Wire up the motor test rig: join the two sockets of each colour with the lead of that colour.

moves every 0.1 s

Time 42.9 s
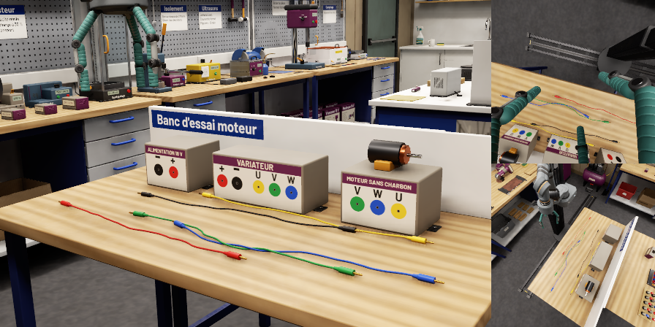C513 R446528518504600491406501465128e385457528

hold
B500497499
B500490498
B500480496
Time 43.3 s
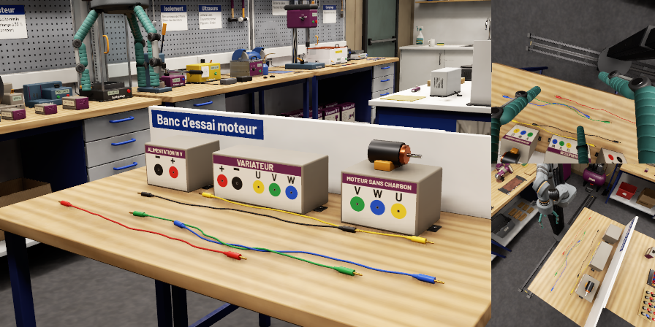C513 R448528516504599491406501466128e386457527

B500471493
B500461490
B501453489
B502447488
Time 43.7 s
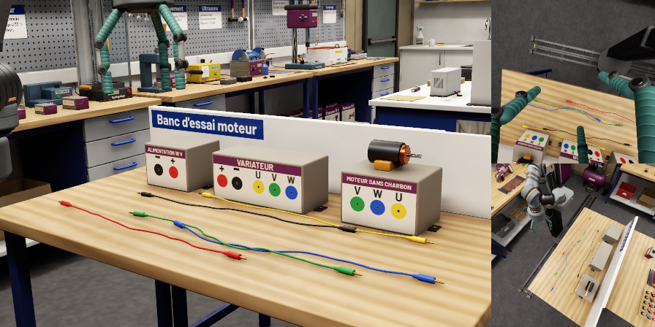C513 R462528501504599491405501468128e399457516

B501442486
B502437485
B504434485
B504432484
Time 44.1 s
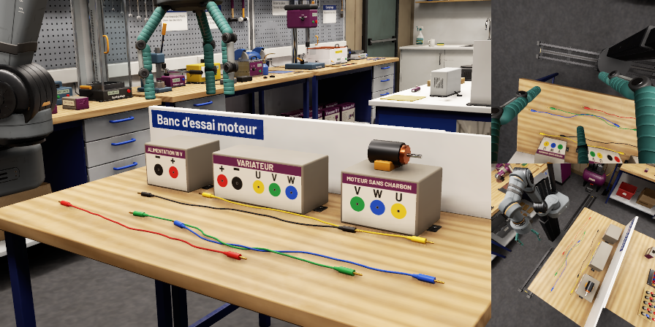C513 R484528479503600491404501473128e420457497

B505433484
B506435484
B506438485
B506442486
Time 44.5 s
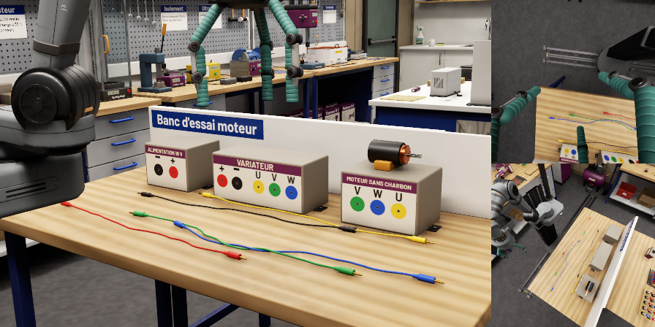C513 R505528456503600491403501477128e443457477

B507448488
B507454490
B505462491
B504471493
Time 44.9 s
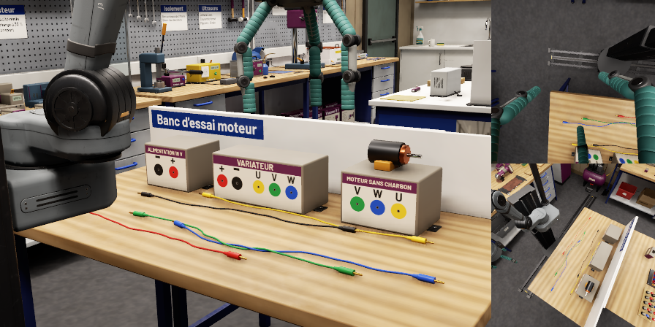C513 R519528441502600491402500480128e459457463

B503481495
B502491498
hold
hold
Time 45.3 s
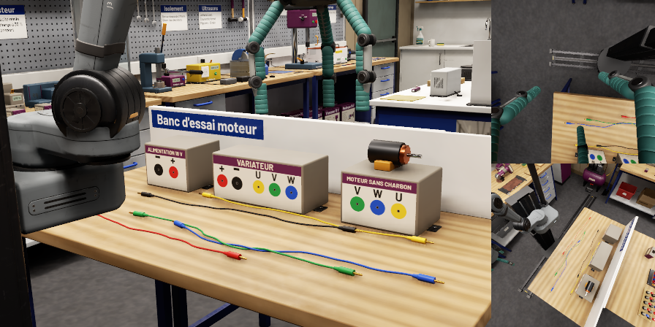C513 R522528439502600491402500481128e463457459

hold
hold
hold
hold
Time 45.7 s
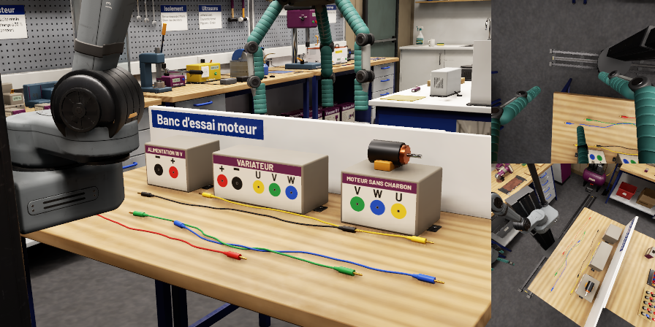C513 R522528439502600490402500481128e463457459

hold
hold
hold
hold
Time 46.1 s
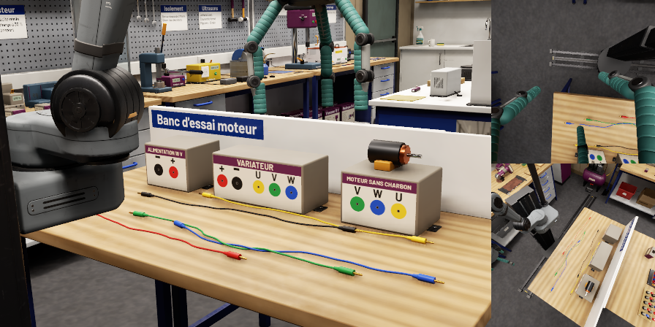C513 R522528439502600490402501481128e463457459

hold
R500501500e500496500
Re500492500
Re500488499
Re500486499
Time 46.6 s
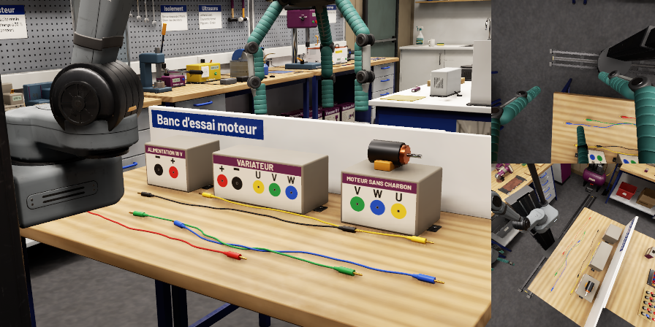C513 R522528439502600490402500481128e463454459

Re500483499
Re500482499
Re501481499
Re502481499
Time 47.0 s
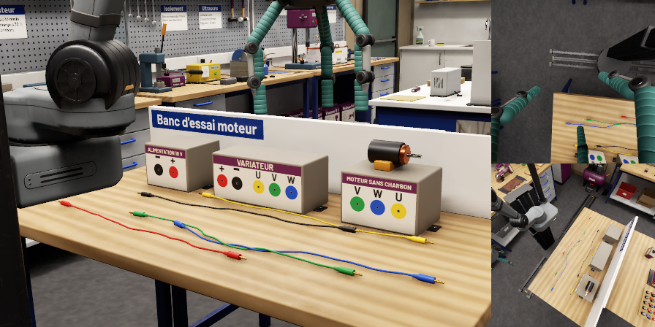C513 R522528439502600490402500481128e463446459

Re503481499
Re503482498
Re503485498
R500499500e502488499
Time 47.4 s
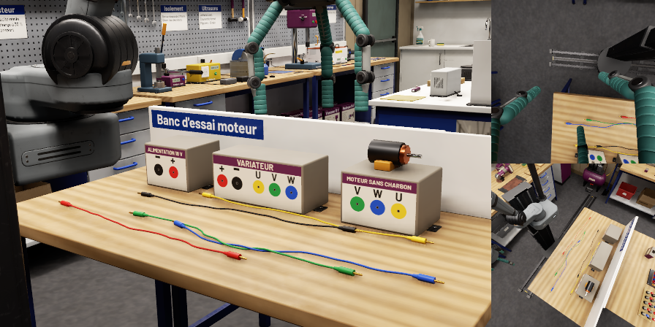C513 R522528439502600490402500481128e465439458

Re501491500
R500499501
hold
hold
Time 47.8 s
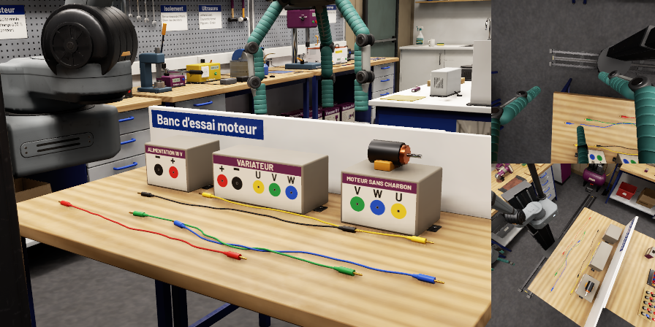C513 R522528439502600490402500481128e465436458

hold
hold
R494504516499498501460
R487509534497497501460
R483512545495495500460
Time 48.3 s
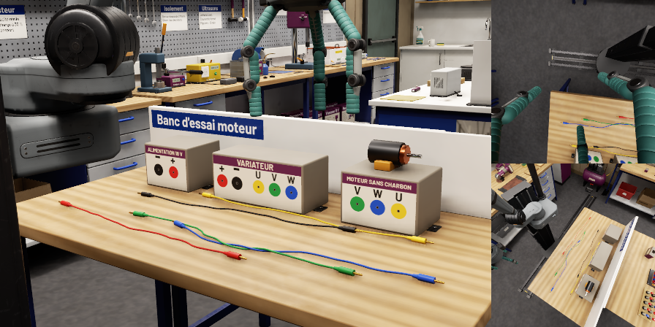C513 R519530446502599488402499479123e463435462

R482513550494493499460
R480514551494492498460
R479516553495490496460e484495517
R479516553497488493460e484496507
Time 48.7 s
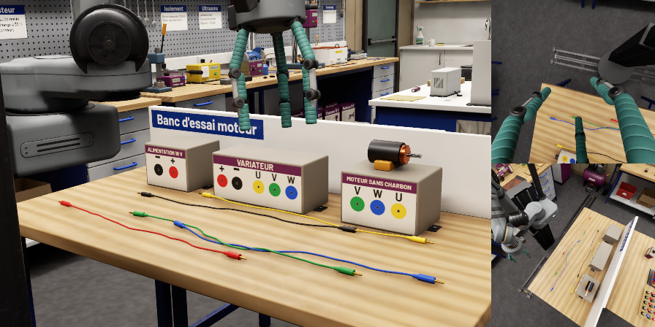C513 R511536468508598479406501467089e456433471

R478516553499486492460e487498499
R480514547503486492460e491501495
R483512540505487493460e496500494
R484512538506488495463e500500496
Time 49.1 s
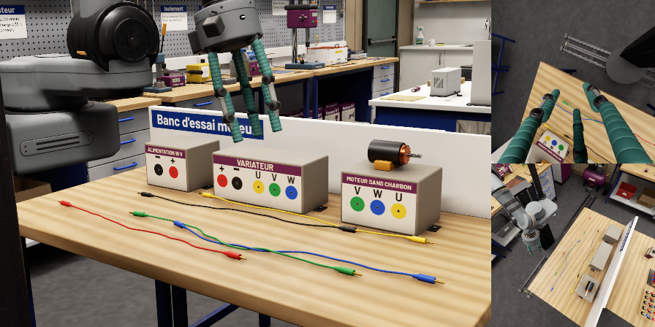C513 R502543488525595483416513448052e452433470

R482515544509488496500e501502502
R479517553513489497500e499503509
R477518558515494500500e498506516
R477517557516500504500e500508521
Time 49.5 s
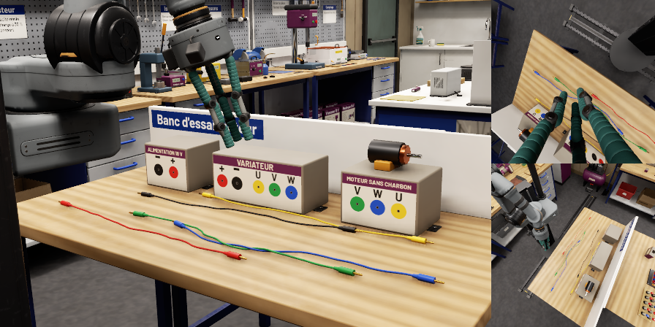C513 R493550510532595502425526439025e452434475

R478517557516507508500
R480517557516512511500
R481517558515516514500
R480516556513519516500
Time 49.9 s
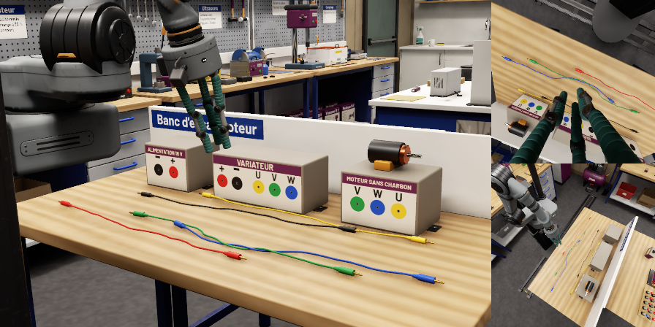C513 R484556531522596517415527454025e456438488

R483514550511520515500
R487512543508518514500e515509532
R488511539507517515500e512513525
R485514545507520518500e511521526
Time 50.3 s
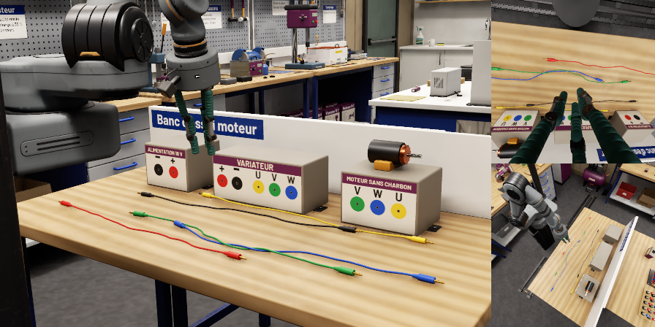C513 R476563553505596526401509486025e462443502

R482516552506523522500
R481517559505524524500
R483518560504523525500
R483519558503522526500
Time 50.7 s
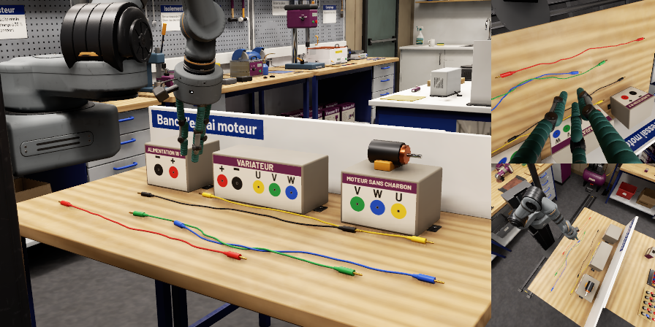C513 R467571576483593533405476520025e468456517

R484520557502520526500
R484521557501517524500
R484522557500515523500
R484523556499513521500
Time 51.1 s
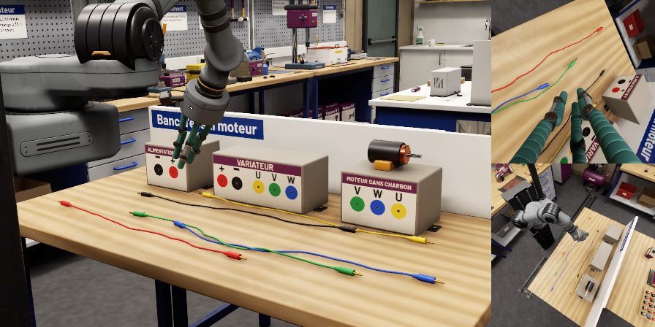C513 R460579597463585538424449540025e476474536

R485523556499511520500
R484524556500508517500
R484525555501505515500
R483525551502502510500
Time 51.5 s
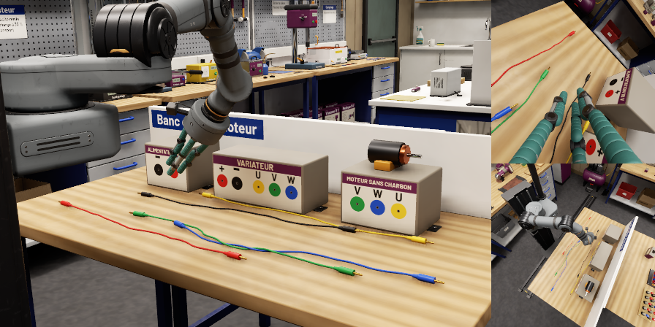C513 R451591623444572540449431551025e480495555

R484524547504499505500
R484522541507498501500
R486521535508498499500
R489519528507498498500
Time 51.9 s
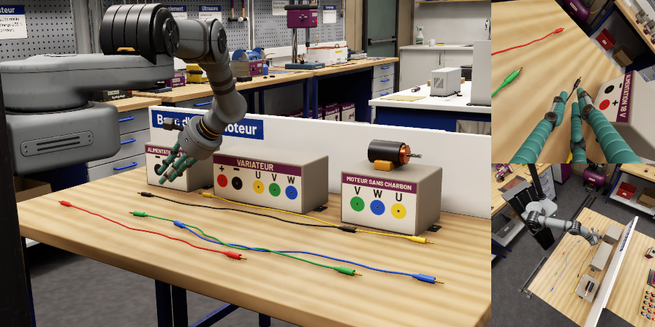C513 R442601641439567542450426545025e476511568

R491517522506498498500
R493514515504499498500
R496511510503500499500
R499506505
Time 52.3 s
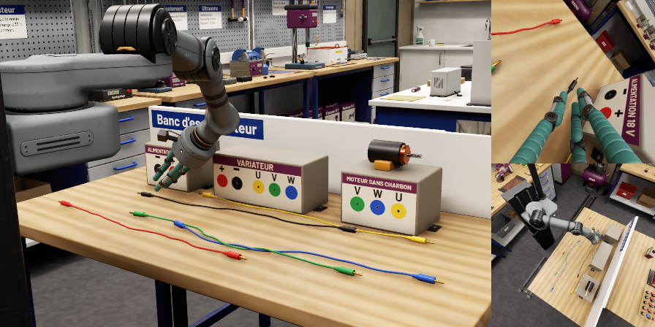C513 R438607647439566543447425539025e473520572

hold
hold
hold
hold
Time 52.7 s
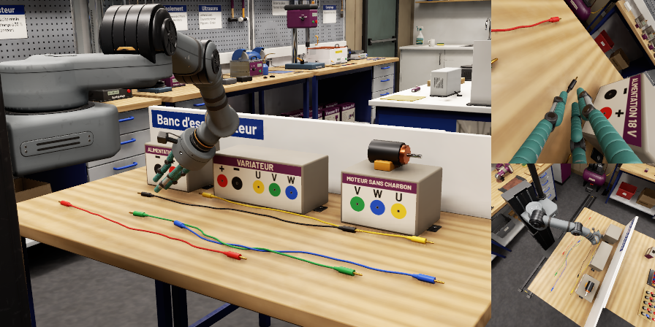C513 R438608648439566544447425539025e473521572

R499501501
R496502502500499500500
R495502502
R495503502500499500500
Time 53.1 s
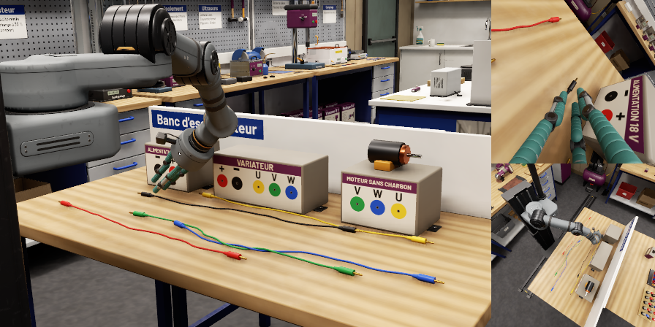C513 R437609649439566544446425538025e472521573

R495503502
R495502502500499500500
R496502502
R495502502500499500500
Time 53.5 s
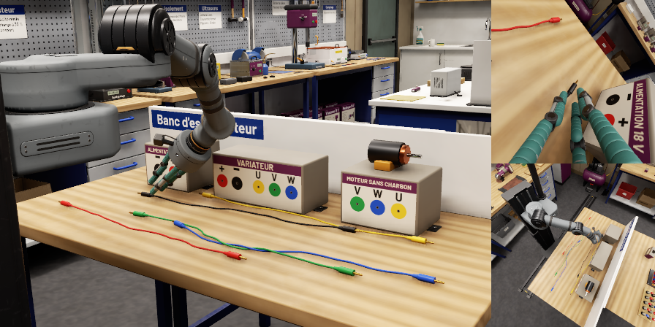C513 R434610649438566543446425538025e471523574

R495502502
R495503502501499500500
R496504502
R497504502
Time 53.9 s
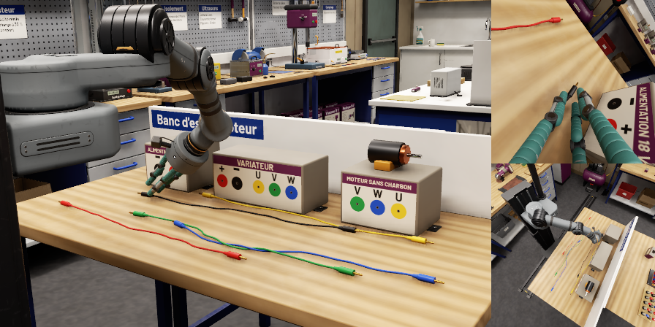C513 R432611650437565542445424536025e470524575

R498504502
R498504502
R498505501
R499505500
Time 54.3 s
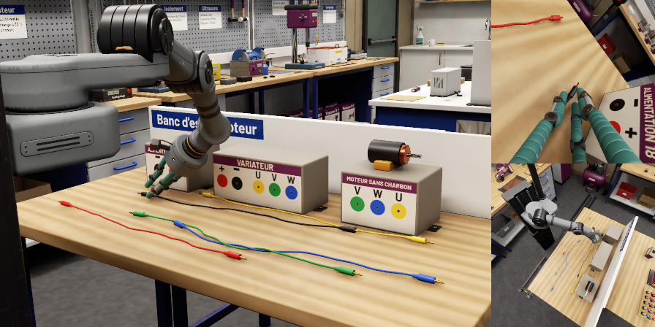C513 R432613651437565542446424536025e469526575

R500505500
R500500500
hold
hold
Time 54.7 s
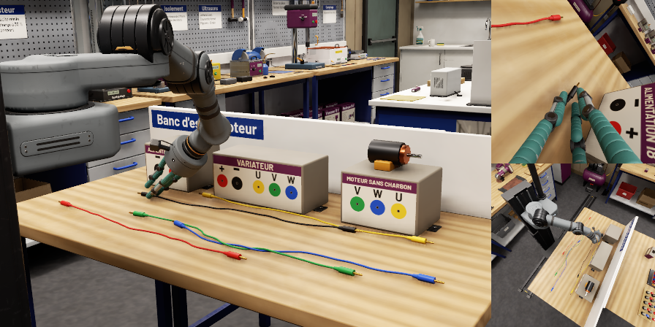C513 R431613651437565542446424536024e469526575

hold
hold
hold
R500502501
R500503500500500500493
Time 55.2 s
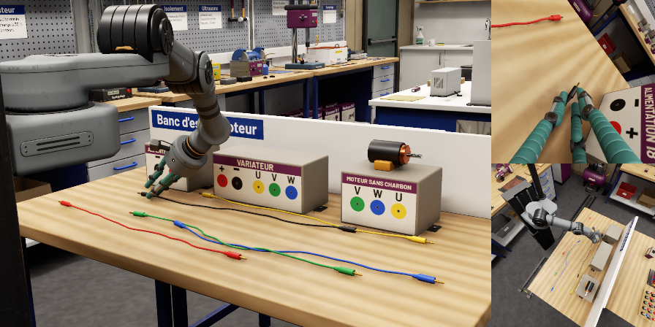C513 R431613651437565542446424536025e469527575

R500505500
R501506501500500499476
R501506502
hold
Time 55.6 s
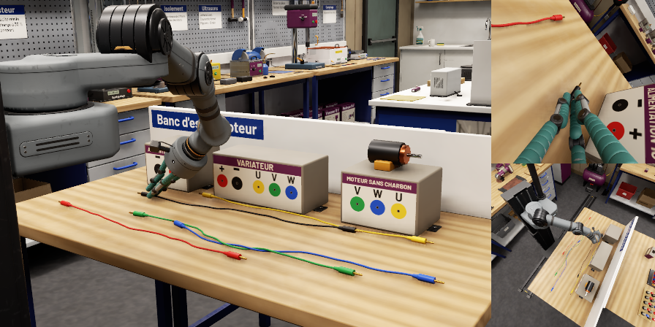C513 R431614650437566542446424536011e469527576

hold
hold
hold
hold
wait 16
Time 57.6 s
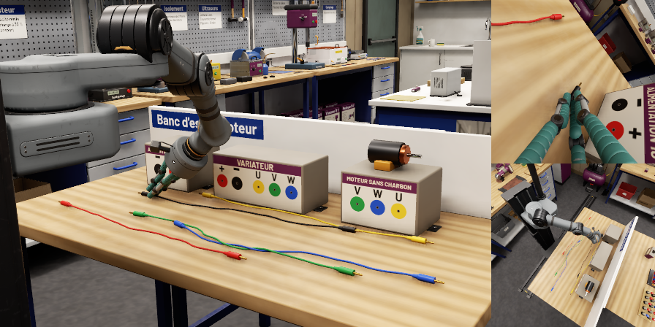C513 R432614651437565542446424536009e469527576

hold
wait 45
R503497500494505499500
R505490498488511497500
R505483497485517496500
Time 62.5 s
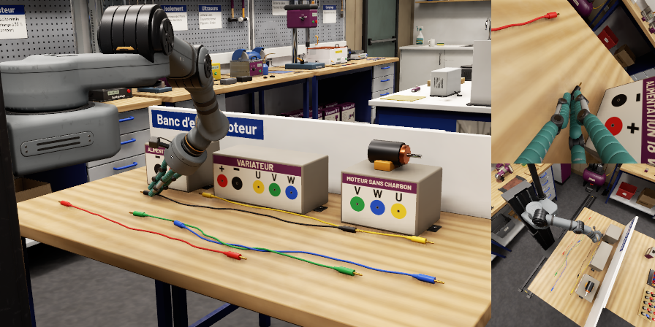C513 R433613651440569542447427544009e468521576

R504480496483522495500
R500477498482528492500
R495477500483531490500
R488479503487533489500
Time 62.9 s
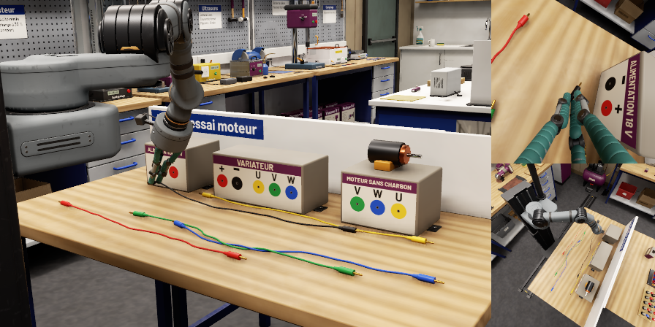C513 R433603649466585541468449580009e457496580

R484482505492534488500
R478486506498534487500
R474489507503535487500
R473497507509535487500e422500511
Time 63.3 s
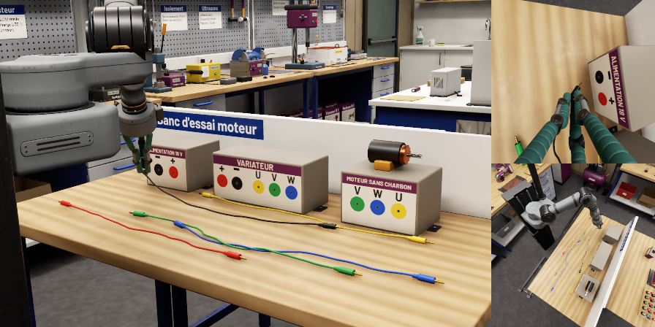C513 R425596652503589545505455589009e430481587

R474506507514534487500e422523508
R482512510518529489500
R493513514519524492500
R503512516517517496500
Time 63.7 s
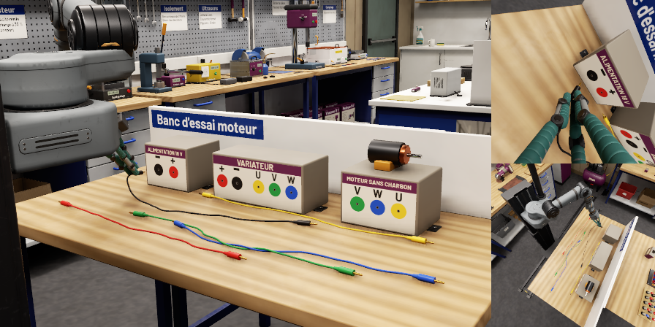C513 R418600656538574555532434567009e403494590

R507509515513512498500
R508507512508507500500
R506504510505503501500
R505502507
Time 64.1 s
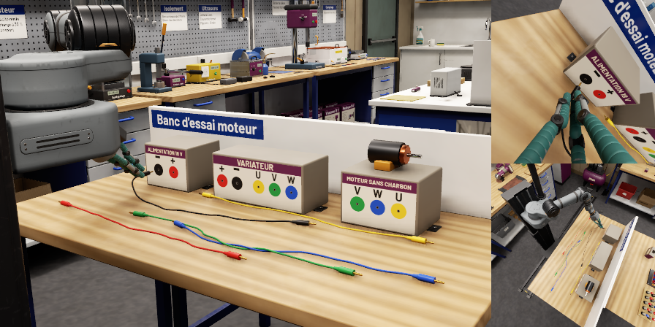C513 R421603661546566559539425553009e401503591

hold
R500501501500500500500
R499500500
hold
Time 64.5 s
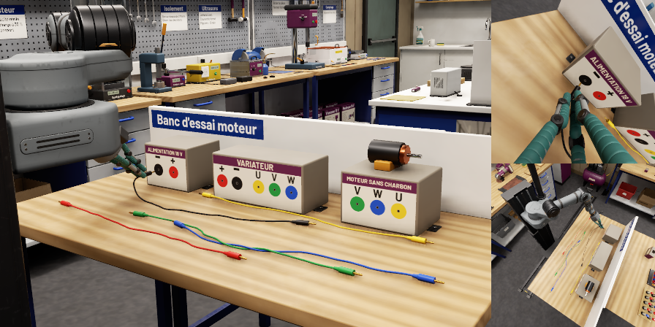C513 R421603662546566560539425553009e402504591

hold
hold
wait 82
R502499500
R504498501501501500500
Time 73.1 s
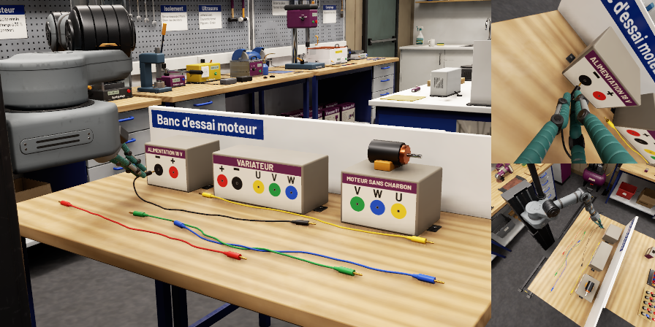C513 R422603662546566560539425553009e402504591

R504498501
R503499502
R503499503
R503500504
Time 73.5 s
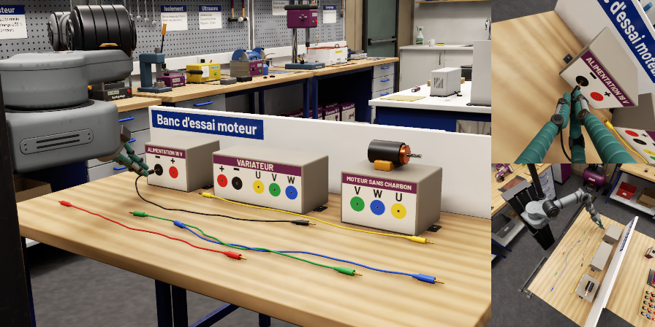C513 R423602663547565560540424552009e403504591

R503500504
R504500504
R504500504
R503500504
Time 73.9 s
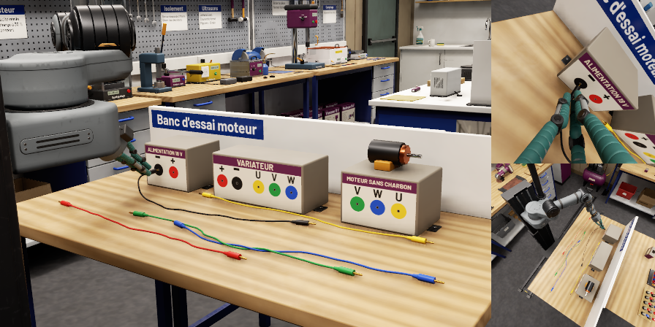C513 R425602665546565560540424552009e404504592

R504499505501500500500
R505499506
R506499507
R506500507
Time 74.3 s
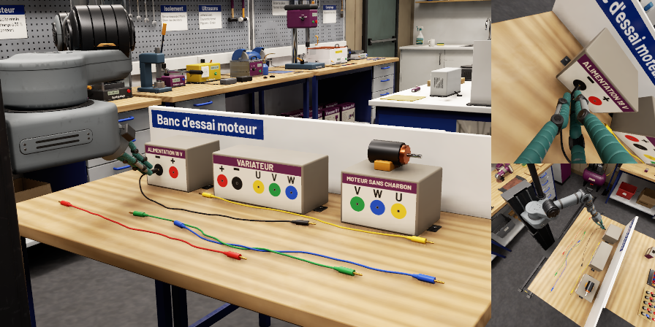C513 R425602666546566560540425552009e405505592

R506500507
R508499508
R509499509
R510499511
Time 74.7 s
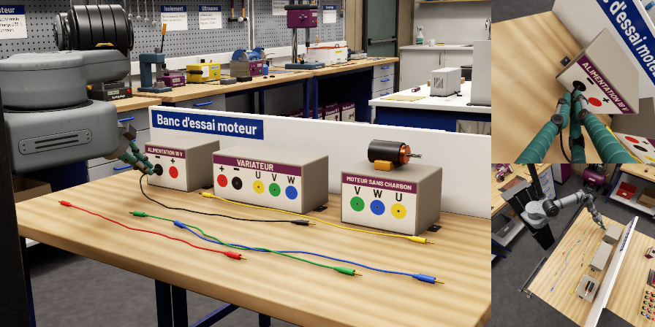C513 R426602667546566559541425552009e406505593

R512499511
R513499512
R512499511
R513499512
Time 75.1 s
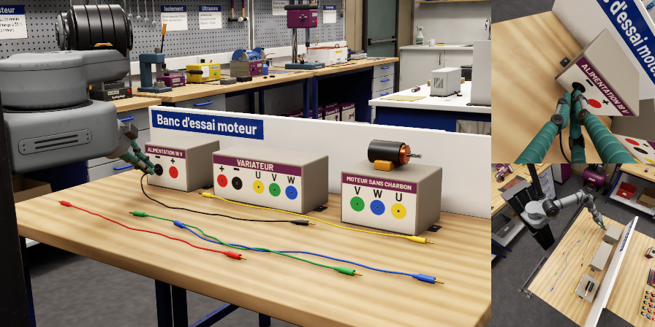C513 R427602668545567559541426553010e407505594

R514499514
R502502502500500500500
R501502502
hold
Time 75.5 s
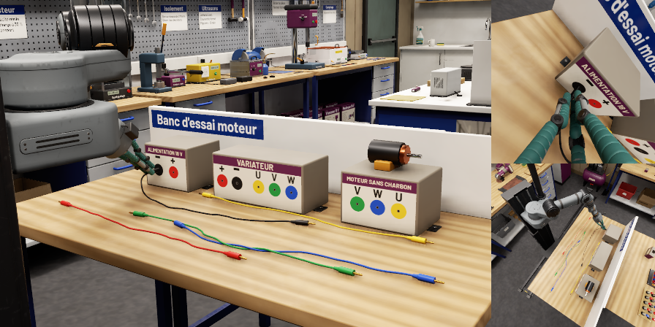C513 R427602668545567559541426553010e406504593

R502501503
hold
hold
R501501501
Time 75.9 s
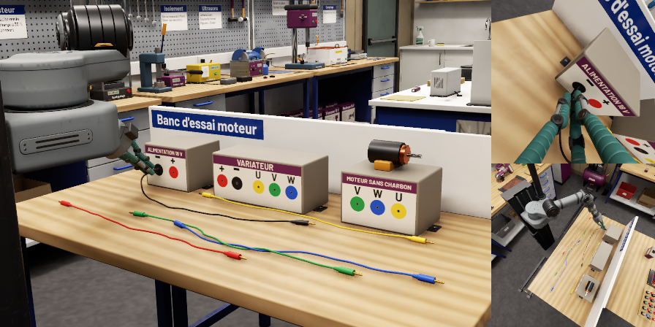C513 R427602668545567559541426553010e406504594

R499501499
hold
hold
hold
hold
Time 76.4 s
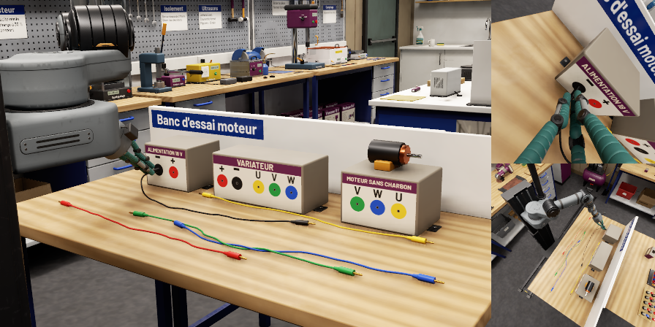C513 R427602668545567559541426553010e406504593

hold
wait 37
R499501499499500500515
hold
hold
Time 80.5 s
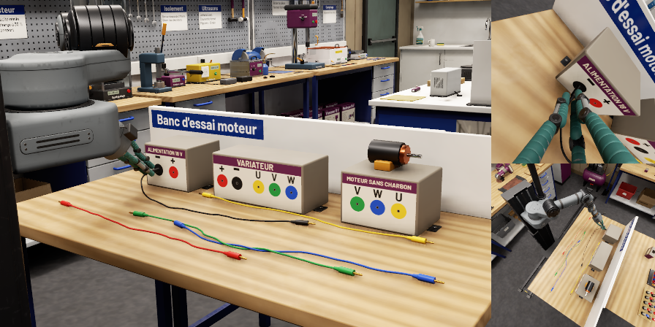C513 R426603667545567559541426553017e406504593

hold
hold
hold
R498496497
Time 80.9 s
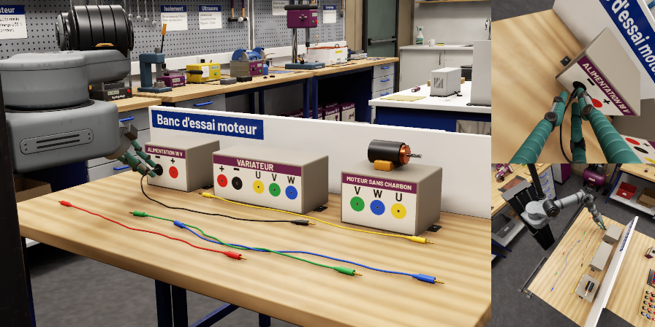C513 R426602667545567559541426553025e406504593

R494488490
R496480480500502500500
R504476469500505500500
R518480462500509500500
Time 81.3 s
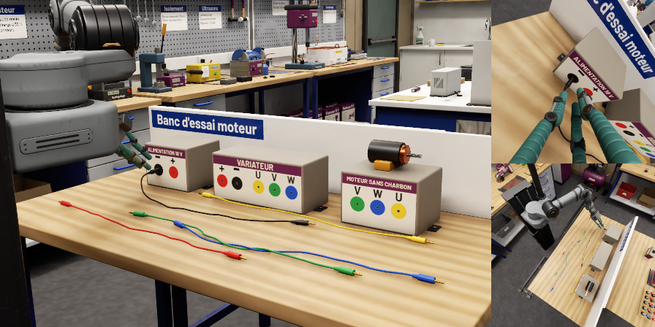C513 R426594657547567557543426551025e405495590

R535491460500514500500
R547500461500518500500
R552504461499520500500
R551503461499522499500
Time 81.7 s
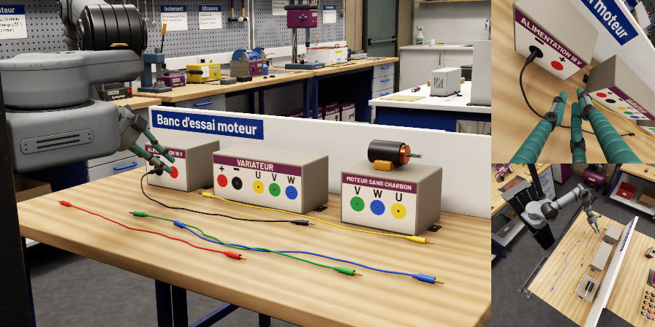C513 R446593640560567543556426538025e410489587

R552502461499523499500
R551503462499524499500
R553503462500525499500
R551503462500525500500e530503505
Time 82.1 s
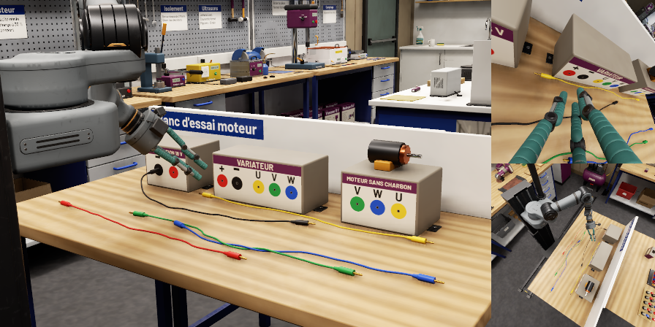C513 R468594624572567519565426517025e420489590

R550502462499524500500e534503503
R551503462499523500500
R550505463500522499500
R549506464500521499500
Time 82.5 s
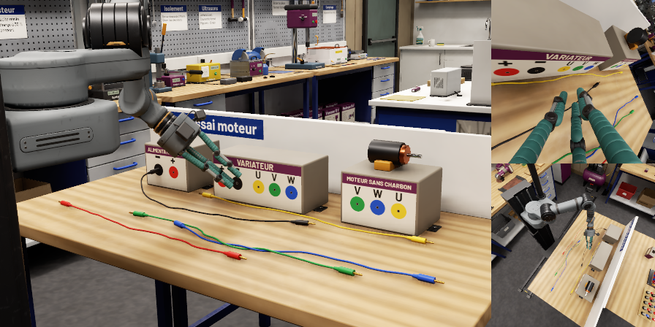C513 R490596607574567493567426494025e436491591

R547508464500518500500
R544510468500515500500
R539513472500512500500
R532515479499509500500
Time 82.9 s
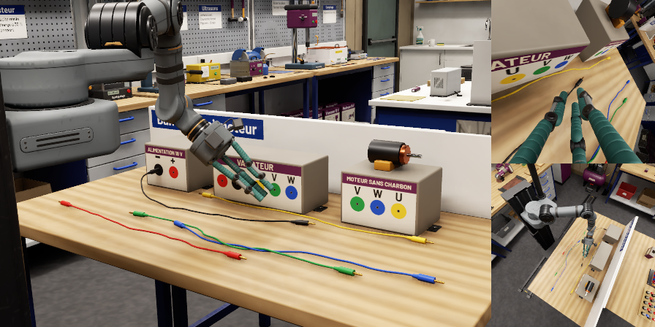C513 R509601594570567477564426480025e453496590

R525517485500506499500
R519516490500503499500
R513513493
R507509497
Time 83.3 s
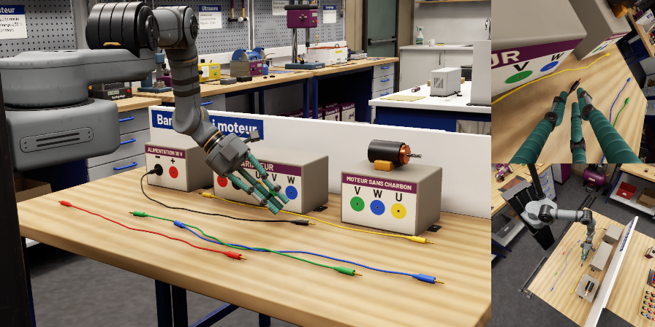C513 R516607590570566473563425478025e461503589

hold
hold
R500500500
hold
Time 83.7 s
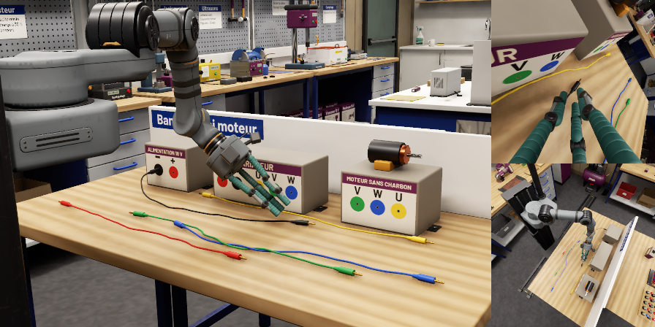C513 R517608590570566474563425478025e461504589

R501500499
R503501499
R504502499
R505502498
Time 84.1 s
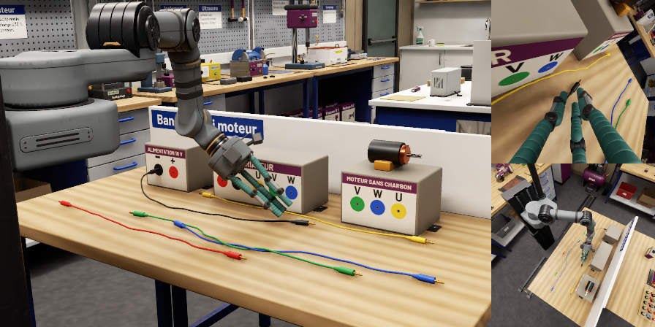C513 R518608590570566474563425478025e462504588

R505502498
R505502498501501500500
R505502498
R505502498
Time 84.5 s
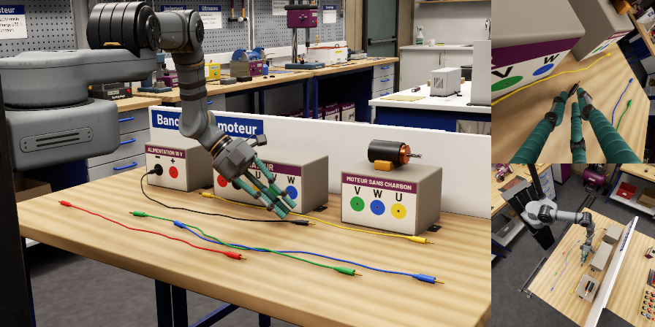C513 R520609588570567474562426476025e464505588

R505502499
R505502499
R505502498
R504502498
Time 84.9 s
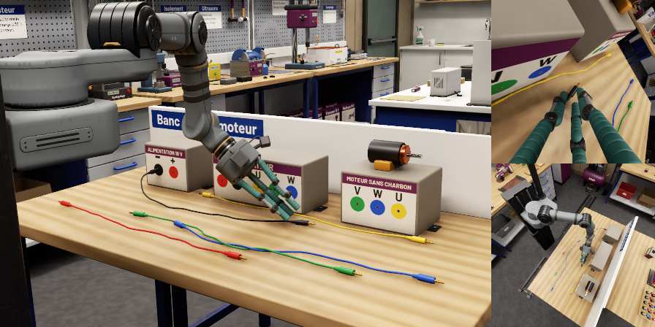C513 R522610588570567474562426476025e466506587

R504503498
R504504499
R503505499
R502505499
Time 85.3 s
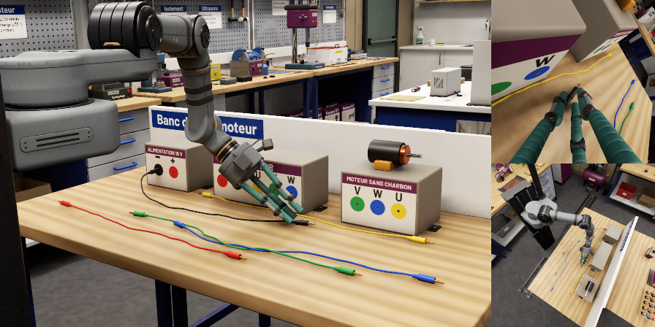C513 R524612587570567474562426477025e467508586

R501505500
R501505500
R500505500
R500500500
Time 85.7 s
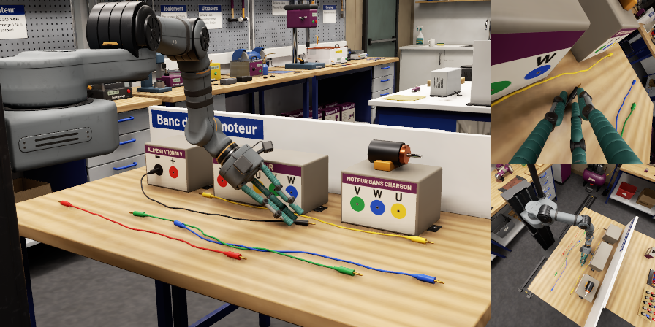C513 R524613587570566474562425477025e467509586

hold
hold
hold
hold
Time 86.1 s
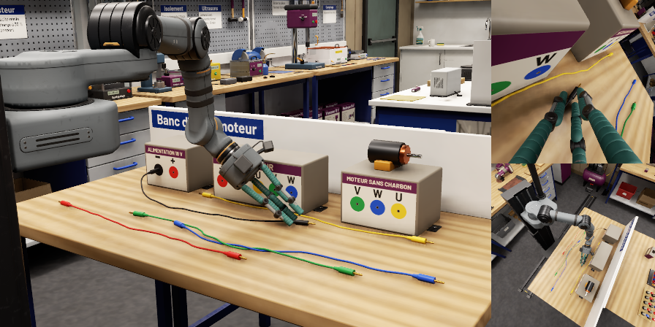C513 R524613587570567474562426476025e467509586

hold
R500502500
R500503500500500500492
R500505500
R500506500500500500475
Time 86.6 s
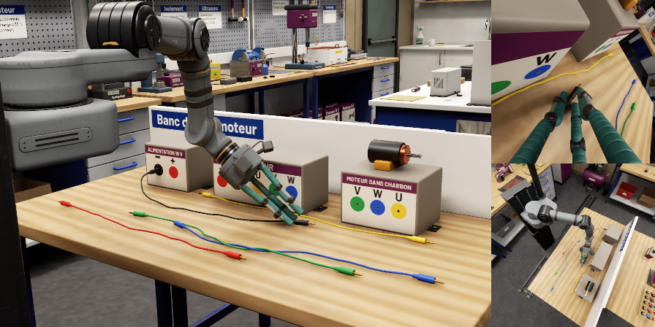C513 R524613587570566474562425477025e467509586

hold
hold
hold
R501506501
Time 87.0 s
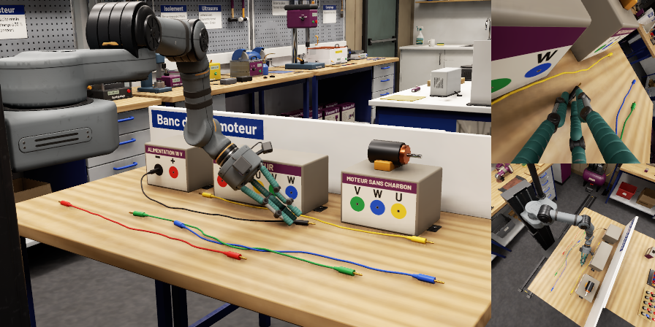C513 R524614587570566474562425477014e467510587

hold
hold
hold
hold
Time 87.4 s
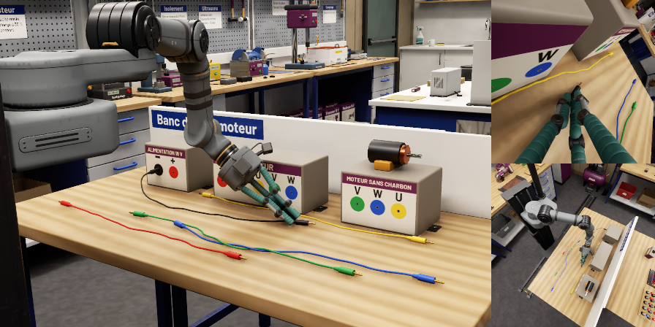C513 R524614587570566474562425477009e467510587

hold
hold
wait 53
R495493502
R487483505500497501500
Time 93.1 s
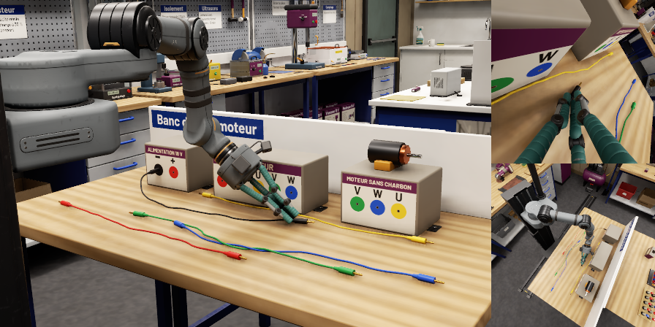C513 R522612588570567475563425477009e466509587

R478475510500490501500
R471473511500482500500
R467478513500477499500
R466484514500474500500
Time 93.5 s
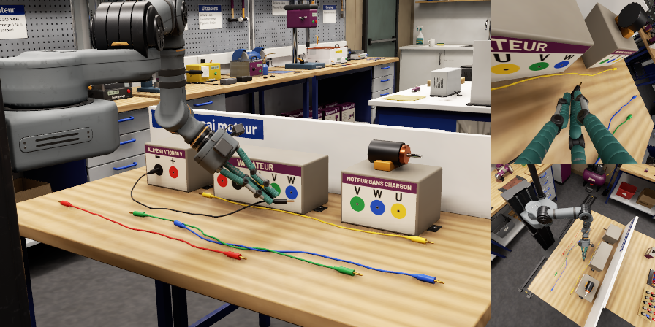C513 R509602593575567497566425496009e456496586

R467490514499473500500
R468493513500473500500
R469495514500473500500
R468497514500473500500
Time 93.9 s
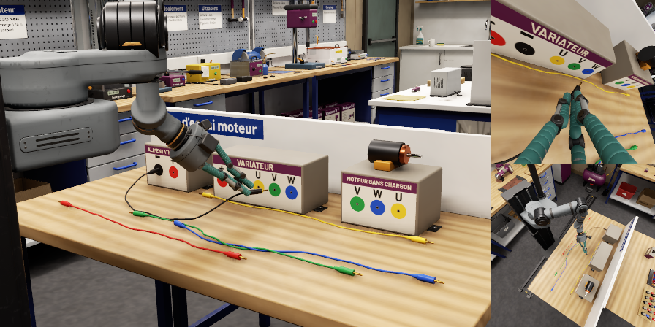C513 R495598599570566527562425523009e445491581

R468500514500473500500
R467501516500472501500
R468503520500473501500
R471506524500476500500
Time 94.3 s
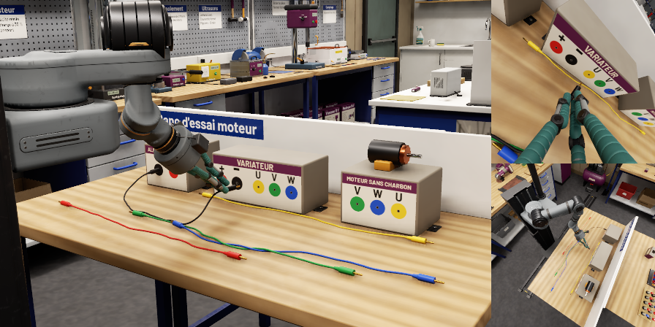C513 R482599605556567550550425544009e440491575

R484508527500482500500
R498507527500489500500
R507506520500495501500
R508504513
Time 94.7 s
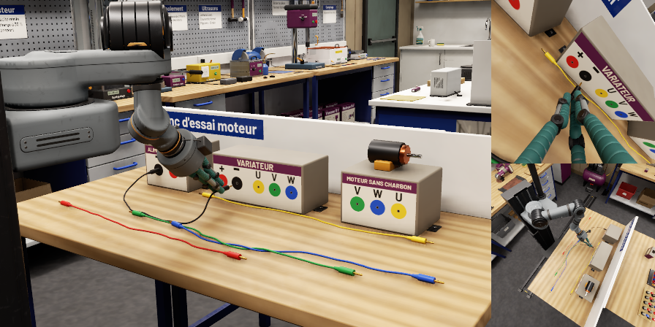C513 R480602617545567559541425552009e445494576

R506502507
hold
hold
hold
hold
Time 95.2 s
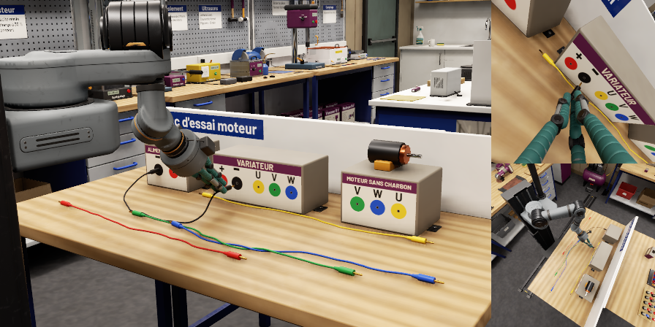C513 R480603618545567559541425552009e447495576

hold
R499500499
hold
hold
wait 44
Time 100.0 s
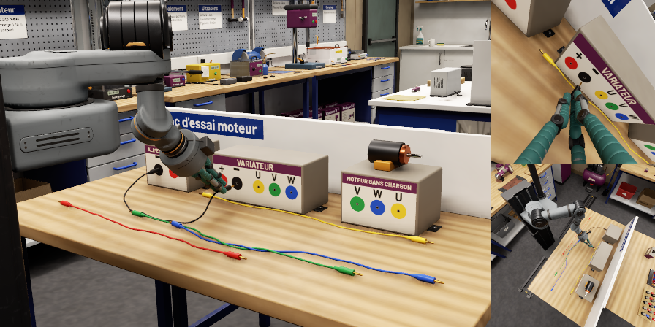C513 R480603617545567559541425552009e447495576

R501499502500499499500
R502498503
R502499503500499499500
R502499504
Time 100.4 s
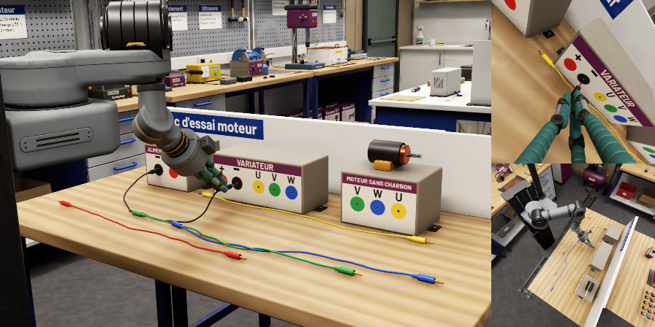C513 R481602619545566560540425553009e448495576

R502499504500499500500
R502499504
R503499504
R503500504
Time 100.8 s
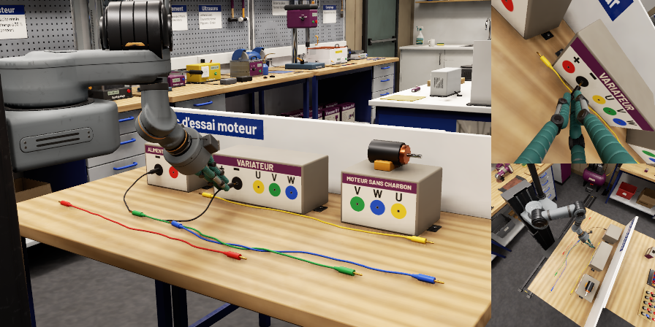C513 R482602620545566560539425553009e449494577

R503500504
R503500504
R503500504
R503500505
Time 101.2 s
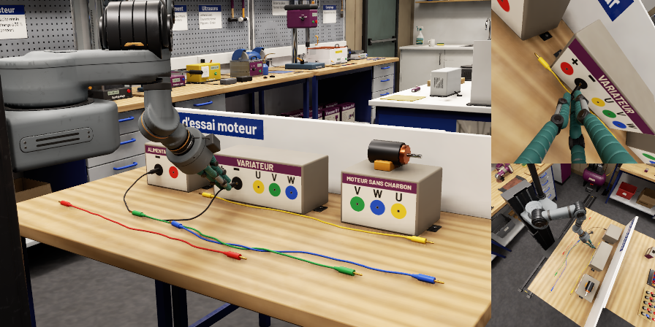C513 R483602622545566560539425553009e451494577

R503499505
R504499506
R505499507
R505499507
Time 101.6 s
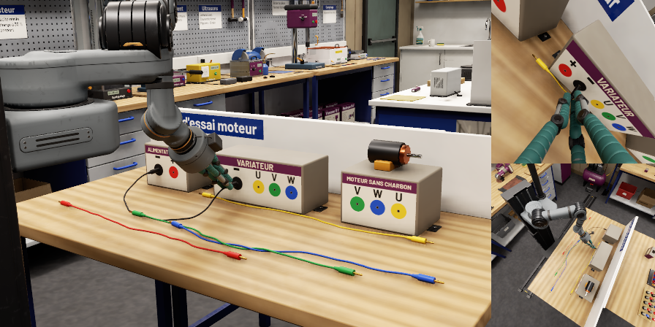C513 R484602623544567560540426554009e452494577

R505499507
R506499508
R507499509502500499500
R508499510
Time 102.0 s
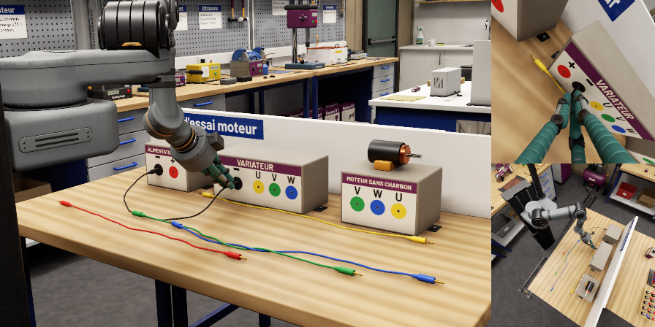C513 R485602624544567559540426554009e453494577

R507499510
R509499511
R510498513
R511498514
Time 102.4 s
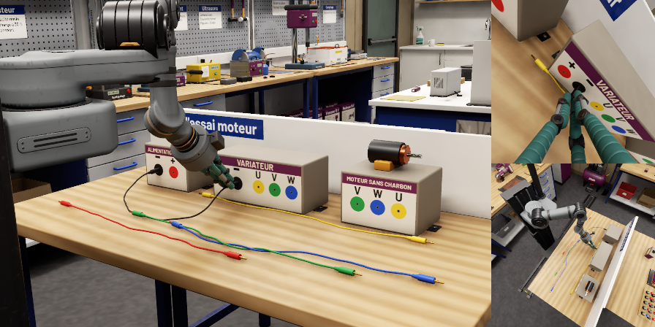C513 R485602624543568559540427555009e454493578

R502502502500500500500
hold
hold
R503501502
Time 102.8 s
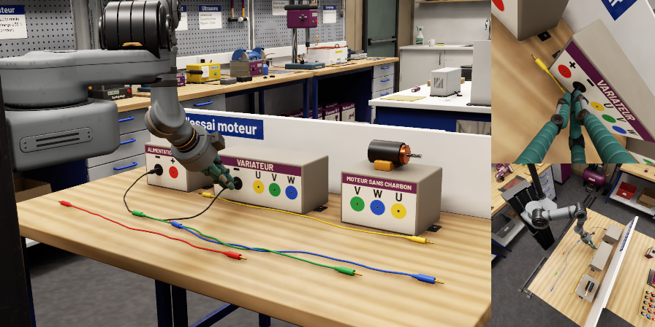C513 R485602624543569559540427556009e454493578

hold
hold
R501501500
R500501499
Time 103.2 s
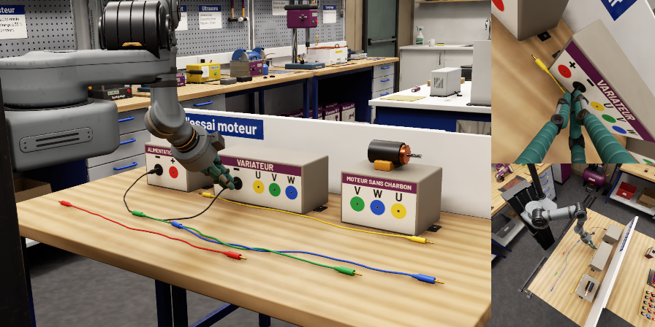C513 R485602624543568559540427555009e454493577

R499501498
hold
hold
hold
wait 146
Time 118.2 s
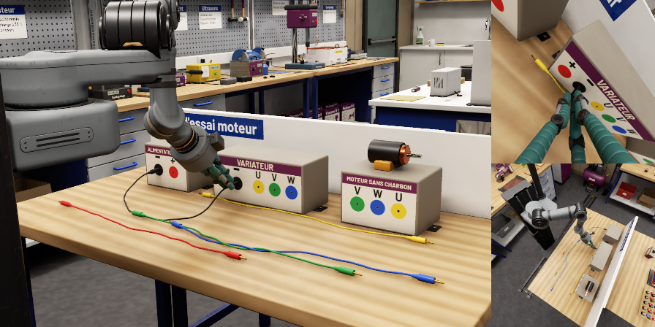C513 R485602624544568559540426555009e453493577

R499501498499500500515
hold
hold
hold
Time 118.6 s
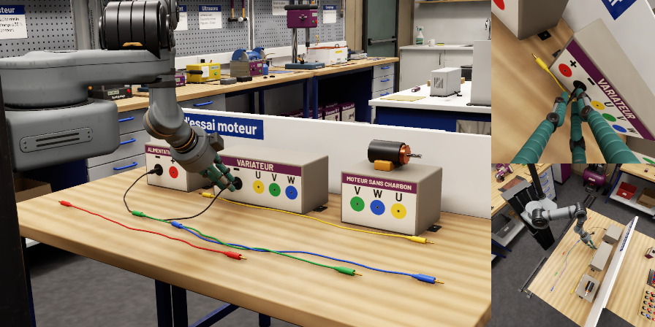C513 R485602624544568559540427555024e453493578

hold
R498494496
R494485489
R497478479500501501500
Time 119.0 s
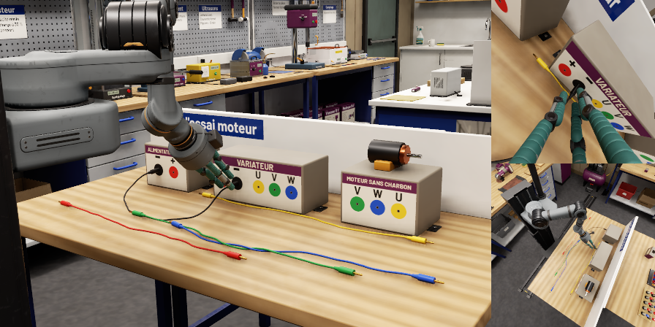C513 R484599622544568559540427555024e452490576

R505475471499502501475
R523483468498503501500
R543497471498504502500
R555504473497505503500
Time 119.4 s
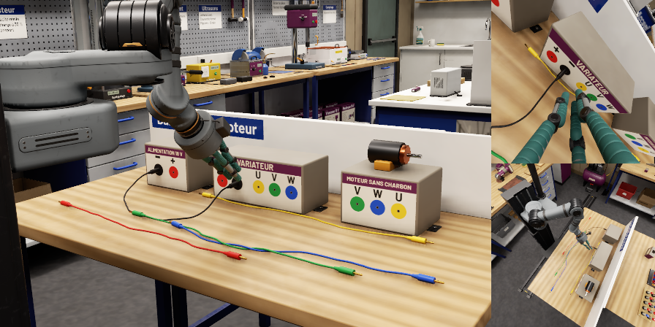C513 R493592609545570555544429555013e460482569

R556505473496505503500
R555504473497506503500
R554503473497506503500
R553505473497505503500
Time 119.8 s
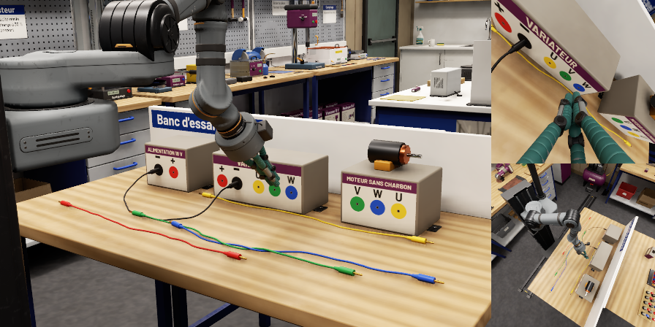C513 R514594599546574549551433555002e482480559

R551507475497505503500
R547511481498505503500
R541514490498503502500
R532516499499502501500
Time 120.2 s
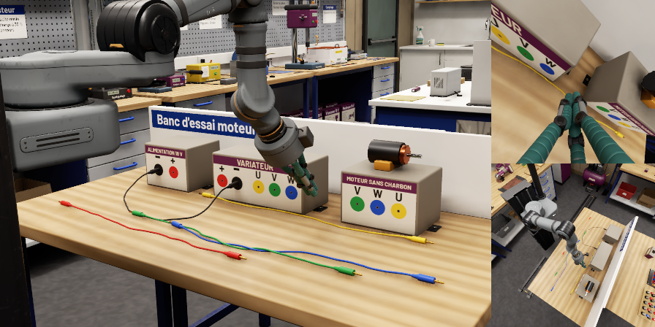C513 R536598590545578543557438553002e498483550

R523516507
R516514510500501500500
R511510509
R505506506
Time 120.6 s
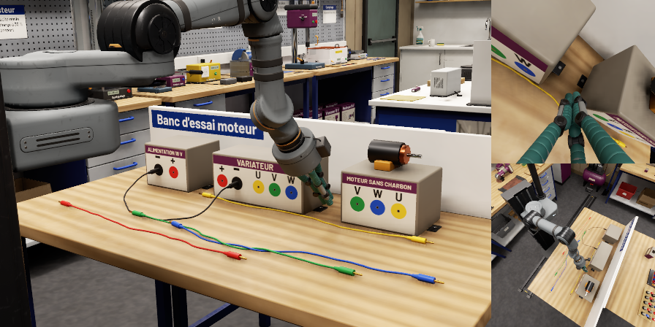C513 R546605593545579541559439553002e503490550

hold
R500500500
hold
hold
R499501500
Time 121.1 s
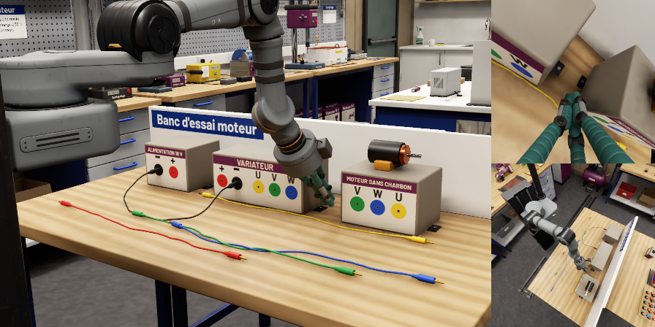C513 R546606594545579541559439553002e503491550

R499504499
R499505499
R499505499
R498505499
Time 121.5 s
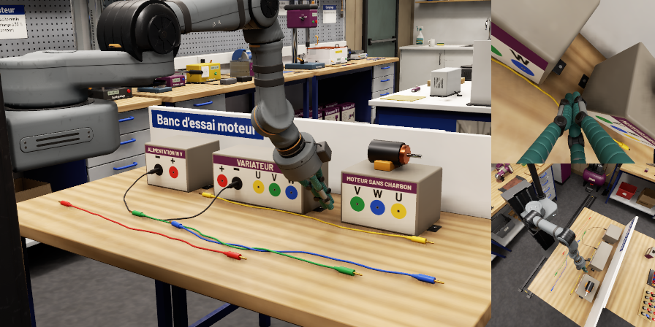C513 R546608593545579541559439553002e503493550

R498506499
R498506499
R498505499500500499500
R499505499
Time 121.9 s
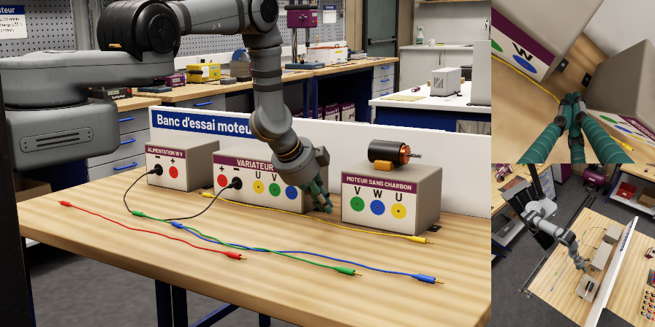C513 R545610593546579541558438553002e503495551

R498506498
R499505499
R500505500
R500505500
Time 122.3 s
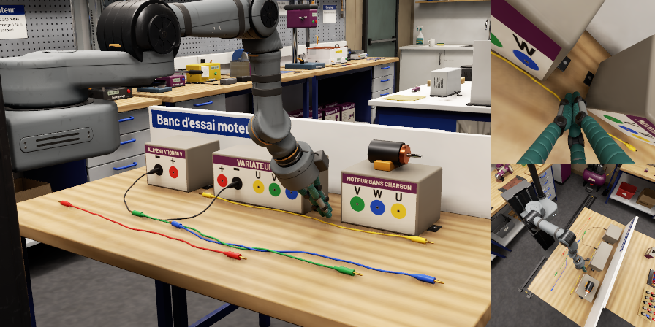C513 R545613592546579541558438553002e503497551

R500505500
R500505500
R500505500
R500504500
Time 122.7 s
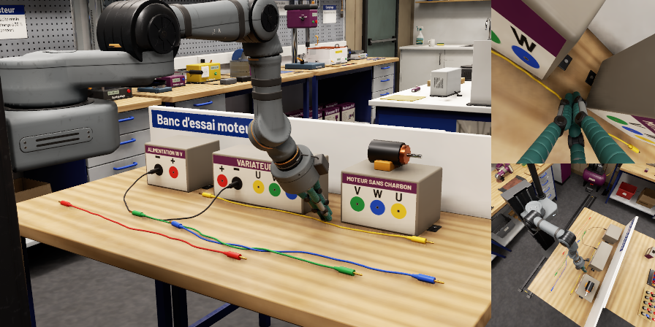C513 R545615592546578541558438553002e503499551

R500500500
hold
hold
hold
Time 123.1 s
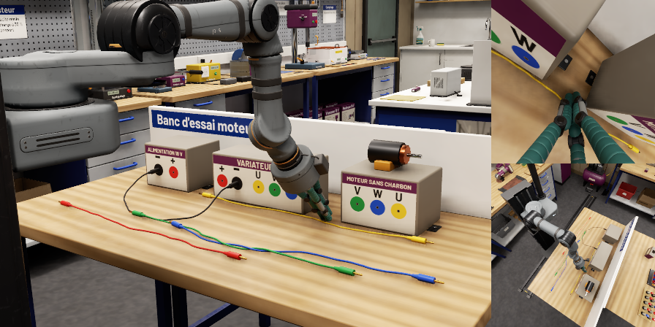C513 R545615592546579541558438553002e503499551

hold
hold
R495500496
R488500490
R482500485
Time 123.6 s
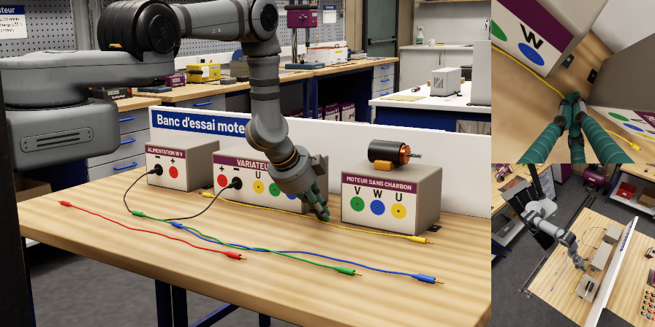C513 R542615590546579541558438553002e502499551

R480500482
R479500481
R479501481
R479501481
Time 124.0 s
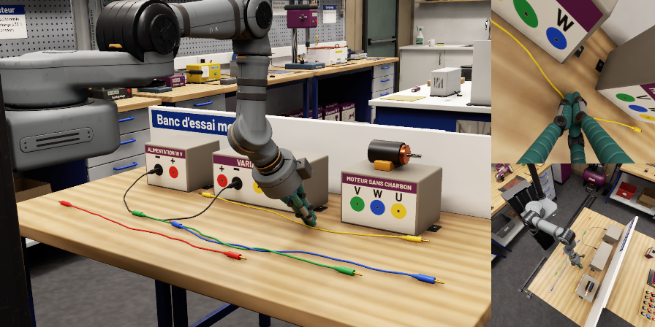C513 R533614582546578542558438553002e499498551

R478500481
R478500481
R479501481499501501500
R479501481
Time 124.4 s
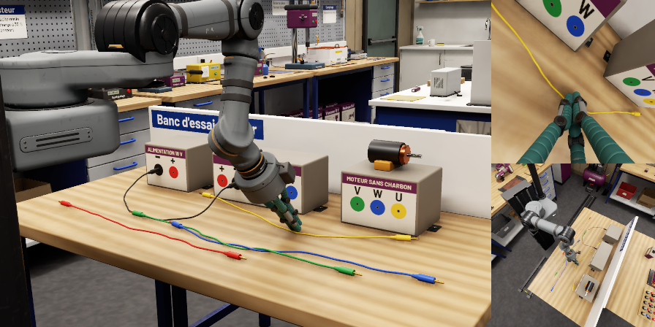C513 R524614574546579541559438553002e495498551

R479500481
R478500481
R479500482
R481501483
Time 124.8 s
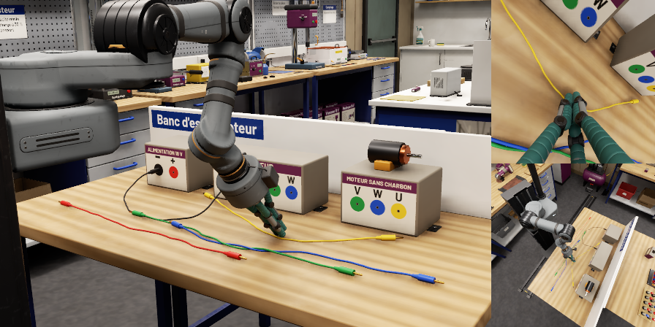C513 R514614565546579541559439553002e489500552

R483501485
R486501488
R491500491
R497497496500500500500
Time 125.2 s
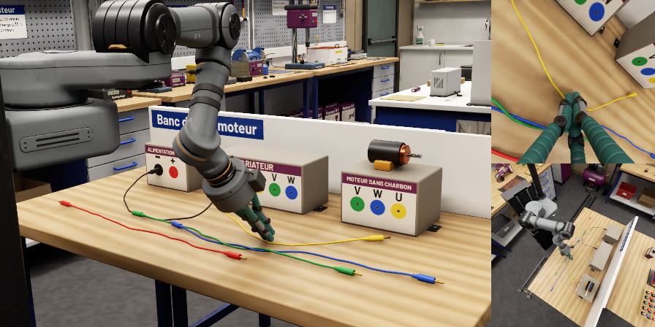C513 R508614560546579540559439553002e484503553

R501492501
R502484503
R500478502
R498474499e495471494
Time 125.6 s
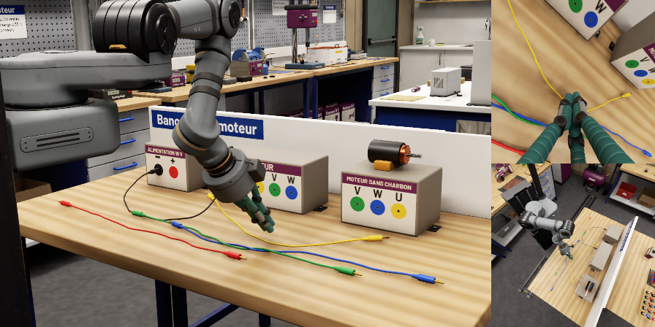C513 R509608560546579541559439553002e484496552

R498474498e492470488
R499483498e494481489
hold
hold
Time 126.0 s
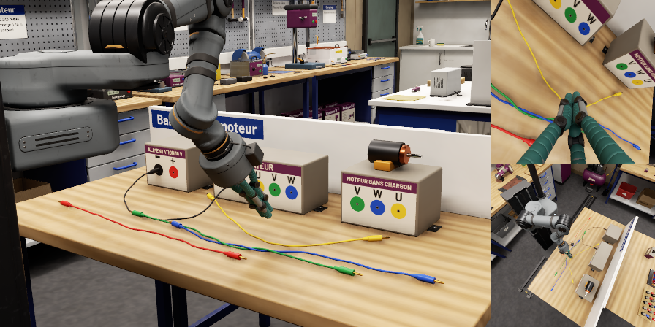C513 R508601559546579541559439553002e482487549

hold
hold
hold
R510497499500500500523e509494488
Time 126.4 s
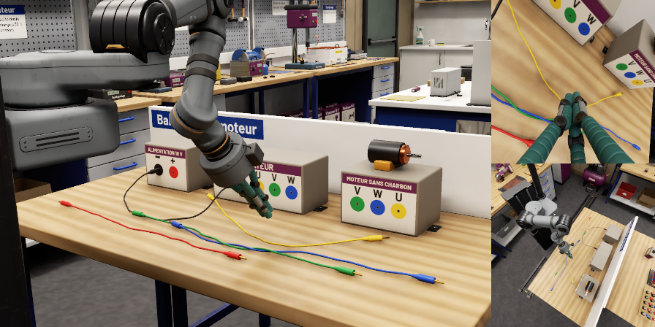C513 R508601559546579541559439553002e482487549

R521494498500501500500e518489479
R531492495501505499500
R539491494502510498500
R542493494502517497500
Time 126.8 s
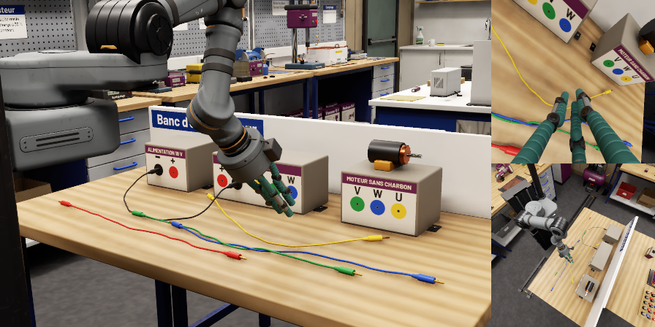C513 R518598558549578539561437549019e490483541

R542495495503522495500
R542500495503525494500
R540505494502525494500
R537511496501523494500
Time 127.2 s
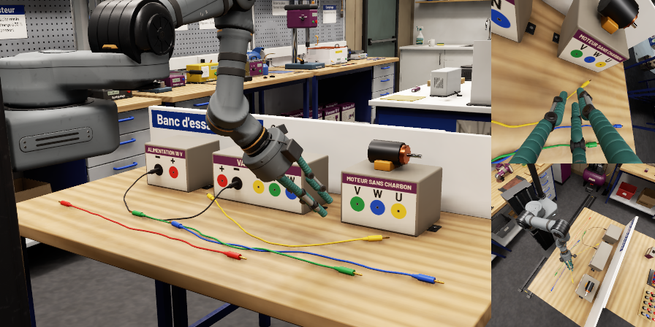C513 R537597556564573523569432525025e493485544

R533516498501519495500
R527518499500513496500
R520517499500507497500
R513514500500503498500
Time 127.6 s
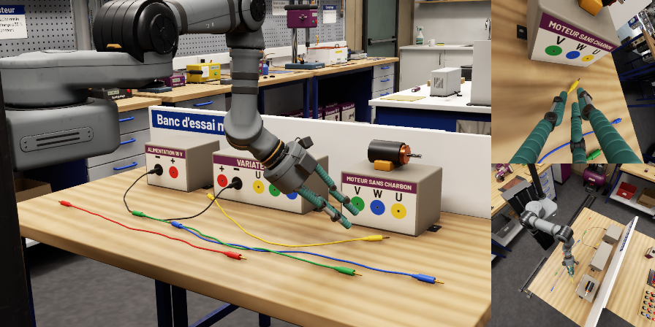C513 R552605555573568507568427507025e497495548

R508510500
R504505501500500500500
hold
hold
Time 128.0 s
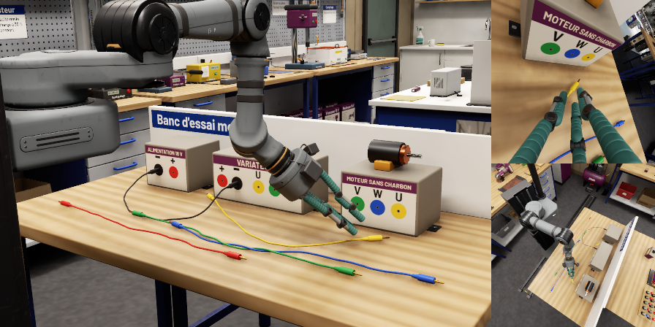C513 R554607555573568506568427506025e499498548

hold
R501501500
R503502500
R504503501
R505503501
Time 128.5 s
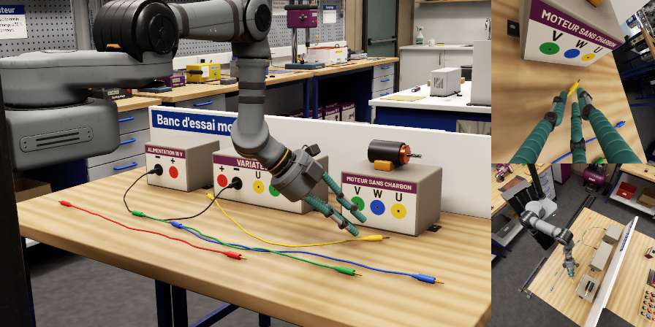C513 R555608555573568506568427506025e499499547

R505502501
R505502501
R505503501
R505503501
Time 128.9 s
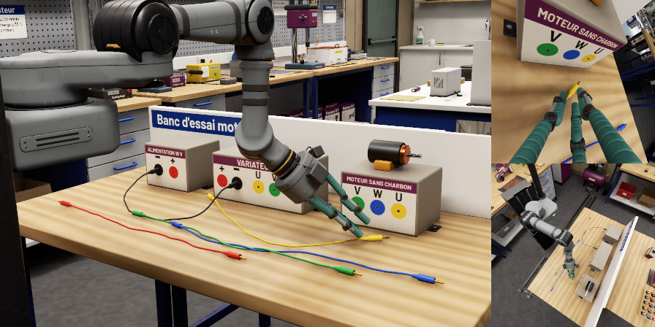C513 R557609555573568506568427506025e501500547

R505503501
R505503500501501500500
R504503500
R504503500
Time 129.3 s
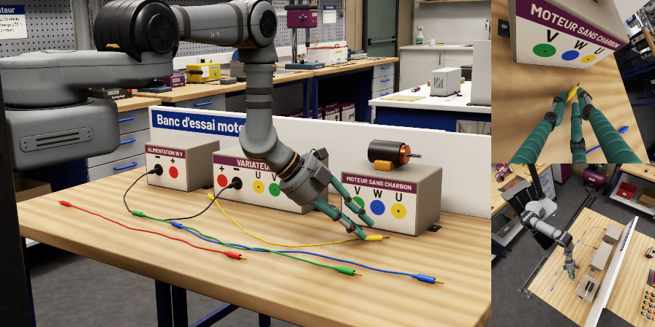C513 R559610556573568506568427505025e502502546

R503504500
R502505500
R502505501
R501505501
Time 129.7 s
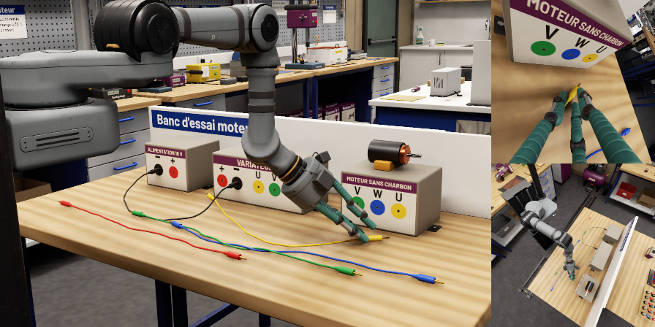C513 R560612556573568506568427505025e503504546

R500505500
R500505500
R500500500
hold
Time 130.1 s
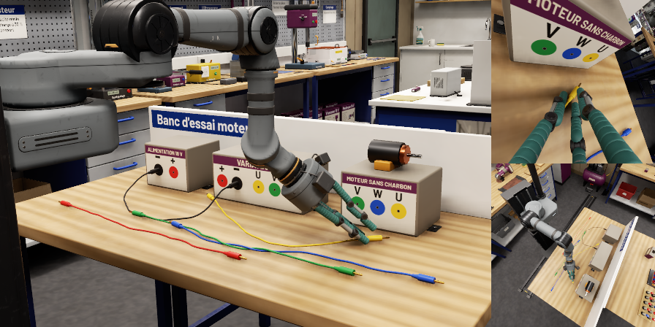C513 R561613556574567506567426505025e503505546

hold
hold
hold
hold
R500502500
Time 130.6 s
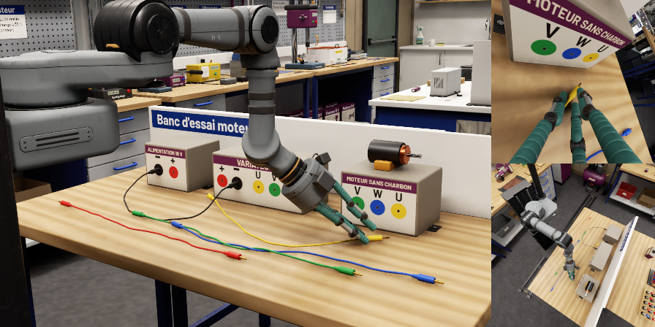C513 R560613556573568506568427505025e503504546

R500503500500500500492
R500505500
R500506501500500501475
hold
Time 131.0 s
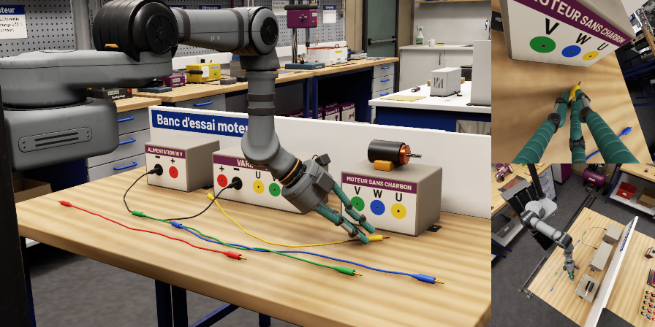C513 R560614555573568505568427505013e503505546

hold
R501503503
hold
hold
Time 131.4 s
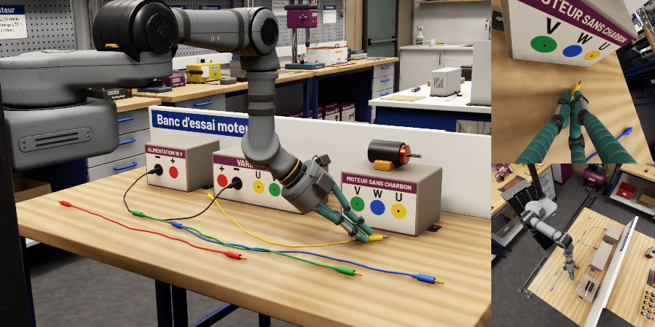C513 R560614555573568506568427505009e503505546

hold
hold
hold
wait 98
R496494500
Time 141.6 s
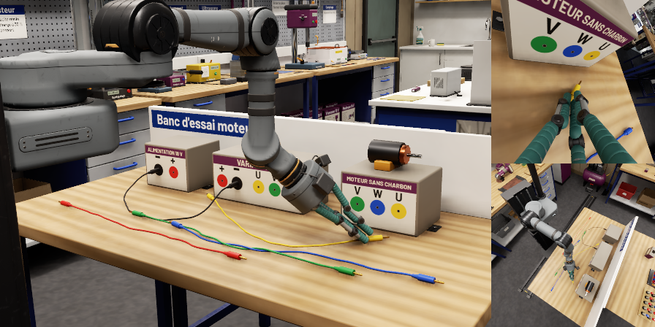C513 R560614556573568506568427505009e503505546

R492484497500499500500
R494477484500498500500
R498476471500498500500
R508482460500496500500
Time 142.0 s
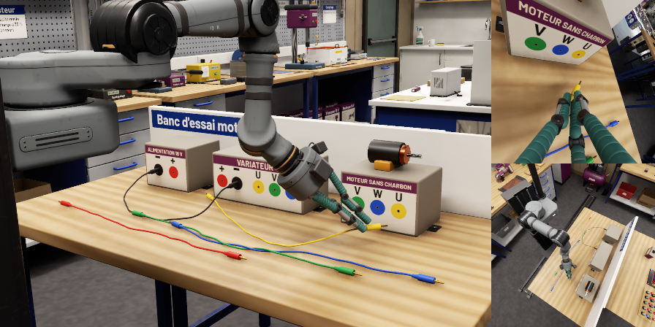C513 R558604547573568508568427507009e503496541

R516490455500495500500
R520496454500495499500
R521498454500494499500
R521499454500494500500
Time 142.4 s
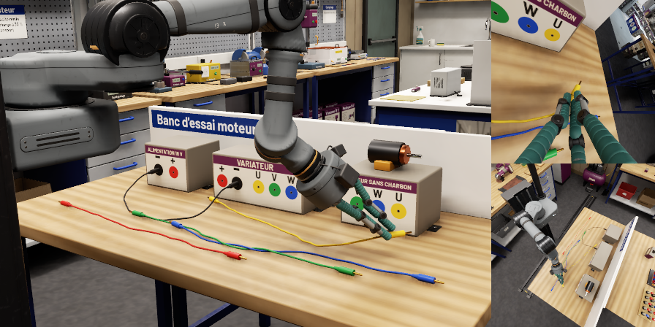C513 R566603530573568513566426512009e513494520

R520498455501494500500
R519498458500494499500
R518499461500495499500
R516499466500497500500
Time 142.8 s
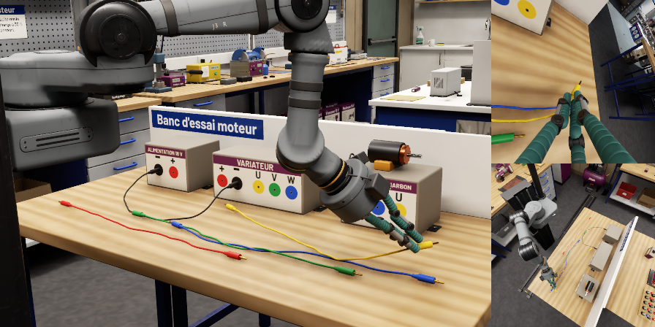C513 R574602511572567519565426518009e520494496

R513499471500497500500
R510499478
R507500484500499500500
R501498500500497500500
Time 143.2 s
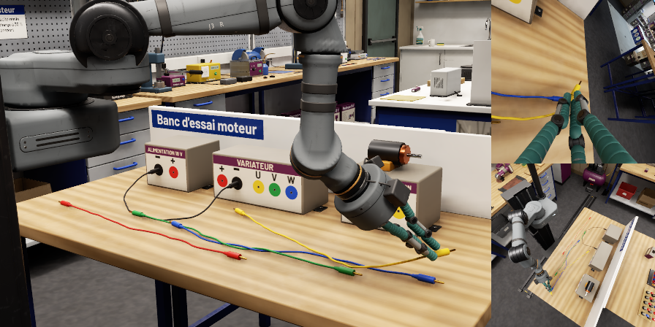C513 R579601501571567522564426520009e521493484

R494496517500495500500
R489495532500492500500
R486495542500487501500
R483495548500482501500
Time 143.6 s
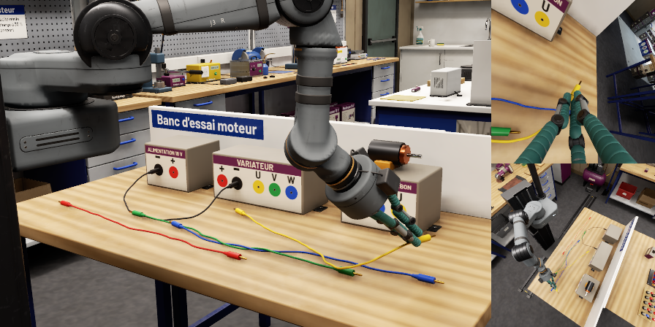C513 R574599516566568533561426530009e521491489

R481496551500479501500
R482500551500479501500
R486502549500481500500
R492505543500485500500
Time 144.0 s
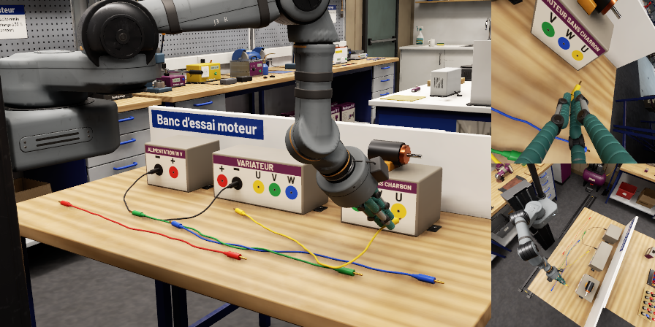C513 R567599538554568550549427547009e520490496

R499506537500489501500
R505506529500493501500
R509505522500496500500
R509504516
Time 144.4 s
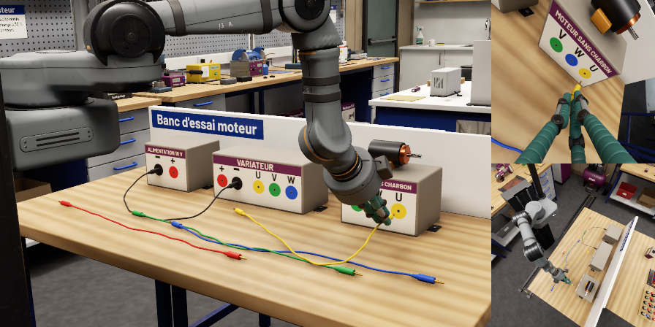C513 R569602548548569555546427551009e521494503

R507503511
R504502505
hold
hold
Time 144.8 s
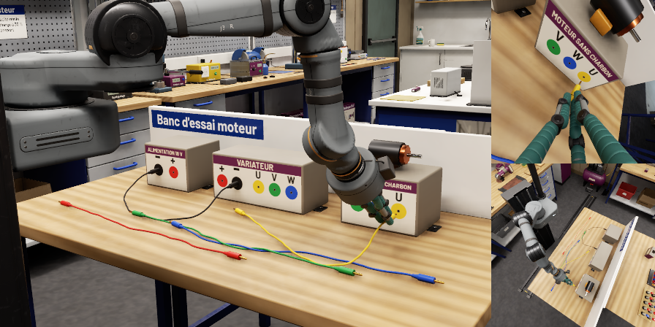C513 R571603552548568555545427551009e521495505

hold
hold
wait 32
R500499501
R501498502500499500500
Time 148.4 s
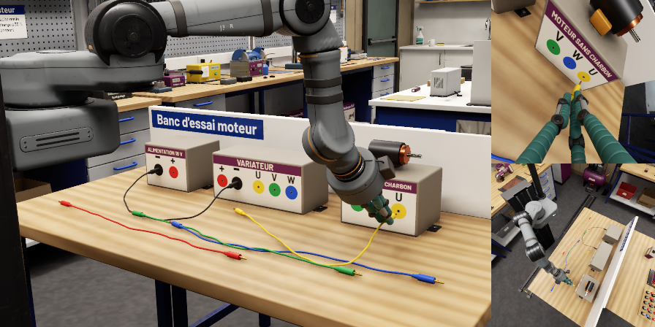C513 R571602552548568555545427551009e521495505

R502498503
R503498504
R503499504
R504499504
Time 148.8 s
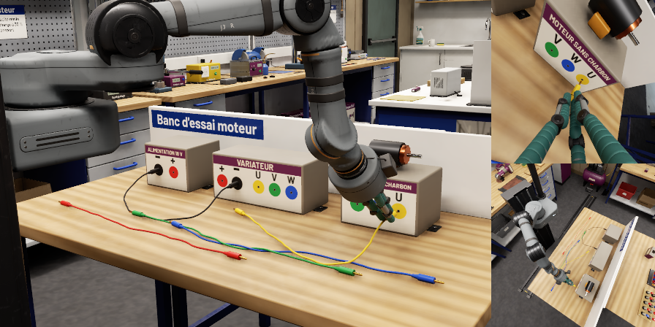C513 R572602553548569555545427552009e521495505

R504500504
R503500504
R503500505
R503500505
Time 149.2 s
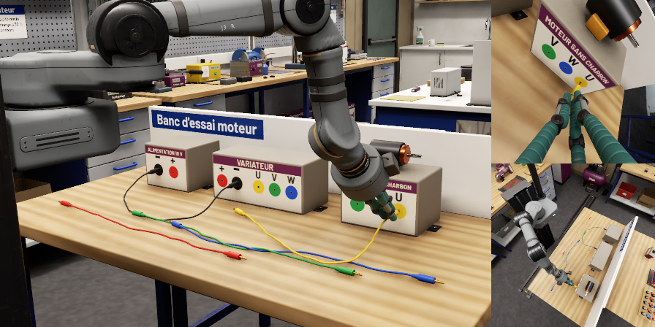C513 R573602555547569555545427552009e522495507

R503500504
R504499505
R505499507
R505499507501500499500
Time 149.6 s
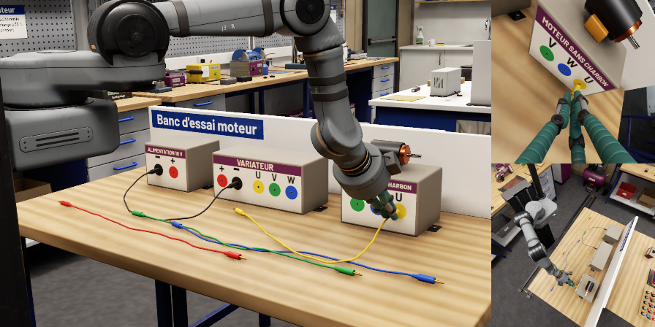C513 R574602557547569555545428552009e522495508

R504499507
R505499508
R506499510
R507499511
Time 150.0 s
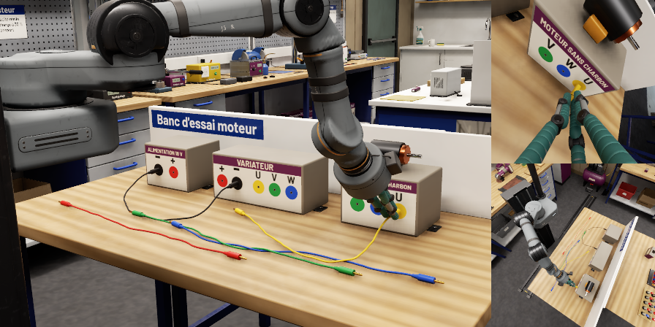C513 R575602558547569555546428552009e522496508

R507498511
R507498511
R508498513
R508498514
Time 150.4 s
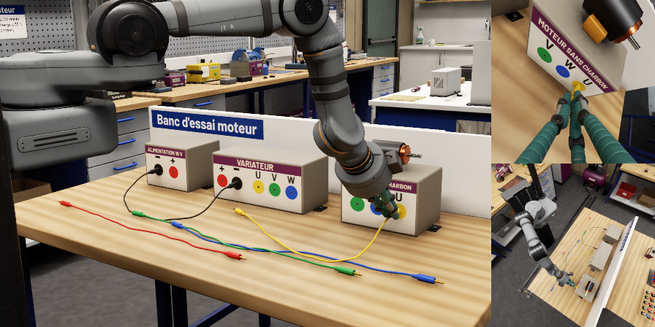C513 R575602558547570554547428552009e522496509

R509498516
R510498518
R502502502500500500500
hold
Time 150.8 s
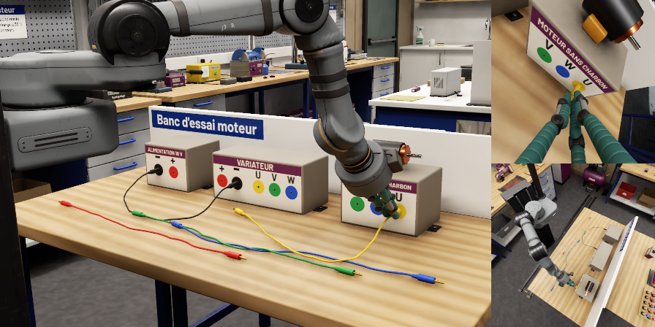C513 R575602558546571553547429553009e522495510

hold
R502501503
hold
hold
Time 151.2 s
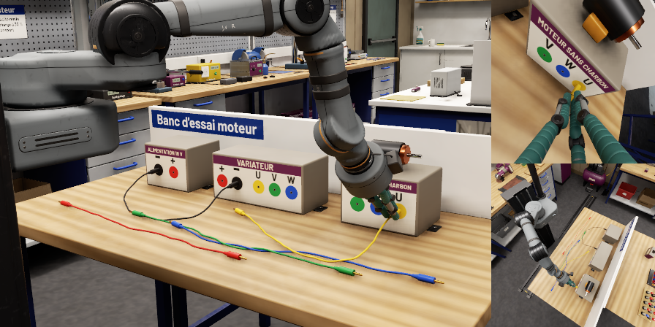C513 R575602558546571554547429552009e522495509

R500501501
R499501499
hold
hold
hold
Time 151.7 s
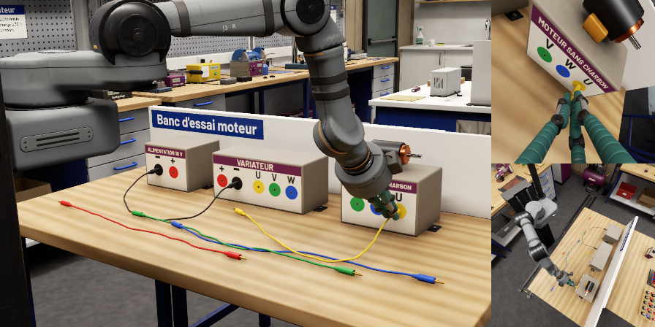C513 R575602558547570554547428552009e522496509

hold
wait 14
R499501499499500501516
hold
R499501499500500500500
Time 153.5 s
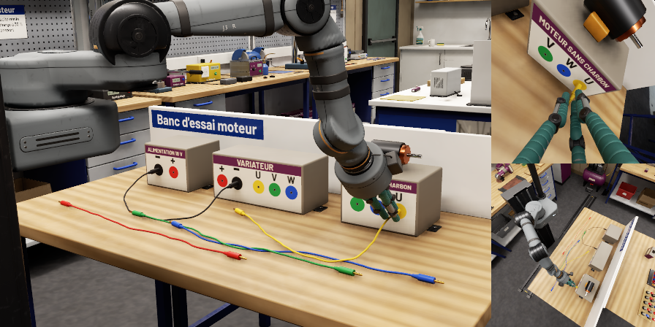C513 R575603557546571553547429553015e522495509

hold
hold
hold
R499496498
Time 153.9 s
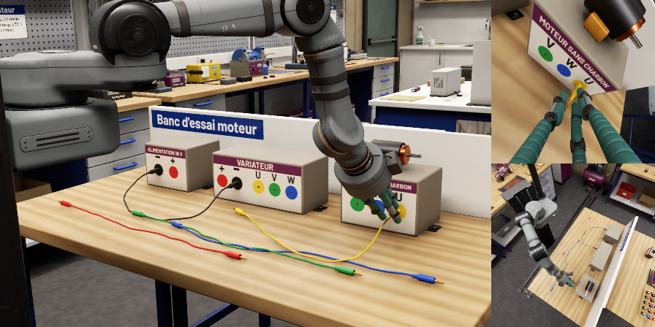C513 R575602557547570554547429552025e522496509

R494489493
R485481489500498500500
R472476491500493500500
R461479500501487500500
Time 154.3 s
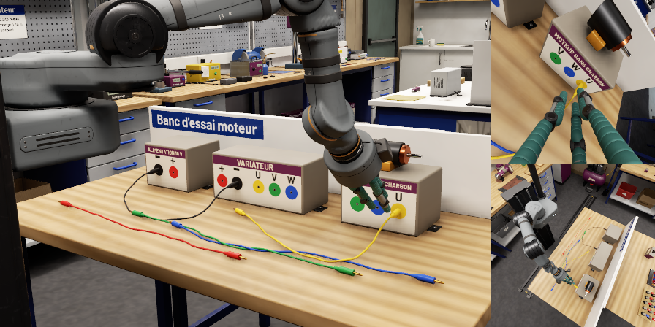C513 R568595554544570556544429554025e520487505

R453491517501481500500
R449500530501476500500
R449504535501473500500
R452504532501472500500
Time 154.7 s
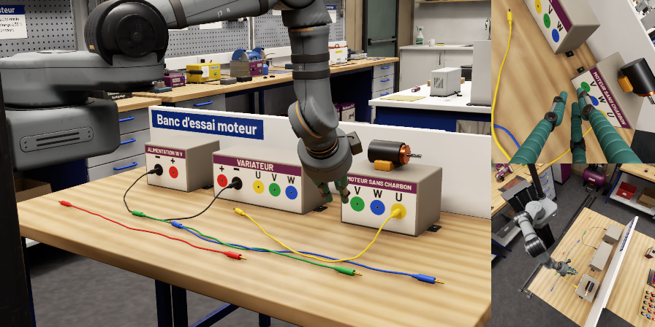C513 R547593564525569568524428565025e518484508

R454503530501471500500
R455503530501471501500
R455504531501471501500
R454506531501472500500
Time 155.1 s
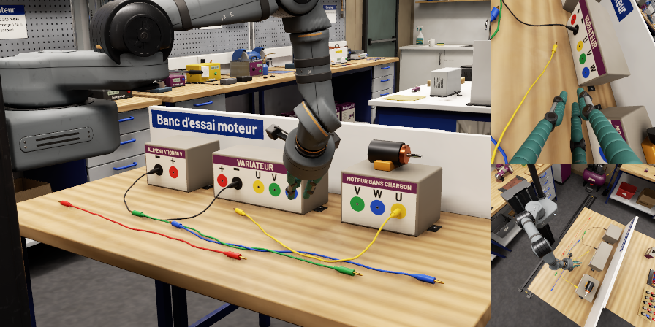C513 R527595577494568573495427568025e518487515

R453507531501474500500e494514528
R454510531501477500500e491516531
R461514528501481500500e492520530
R470517525501486501500
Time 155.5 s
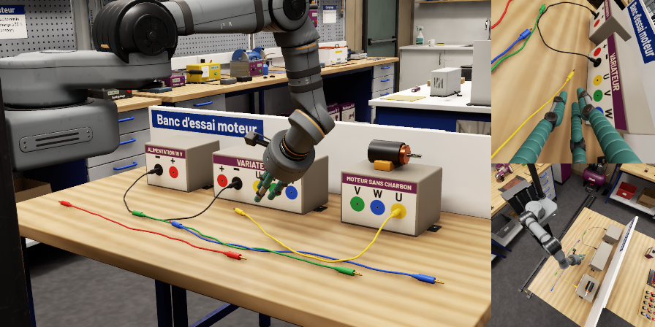C513 R508599590469567567472426561025e515494528

R480518520500491501500
R487517515500496500500
R492513511
R495509506
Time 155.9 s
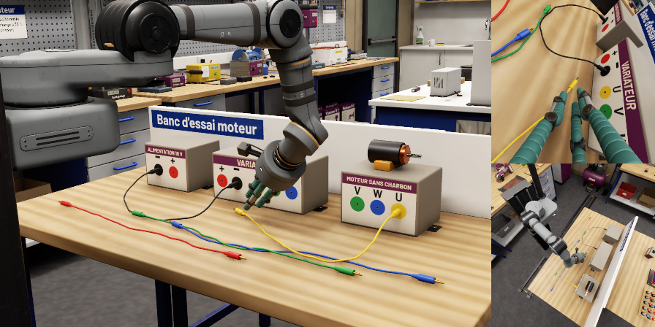C513 R501607598463567564467426558025e513502536

R498505503
hold
hold
hold
hold
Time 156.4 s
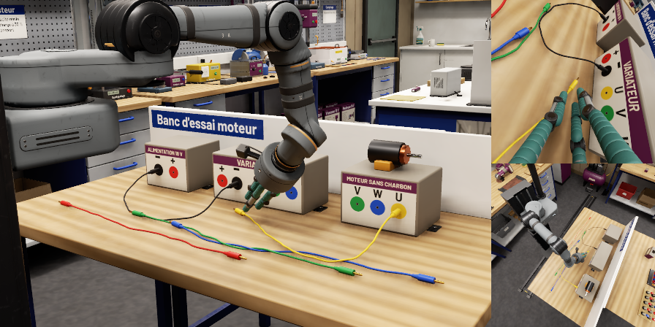C513 R500607598463567564467426559025e513503537

hold
R499501501500499500500
R497502503
R496502504
R496502504
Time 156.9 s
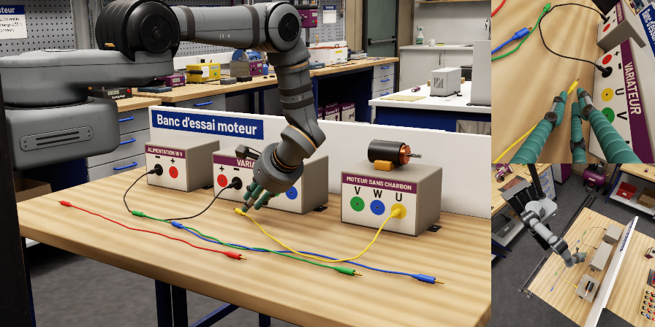C513 R500608599462567564467426558025e512503538

R496502503
R496503503
R496503504
R497502504501500499500
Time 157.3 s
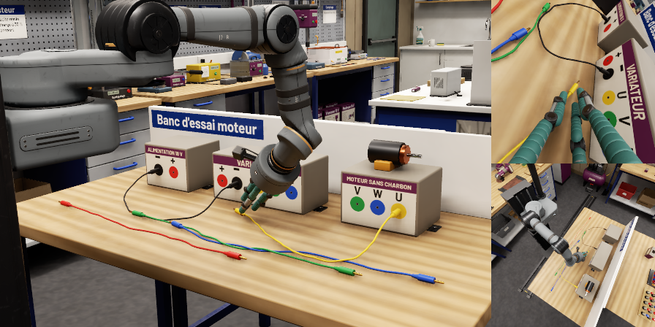C513 R498609601462567564467426558025e511504539

R496502504
R496502503
R497503504
R499504504
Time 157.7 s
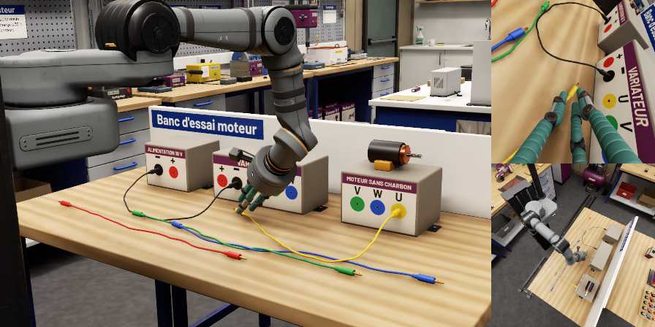C513 R496610602463567565466426558025e510505541

R499504503
R499505502
R499505501
R500505500
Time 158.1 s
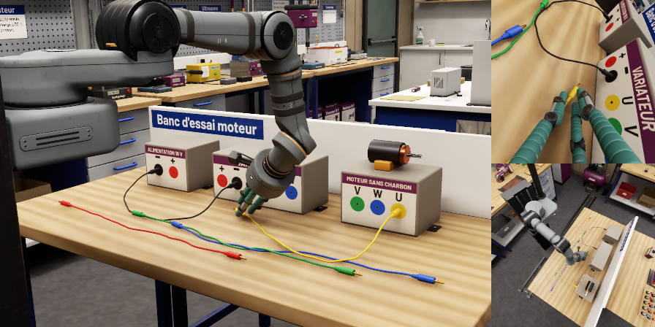C513 R496612603463567565466426558025e510508542

R500505500
R500505500
R500500500
hold
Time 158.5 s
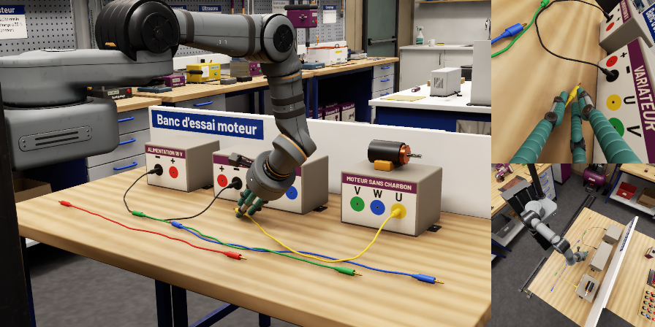C513 R496613603463567565466425557025e510508542

hold
R500500500
hold
hold
R500502500
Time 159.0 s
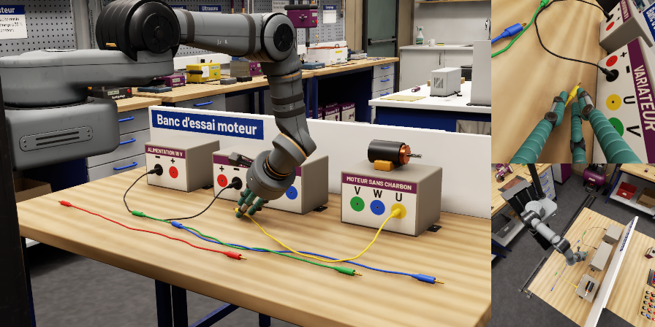C513 R496613603463567565466426558025e510508542

R500503500500500500492
R500505501
R500506501500500500475
hold
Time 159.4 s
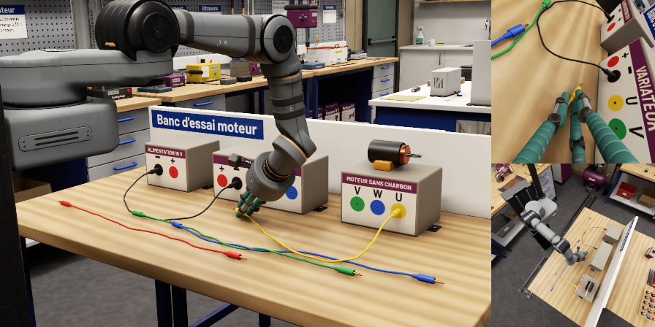C513 R495614603462566564466425557013e510509542

hold
hold
hold
hold
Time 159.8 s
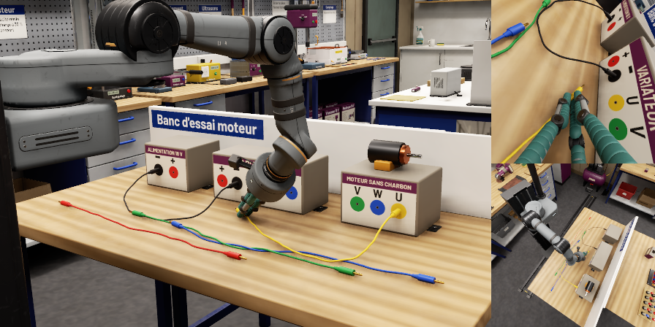C513 R495614603462566565466425557009e510509542

hold
hold
hold
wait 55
R505492497
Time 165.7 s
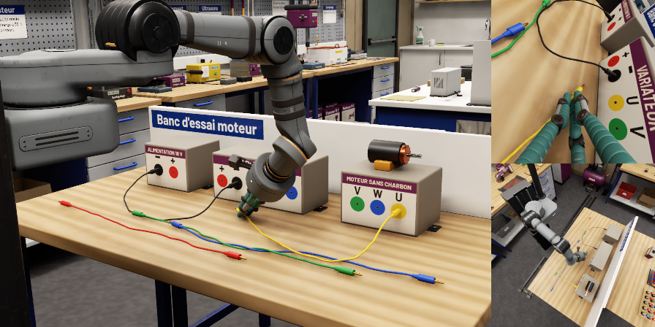C513 R495614603462566565466425557009e510509542

R508481491
R508472486500503500500
R507468485500507500500
R504471490500515501500
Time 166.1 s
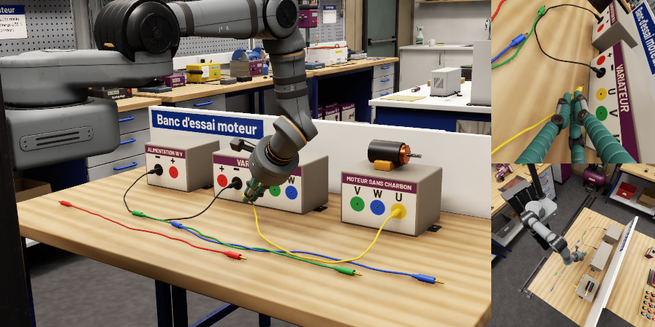C513 R500601597469567568471426560008e511497537

R500477494500522501500
R494485498500526501500
R488491500500527500500
R485499503500528500500
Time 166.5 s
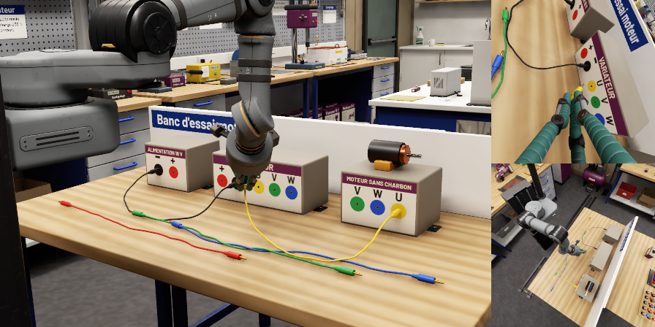C513 R497596596493567574493426567008e501487539

R485506505500529500500
R487511509500529499500
R491513513500528499500
R498511517500523499500
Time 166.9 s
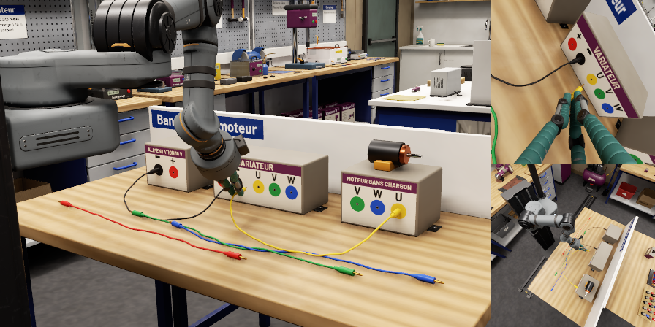C513 R491600600526567569523426563008e476491554

R504510520500517500500
R508508518500510500500
R508505513
R505502508
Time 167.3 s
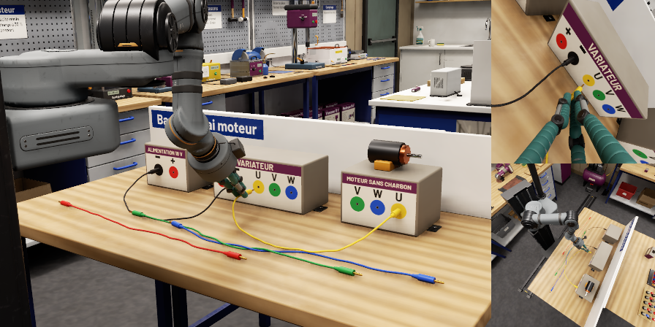C513 R494603607535567565530426560008e468494561

Re502500490
hold
hold
hold
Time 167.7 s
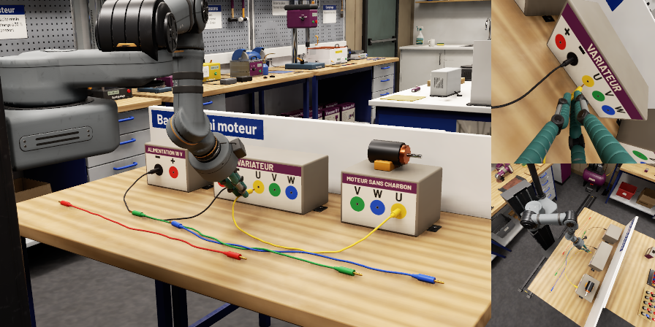C513 R494603607535567565530426560008e469494560

hold
hold
hold
hold
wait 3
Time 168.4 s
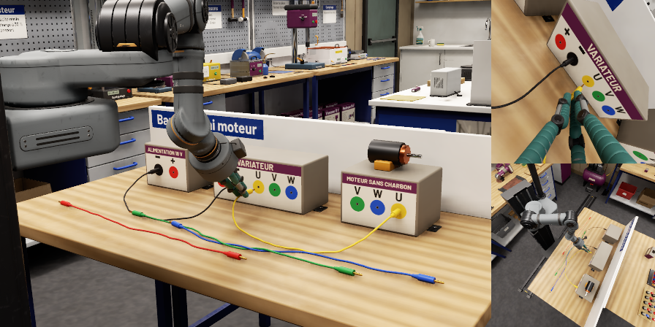C513 R494603607535567565530426560008e469494560

hold
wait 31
R501499501501501501500
R502498503501502501500
R503498504
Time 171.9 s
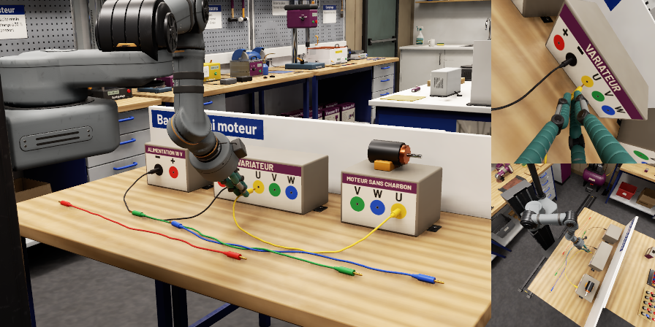C513 R495602608535567566532426559008e469494560

R503498504500501500500
R503499504
R503499505
R503500505
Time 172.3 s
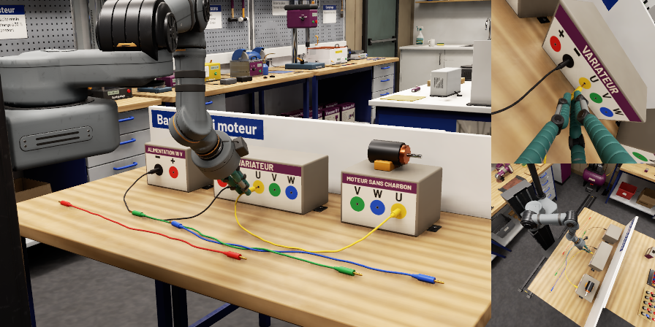C513 R496602609536567565532426558008e470494560

R503500505
R503500504
R503499504
R504499505
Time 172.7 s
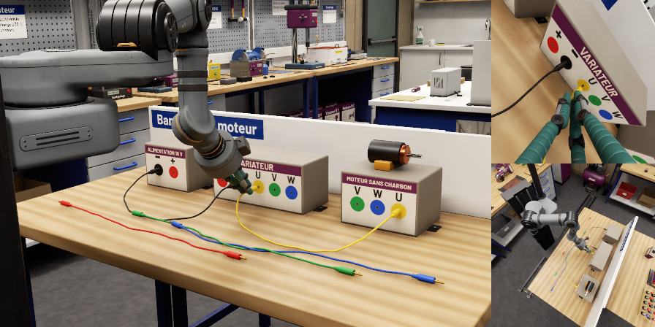C513 R497602611536567565533426559008e471494561

R505499506501501500500
R505499507e502501497
R505500507
R505499506
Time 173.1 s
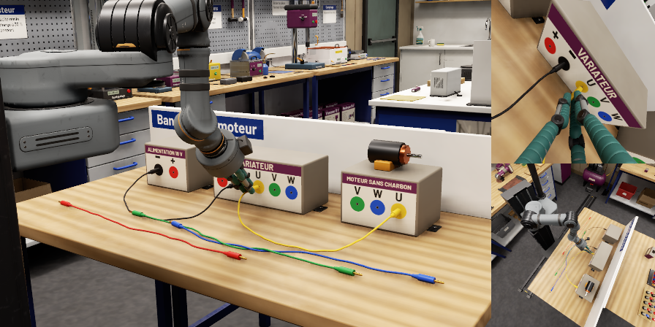C513 R498602612536567565533426559009e471494560

R506499508
R507499510
R508499511
R509498513
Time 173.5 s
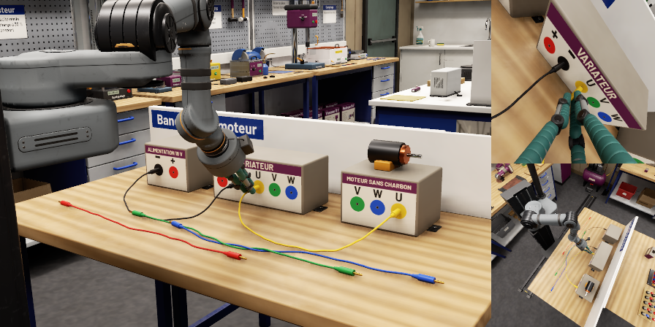C513 R499602613535568564534427559009e472493560

R509497514
R509498514
R509498514
R511498516
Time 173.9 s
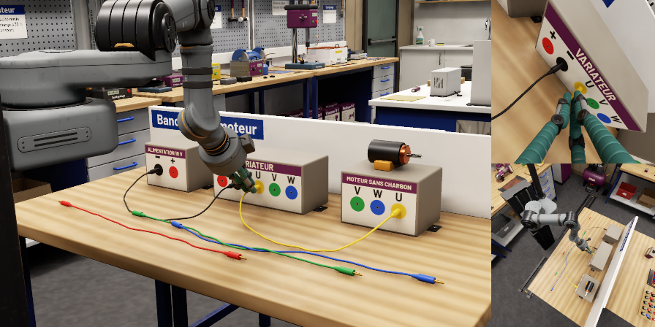C513 R499602614535569563534428560009e473493561

R502502502500500500500
hold
hold
hold
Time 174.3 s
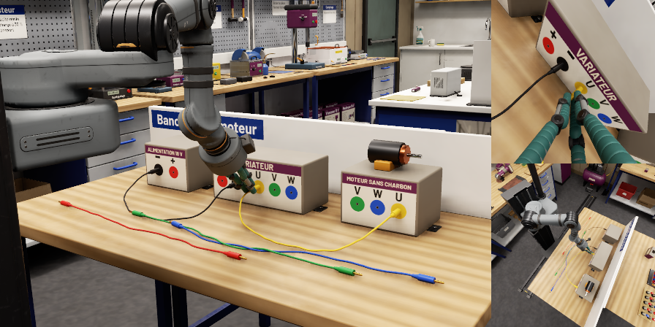C513 R499602614534569563534428560009e473492561

hold
hold
R501501500
R499501499
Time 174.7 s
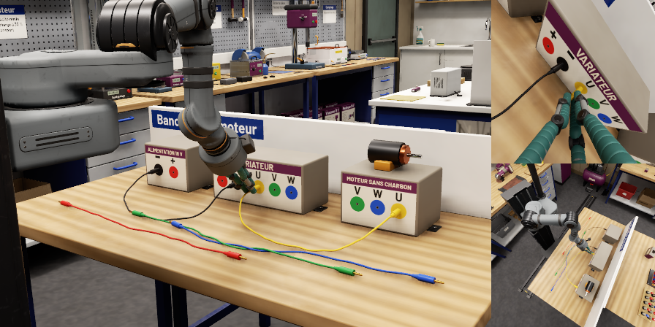C513 R499602614535569563534428560009e473493561

R499501498
hold
hold
hold
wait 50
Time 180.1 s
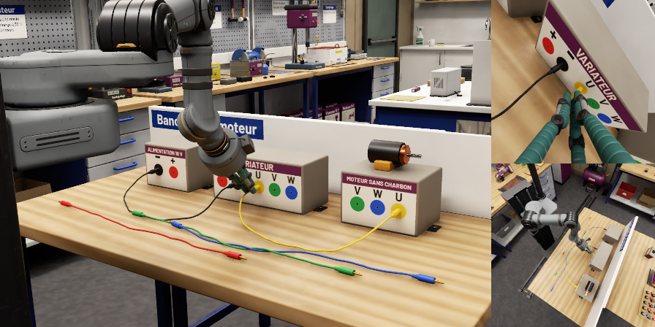C513 R499602614535569564534427560009e472493561

R499501498499500501516
hold
hold
hold
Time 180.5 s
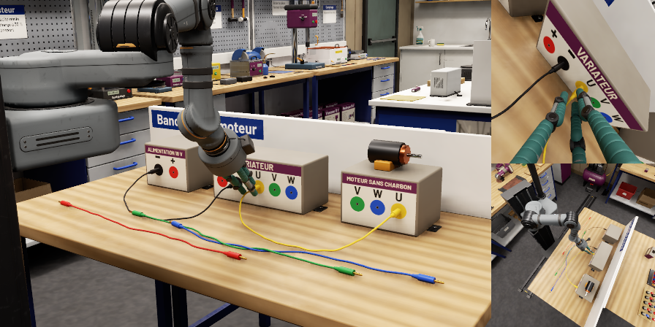C513 R499602613535569563535428560022e472493561

hold
hold
R499498499
R495492494
R491485488500499500500
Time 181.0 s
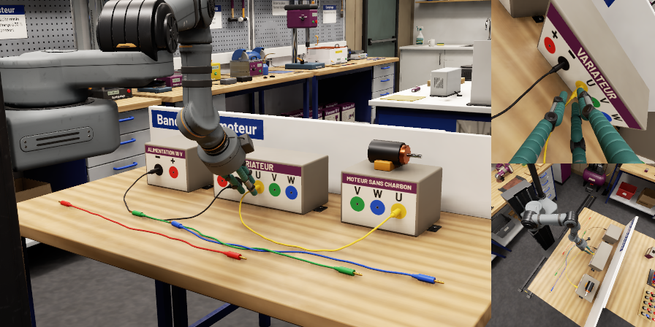C513 R498601612534569563535428560025e472491560

R486480481500494500500
R482480475500487500500
R481487472500480500500
R480494472500475500500
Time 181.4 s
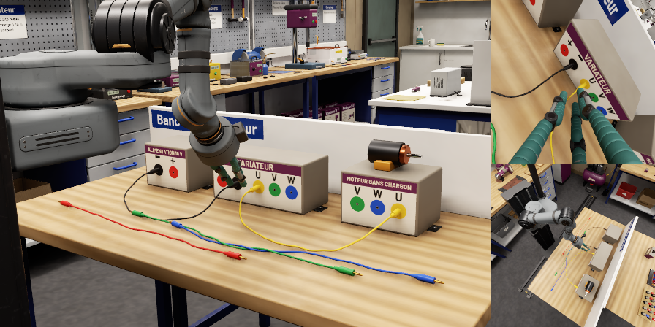C513 R492594604526569567526428564025e474483552

R479501472500472500500
R480504474500471501500
R481506476500472501500
R481506475500472501500
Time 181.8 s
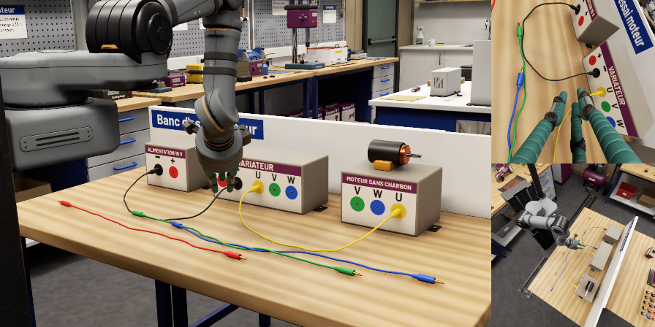C513 R482594591495569572495428569025e489484542

R481506475500472501500
R481507474500472501500
R479511475500472500500
R477515477500474500500
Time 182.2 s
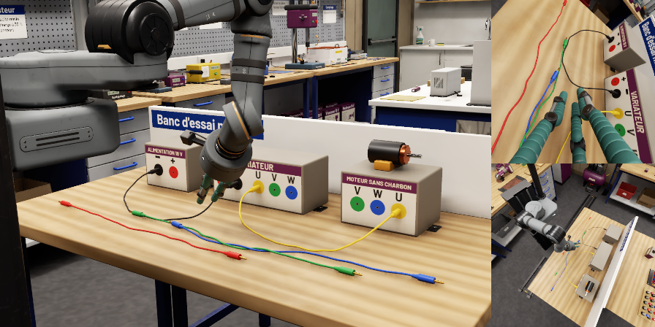C513 R475597581469569565471428563025e501488535

R478519487500481500500
R483521497500489500500
R488517503500495500500
R493512505
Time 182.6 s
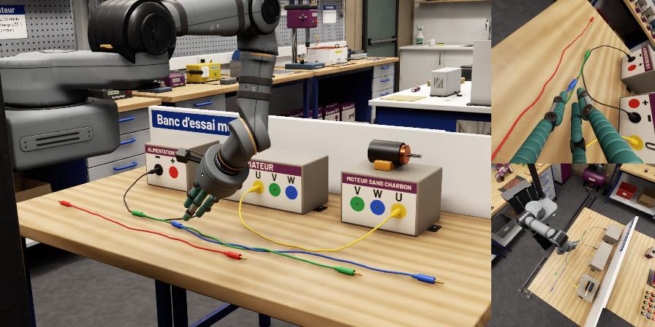C513 R466605577454569556457427553025e503496538

R497506503499500500500
hold
hold
hold
R499501501500500500520
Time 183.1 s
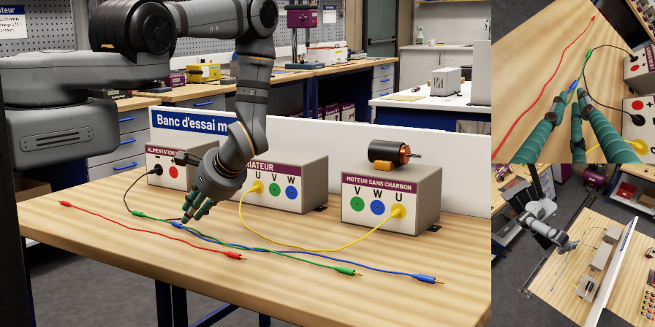C513 R465607578454569556457428554025e502497540

R497501502
R496501503
R495502504
R496502504
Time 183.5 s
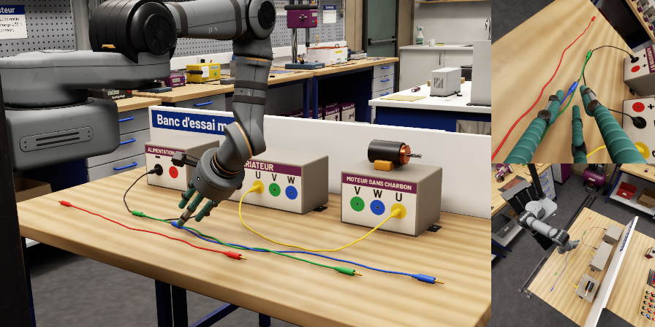C513 R463608579454569555457428554044e501498542

R496502503
R496502503
R496502503
R496501504
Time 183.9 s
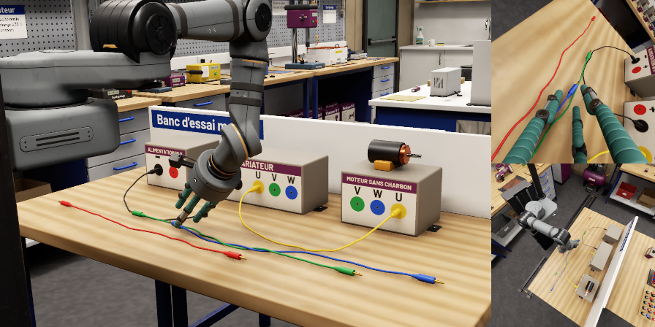C513 R462608580454569556457428554045e499499543

R495501504
R495502503501500500500
R496503503
R498503503
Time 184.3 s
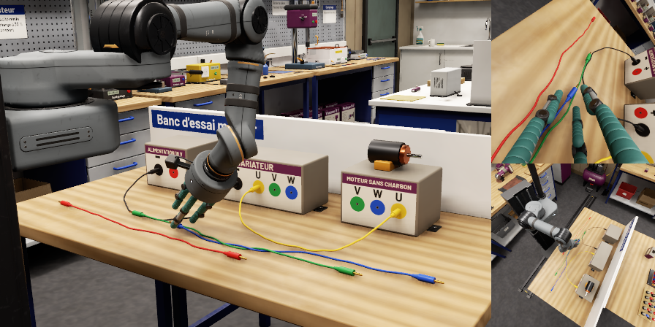C513 R460609582454569556457427553045e497500545

R498504503
R498505502
R499505502
R499505501
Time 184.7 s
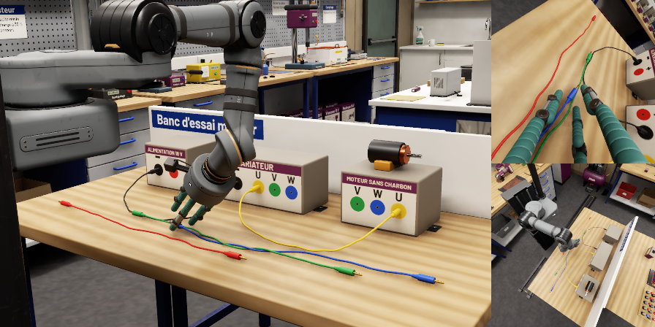C513 R459611583454569556457427553045e497502546

R500505500
R500505500
R500500500
hold
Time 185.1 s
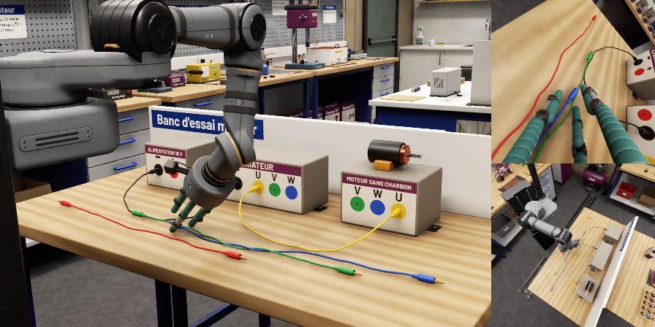C513 R459612583454568556457427553045e497503547

hold
hold
hold
hold
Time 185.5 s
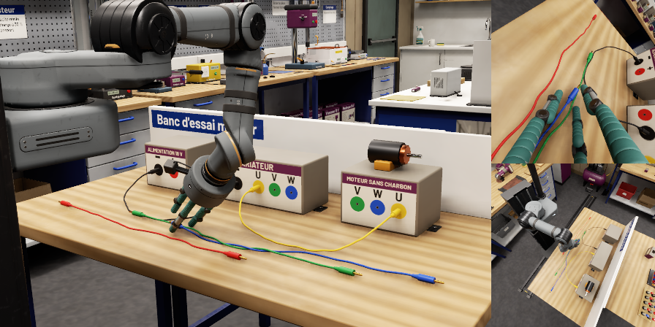C513 R459612583454569556457427553045e496503547

R500502500
R500503500500500500491
R500505500
R500506501499500499482
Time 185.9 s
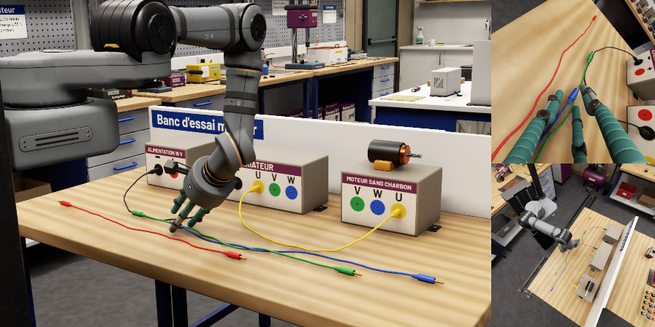C513 R458612583454568556457427553040e497503547

R501507501499500499500
R500507502500500500482
hold
R499506503500500500477
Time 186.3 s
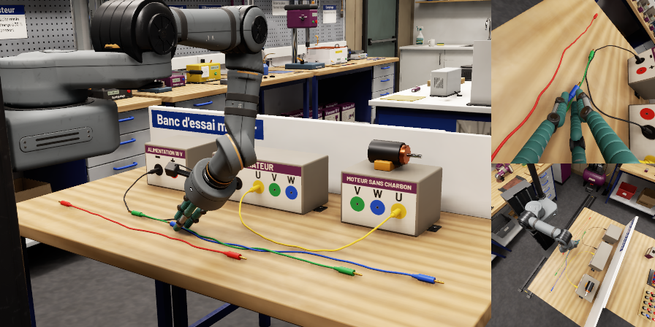C513 R459613583454569556457427553019e497504546

hold
hold
hold
hold
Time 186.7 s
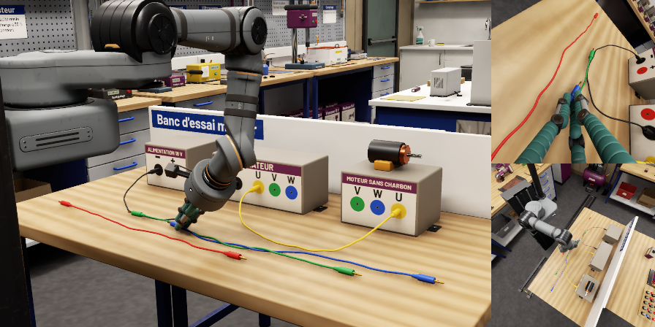C513 R459614583454569556456427553009e497505547

hold
hold
hold
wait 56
R503492496
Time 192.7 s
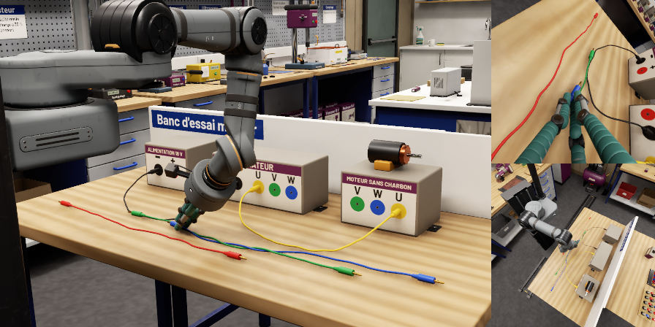C513 R459614583454569556456427553009e497505547

R507480491
R510467487500501500500
R513461485500504500500
R520464490500513500500
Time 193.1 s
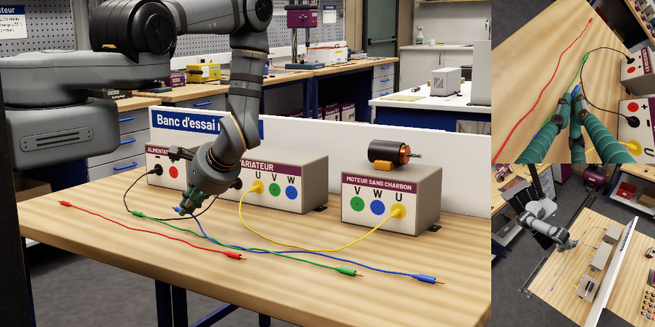C513 R463602578456569557457428555009e500492541

R527474497500521501500
R532489502501526501500e497492486
R534500505501528500500e492502495
R534504506500529500500e487508502
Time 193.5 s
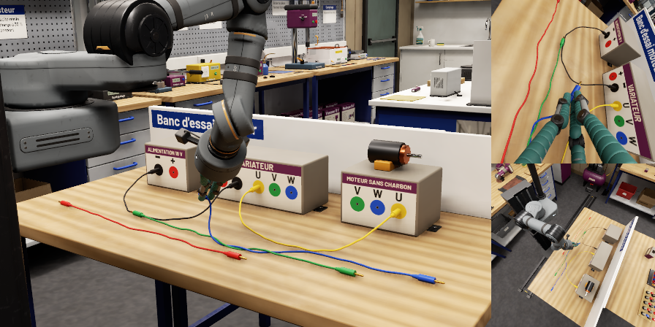C513 R476595578479569569480427566009e499486535

R533505506500530500500
R531505506500530499500
R531504506500530499500
R532505506500529499500
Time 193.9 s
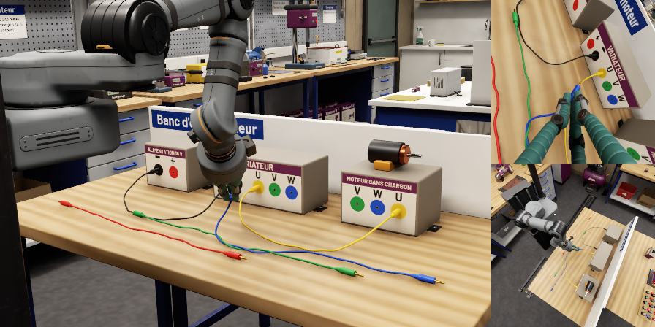C513 R490597580510569572510428568009e490489540

R534506507500529499500
R535507511500529499500
R535508516500528499500
R530508519500522499500
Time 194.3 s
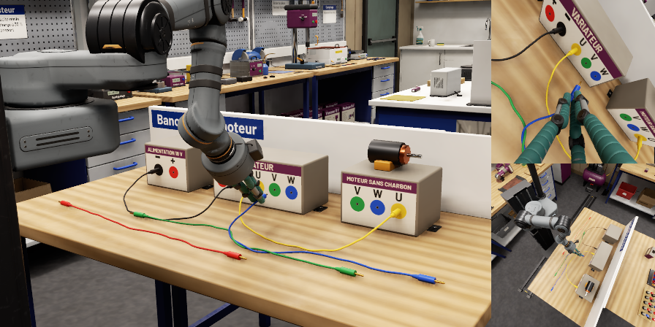C513 R506600585539569561537427558009e480491548

R523507520500514500500
R516505517500507500500
R511504512
R505502506
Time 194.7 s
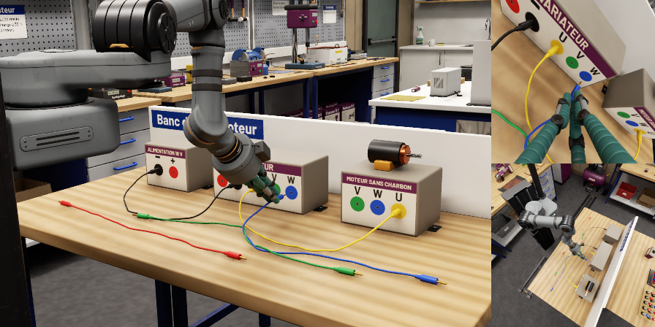C513 R513602592547569555544427553009e479493553

R501501502
hold
hold
hold
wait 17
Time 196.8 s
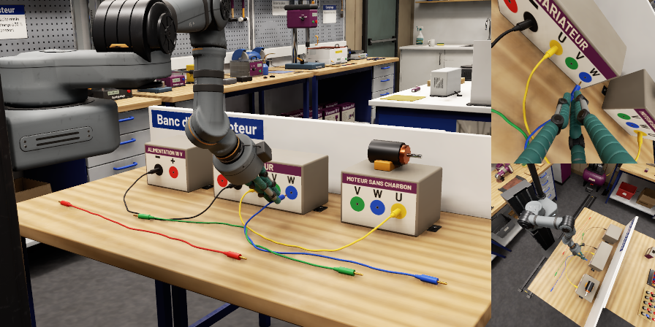C513 R514603593547569556544427552009e480493553

hold
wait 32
R501499501
R502499502
R503499502
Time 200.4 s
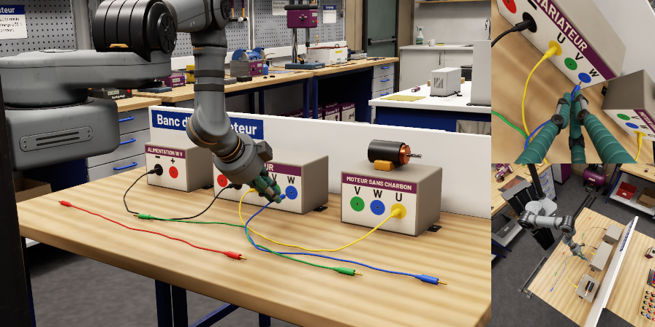C513 R514602593547569556544427552009e480493553

R504499502
R504499503
R503499503
R503499504
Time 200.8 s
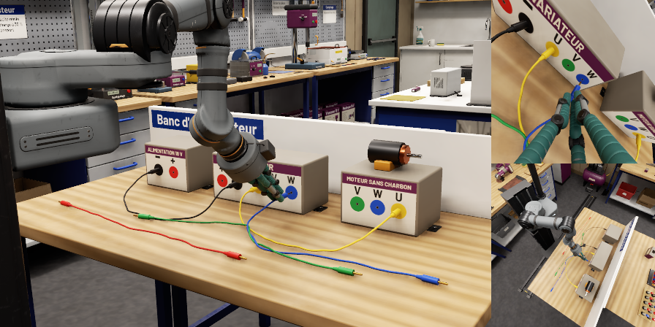C513 R516602594547569555544427553009e481492553

R503499504
R503500504
R504500504
R504500504
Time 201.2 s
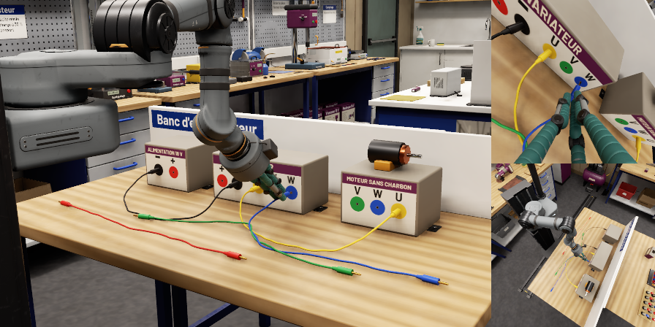C513 R517602596547569556544427553009e482492554

R503500505
R503499505
R504499505
R505499507
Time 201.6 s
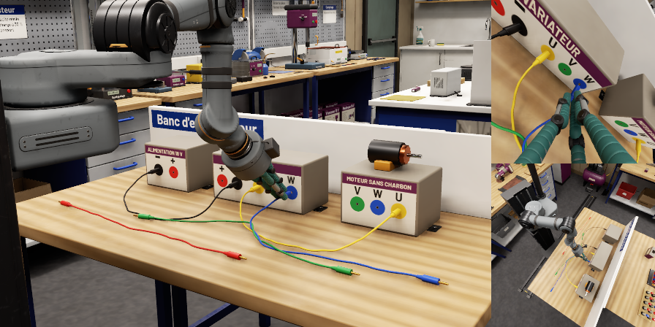C513 R518602598547569555544428553009e483492554

R505499507
R505499507
R506499508
R506499509
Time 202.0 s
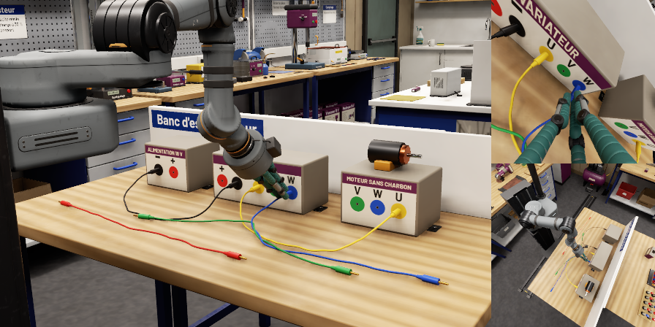C513 R519602599546570555545428553009e483492554

R507499510
R508499511
R508499511
R509498512
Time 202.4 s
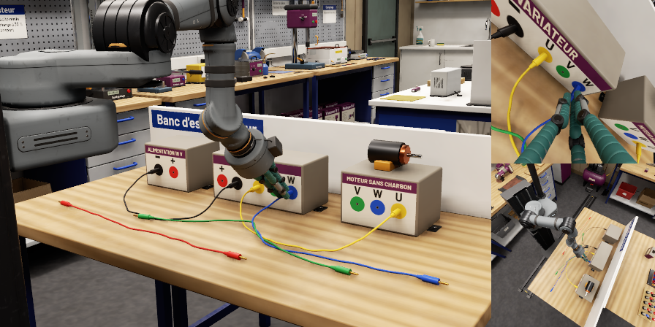C513 R519602599546570554545429554009e484492555

R510498514
R511498515
R502502502500500500500
hold
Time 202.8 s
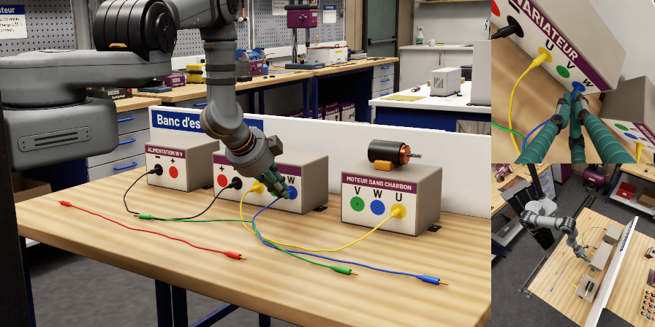C513 R519602600545571553546430555009e484491555

R502503502
hold
hold
hold
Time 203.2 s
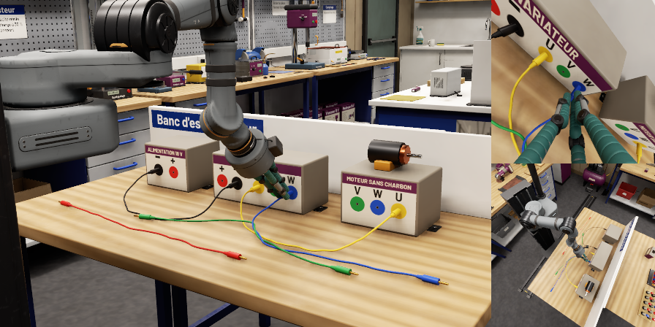C513 R519602599545571554546430555009e484491555

R501501501
R500501499
hold
R499501498
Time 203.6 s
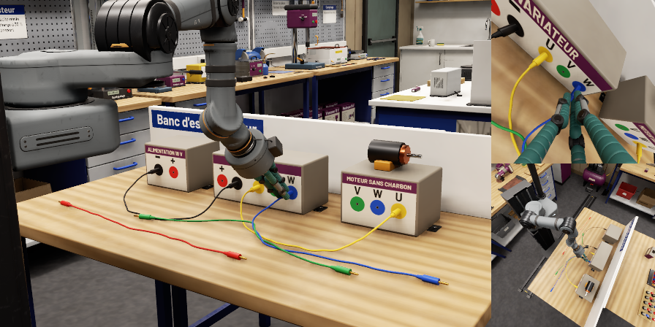C513 R519602599546571554545429554009e484491555

hold
hold
hold
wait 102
R500501498499500501516
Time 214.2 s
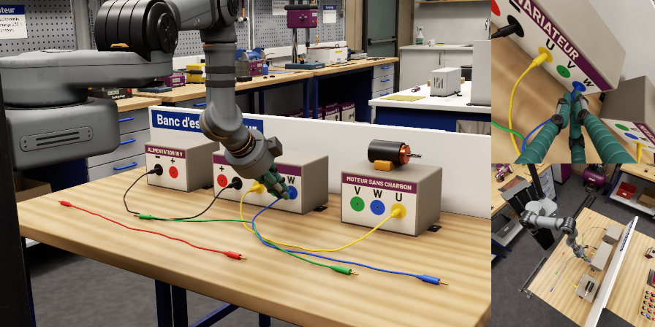C513 R519602599546571554545429554009e484491555

hold
hold
hold
hold
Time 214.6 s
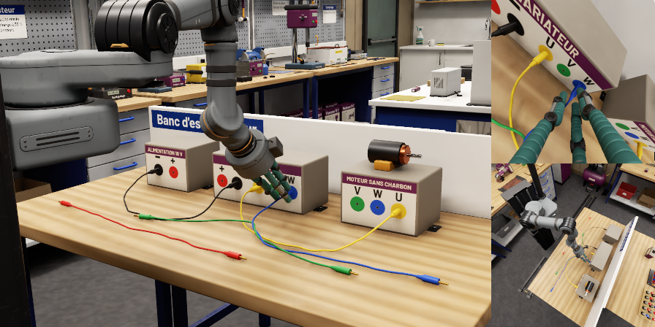C513 R519602599545571554546430555025e484491554

hold
R499499500
R494492495
R488484489500499500500
R479480486500493500500
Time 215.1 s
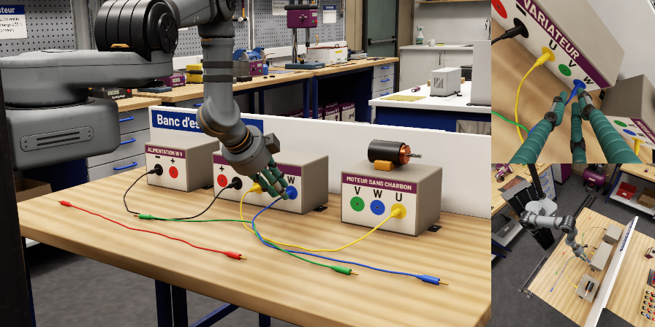C513 R517599597545571554545430555025e482487553

R471480486501485499500
R467487491501478500500
R464494496501474500500
R465500500501472500500
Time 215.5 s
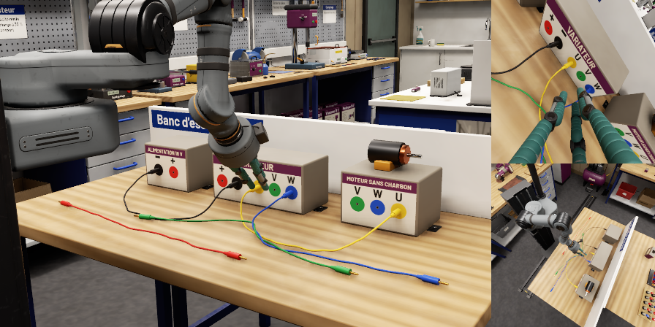C513 R505593592531571564531429564025e483482546

R466503502501471501500
R469504503501471501500
R472504503501471501500
R472504504501470501500
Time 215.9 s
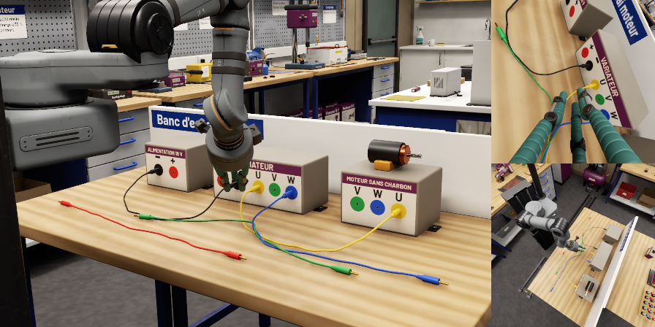C513 R491594593502570572502428570025e492484542

R472504504500470501500
R472504503500470501500
R472504503501471500500
R472504504501471500500
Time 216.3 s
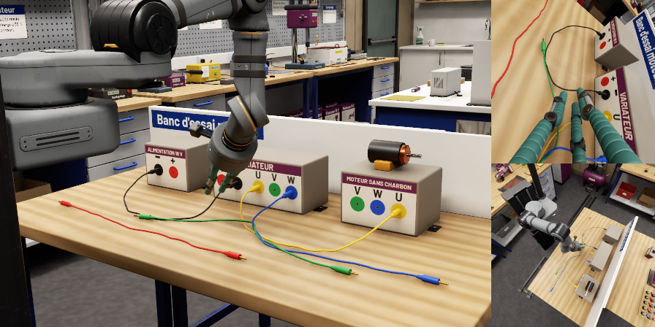C513 R477595595467569565469427562025e498486543

R471505504501471501500
R470506504500472501500
R468507504500472501500
R465509505500472501500
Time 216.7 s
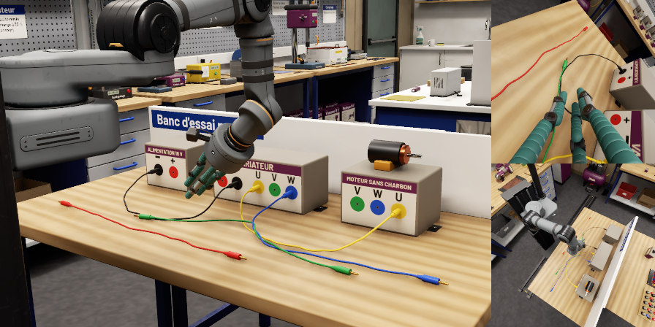C513 R465597597445568549450427546025e499491552

R465513506500474500500
R469516506500481500500
R475516506500488500500
R484514504501494500500
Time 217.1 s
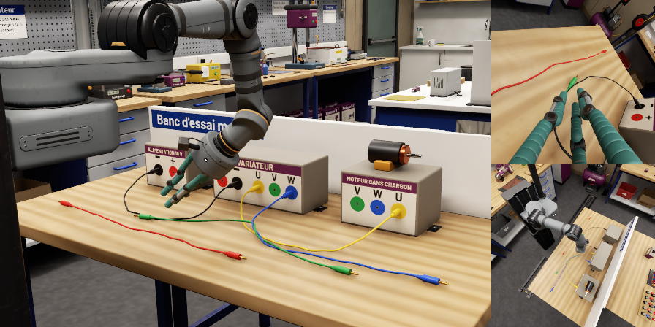C513 R450604600431567526438426525025e492499564

R490511502
R495506501
hold
hold
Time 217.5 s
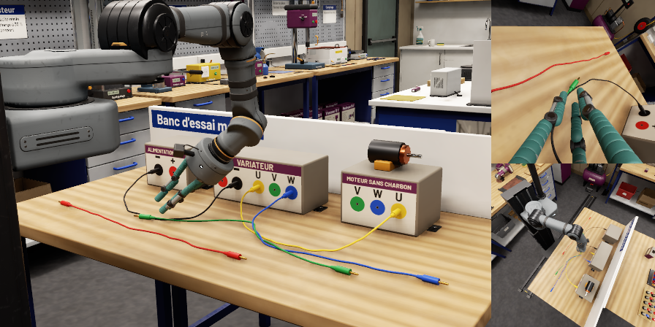C513 R447607600430567526437426524025e491502566

hold
R500500500
R498501500
R496502501
R495502501
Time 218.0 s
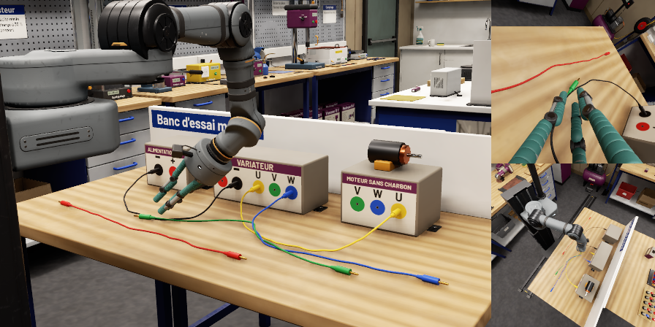C513 R446608601430567526437426524025e490502566

R495502501
R495502501
R495502501e496502499
R495502501e496503499
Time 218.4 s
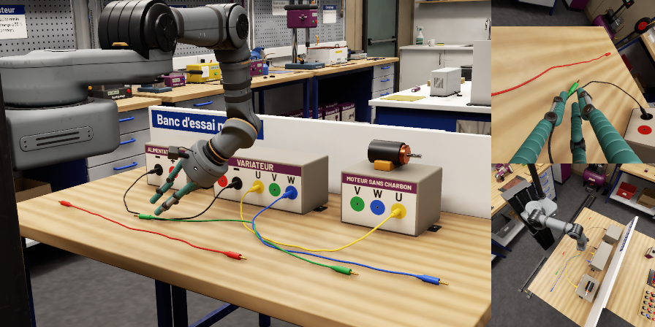C513 R444609601430567526437426524025e488503566

R495502501
R495503501
R494503501
R495502502500500499500
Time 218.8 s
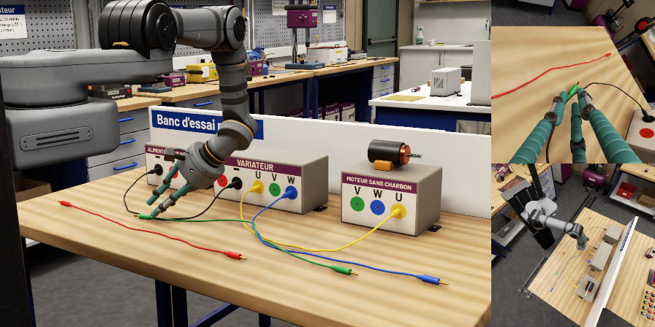C513 R442610601430567526437426524025e487504567

R495502501
R495503501
R496504501
R497505502
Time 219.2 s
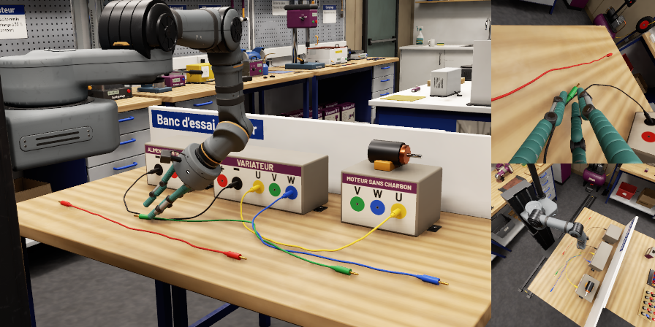C513 R440611602431568526437426524025e485504568

R498505501
R499505500
R500505500
R501505500
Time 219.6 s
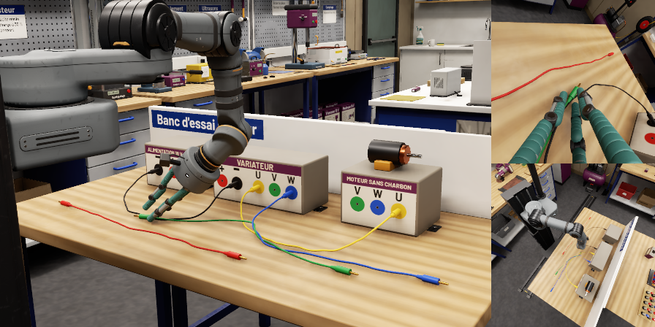C513 R439613602431567526437426524025e485506569

R500500500
hold
hold
R501500500
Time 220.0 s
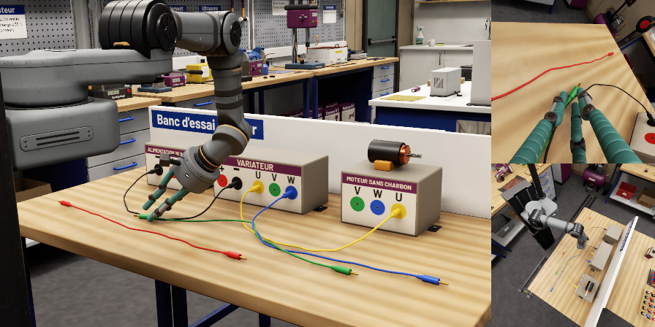C513 R439613602431568526437426524025e485506569

hold
R500500500
hold
R500502500
R500503500500500500492
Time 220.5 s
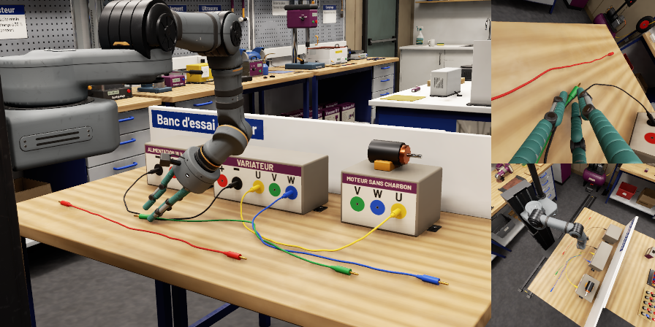C513 R439613602431567526437426524025e485506569

R500505500
R500506500500500500475
hold
hold
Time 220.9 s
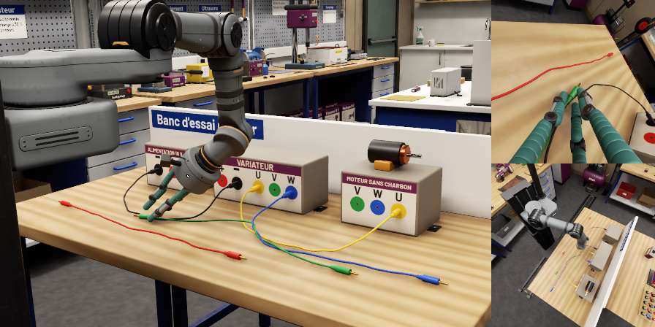C513 R439613602430567526437426523025e485507569

hold
hold
hold
hold
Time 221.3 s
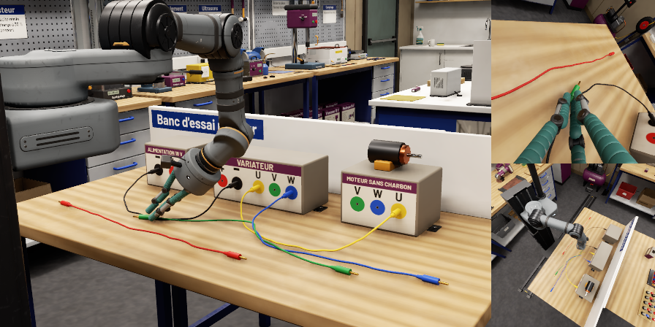C513 R440614602430567526437426523010e485508569

R499503501
hold
hold
hold
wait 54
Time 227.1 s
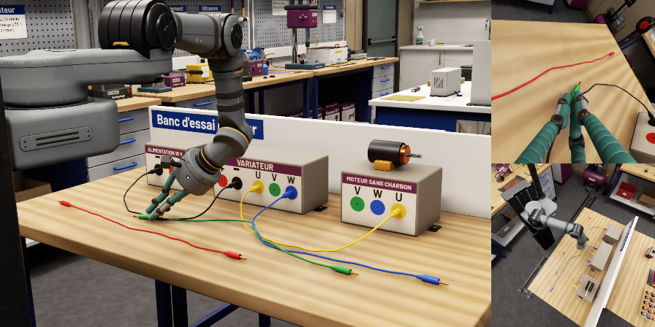C513 R440614602431567526437426523009e485508569

R505493499
R512484497500503500500
R520477495500511500500
R525477492500518501500
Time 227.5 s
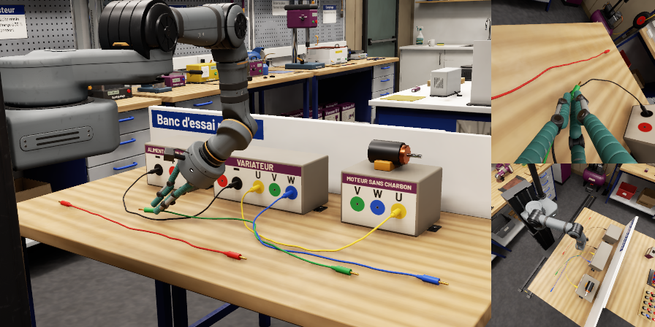C513 R443610601432568529438426526009e488501565

R527480492500523501500
R528484493500527501500
R527489494500527500500e503487473
R527493495500527500500e498492478
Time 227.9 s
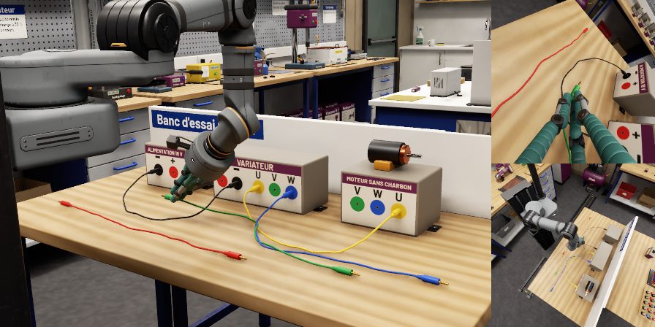C513 R457601598449568554454426549009e492492554

R526494495500528500500
R526496496500528500500
R525497497500528500500
R525498496500528500500
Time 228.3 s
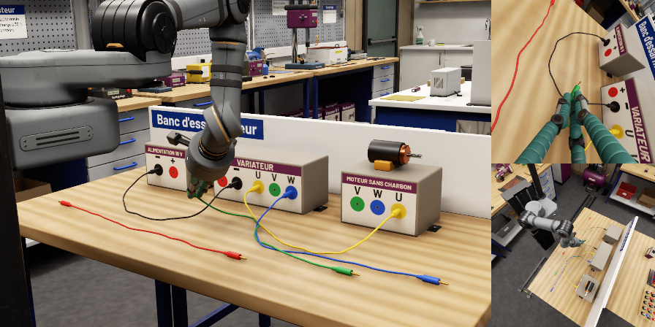C513 R468599596476568570478426564009e489490549

R525499496500528500500
R526499496501528499500
R526500496500528499500
R526501497500529500500
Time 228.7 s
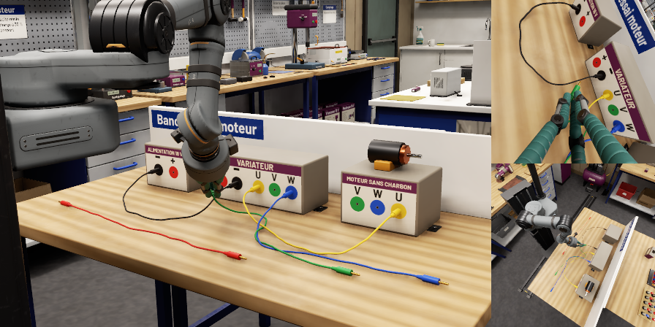C513 R479598593506568574505426567009e479491550

R528502498500529500500
R530503499500528499500
R532504503500528499500
R533505508500527499500
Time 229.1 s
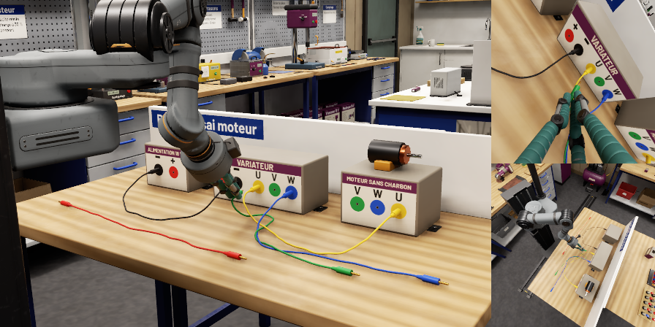C513 R490599592532568567529426561009e468492554

R528506513501520500500
R523507516501513500500
R517506514500507500500
R511504511
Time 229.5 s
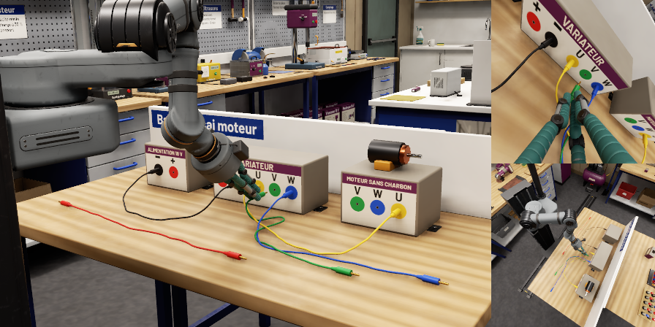C513 R502602598549567556543426551009e467494559

R505501507
hold
hold
hold
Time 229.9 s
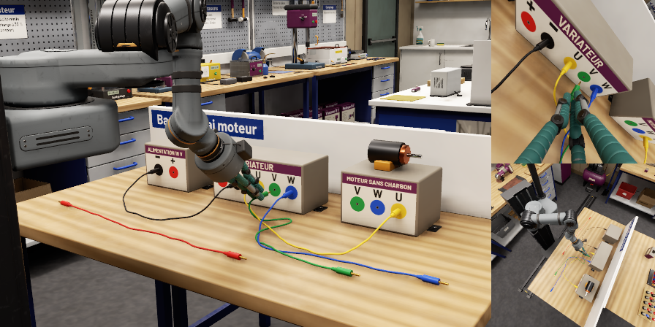C513 R504602600549567556544426551009e468494559

hold
hold
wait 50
R501500501
R502499503
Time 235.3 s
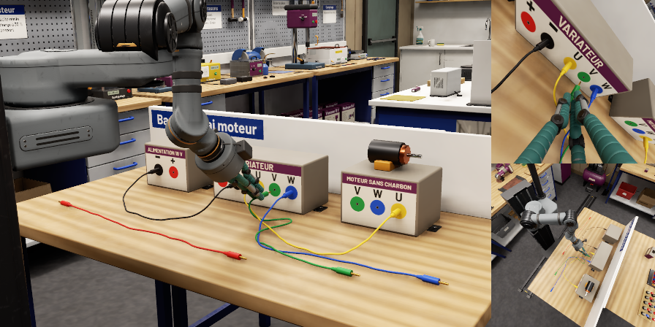C513 R504602600549567556544426551009e468494559

R503499504501500500500
R504499503
R504499503
R503499503
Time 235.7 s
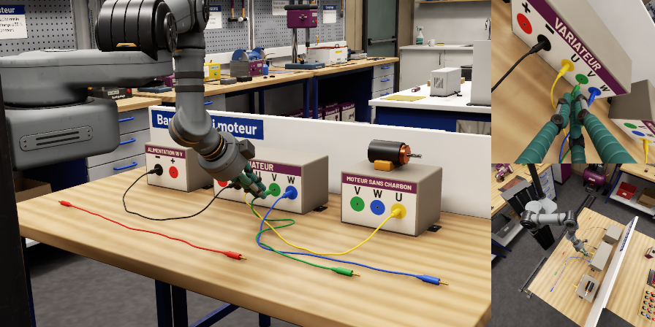C513 R505602602549567556544425550009e469494559

R502500504
R503500505500499500500
R504500505
R504500504
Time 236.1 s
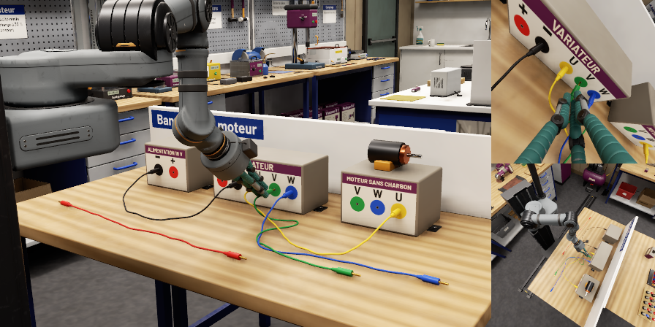C513 R507602604548567557544426551009e471494560

R503500504
R503499504
R503499505
R504499506
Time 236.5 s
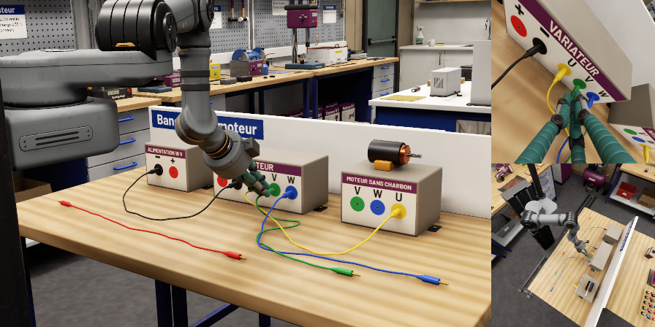C513 R508602605548567556544426551009e472494560

R504499506
R504499506
R505499507
R506499508
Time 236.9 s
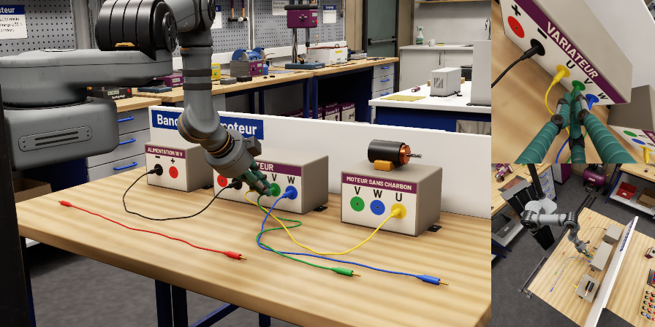C513 R509602606548568556544426551009e473493560

R506499509
R506499509
R507498510
R508498511
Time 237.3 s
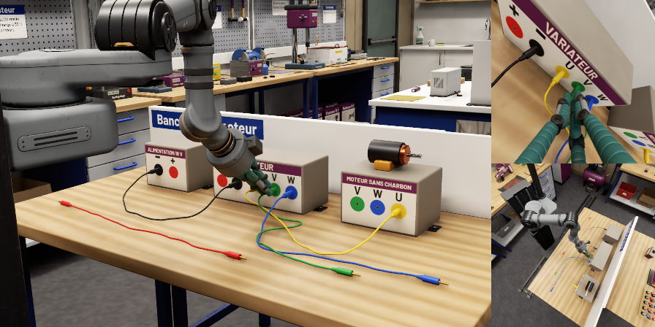C513 R509602607547569555545427552009e474493561

R509498513
R510498514
R511498516
R502502502500500500500
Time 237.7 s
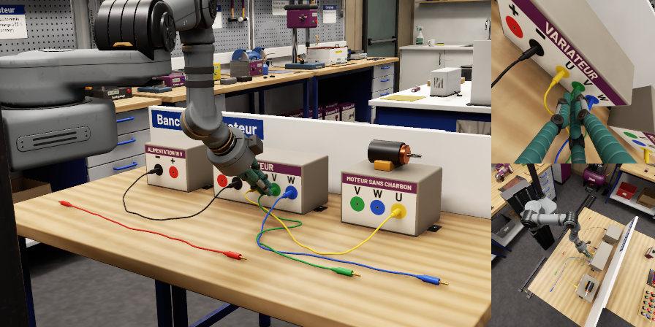C513 R509602607547570554545428553009e474493561

hold
hold
hold
hold
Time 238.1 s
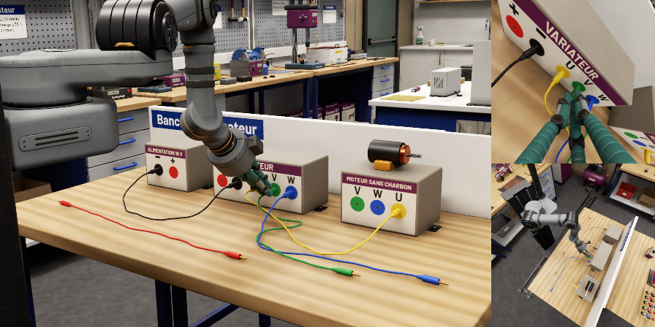C513 R509602607547570554545428553009e474492561

hold
R501501500
R499501499
R499501498
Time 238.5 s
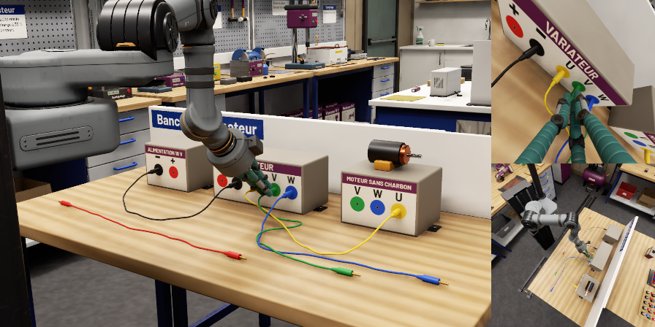C513 R509602607547569555545428553009e473492561

hold
hold
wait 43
R499501498499500500516
hold
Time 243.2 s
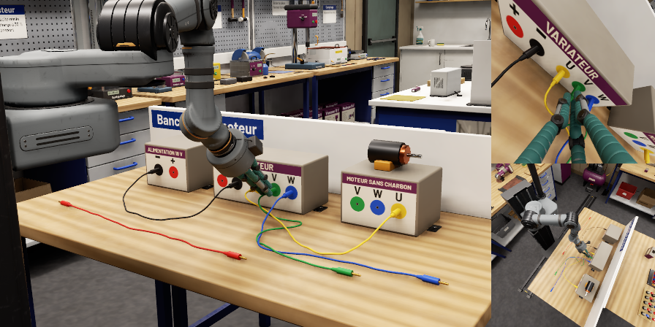C513 R509602607547569555544428553010e473493561

hold
hold
hold
R498495497
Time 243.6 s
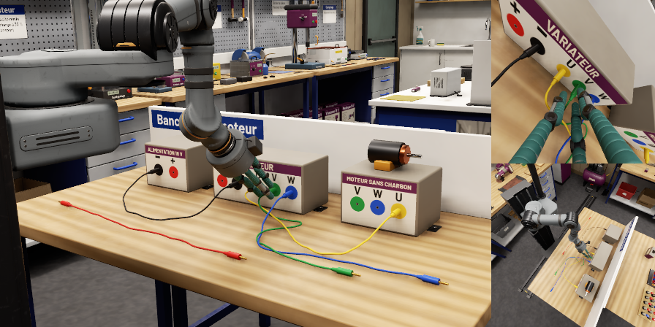C513 R509602606547569554545428553025e473493561

R493487490
R491479479501504500500
R491476467501510500500
R497482457500517500500
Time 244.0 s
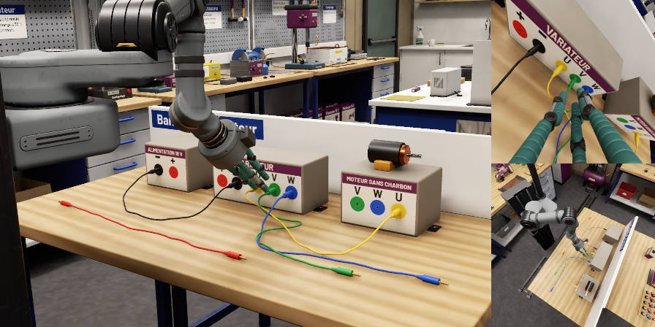C513 R505594597550569552548428549025e468485557

R508493450499523500500
R514501448499526500500
R516503450500528500500
R515503454500529499500
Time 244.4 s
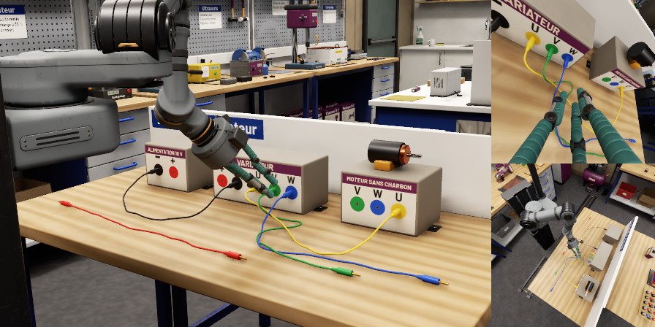C513 R510593576565569531563428529025e463483556

R514503457499529499500
R514503458499528499500
R514503458499528500500
R514504456500528500500
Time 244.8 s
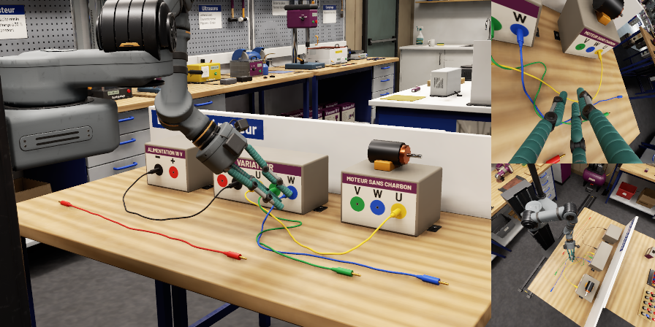C513 R516594557572569501569428501025e464484559

R514504456500528500500
R515505455499528499500
R516507453499527499500
R517511454500524500500
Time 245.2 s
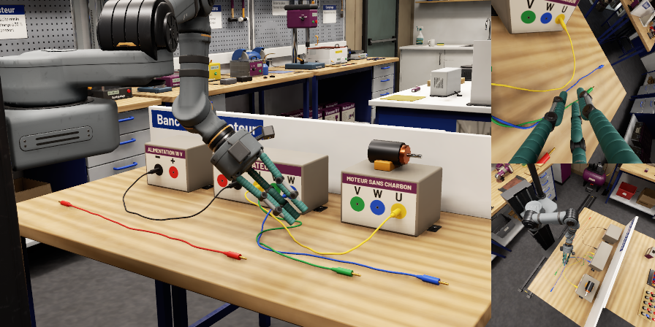C513 R523596538567569471563427473025e474487560

R517515459500519500500
R515517469500514500500
R514518478500509500500
R511516488500504500500
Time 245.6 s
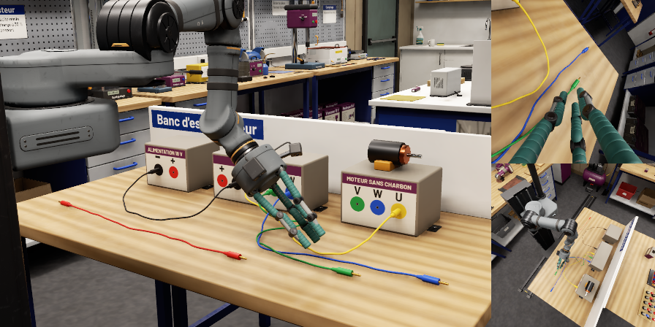C513 R530603524558569457556427460025e487494556

R508513492
R505508496
hold
hold
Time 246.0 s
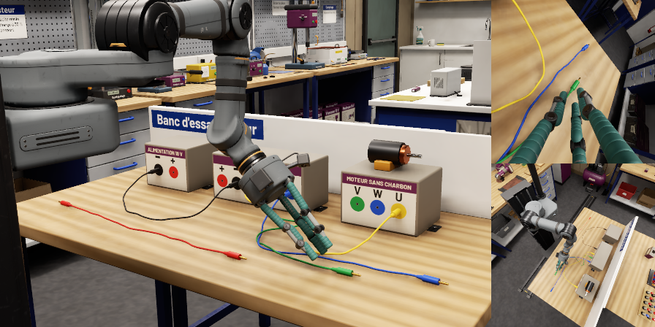C513 R532607521558569456555427459025e490498554

hold
hold
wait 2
R502501499
R504502497
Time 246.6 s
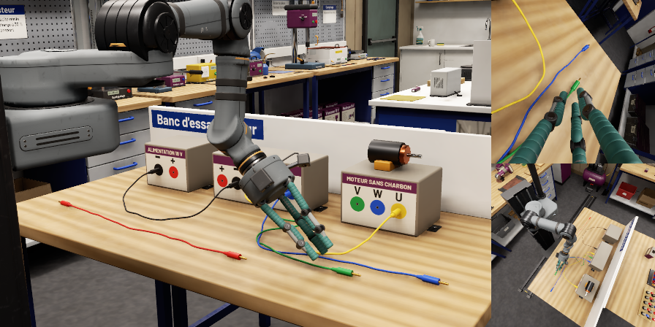C513 R533608521558569456555427459025e490498554

R505502497
R504502497500499499500
R504502497
R504502497
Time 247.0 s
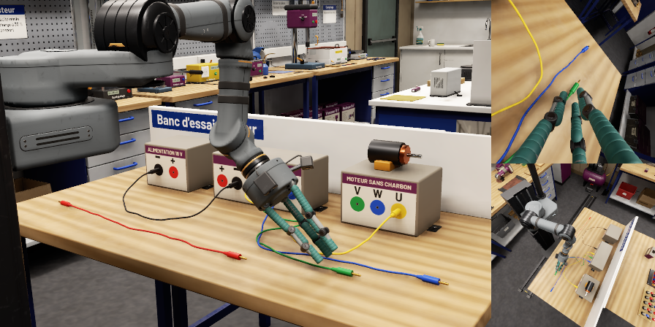C513 R535608520559568457555427460025e492499552

R504503497
R504503497
R505502497
R505502497
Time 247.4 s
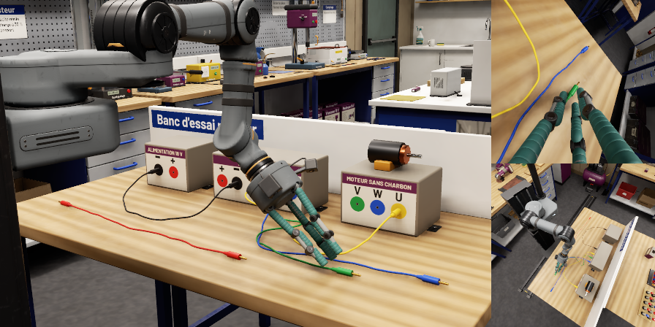C513 R537609518559568457555427460025e494500551

R504503498500499500500
R503503498
R503504498
R503505498
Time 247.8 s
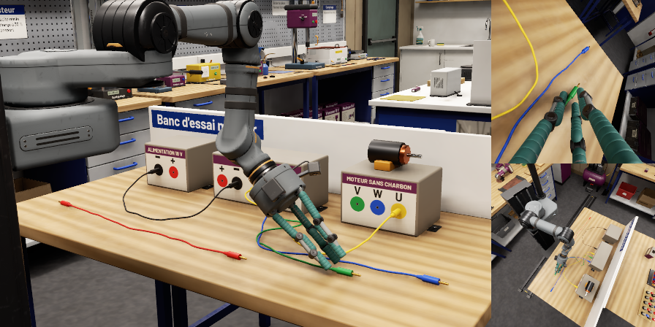C513 R538611517559568457556427460025e495502550

R502505498
R501505499
R500505500
R500505500
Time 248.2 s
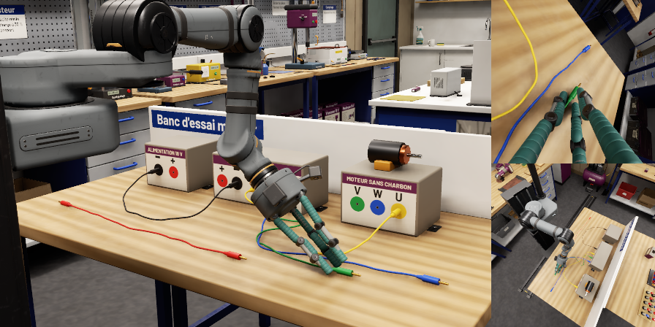C513 R539613517559568457555427460025e496504549

R500500500
hold
hold
hold
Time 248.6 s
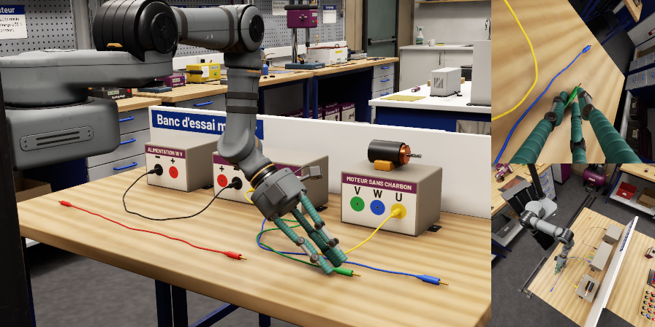C513 R539613517559568457555427460025e496504549

hold
hold
R500502500
R500503500500500500492
R500505500
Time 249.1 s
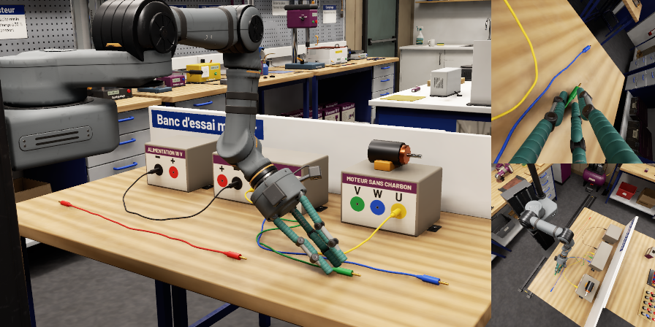C513 R539613517560568457555427460024e496504549

R500506500500500500475
hold
hold
hold
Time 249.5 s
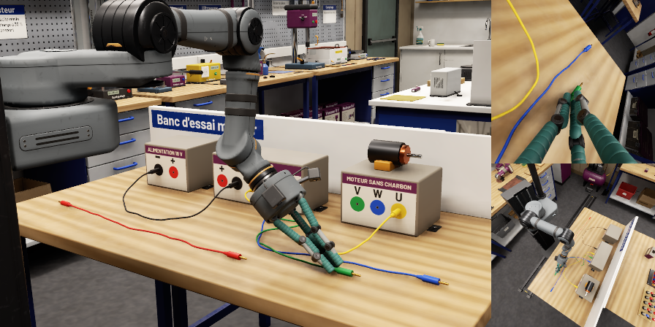C513 R538614517560568457555426460009e495505550

hold
hold
hold
hold
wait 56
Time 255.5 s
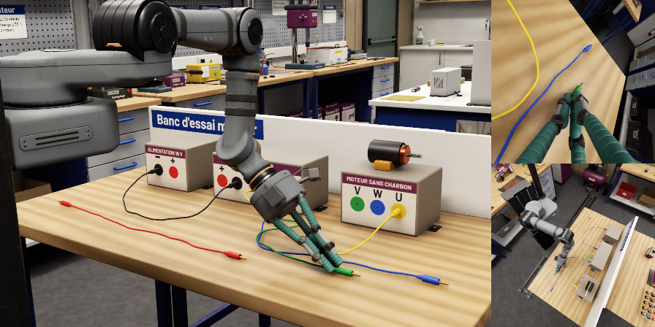C513 R539614517560568457555426460009e495505550

R496492502
R490481506
R486468511500499500500
R485462513500496500500
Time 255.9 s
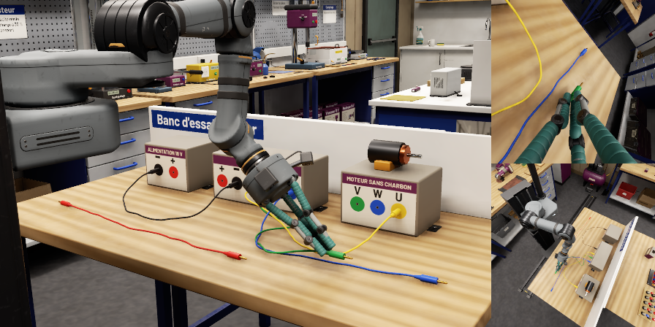C513 R535606520560568458556427460009e492497552

R490465514500488500500
R497474516499480500500
R503487520500475500500
R508496525500473500500
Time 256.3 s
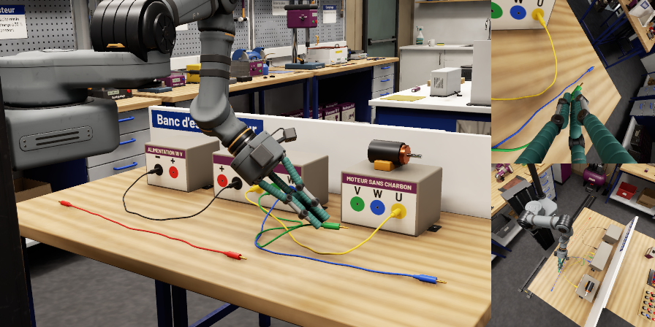C513 R533595527569569476564427477009e484486549

R509502525500472500500
R509504524500471500500
R508504523501471500500
R508504522501471500500
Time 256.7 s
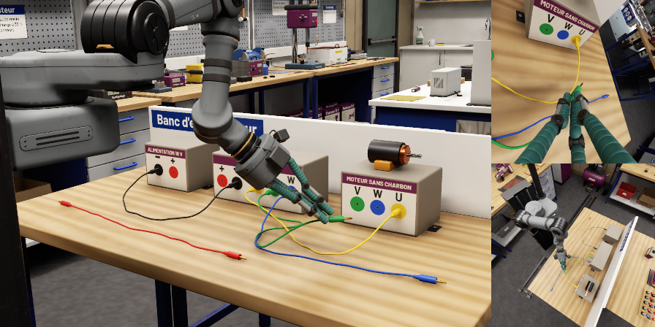C513 R537596539572568510568427509009e487487541

R509504522501471500500
R510505522501471501500
R510505522501471501500
R511504523501471500500
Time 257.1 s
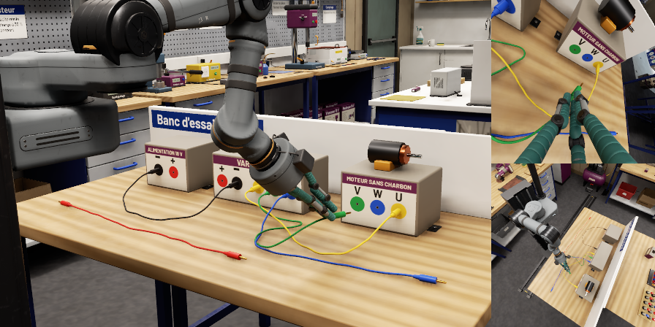C513 R541598549561568539558427536009e499489527

R514505526501471500500
R516506527500473500500
R517506524500478500500
R516506521500485500500
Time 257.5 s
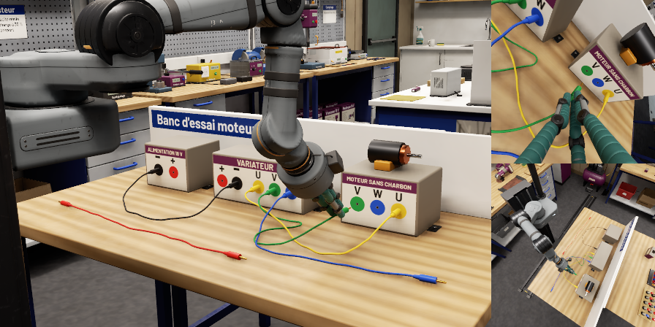C513 R546601559545568558543427553009e512492515

R514505517500493500500
R510503513500498500500
R505502506
R502500502
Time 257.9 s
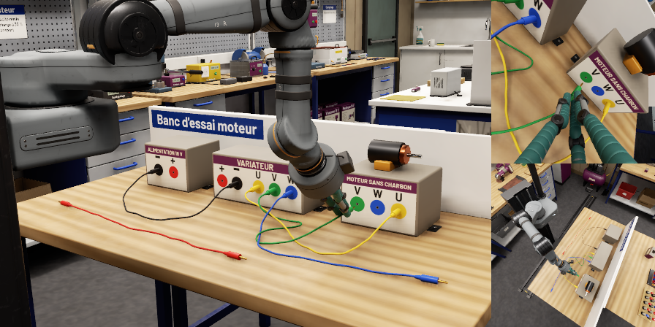C513 R550603565541568560539427556009e514494516

hold
hold
hold
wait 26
R501500502
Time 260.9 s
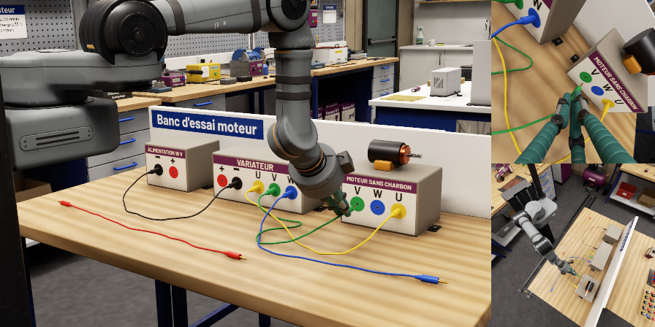C513 R551602565541568560539427556009e514494516

R502499504500499500500
R502499505
R502499505500499500500
R502499504
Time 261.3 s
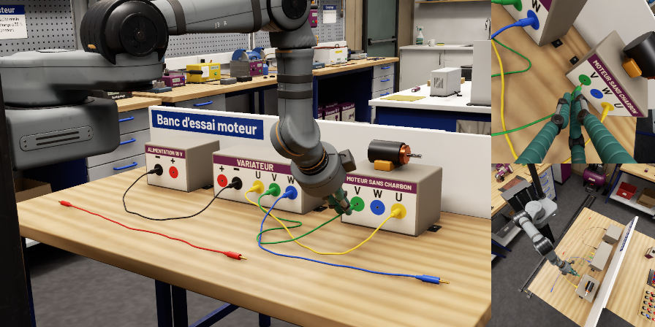C513 R551602567540568561539427556009e514493516

R502499504
R503499504
R503500504
R503500504
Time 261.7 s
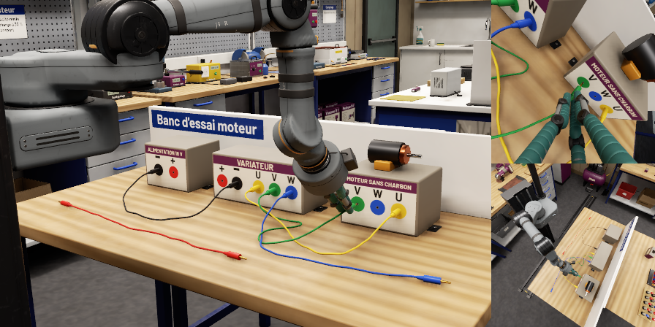C513 R552602568540568561539427556009e514493517

R504500505
R504500505
R503500504
R503499505500500499500
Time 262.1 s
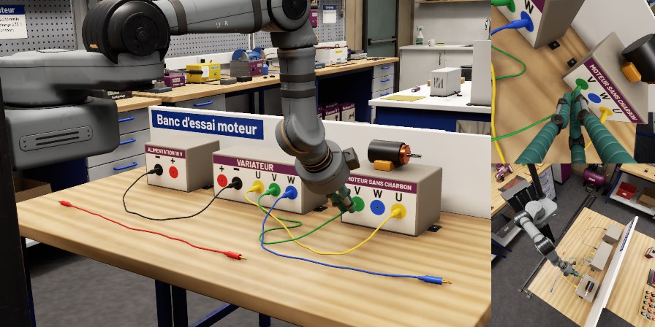C513 R554602570540569561539427556009e515494518

R504499506
R505499508
R505499508
R505499507
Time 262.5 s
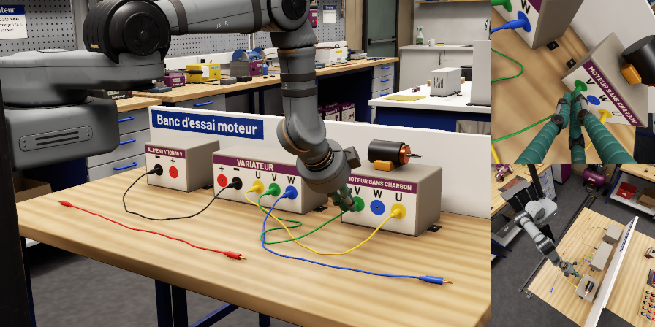C513 R555602571540569560539428557009e515494519

R506499509
R507499510
R507498512
R508498513
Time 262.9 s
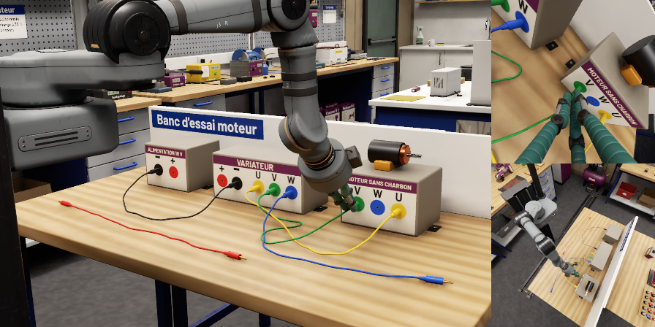C513 R555602573540570560540428557009e515494520

R508498513
R508497513
R509497514502499498500
R510497516
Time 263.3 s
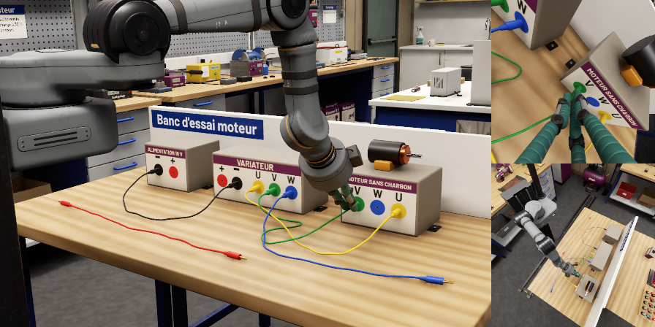C513 R555602573539571559540429558009e515493521

R511497518
R502502502500500500500
hold
hold
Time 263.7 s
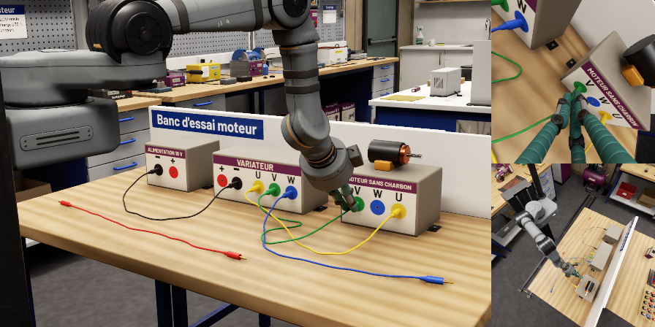C513 R555602573539571559541430558009e515493520

R502501503
hold
hold
R500501501
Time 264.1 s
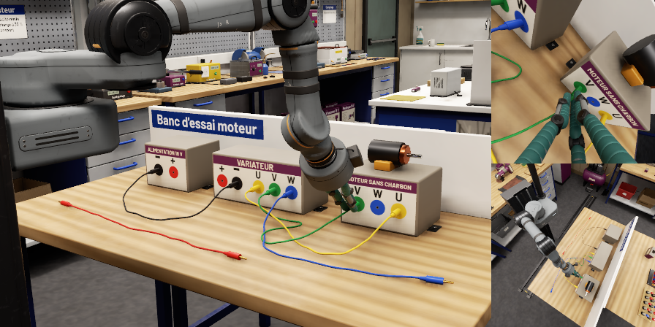C513 R555602573539571559541430558009e515493520

R499501499
hold
hold
hold
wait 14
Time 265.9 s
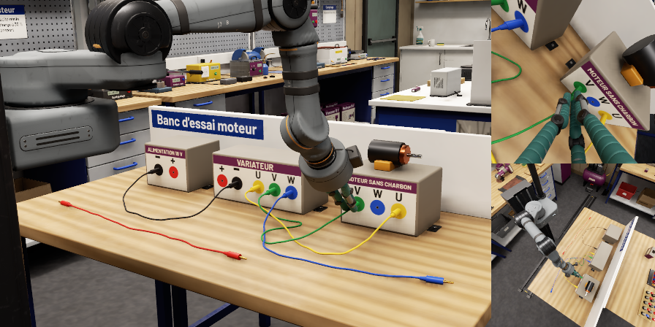C513 R555602573539570559540429558009e515493520

hold
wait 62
R499501499499500500516
hold
R499501499500500501500
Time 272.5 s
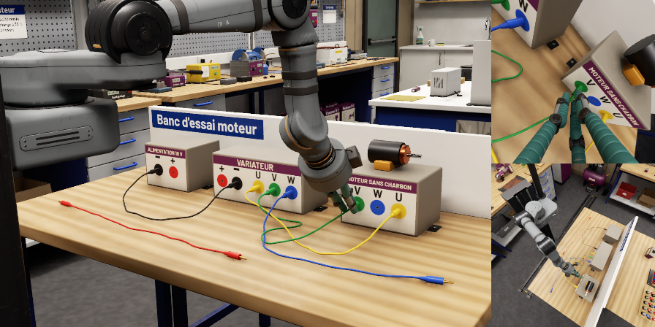C513 R555603572539571559540429558013e515493520

hold
hold
hold
R499497498
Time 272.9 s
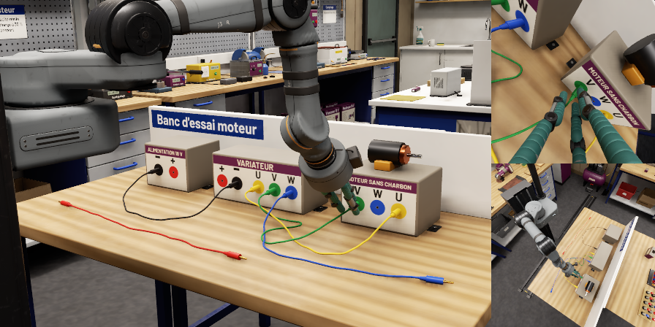C513 R555602572539571559541429558025e515493520

R495490492
R492483483500502500500
R491479473500508500500
R493481465500515499500
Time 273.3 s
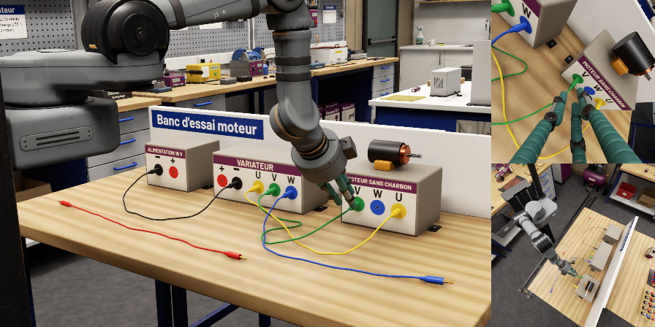C513 R552595563544571555545429554025e513486517

R499489460500521499500
R505497458500525499500
R509502460500527499500
R510505462500528499500
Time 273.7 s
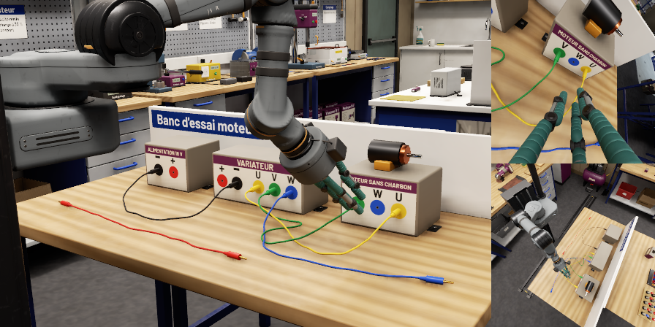C513 R554593545562570536561428534025e508483517

R509506465500528499500
R509506466500529499500
R510506467499529499500
R511506466499528499500
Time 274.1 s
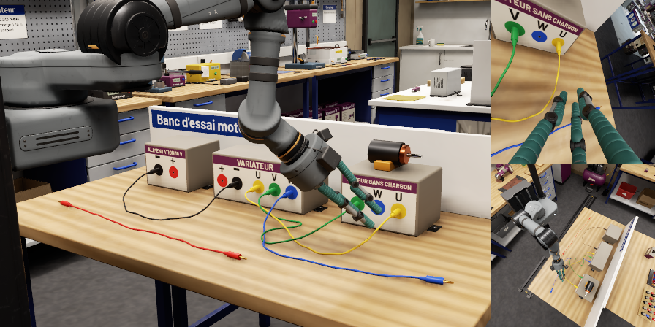C513 R558596530572569507569428507025e506486524

R511507463499528499500
R511508462499528499500
R513511463499526499500
R515516466499523499500
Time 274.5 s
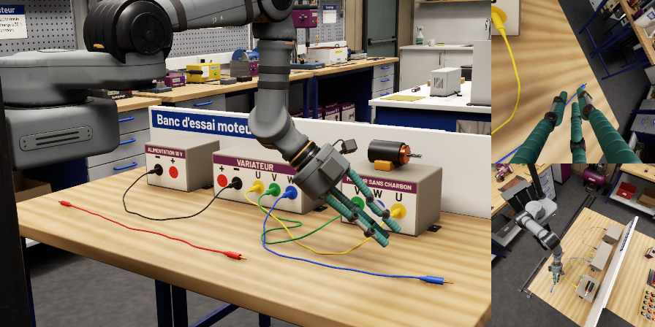C513 R564600514570568479565427481025e509490527

R516518474500516499500
R514517483500509499500
R510514490
R507510496
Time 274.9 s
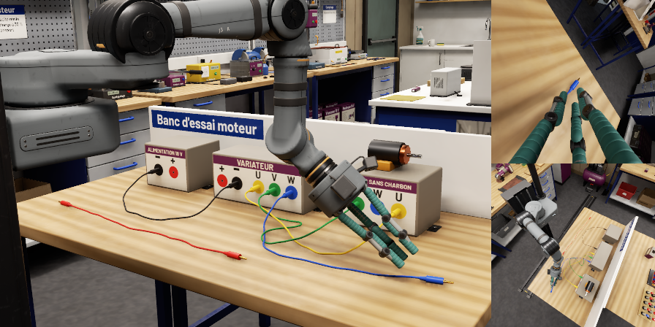C513 R569606507567568470562426473025e514498525

R504505498
hold
hold
hold
hold
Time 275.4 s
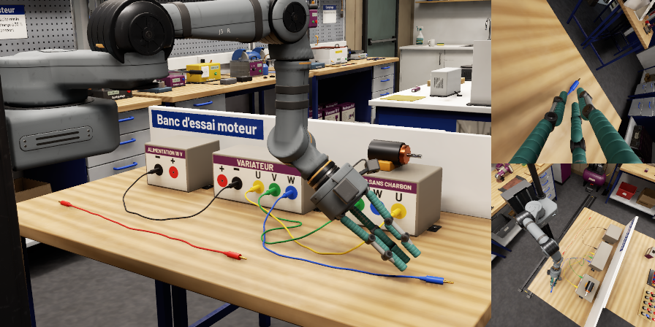C513 R570607507568568470562426473025e515499524

R502502500
R505503499
R505503498
R505502498500501500500
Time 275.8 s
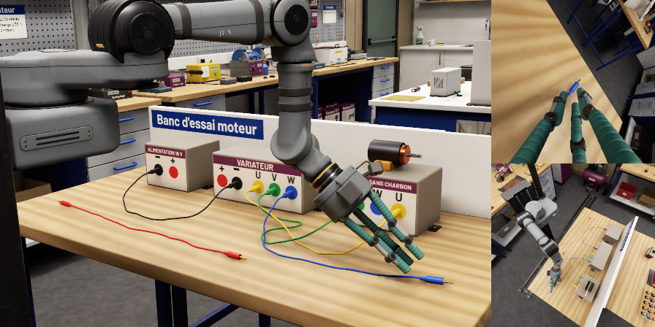C513 R572608506567568470562426473025e515500523

R505502499
R505502499
R505502498
R505502498
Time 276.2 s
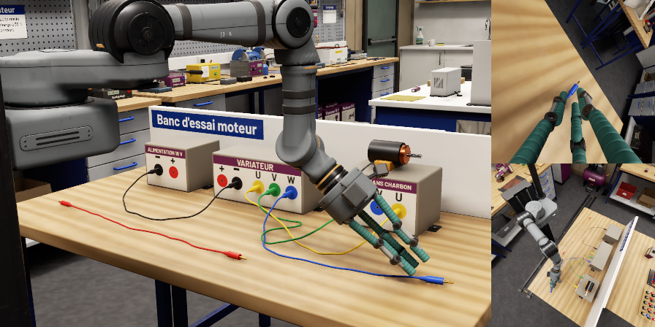C513 R574609506567567470562426473025e516501522

R505502499
R505502499
R504503499
R504504498
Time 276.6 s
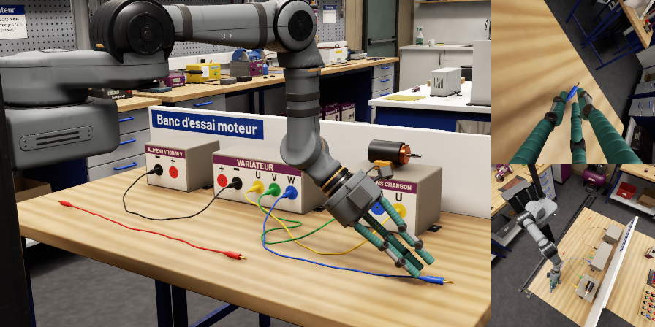C513 R576611505567567470562426473025e517503521

R503504499
R503504499
R502505500
R501505499
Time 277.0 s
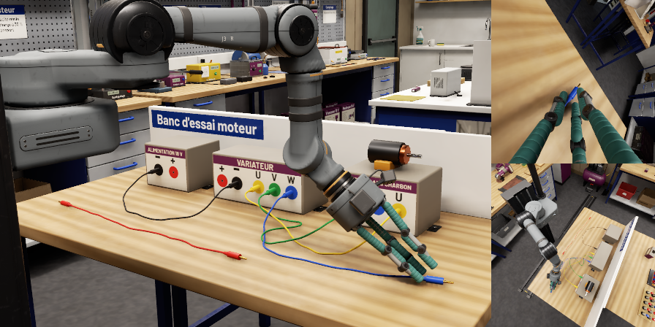C513 R577613505567567470562426473025e518505521

R500505500
R500505500
R500500500
hold
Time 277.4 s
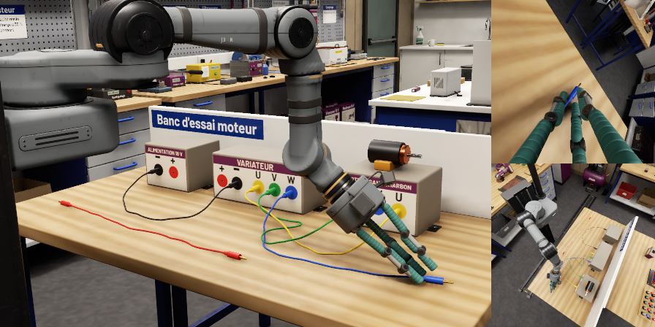C513 R577613505567567470562426473025e518506521

hold
hold
hold
hold
R500502500
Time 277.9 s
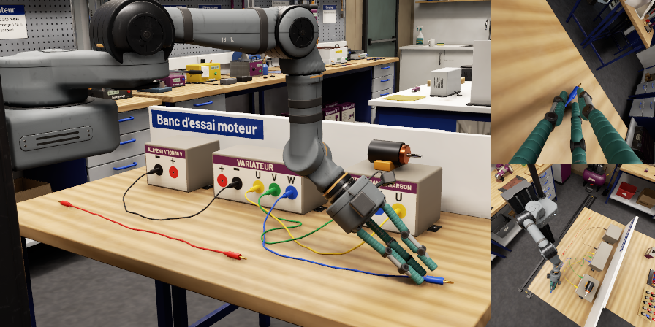C513 R577613505567567470562426473025e518505521

R500503499500501500492
R500505499
R500506499500500501477
hold
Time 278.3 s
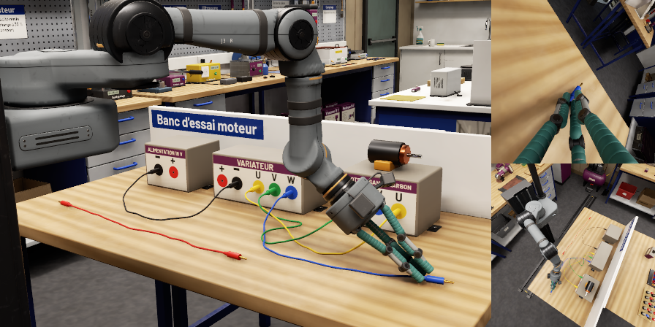C513 R577614505567568470562426473010e518506521

hold
R500503497500501500500
hold
hold
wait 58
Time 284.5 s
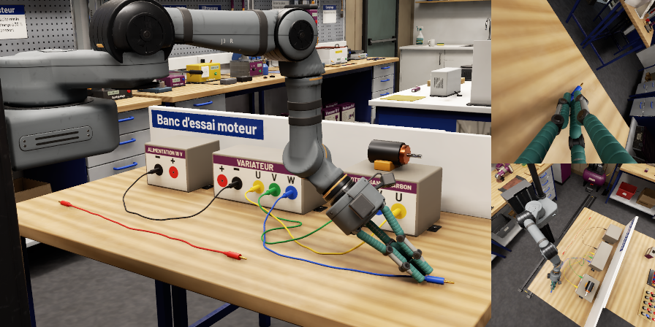C513 R577614505567567470561426472009e518507521

R495494501
R489484505500498501500
R486476513500490500500
R482474518500483500500
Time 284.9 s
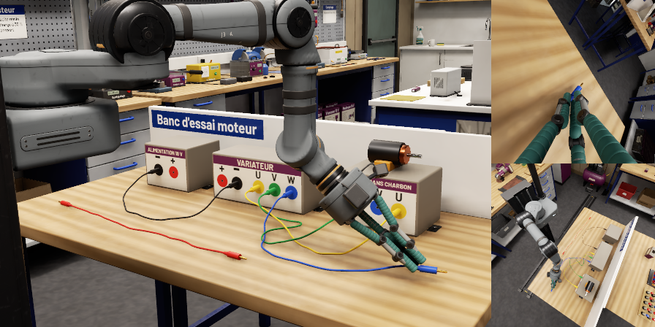C513 R574610507568568472563427474009e516500522

R482478523500478500500
R484484527500474500500
R487489528500473500500
R488492529500472500500
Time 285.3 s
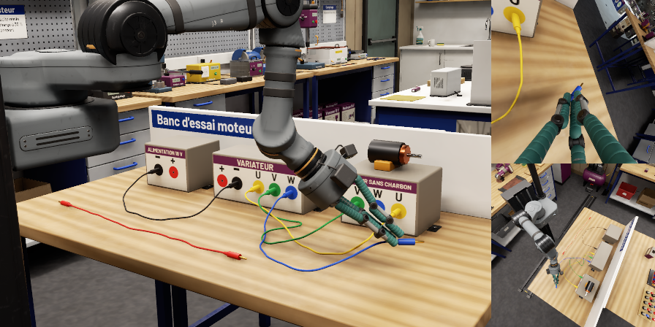C513 R566600518574568500568426500009e511492518

R489495528501473500500
R488497528501472500500
R488498528501472501500
R489499528500473501500
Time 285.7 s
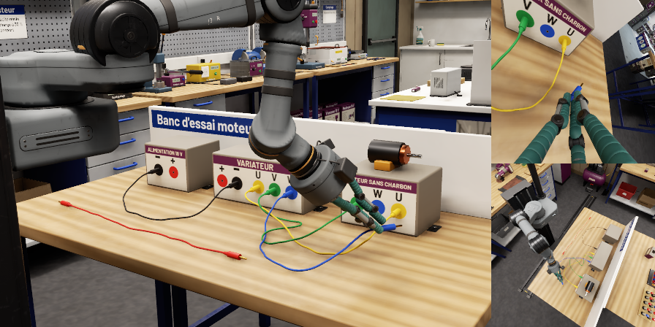C513 R561599531568568529562426527009e512490510

R490501530500473500500
R490502532501472500500
R493504534501473500500
R498506535500476500500
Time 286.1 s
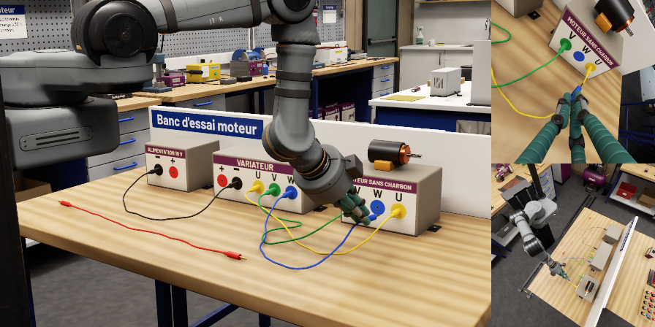C513 R556599544551568553547426548009e516491503

R505507531500482500500
R509506525500490500500
R509505518500495500500
R507503512
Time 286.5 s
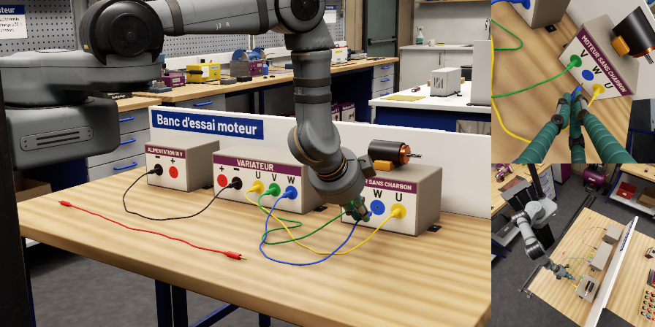C513 R559602556540568561537427557009e519494505

R504501506
hold
hold
R500500500
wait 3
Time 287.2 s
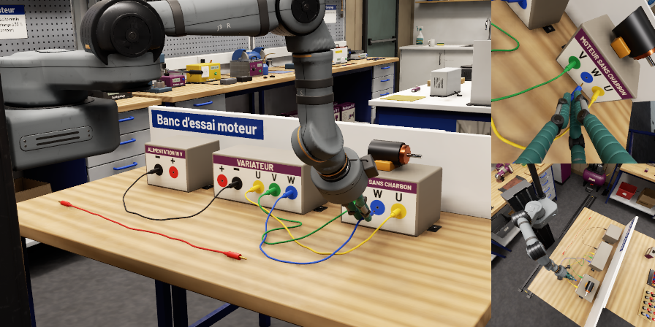C513 R560603557540568562537426556009e519495506

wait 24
R501499502
R502499503
R502499504
R502499504
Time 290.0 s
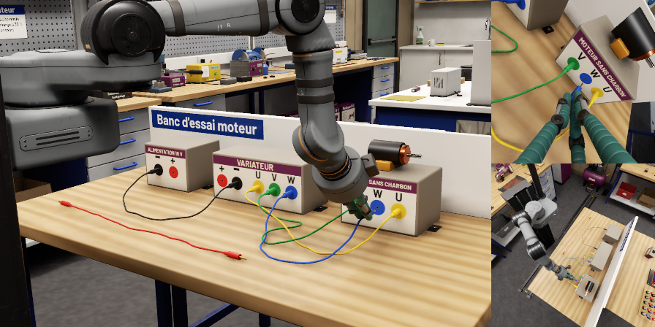C513 R561602558540568562537426556009e519495506

R502499504
R502500503
R502500503
R503500503
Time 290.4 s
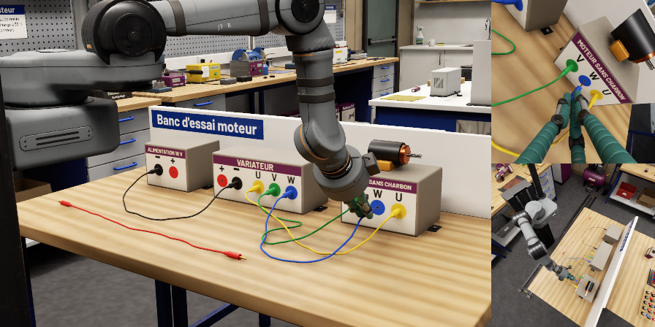C513 R562602560540568562537426557009e519495508

R503500504
R503500504
R503500504
R503500504
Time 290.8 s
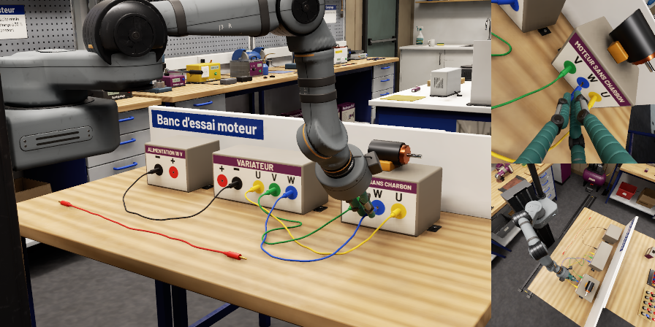C513 R563602562540568562537426556009e519495509

R503499505
R503499505
R504499505
R504499506
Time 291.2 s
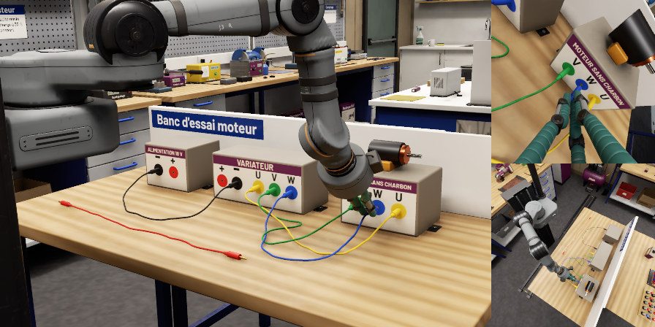C513 R564602563540568561538427557009e520495510

R505499507
R505499507
R505499507
R506499509
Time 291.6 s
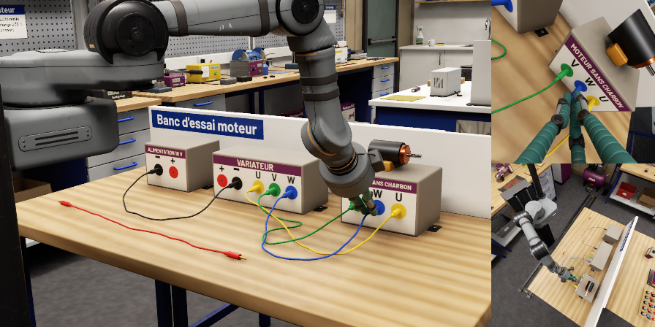C513 R565602564540569561538427557009e520496511

R507499510
R507499511
R506499511
R508498512
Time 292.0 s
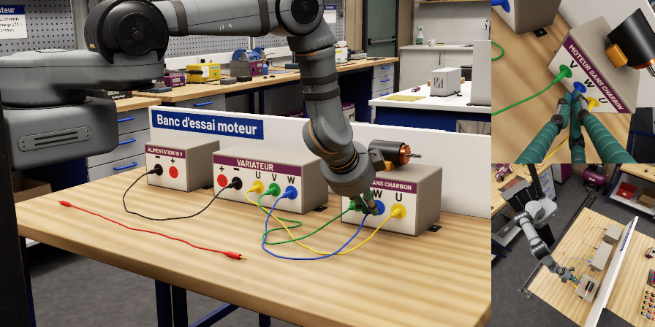C513 R565602565540569561539428557009e520496512

R509498514502499498500
R510498515
R511498517
R502502502500500500500
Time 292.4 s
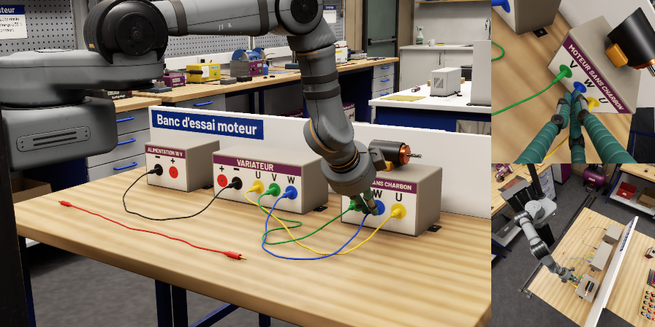C513 R565602565539570560539428558009e520496512

hold
hold
R502501503
hold
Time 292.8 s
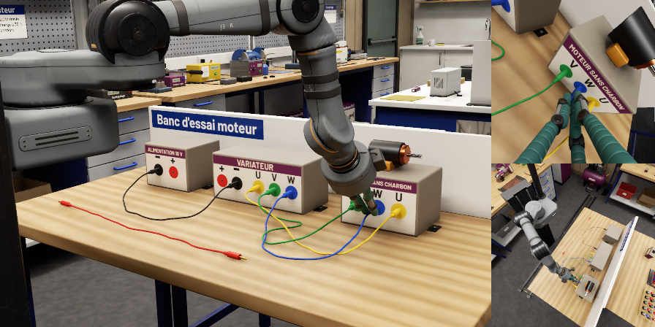C513 R565602565539570560539429558009e520495512

hold
R501501501
R499501499
hold
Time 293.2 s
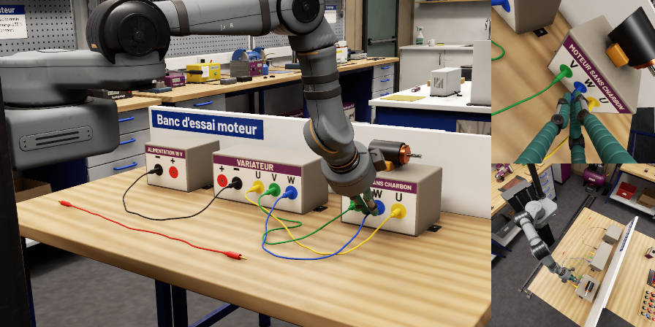C513 R565602565539570560539428557009e520495511

hold
hold
hold
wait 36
R499501499499500501516
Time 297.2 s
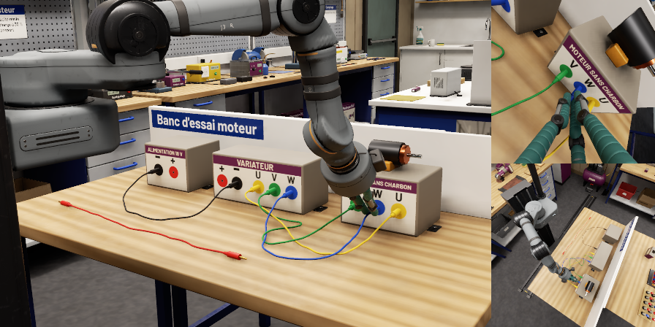C513 R565602565539569560539428557009e520495511

hold
hold
hold
hold
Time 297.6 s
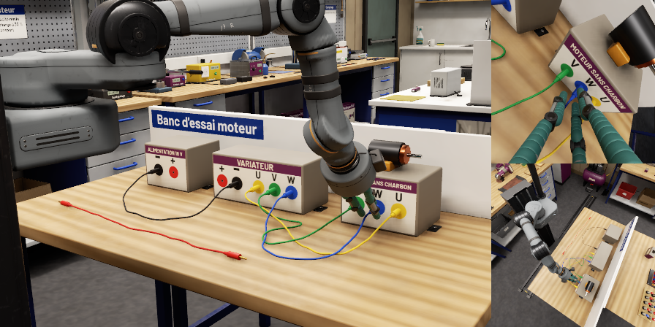C513 R565603565539570560540429558025e520495511

hold
hold
R496494495
R491485489
R479478484501505500500
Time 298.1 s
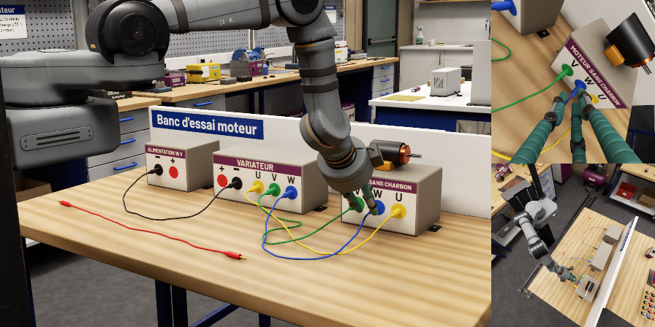C513 R563600563539570560540429558025e519491510

R467476482501512500500
R457483485500518500500
R452495491499522500500
R451502495499525500500
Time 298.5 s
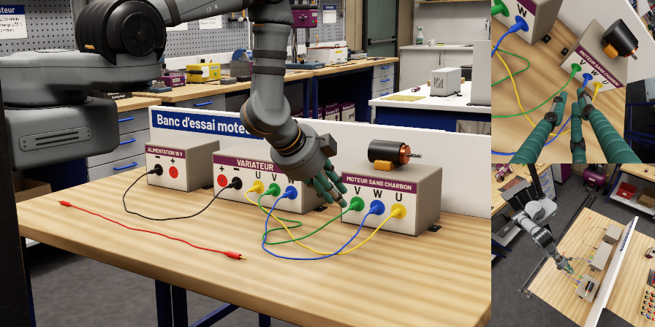C513 R546592556552570549553428546025e507482519

R451504495499528499500
R452504495499529499500e427506564
R453502496499530499500
R454502496499530499500
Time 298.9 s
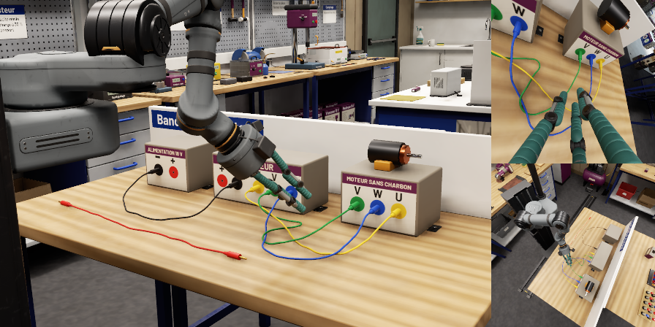C513 R526593553568570523567428521025e479484545

R455502497499530499500
R454503497499530500500
R452503497499530500500
R451504497499530500500
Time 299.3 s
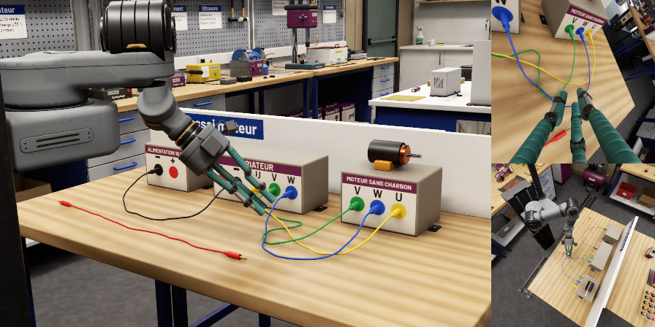C513 R504594551571569488568428488025e453484564

R448506497499530500500
R447509496500528500500
R449512495500525500500
R460516493500520501500
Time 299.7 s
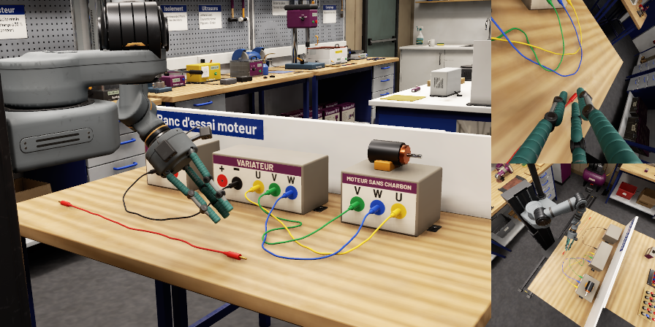C513 R482598549562569462558427463025e438488579

R477522491500513501500
R492524490500508501500
R502518492
R504512495
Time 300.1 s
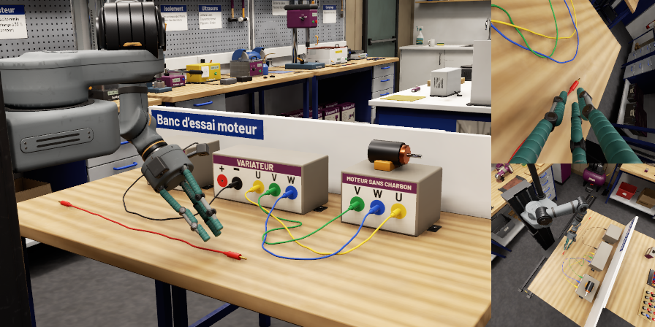C513 R480606545557569455555427458025e436496583

hold
R500501500
hold
hold
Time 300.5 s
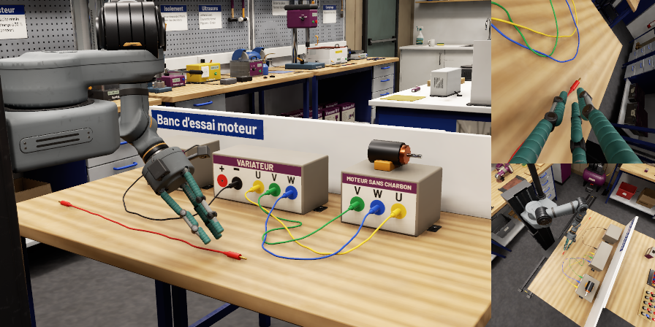C513 R480607545557569456555428458025e437497583

R501501499
R502502498
R503502497
R504502497
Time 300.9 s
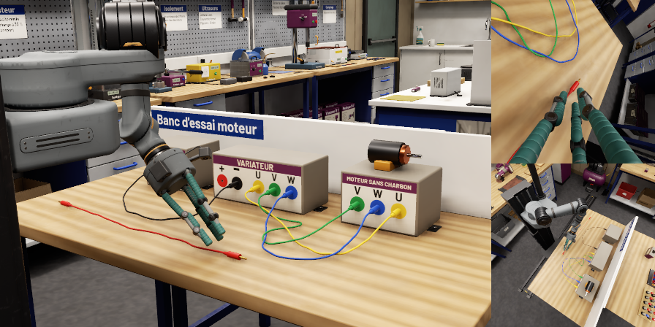C513 R480608544557569456555428458025e438498583

R505503497
R504503498
R504502498
R504502497
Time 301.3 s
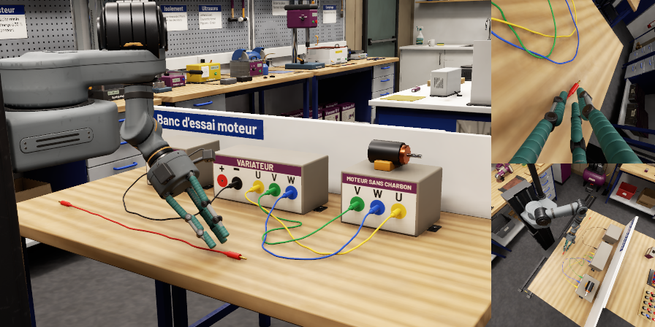C513 R482609543557569456555428458025e440499582

R504503497
R504503498
R504503497
R504503497
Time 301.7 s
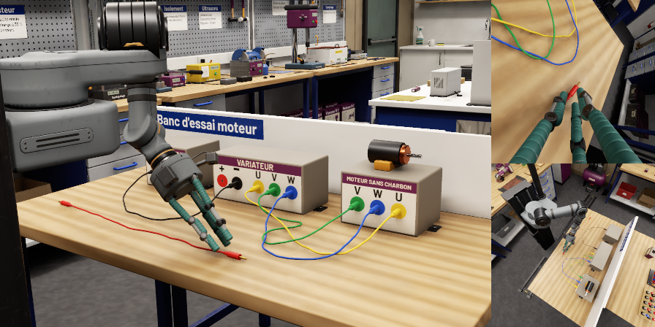C513 R484610542557569456555428458025e441501581

R504504498
R503504498
R502504498
R501505499
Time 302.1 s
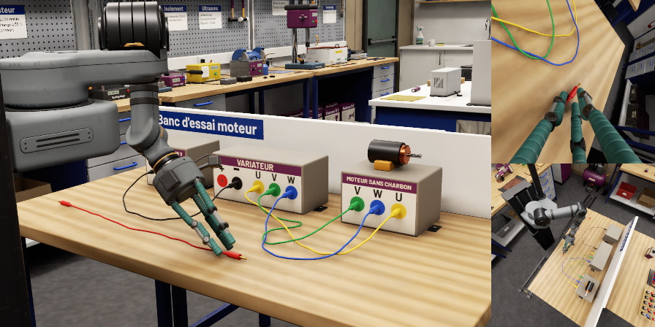C513 R486612541557569456555428458025e443502581

R501505499
R501505500
R500505500
R500500500
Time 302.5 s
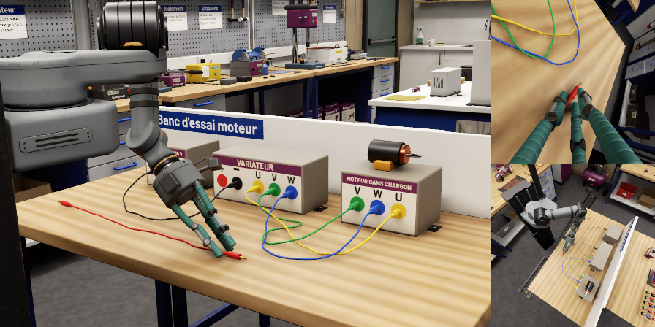C513 R486613541557569456554427458025e443504581

hold
hold
hold
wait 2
R500502500
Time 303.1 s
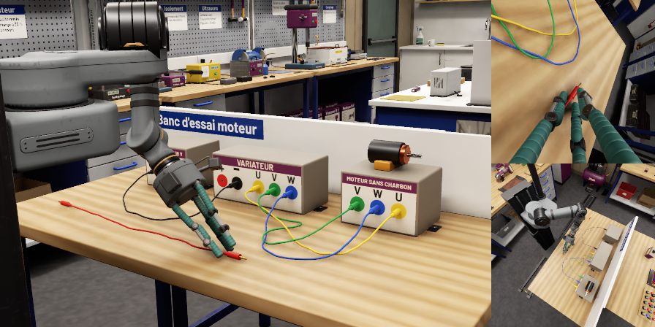C513 R486613541557569456555428458025e443504581

R500503500500501500492
R500505500
R500506500500500501476
hold
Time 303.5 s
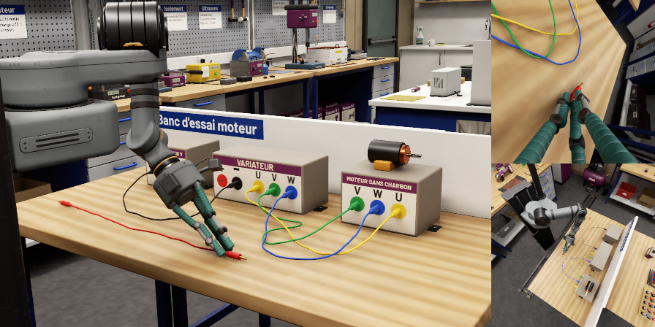C513 R486614541557569456555428458013e443504581

hold
R500503497
hold
hold
hold
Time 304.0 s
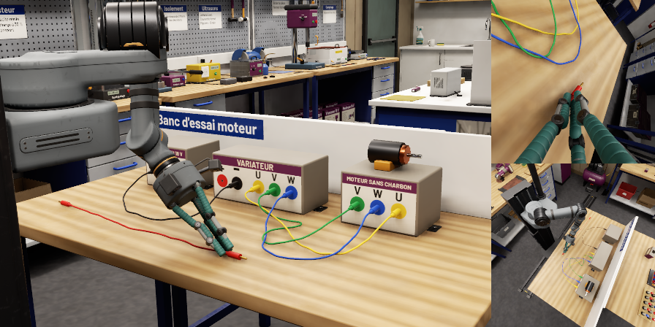C513 R486614541557569456555428458009e443505581

hold
hold
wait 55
R495493502500500500500
R490482508500498500500
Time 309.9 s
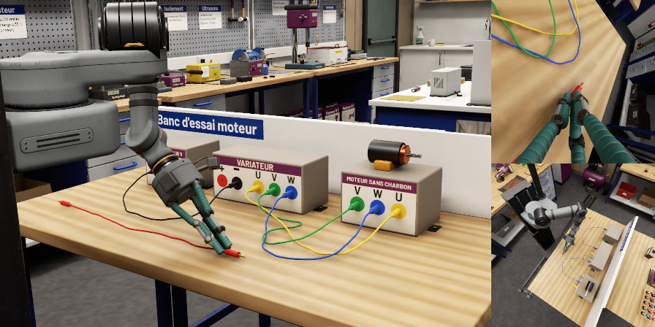C513 R484612542557570456555428458009e442503581

R485473520500491500500
R482469530499483500500
R484474539499477499500
R487482544500474499500
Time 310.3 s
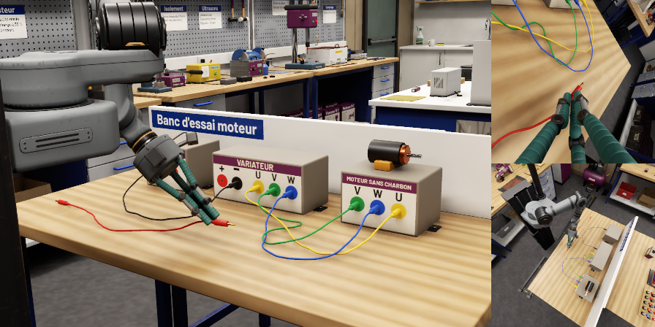C513 R477600556567570473565428474009e429491580

R489490544500473499500
R489495544500471500500
R489497542500471500500
R490498540501472500500
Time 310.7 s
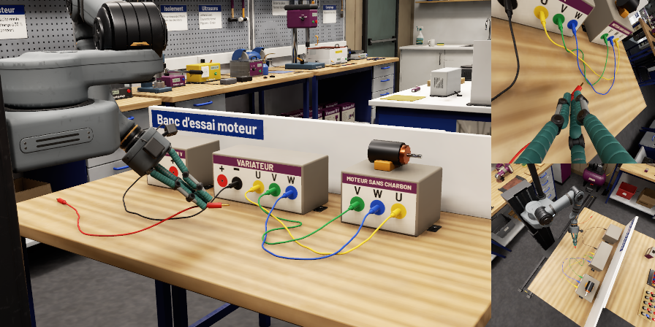C513 R473598573572569499569428500009e419488576

R491500539501472500500
R491501540500471500500
R491501541500472500500
R490501542501472501500
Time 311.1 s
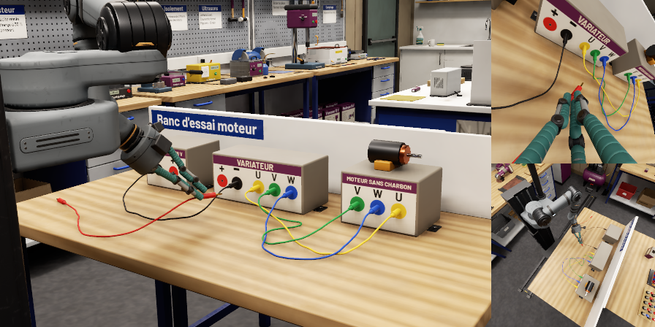C513 R469598592565569532561428532009e419488571

R490502545501471501500
R491503546501472501500
R495505546500475501500
R501507544500479500500
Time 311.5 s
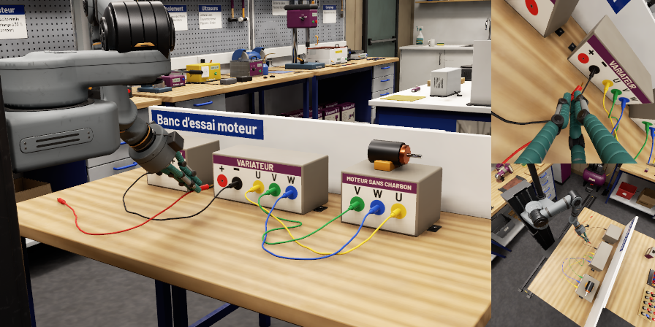C513 R465599610550569552547428551009e429489571

R507508536501486500500
R512507527501491501500
R512505519
R510503512
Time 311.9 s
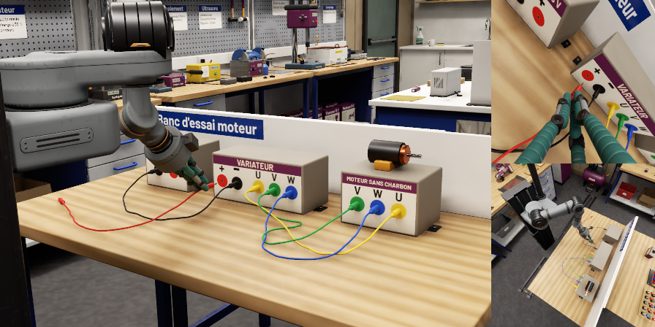C513 R469602622541569559539428557009e440492574

R506502506
R502501502
hold
hold
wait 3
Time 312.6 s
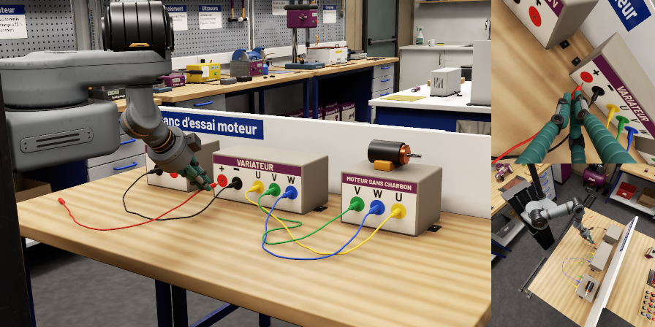C513 R470603624541569559539428557009e441493574

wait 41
R501499502
R501499504500499500500
R502499505
R502498505500499500500
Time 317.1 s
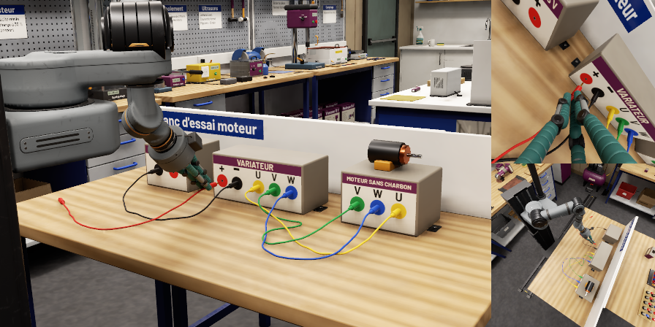C513 R471602625540569560539428557009e442493574

R502498504
R503499504
R503500505
R503500505
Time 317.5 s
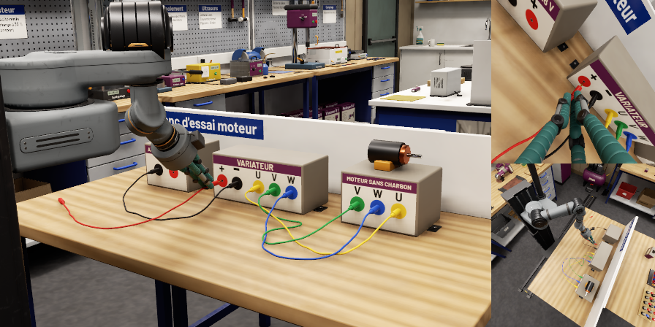C513 R472602627540569560539428558009e444493575

R503500504
R503500504
R503500504
R504499505
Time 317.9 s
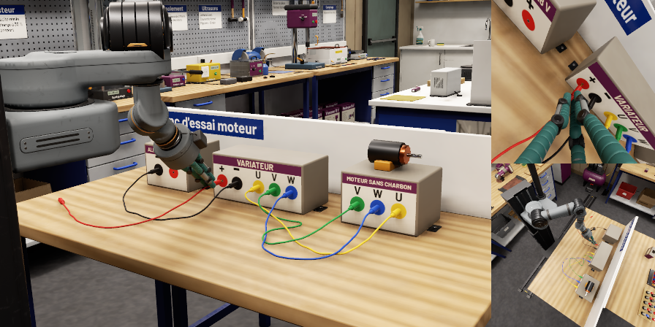C513 R473602629540570560539428558009e445493575

R504499505
R505499506
R505499506
R505499506
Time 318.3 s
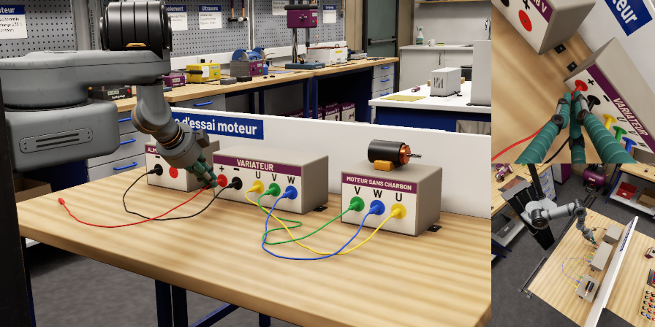C513 R474602630540570559539429558009e446492576

R505499507501500499500
R506499508
R507499510
R508499511
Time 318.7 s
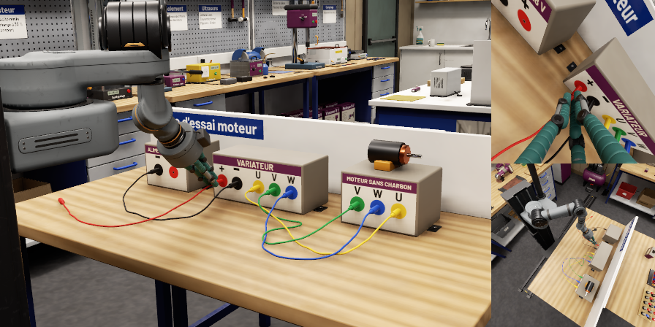C513 R475602631540570559539429559009e447493576

R508499511
R509499511
R510499512
R511498514
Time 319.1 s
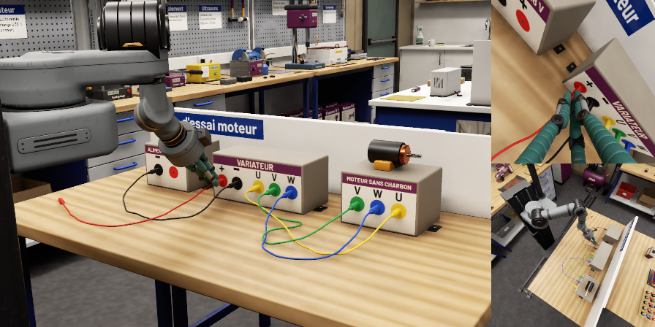C513 R475602632539571558539430559009e448492577

R512498515
R502503502500500500500
hold
R502503502
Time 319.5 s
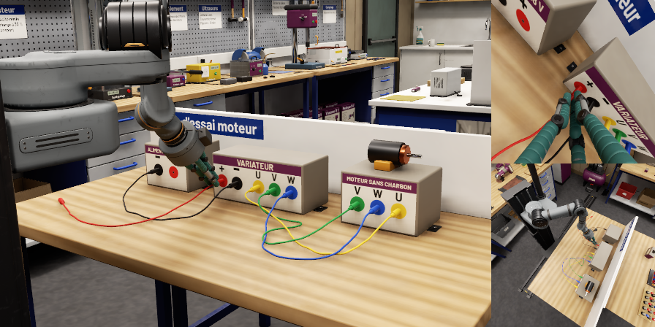C513 R475602632538572558539431560009e448492577

hold
hold
hold
R501501501
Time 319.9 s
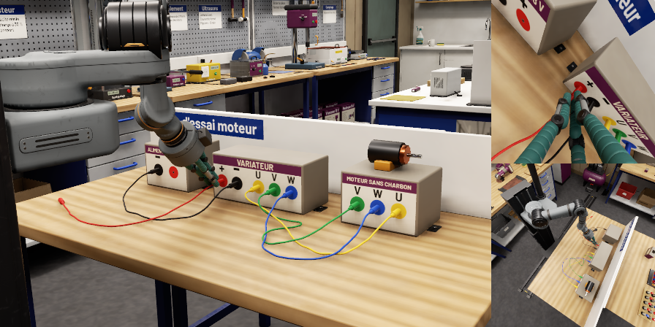C513 R475602632539572558539430560009e448492577

R500501499
hold
R499501498
hold
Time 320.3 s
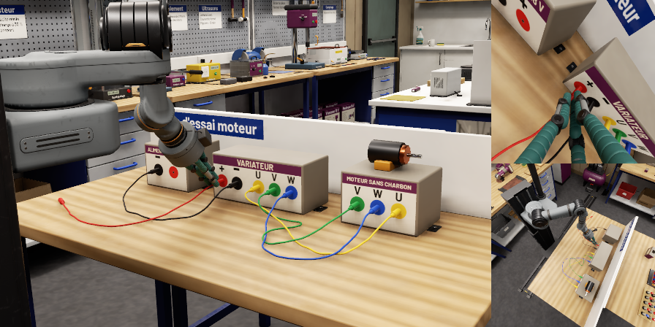C513 R475602632539571558539430560009e448492577

hold
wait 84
R499502499500500500516
hold
hold
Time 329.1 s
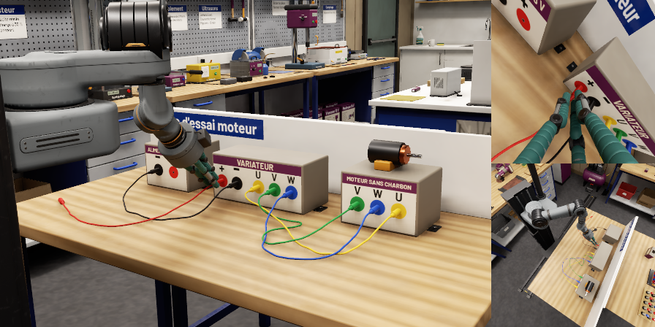C513 R475603631539571559539429559015e447493577

R500500500
hold
hold
R499498499
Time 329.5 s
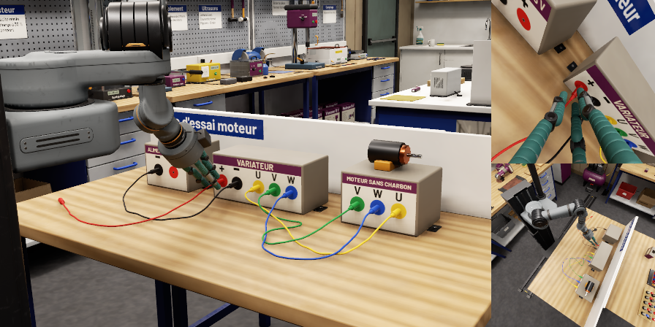C513 R475603631539571558539430559025e447492576

R495491494
R487483488500499500500
R474477483500496500500
R460477483500492500500
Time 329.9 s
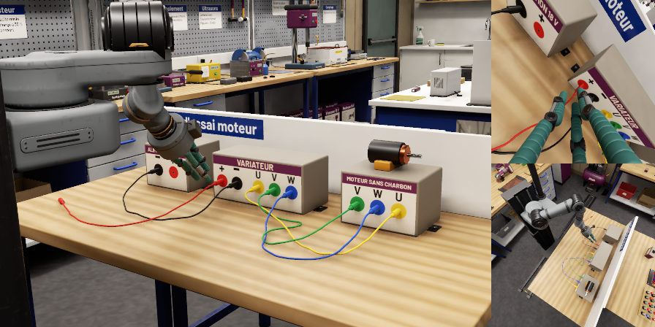C513 R466595626536571560536430561025e443485573

R448487489500487500500
R440498497500482500500
R436504502500479500500
R434504503501477500500
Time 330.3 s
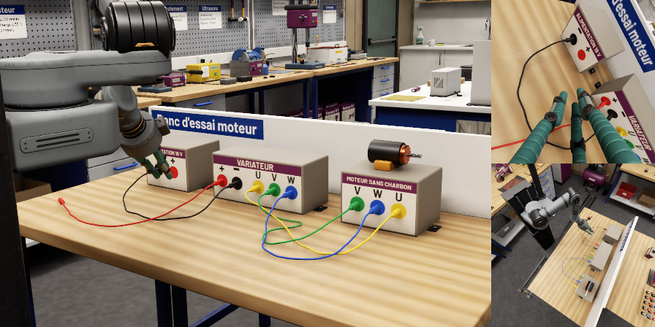C513 R440593624519571568518429568025e430482568

R434503502501475500500
R434503502501474500500
R435504502501475501500
R434504503501475501500
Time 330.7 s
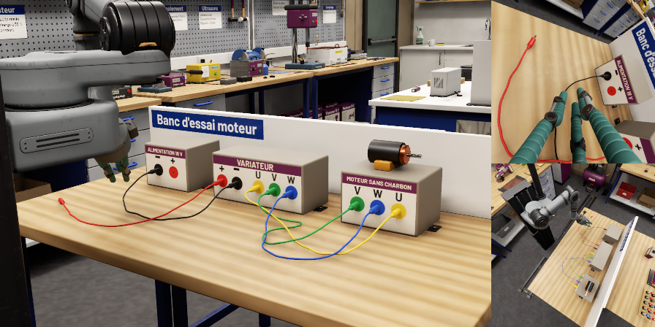C513 R412595625492569572492428569025e421485567

R435505503500477501500
R438507503500479501500
R445512505500482501500
R455515507501487500500
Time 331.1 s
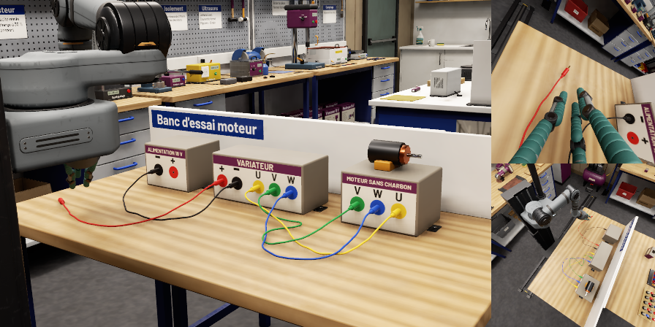C513 R386599626472569567473427563025e414489569

R468518510501491500500
R479519512500494501500
R489516511
R495512509
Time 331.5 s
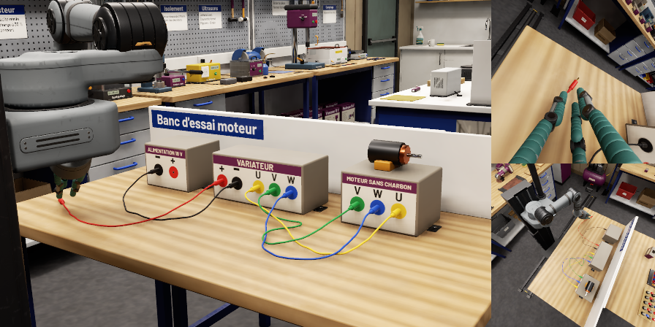C513 R377606630467569565469427561025e409498573

R498506505
hold
R500500500
hold
hold
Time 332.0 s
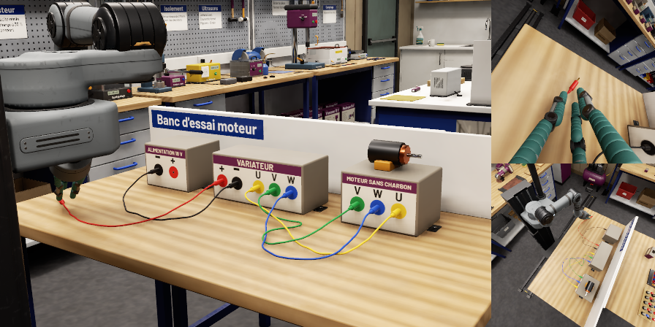C513 R377607632467568565469427561025e409499573

R499501502
R497502503
R496502504
R497502504
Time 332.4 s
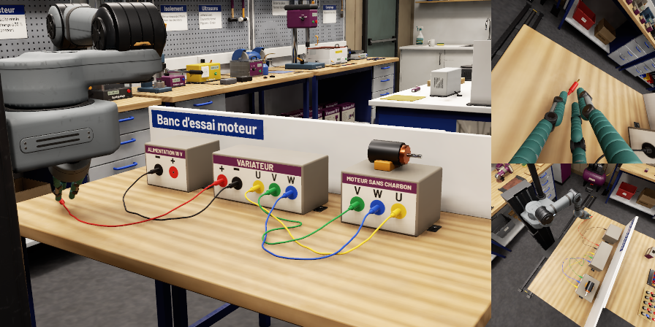C513 R376608633466568565469427561025e409500574

R498503504
R497503503
R496502503
R496502504
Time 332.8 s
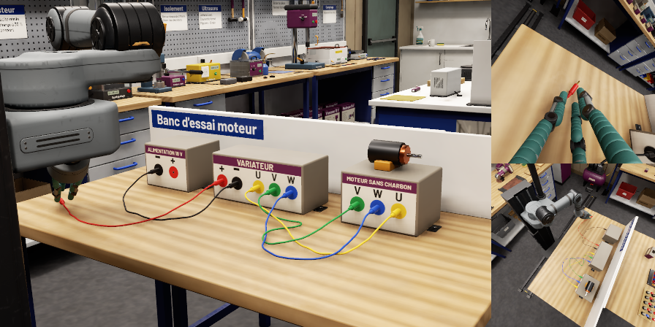C513 R374609634467568565469427561025e408502575

R497502504
R497502504
R498503503
R498504503
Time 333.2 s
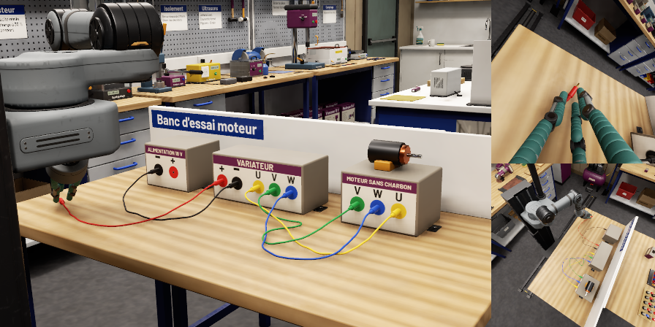C513 R373610636467569565469427561025e407503575

R498504503
R499505503
R500505502
R500505501
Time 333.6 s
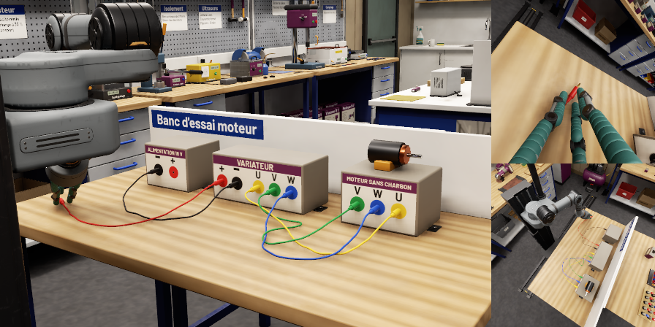C513 R373612637467568565469427561025e407505576

R499505500
R499505500
R500500500
R499500500
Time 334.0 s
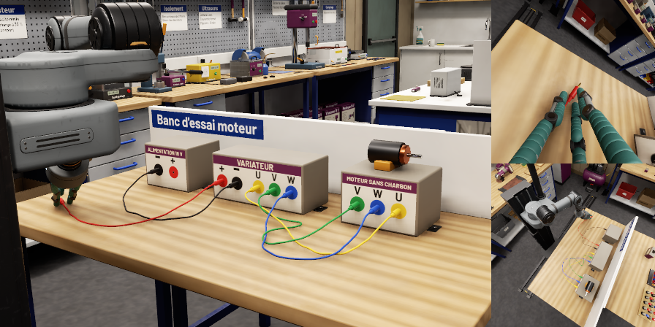C513 R373613637467568565469427561025e407506576

hold
R499500500
hold
hold
R500502500
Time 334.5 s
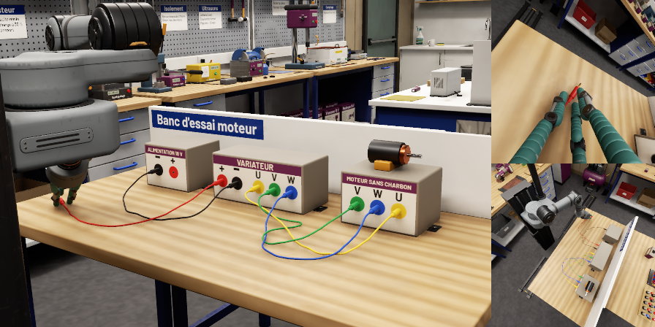C513 R372613637467568565469427561025e407506576

R500503500500500500492
R499505500
R499506500500500500475
R499505500
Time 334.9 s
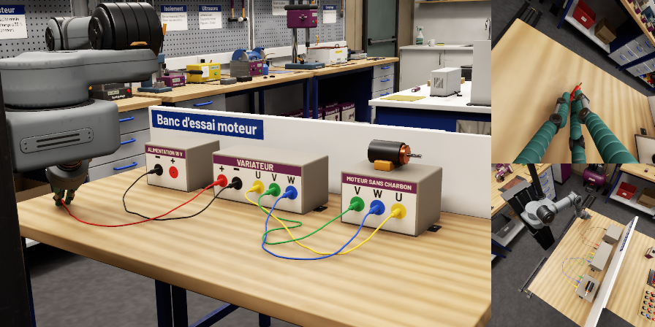C513 R373614637467568565469427561011e406507576

R499504501
hold
hold
hold
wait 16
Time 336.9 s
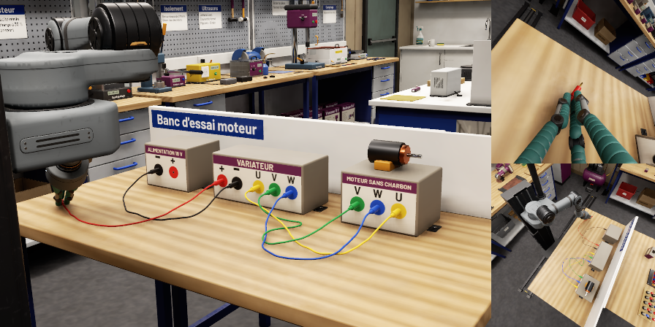C513 R372614637467568565469427560009e406507576

hold
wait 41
R503494496
R508484492499502499500
R519474490500508500500
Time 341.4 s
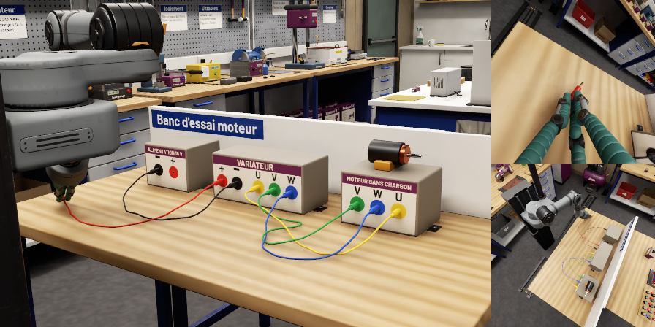C513 R375609635469569566470427562009e407503575

R529471491500514500500
R539475498500521500500
R545483506500525499500
R545490510500527499500
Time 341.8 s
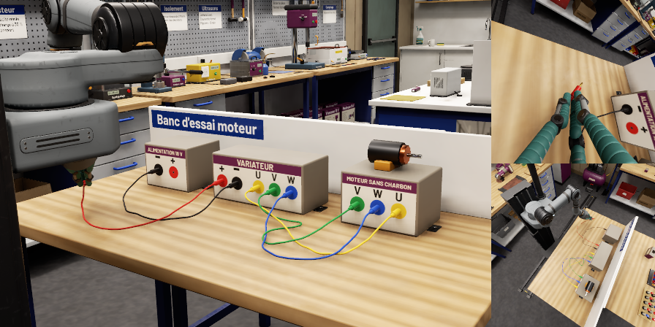C513 R392600635490569572491427568009e408493571

R545493511500528499500
R543496510500527499500
R543499509500527499500
R545501511500527499500
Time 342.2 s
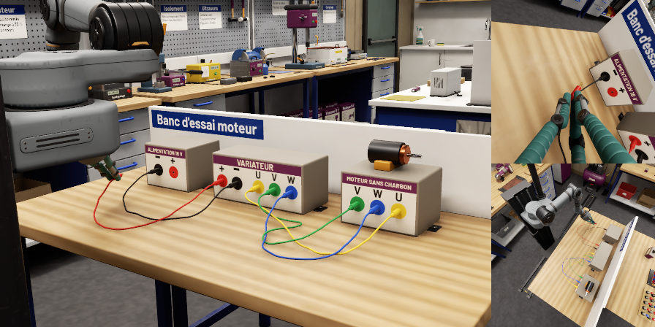C513 R408598638515569571514428567009e407491573

R547503513500527499500
R543506515500523499500
R537507517501518499500
R528506518501512500500
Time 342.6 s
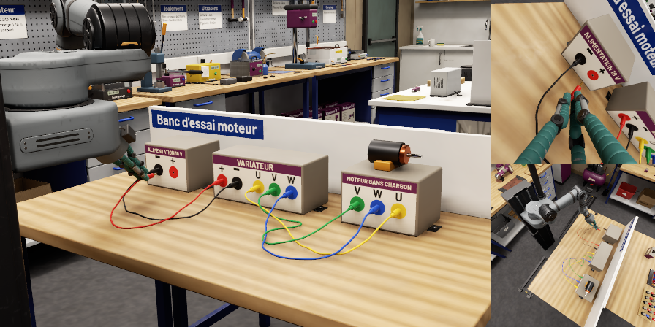C513 R428601646540569561537427558009e408494582

R521505517500506500500
R515504514500503500500
R510503511
hold
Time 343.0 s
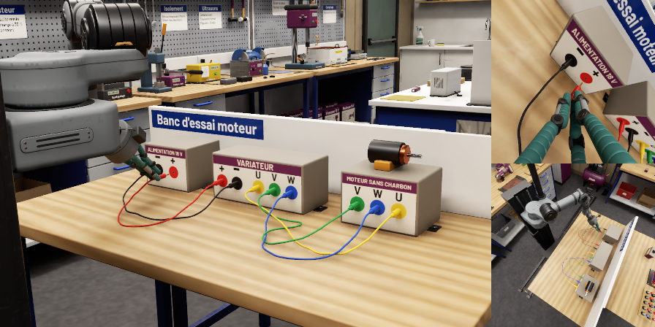C513 R434602652543569559539427557009e412497587

R501500502
R500500500
hold
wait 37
R501500501
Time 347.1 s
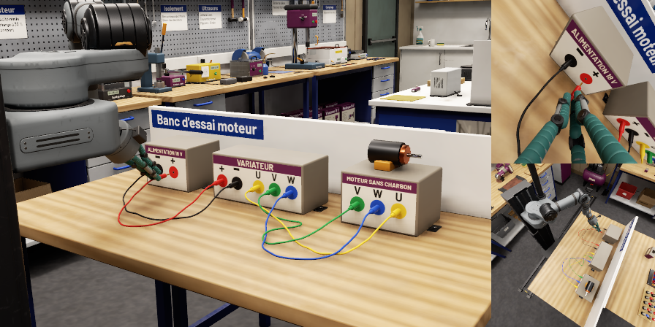C513 R434602652542569559539427556009e413498587

R502499502501500500500
R503499503
R503499503
R503499503
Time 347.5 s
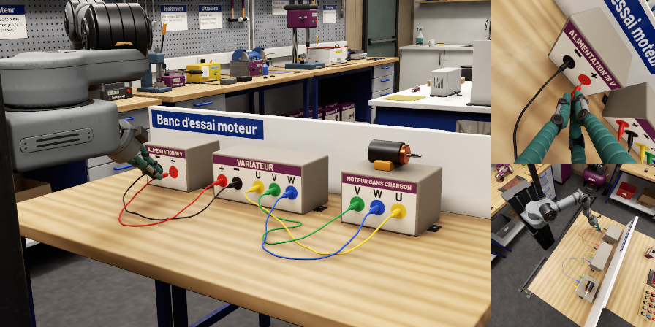C513 R435602653542568560539427556009e414498587

R502499503
R503500504
R503500504
R503500504
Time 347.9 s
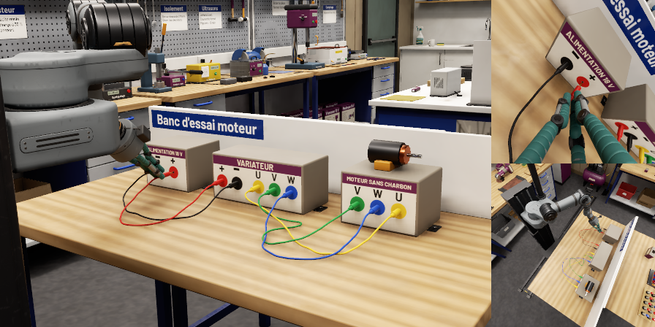C513 R436602654542568560539427556009e415498588

R503500504
R503500504
R503499505
R504499505
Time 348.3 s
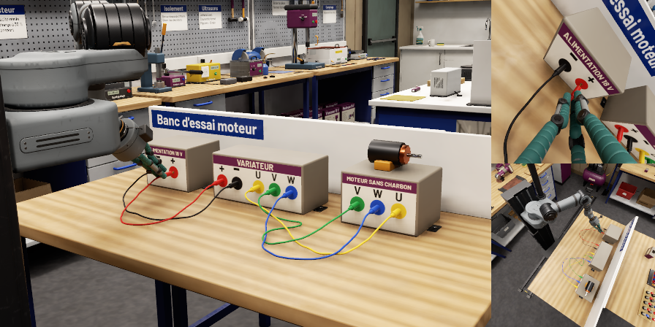C513 R437602656542568559539427556009e416498589

R504499505501501500500
R505499506
R505499506
R505499506
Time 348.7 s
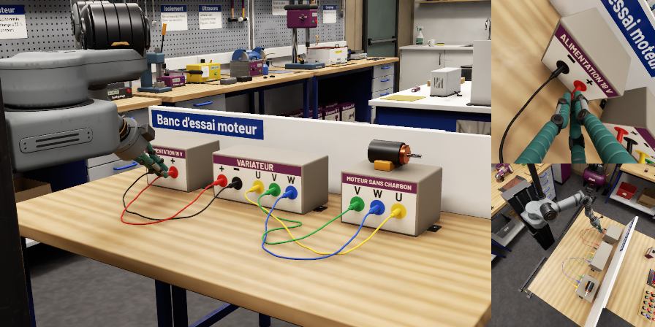C513 R438602658542569559540427556009e417499589

R506499507
R507499508
R508499509
R508499508
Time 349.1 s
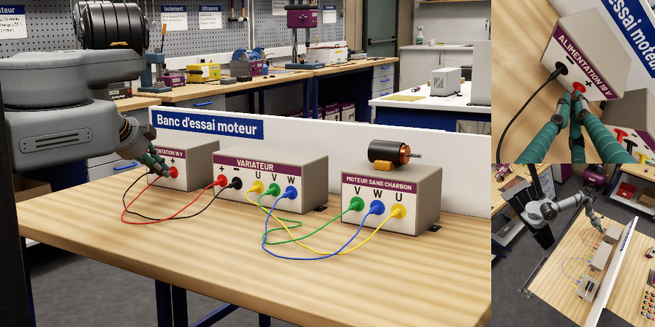C513 R439602659542569559540428556009e417499590

R510499510
R511499511
R512498513502500499500
R513498514
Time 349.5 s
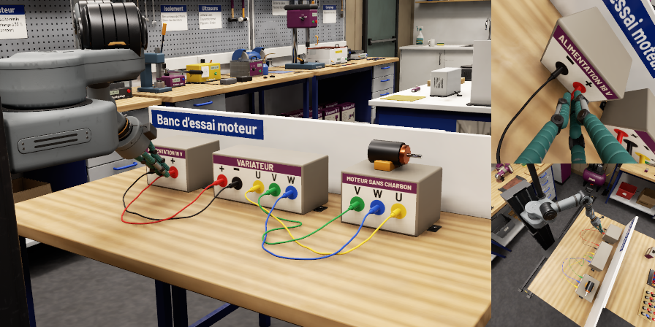C513 R439602659541570558540429557009e418499590

R502502502500500500500
R502501502502500499500
hold
hold
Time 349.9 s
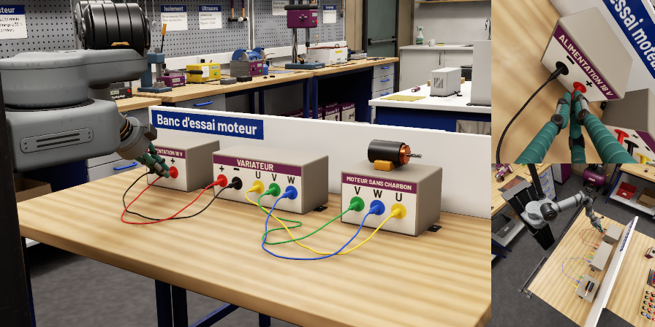C513 R439602659541569559540428557009e418499590

hold
hold
R502499500502501499500
R501498498
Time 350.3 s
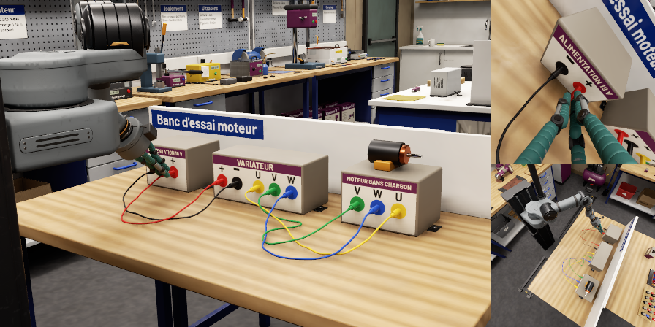C513 R439602659542569559540427556009e418499589

R500499498
hold
hold
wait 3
R500500499500500499515
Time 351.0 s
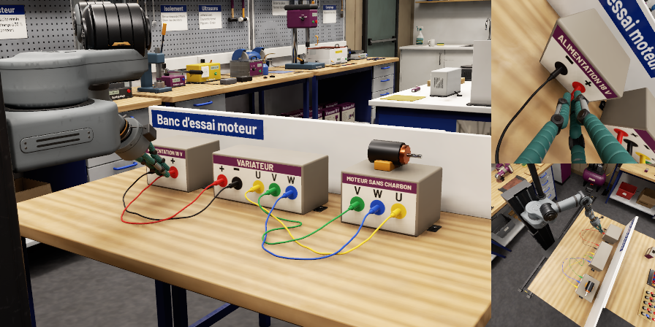C513 R439602658542568560540427555009e417499589

hold
hold
hold
R499499500
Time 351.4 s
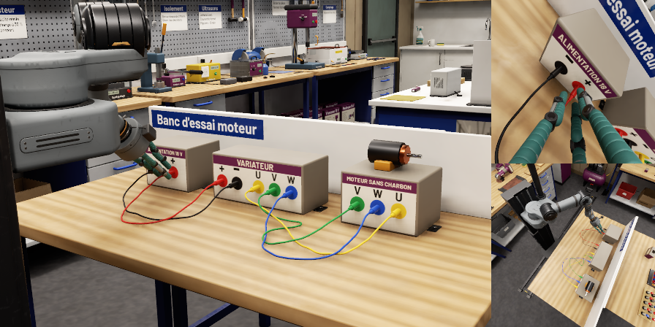C513 R439602658543568560539426555024e417499589

R496494496
R492487490
R488479485
R485474480499500500540
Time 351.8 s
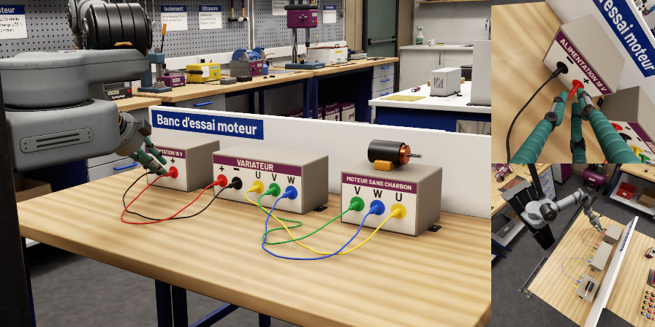C513 R436596654542568560539426555024e415493587

R482471476499501500540
R480469474500501500540
R480469474500500500540
R481471474500500500540
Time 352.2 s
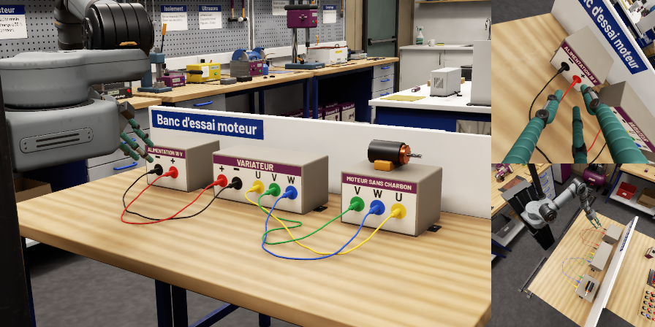C513 R427583643542568560539427555050e409479579

R483475476500501500540
R484478479499501499540
R486482483499501499540
R488485486500501499540
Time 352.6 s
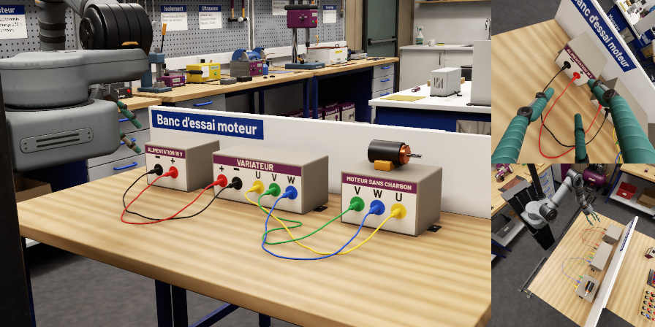C513 R421574635542568560539427555081e404469571

R492488489500500500540
R494492492499500500534
R497496495
hold
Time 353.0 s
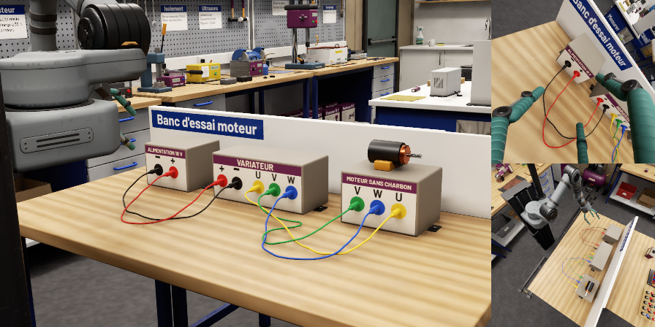C513 R418569630542568560540427556121e402465568

hold
hold
hold
hold
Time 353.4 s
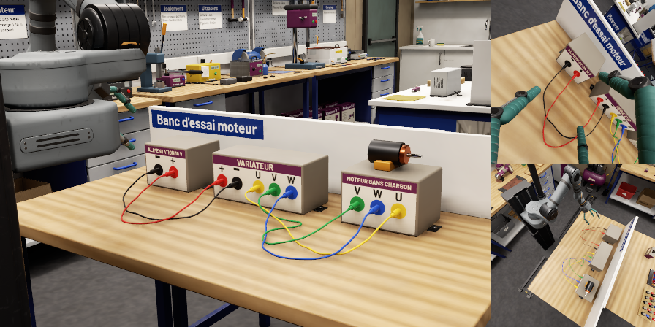C513 R418569630543568559540427556128e402465568

hold
hold
hold
hold
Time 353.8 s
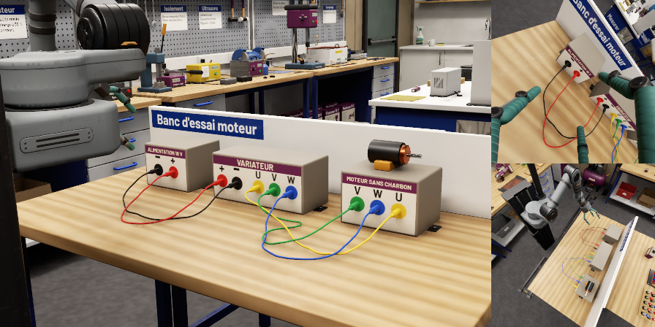C513 R418569630543568559540427556128e402465568

hold
hold
hold
hold
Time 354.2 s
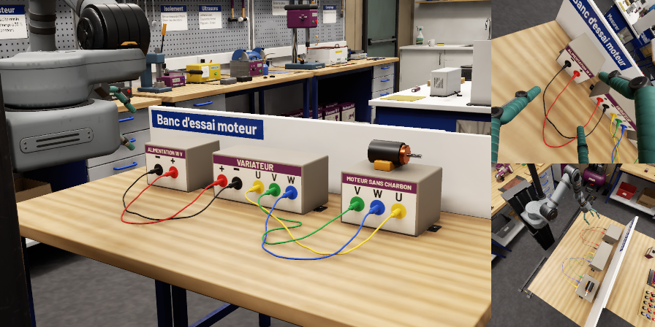C513 R418569630543568559540427556128e402465568

done
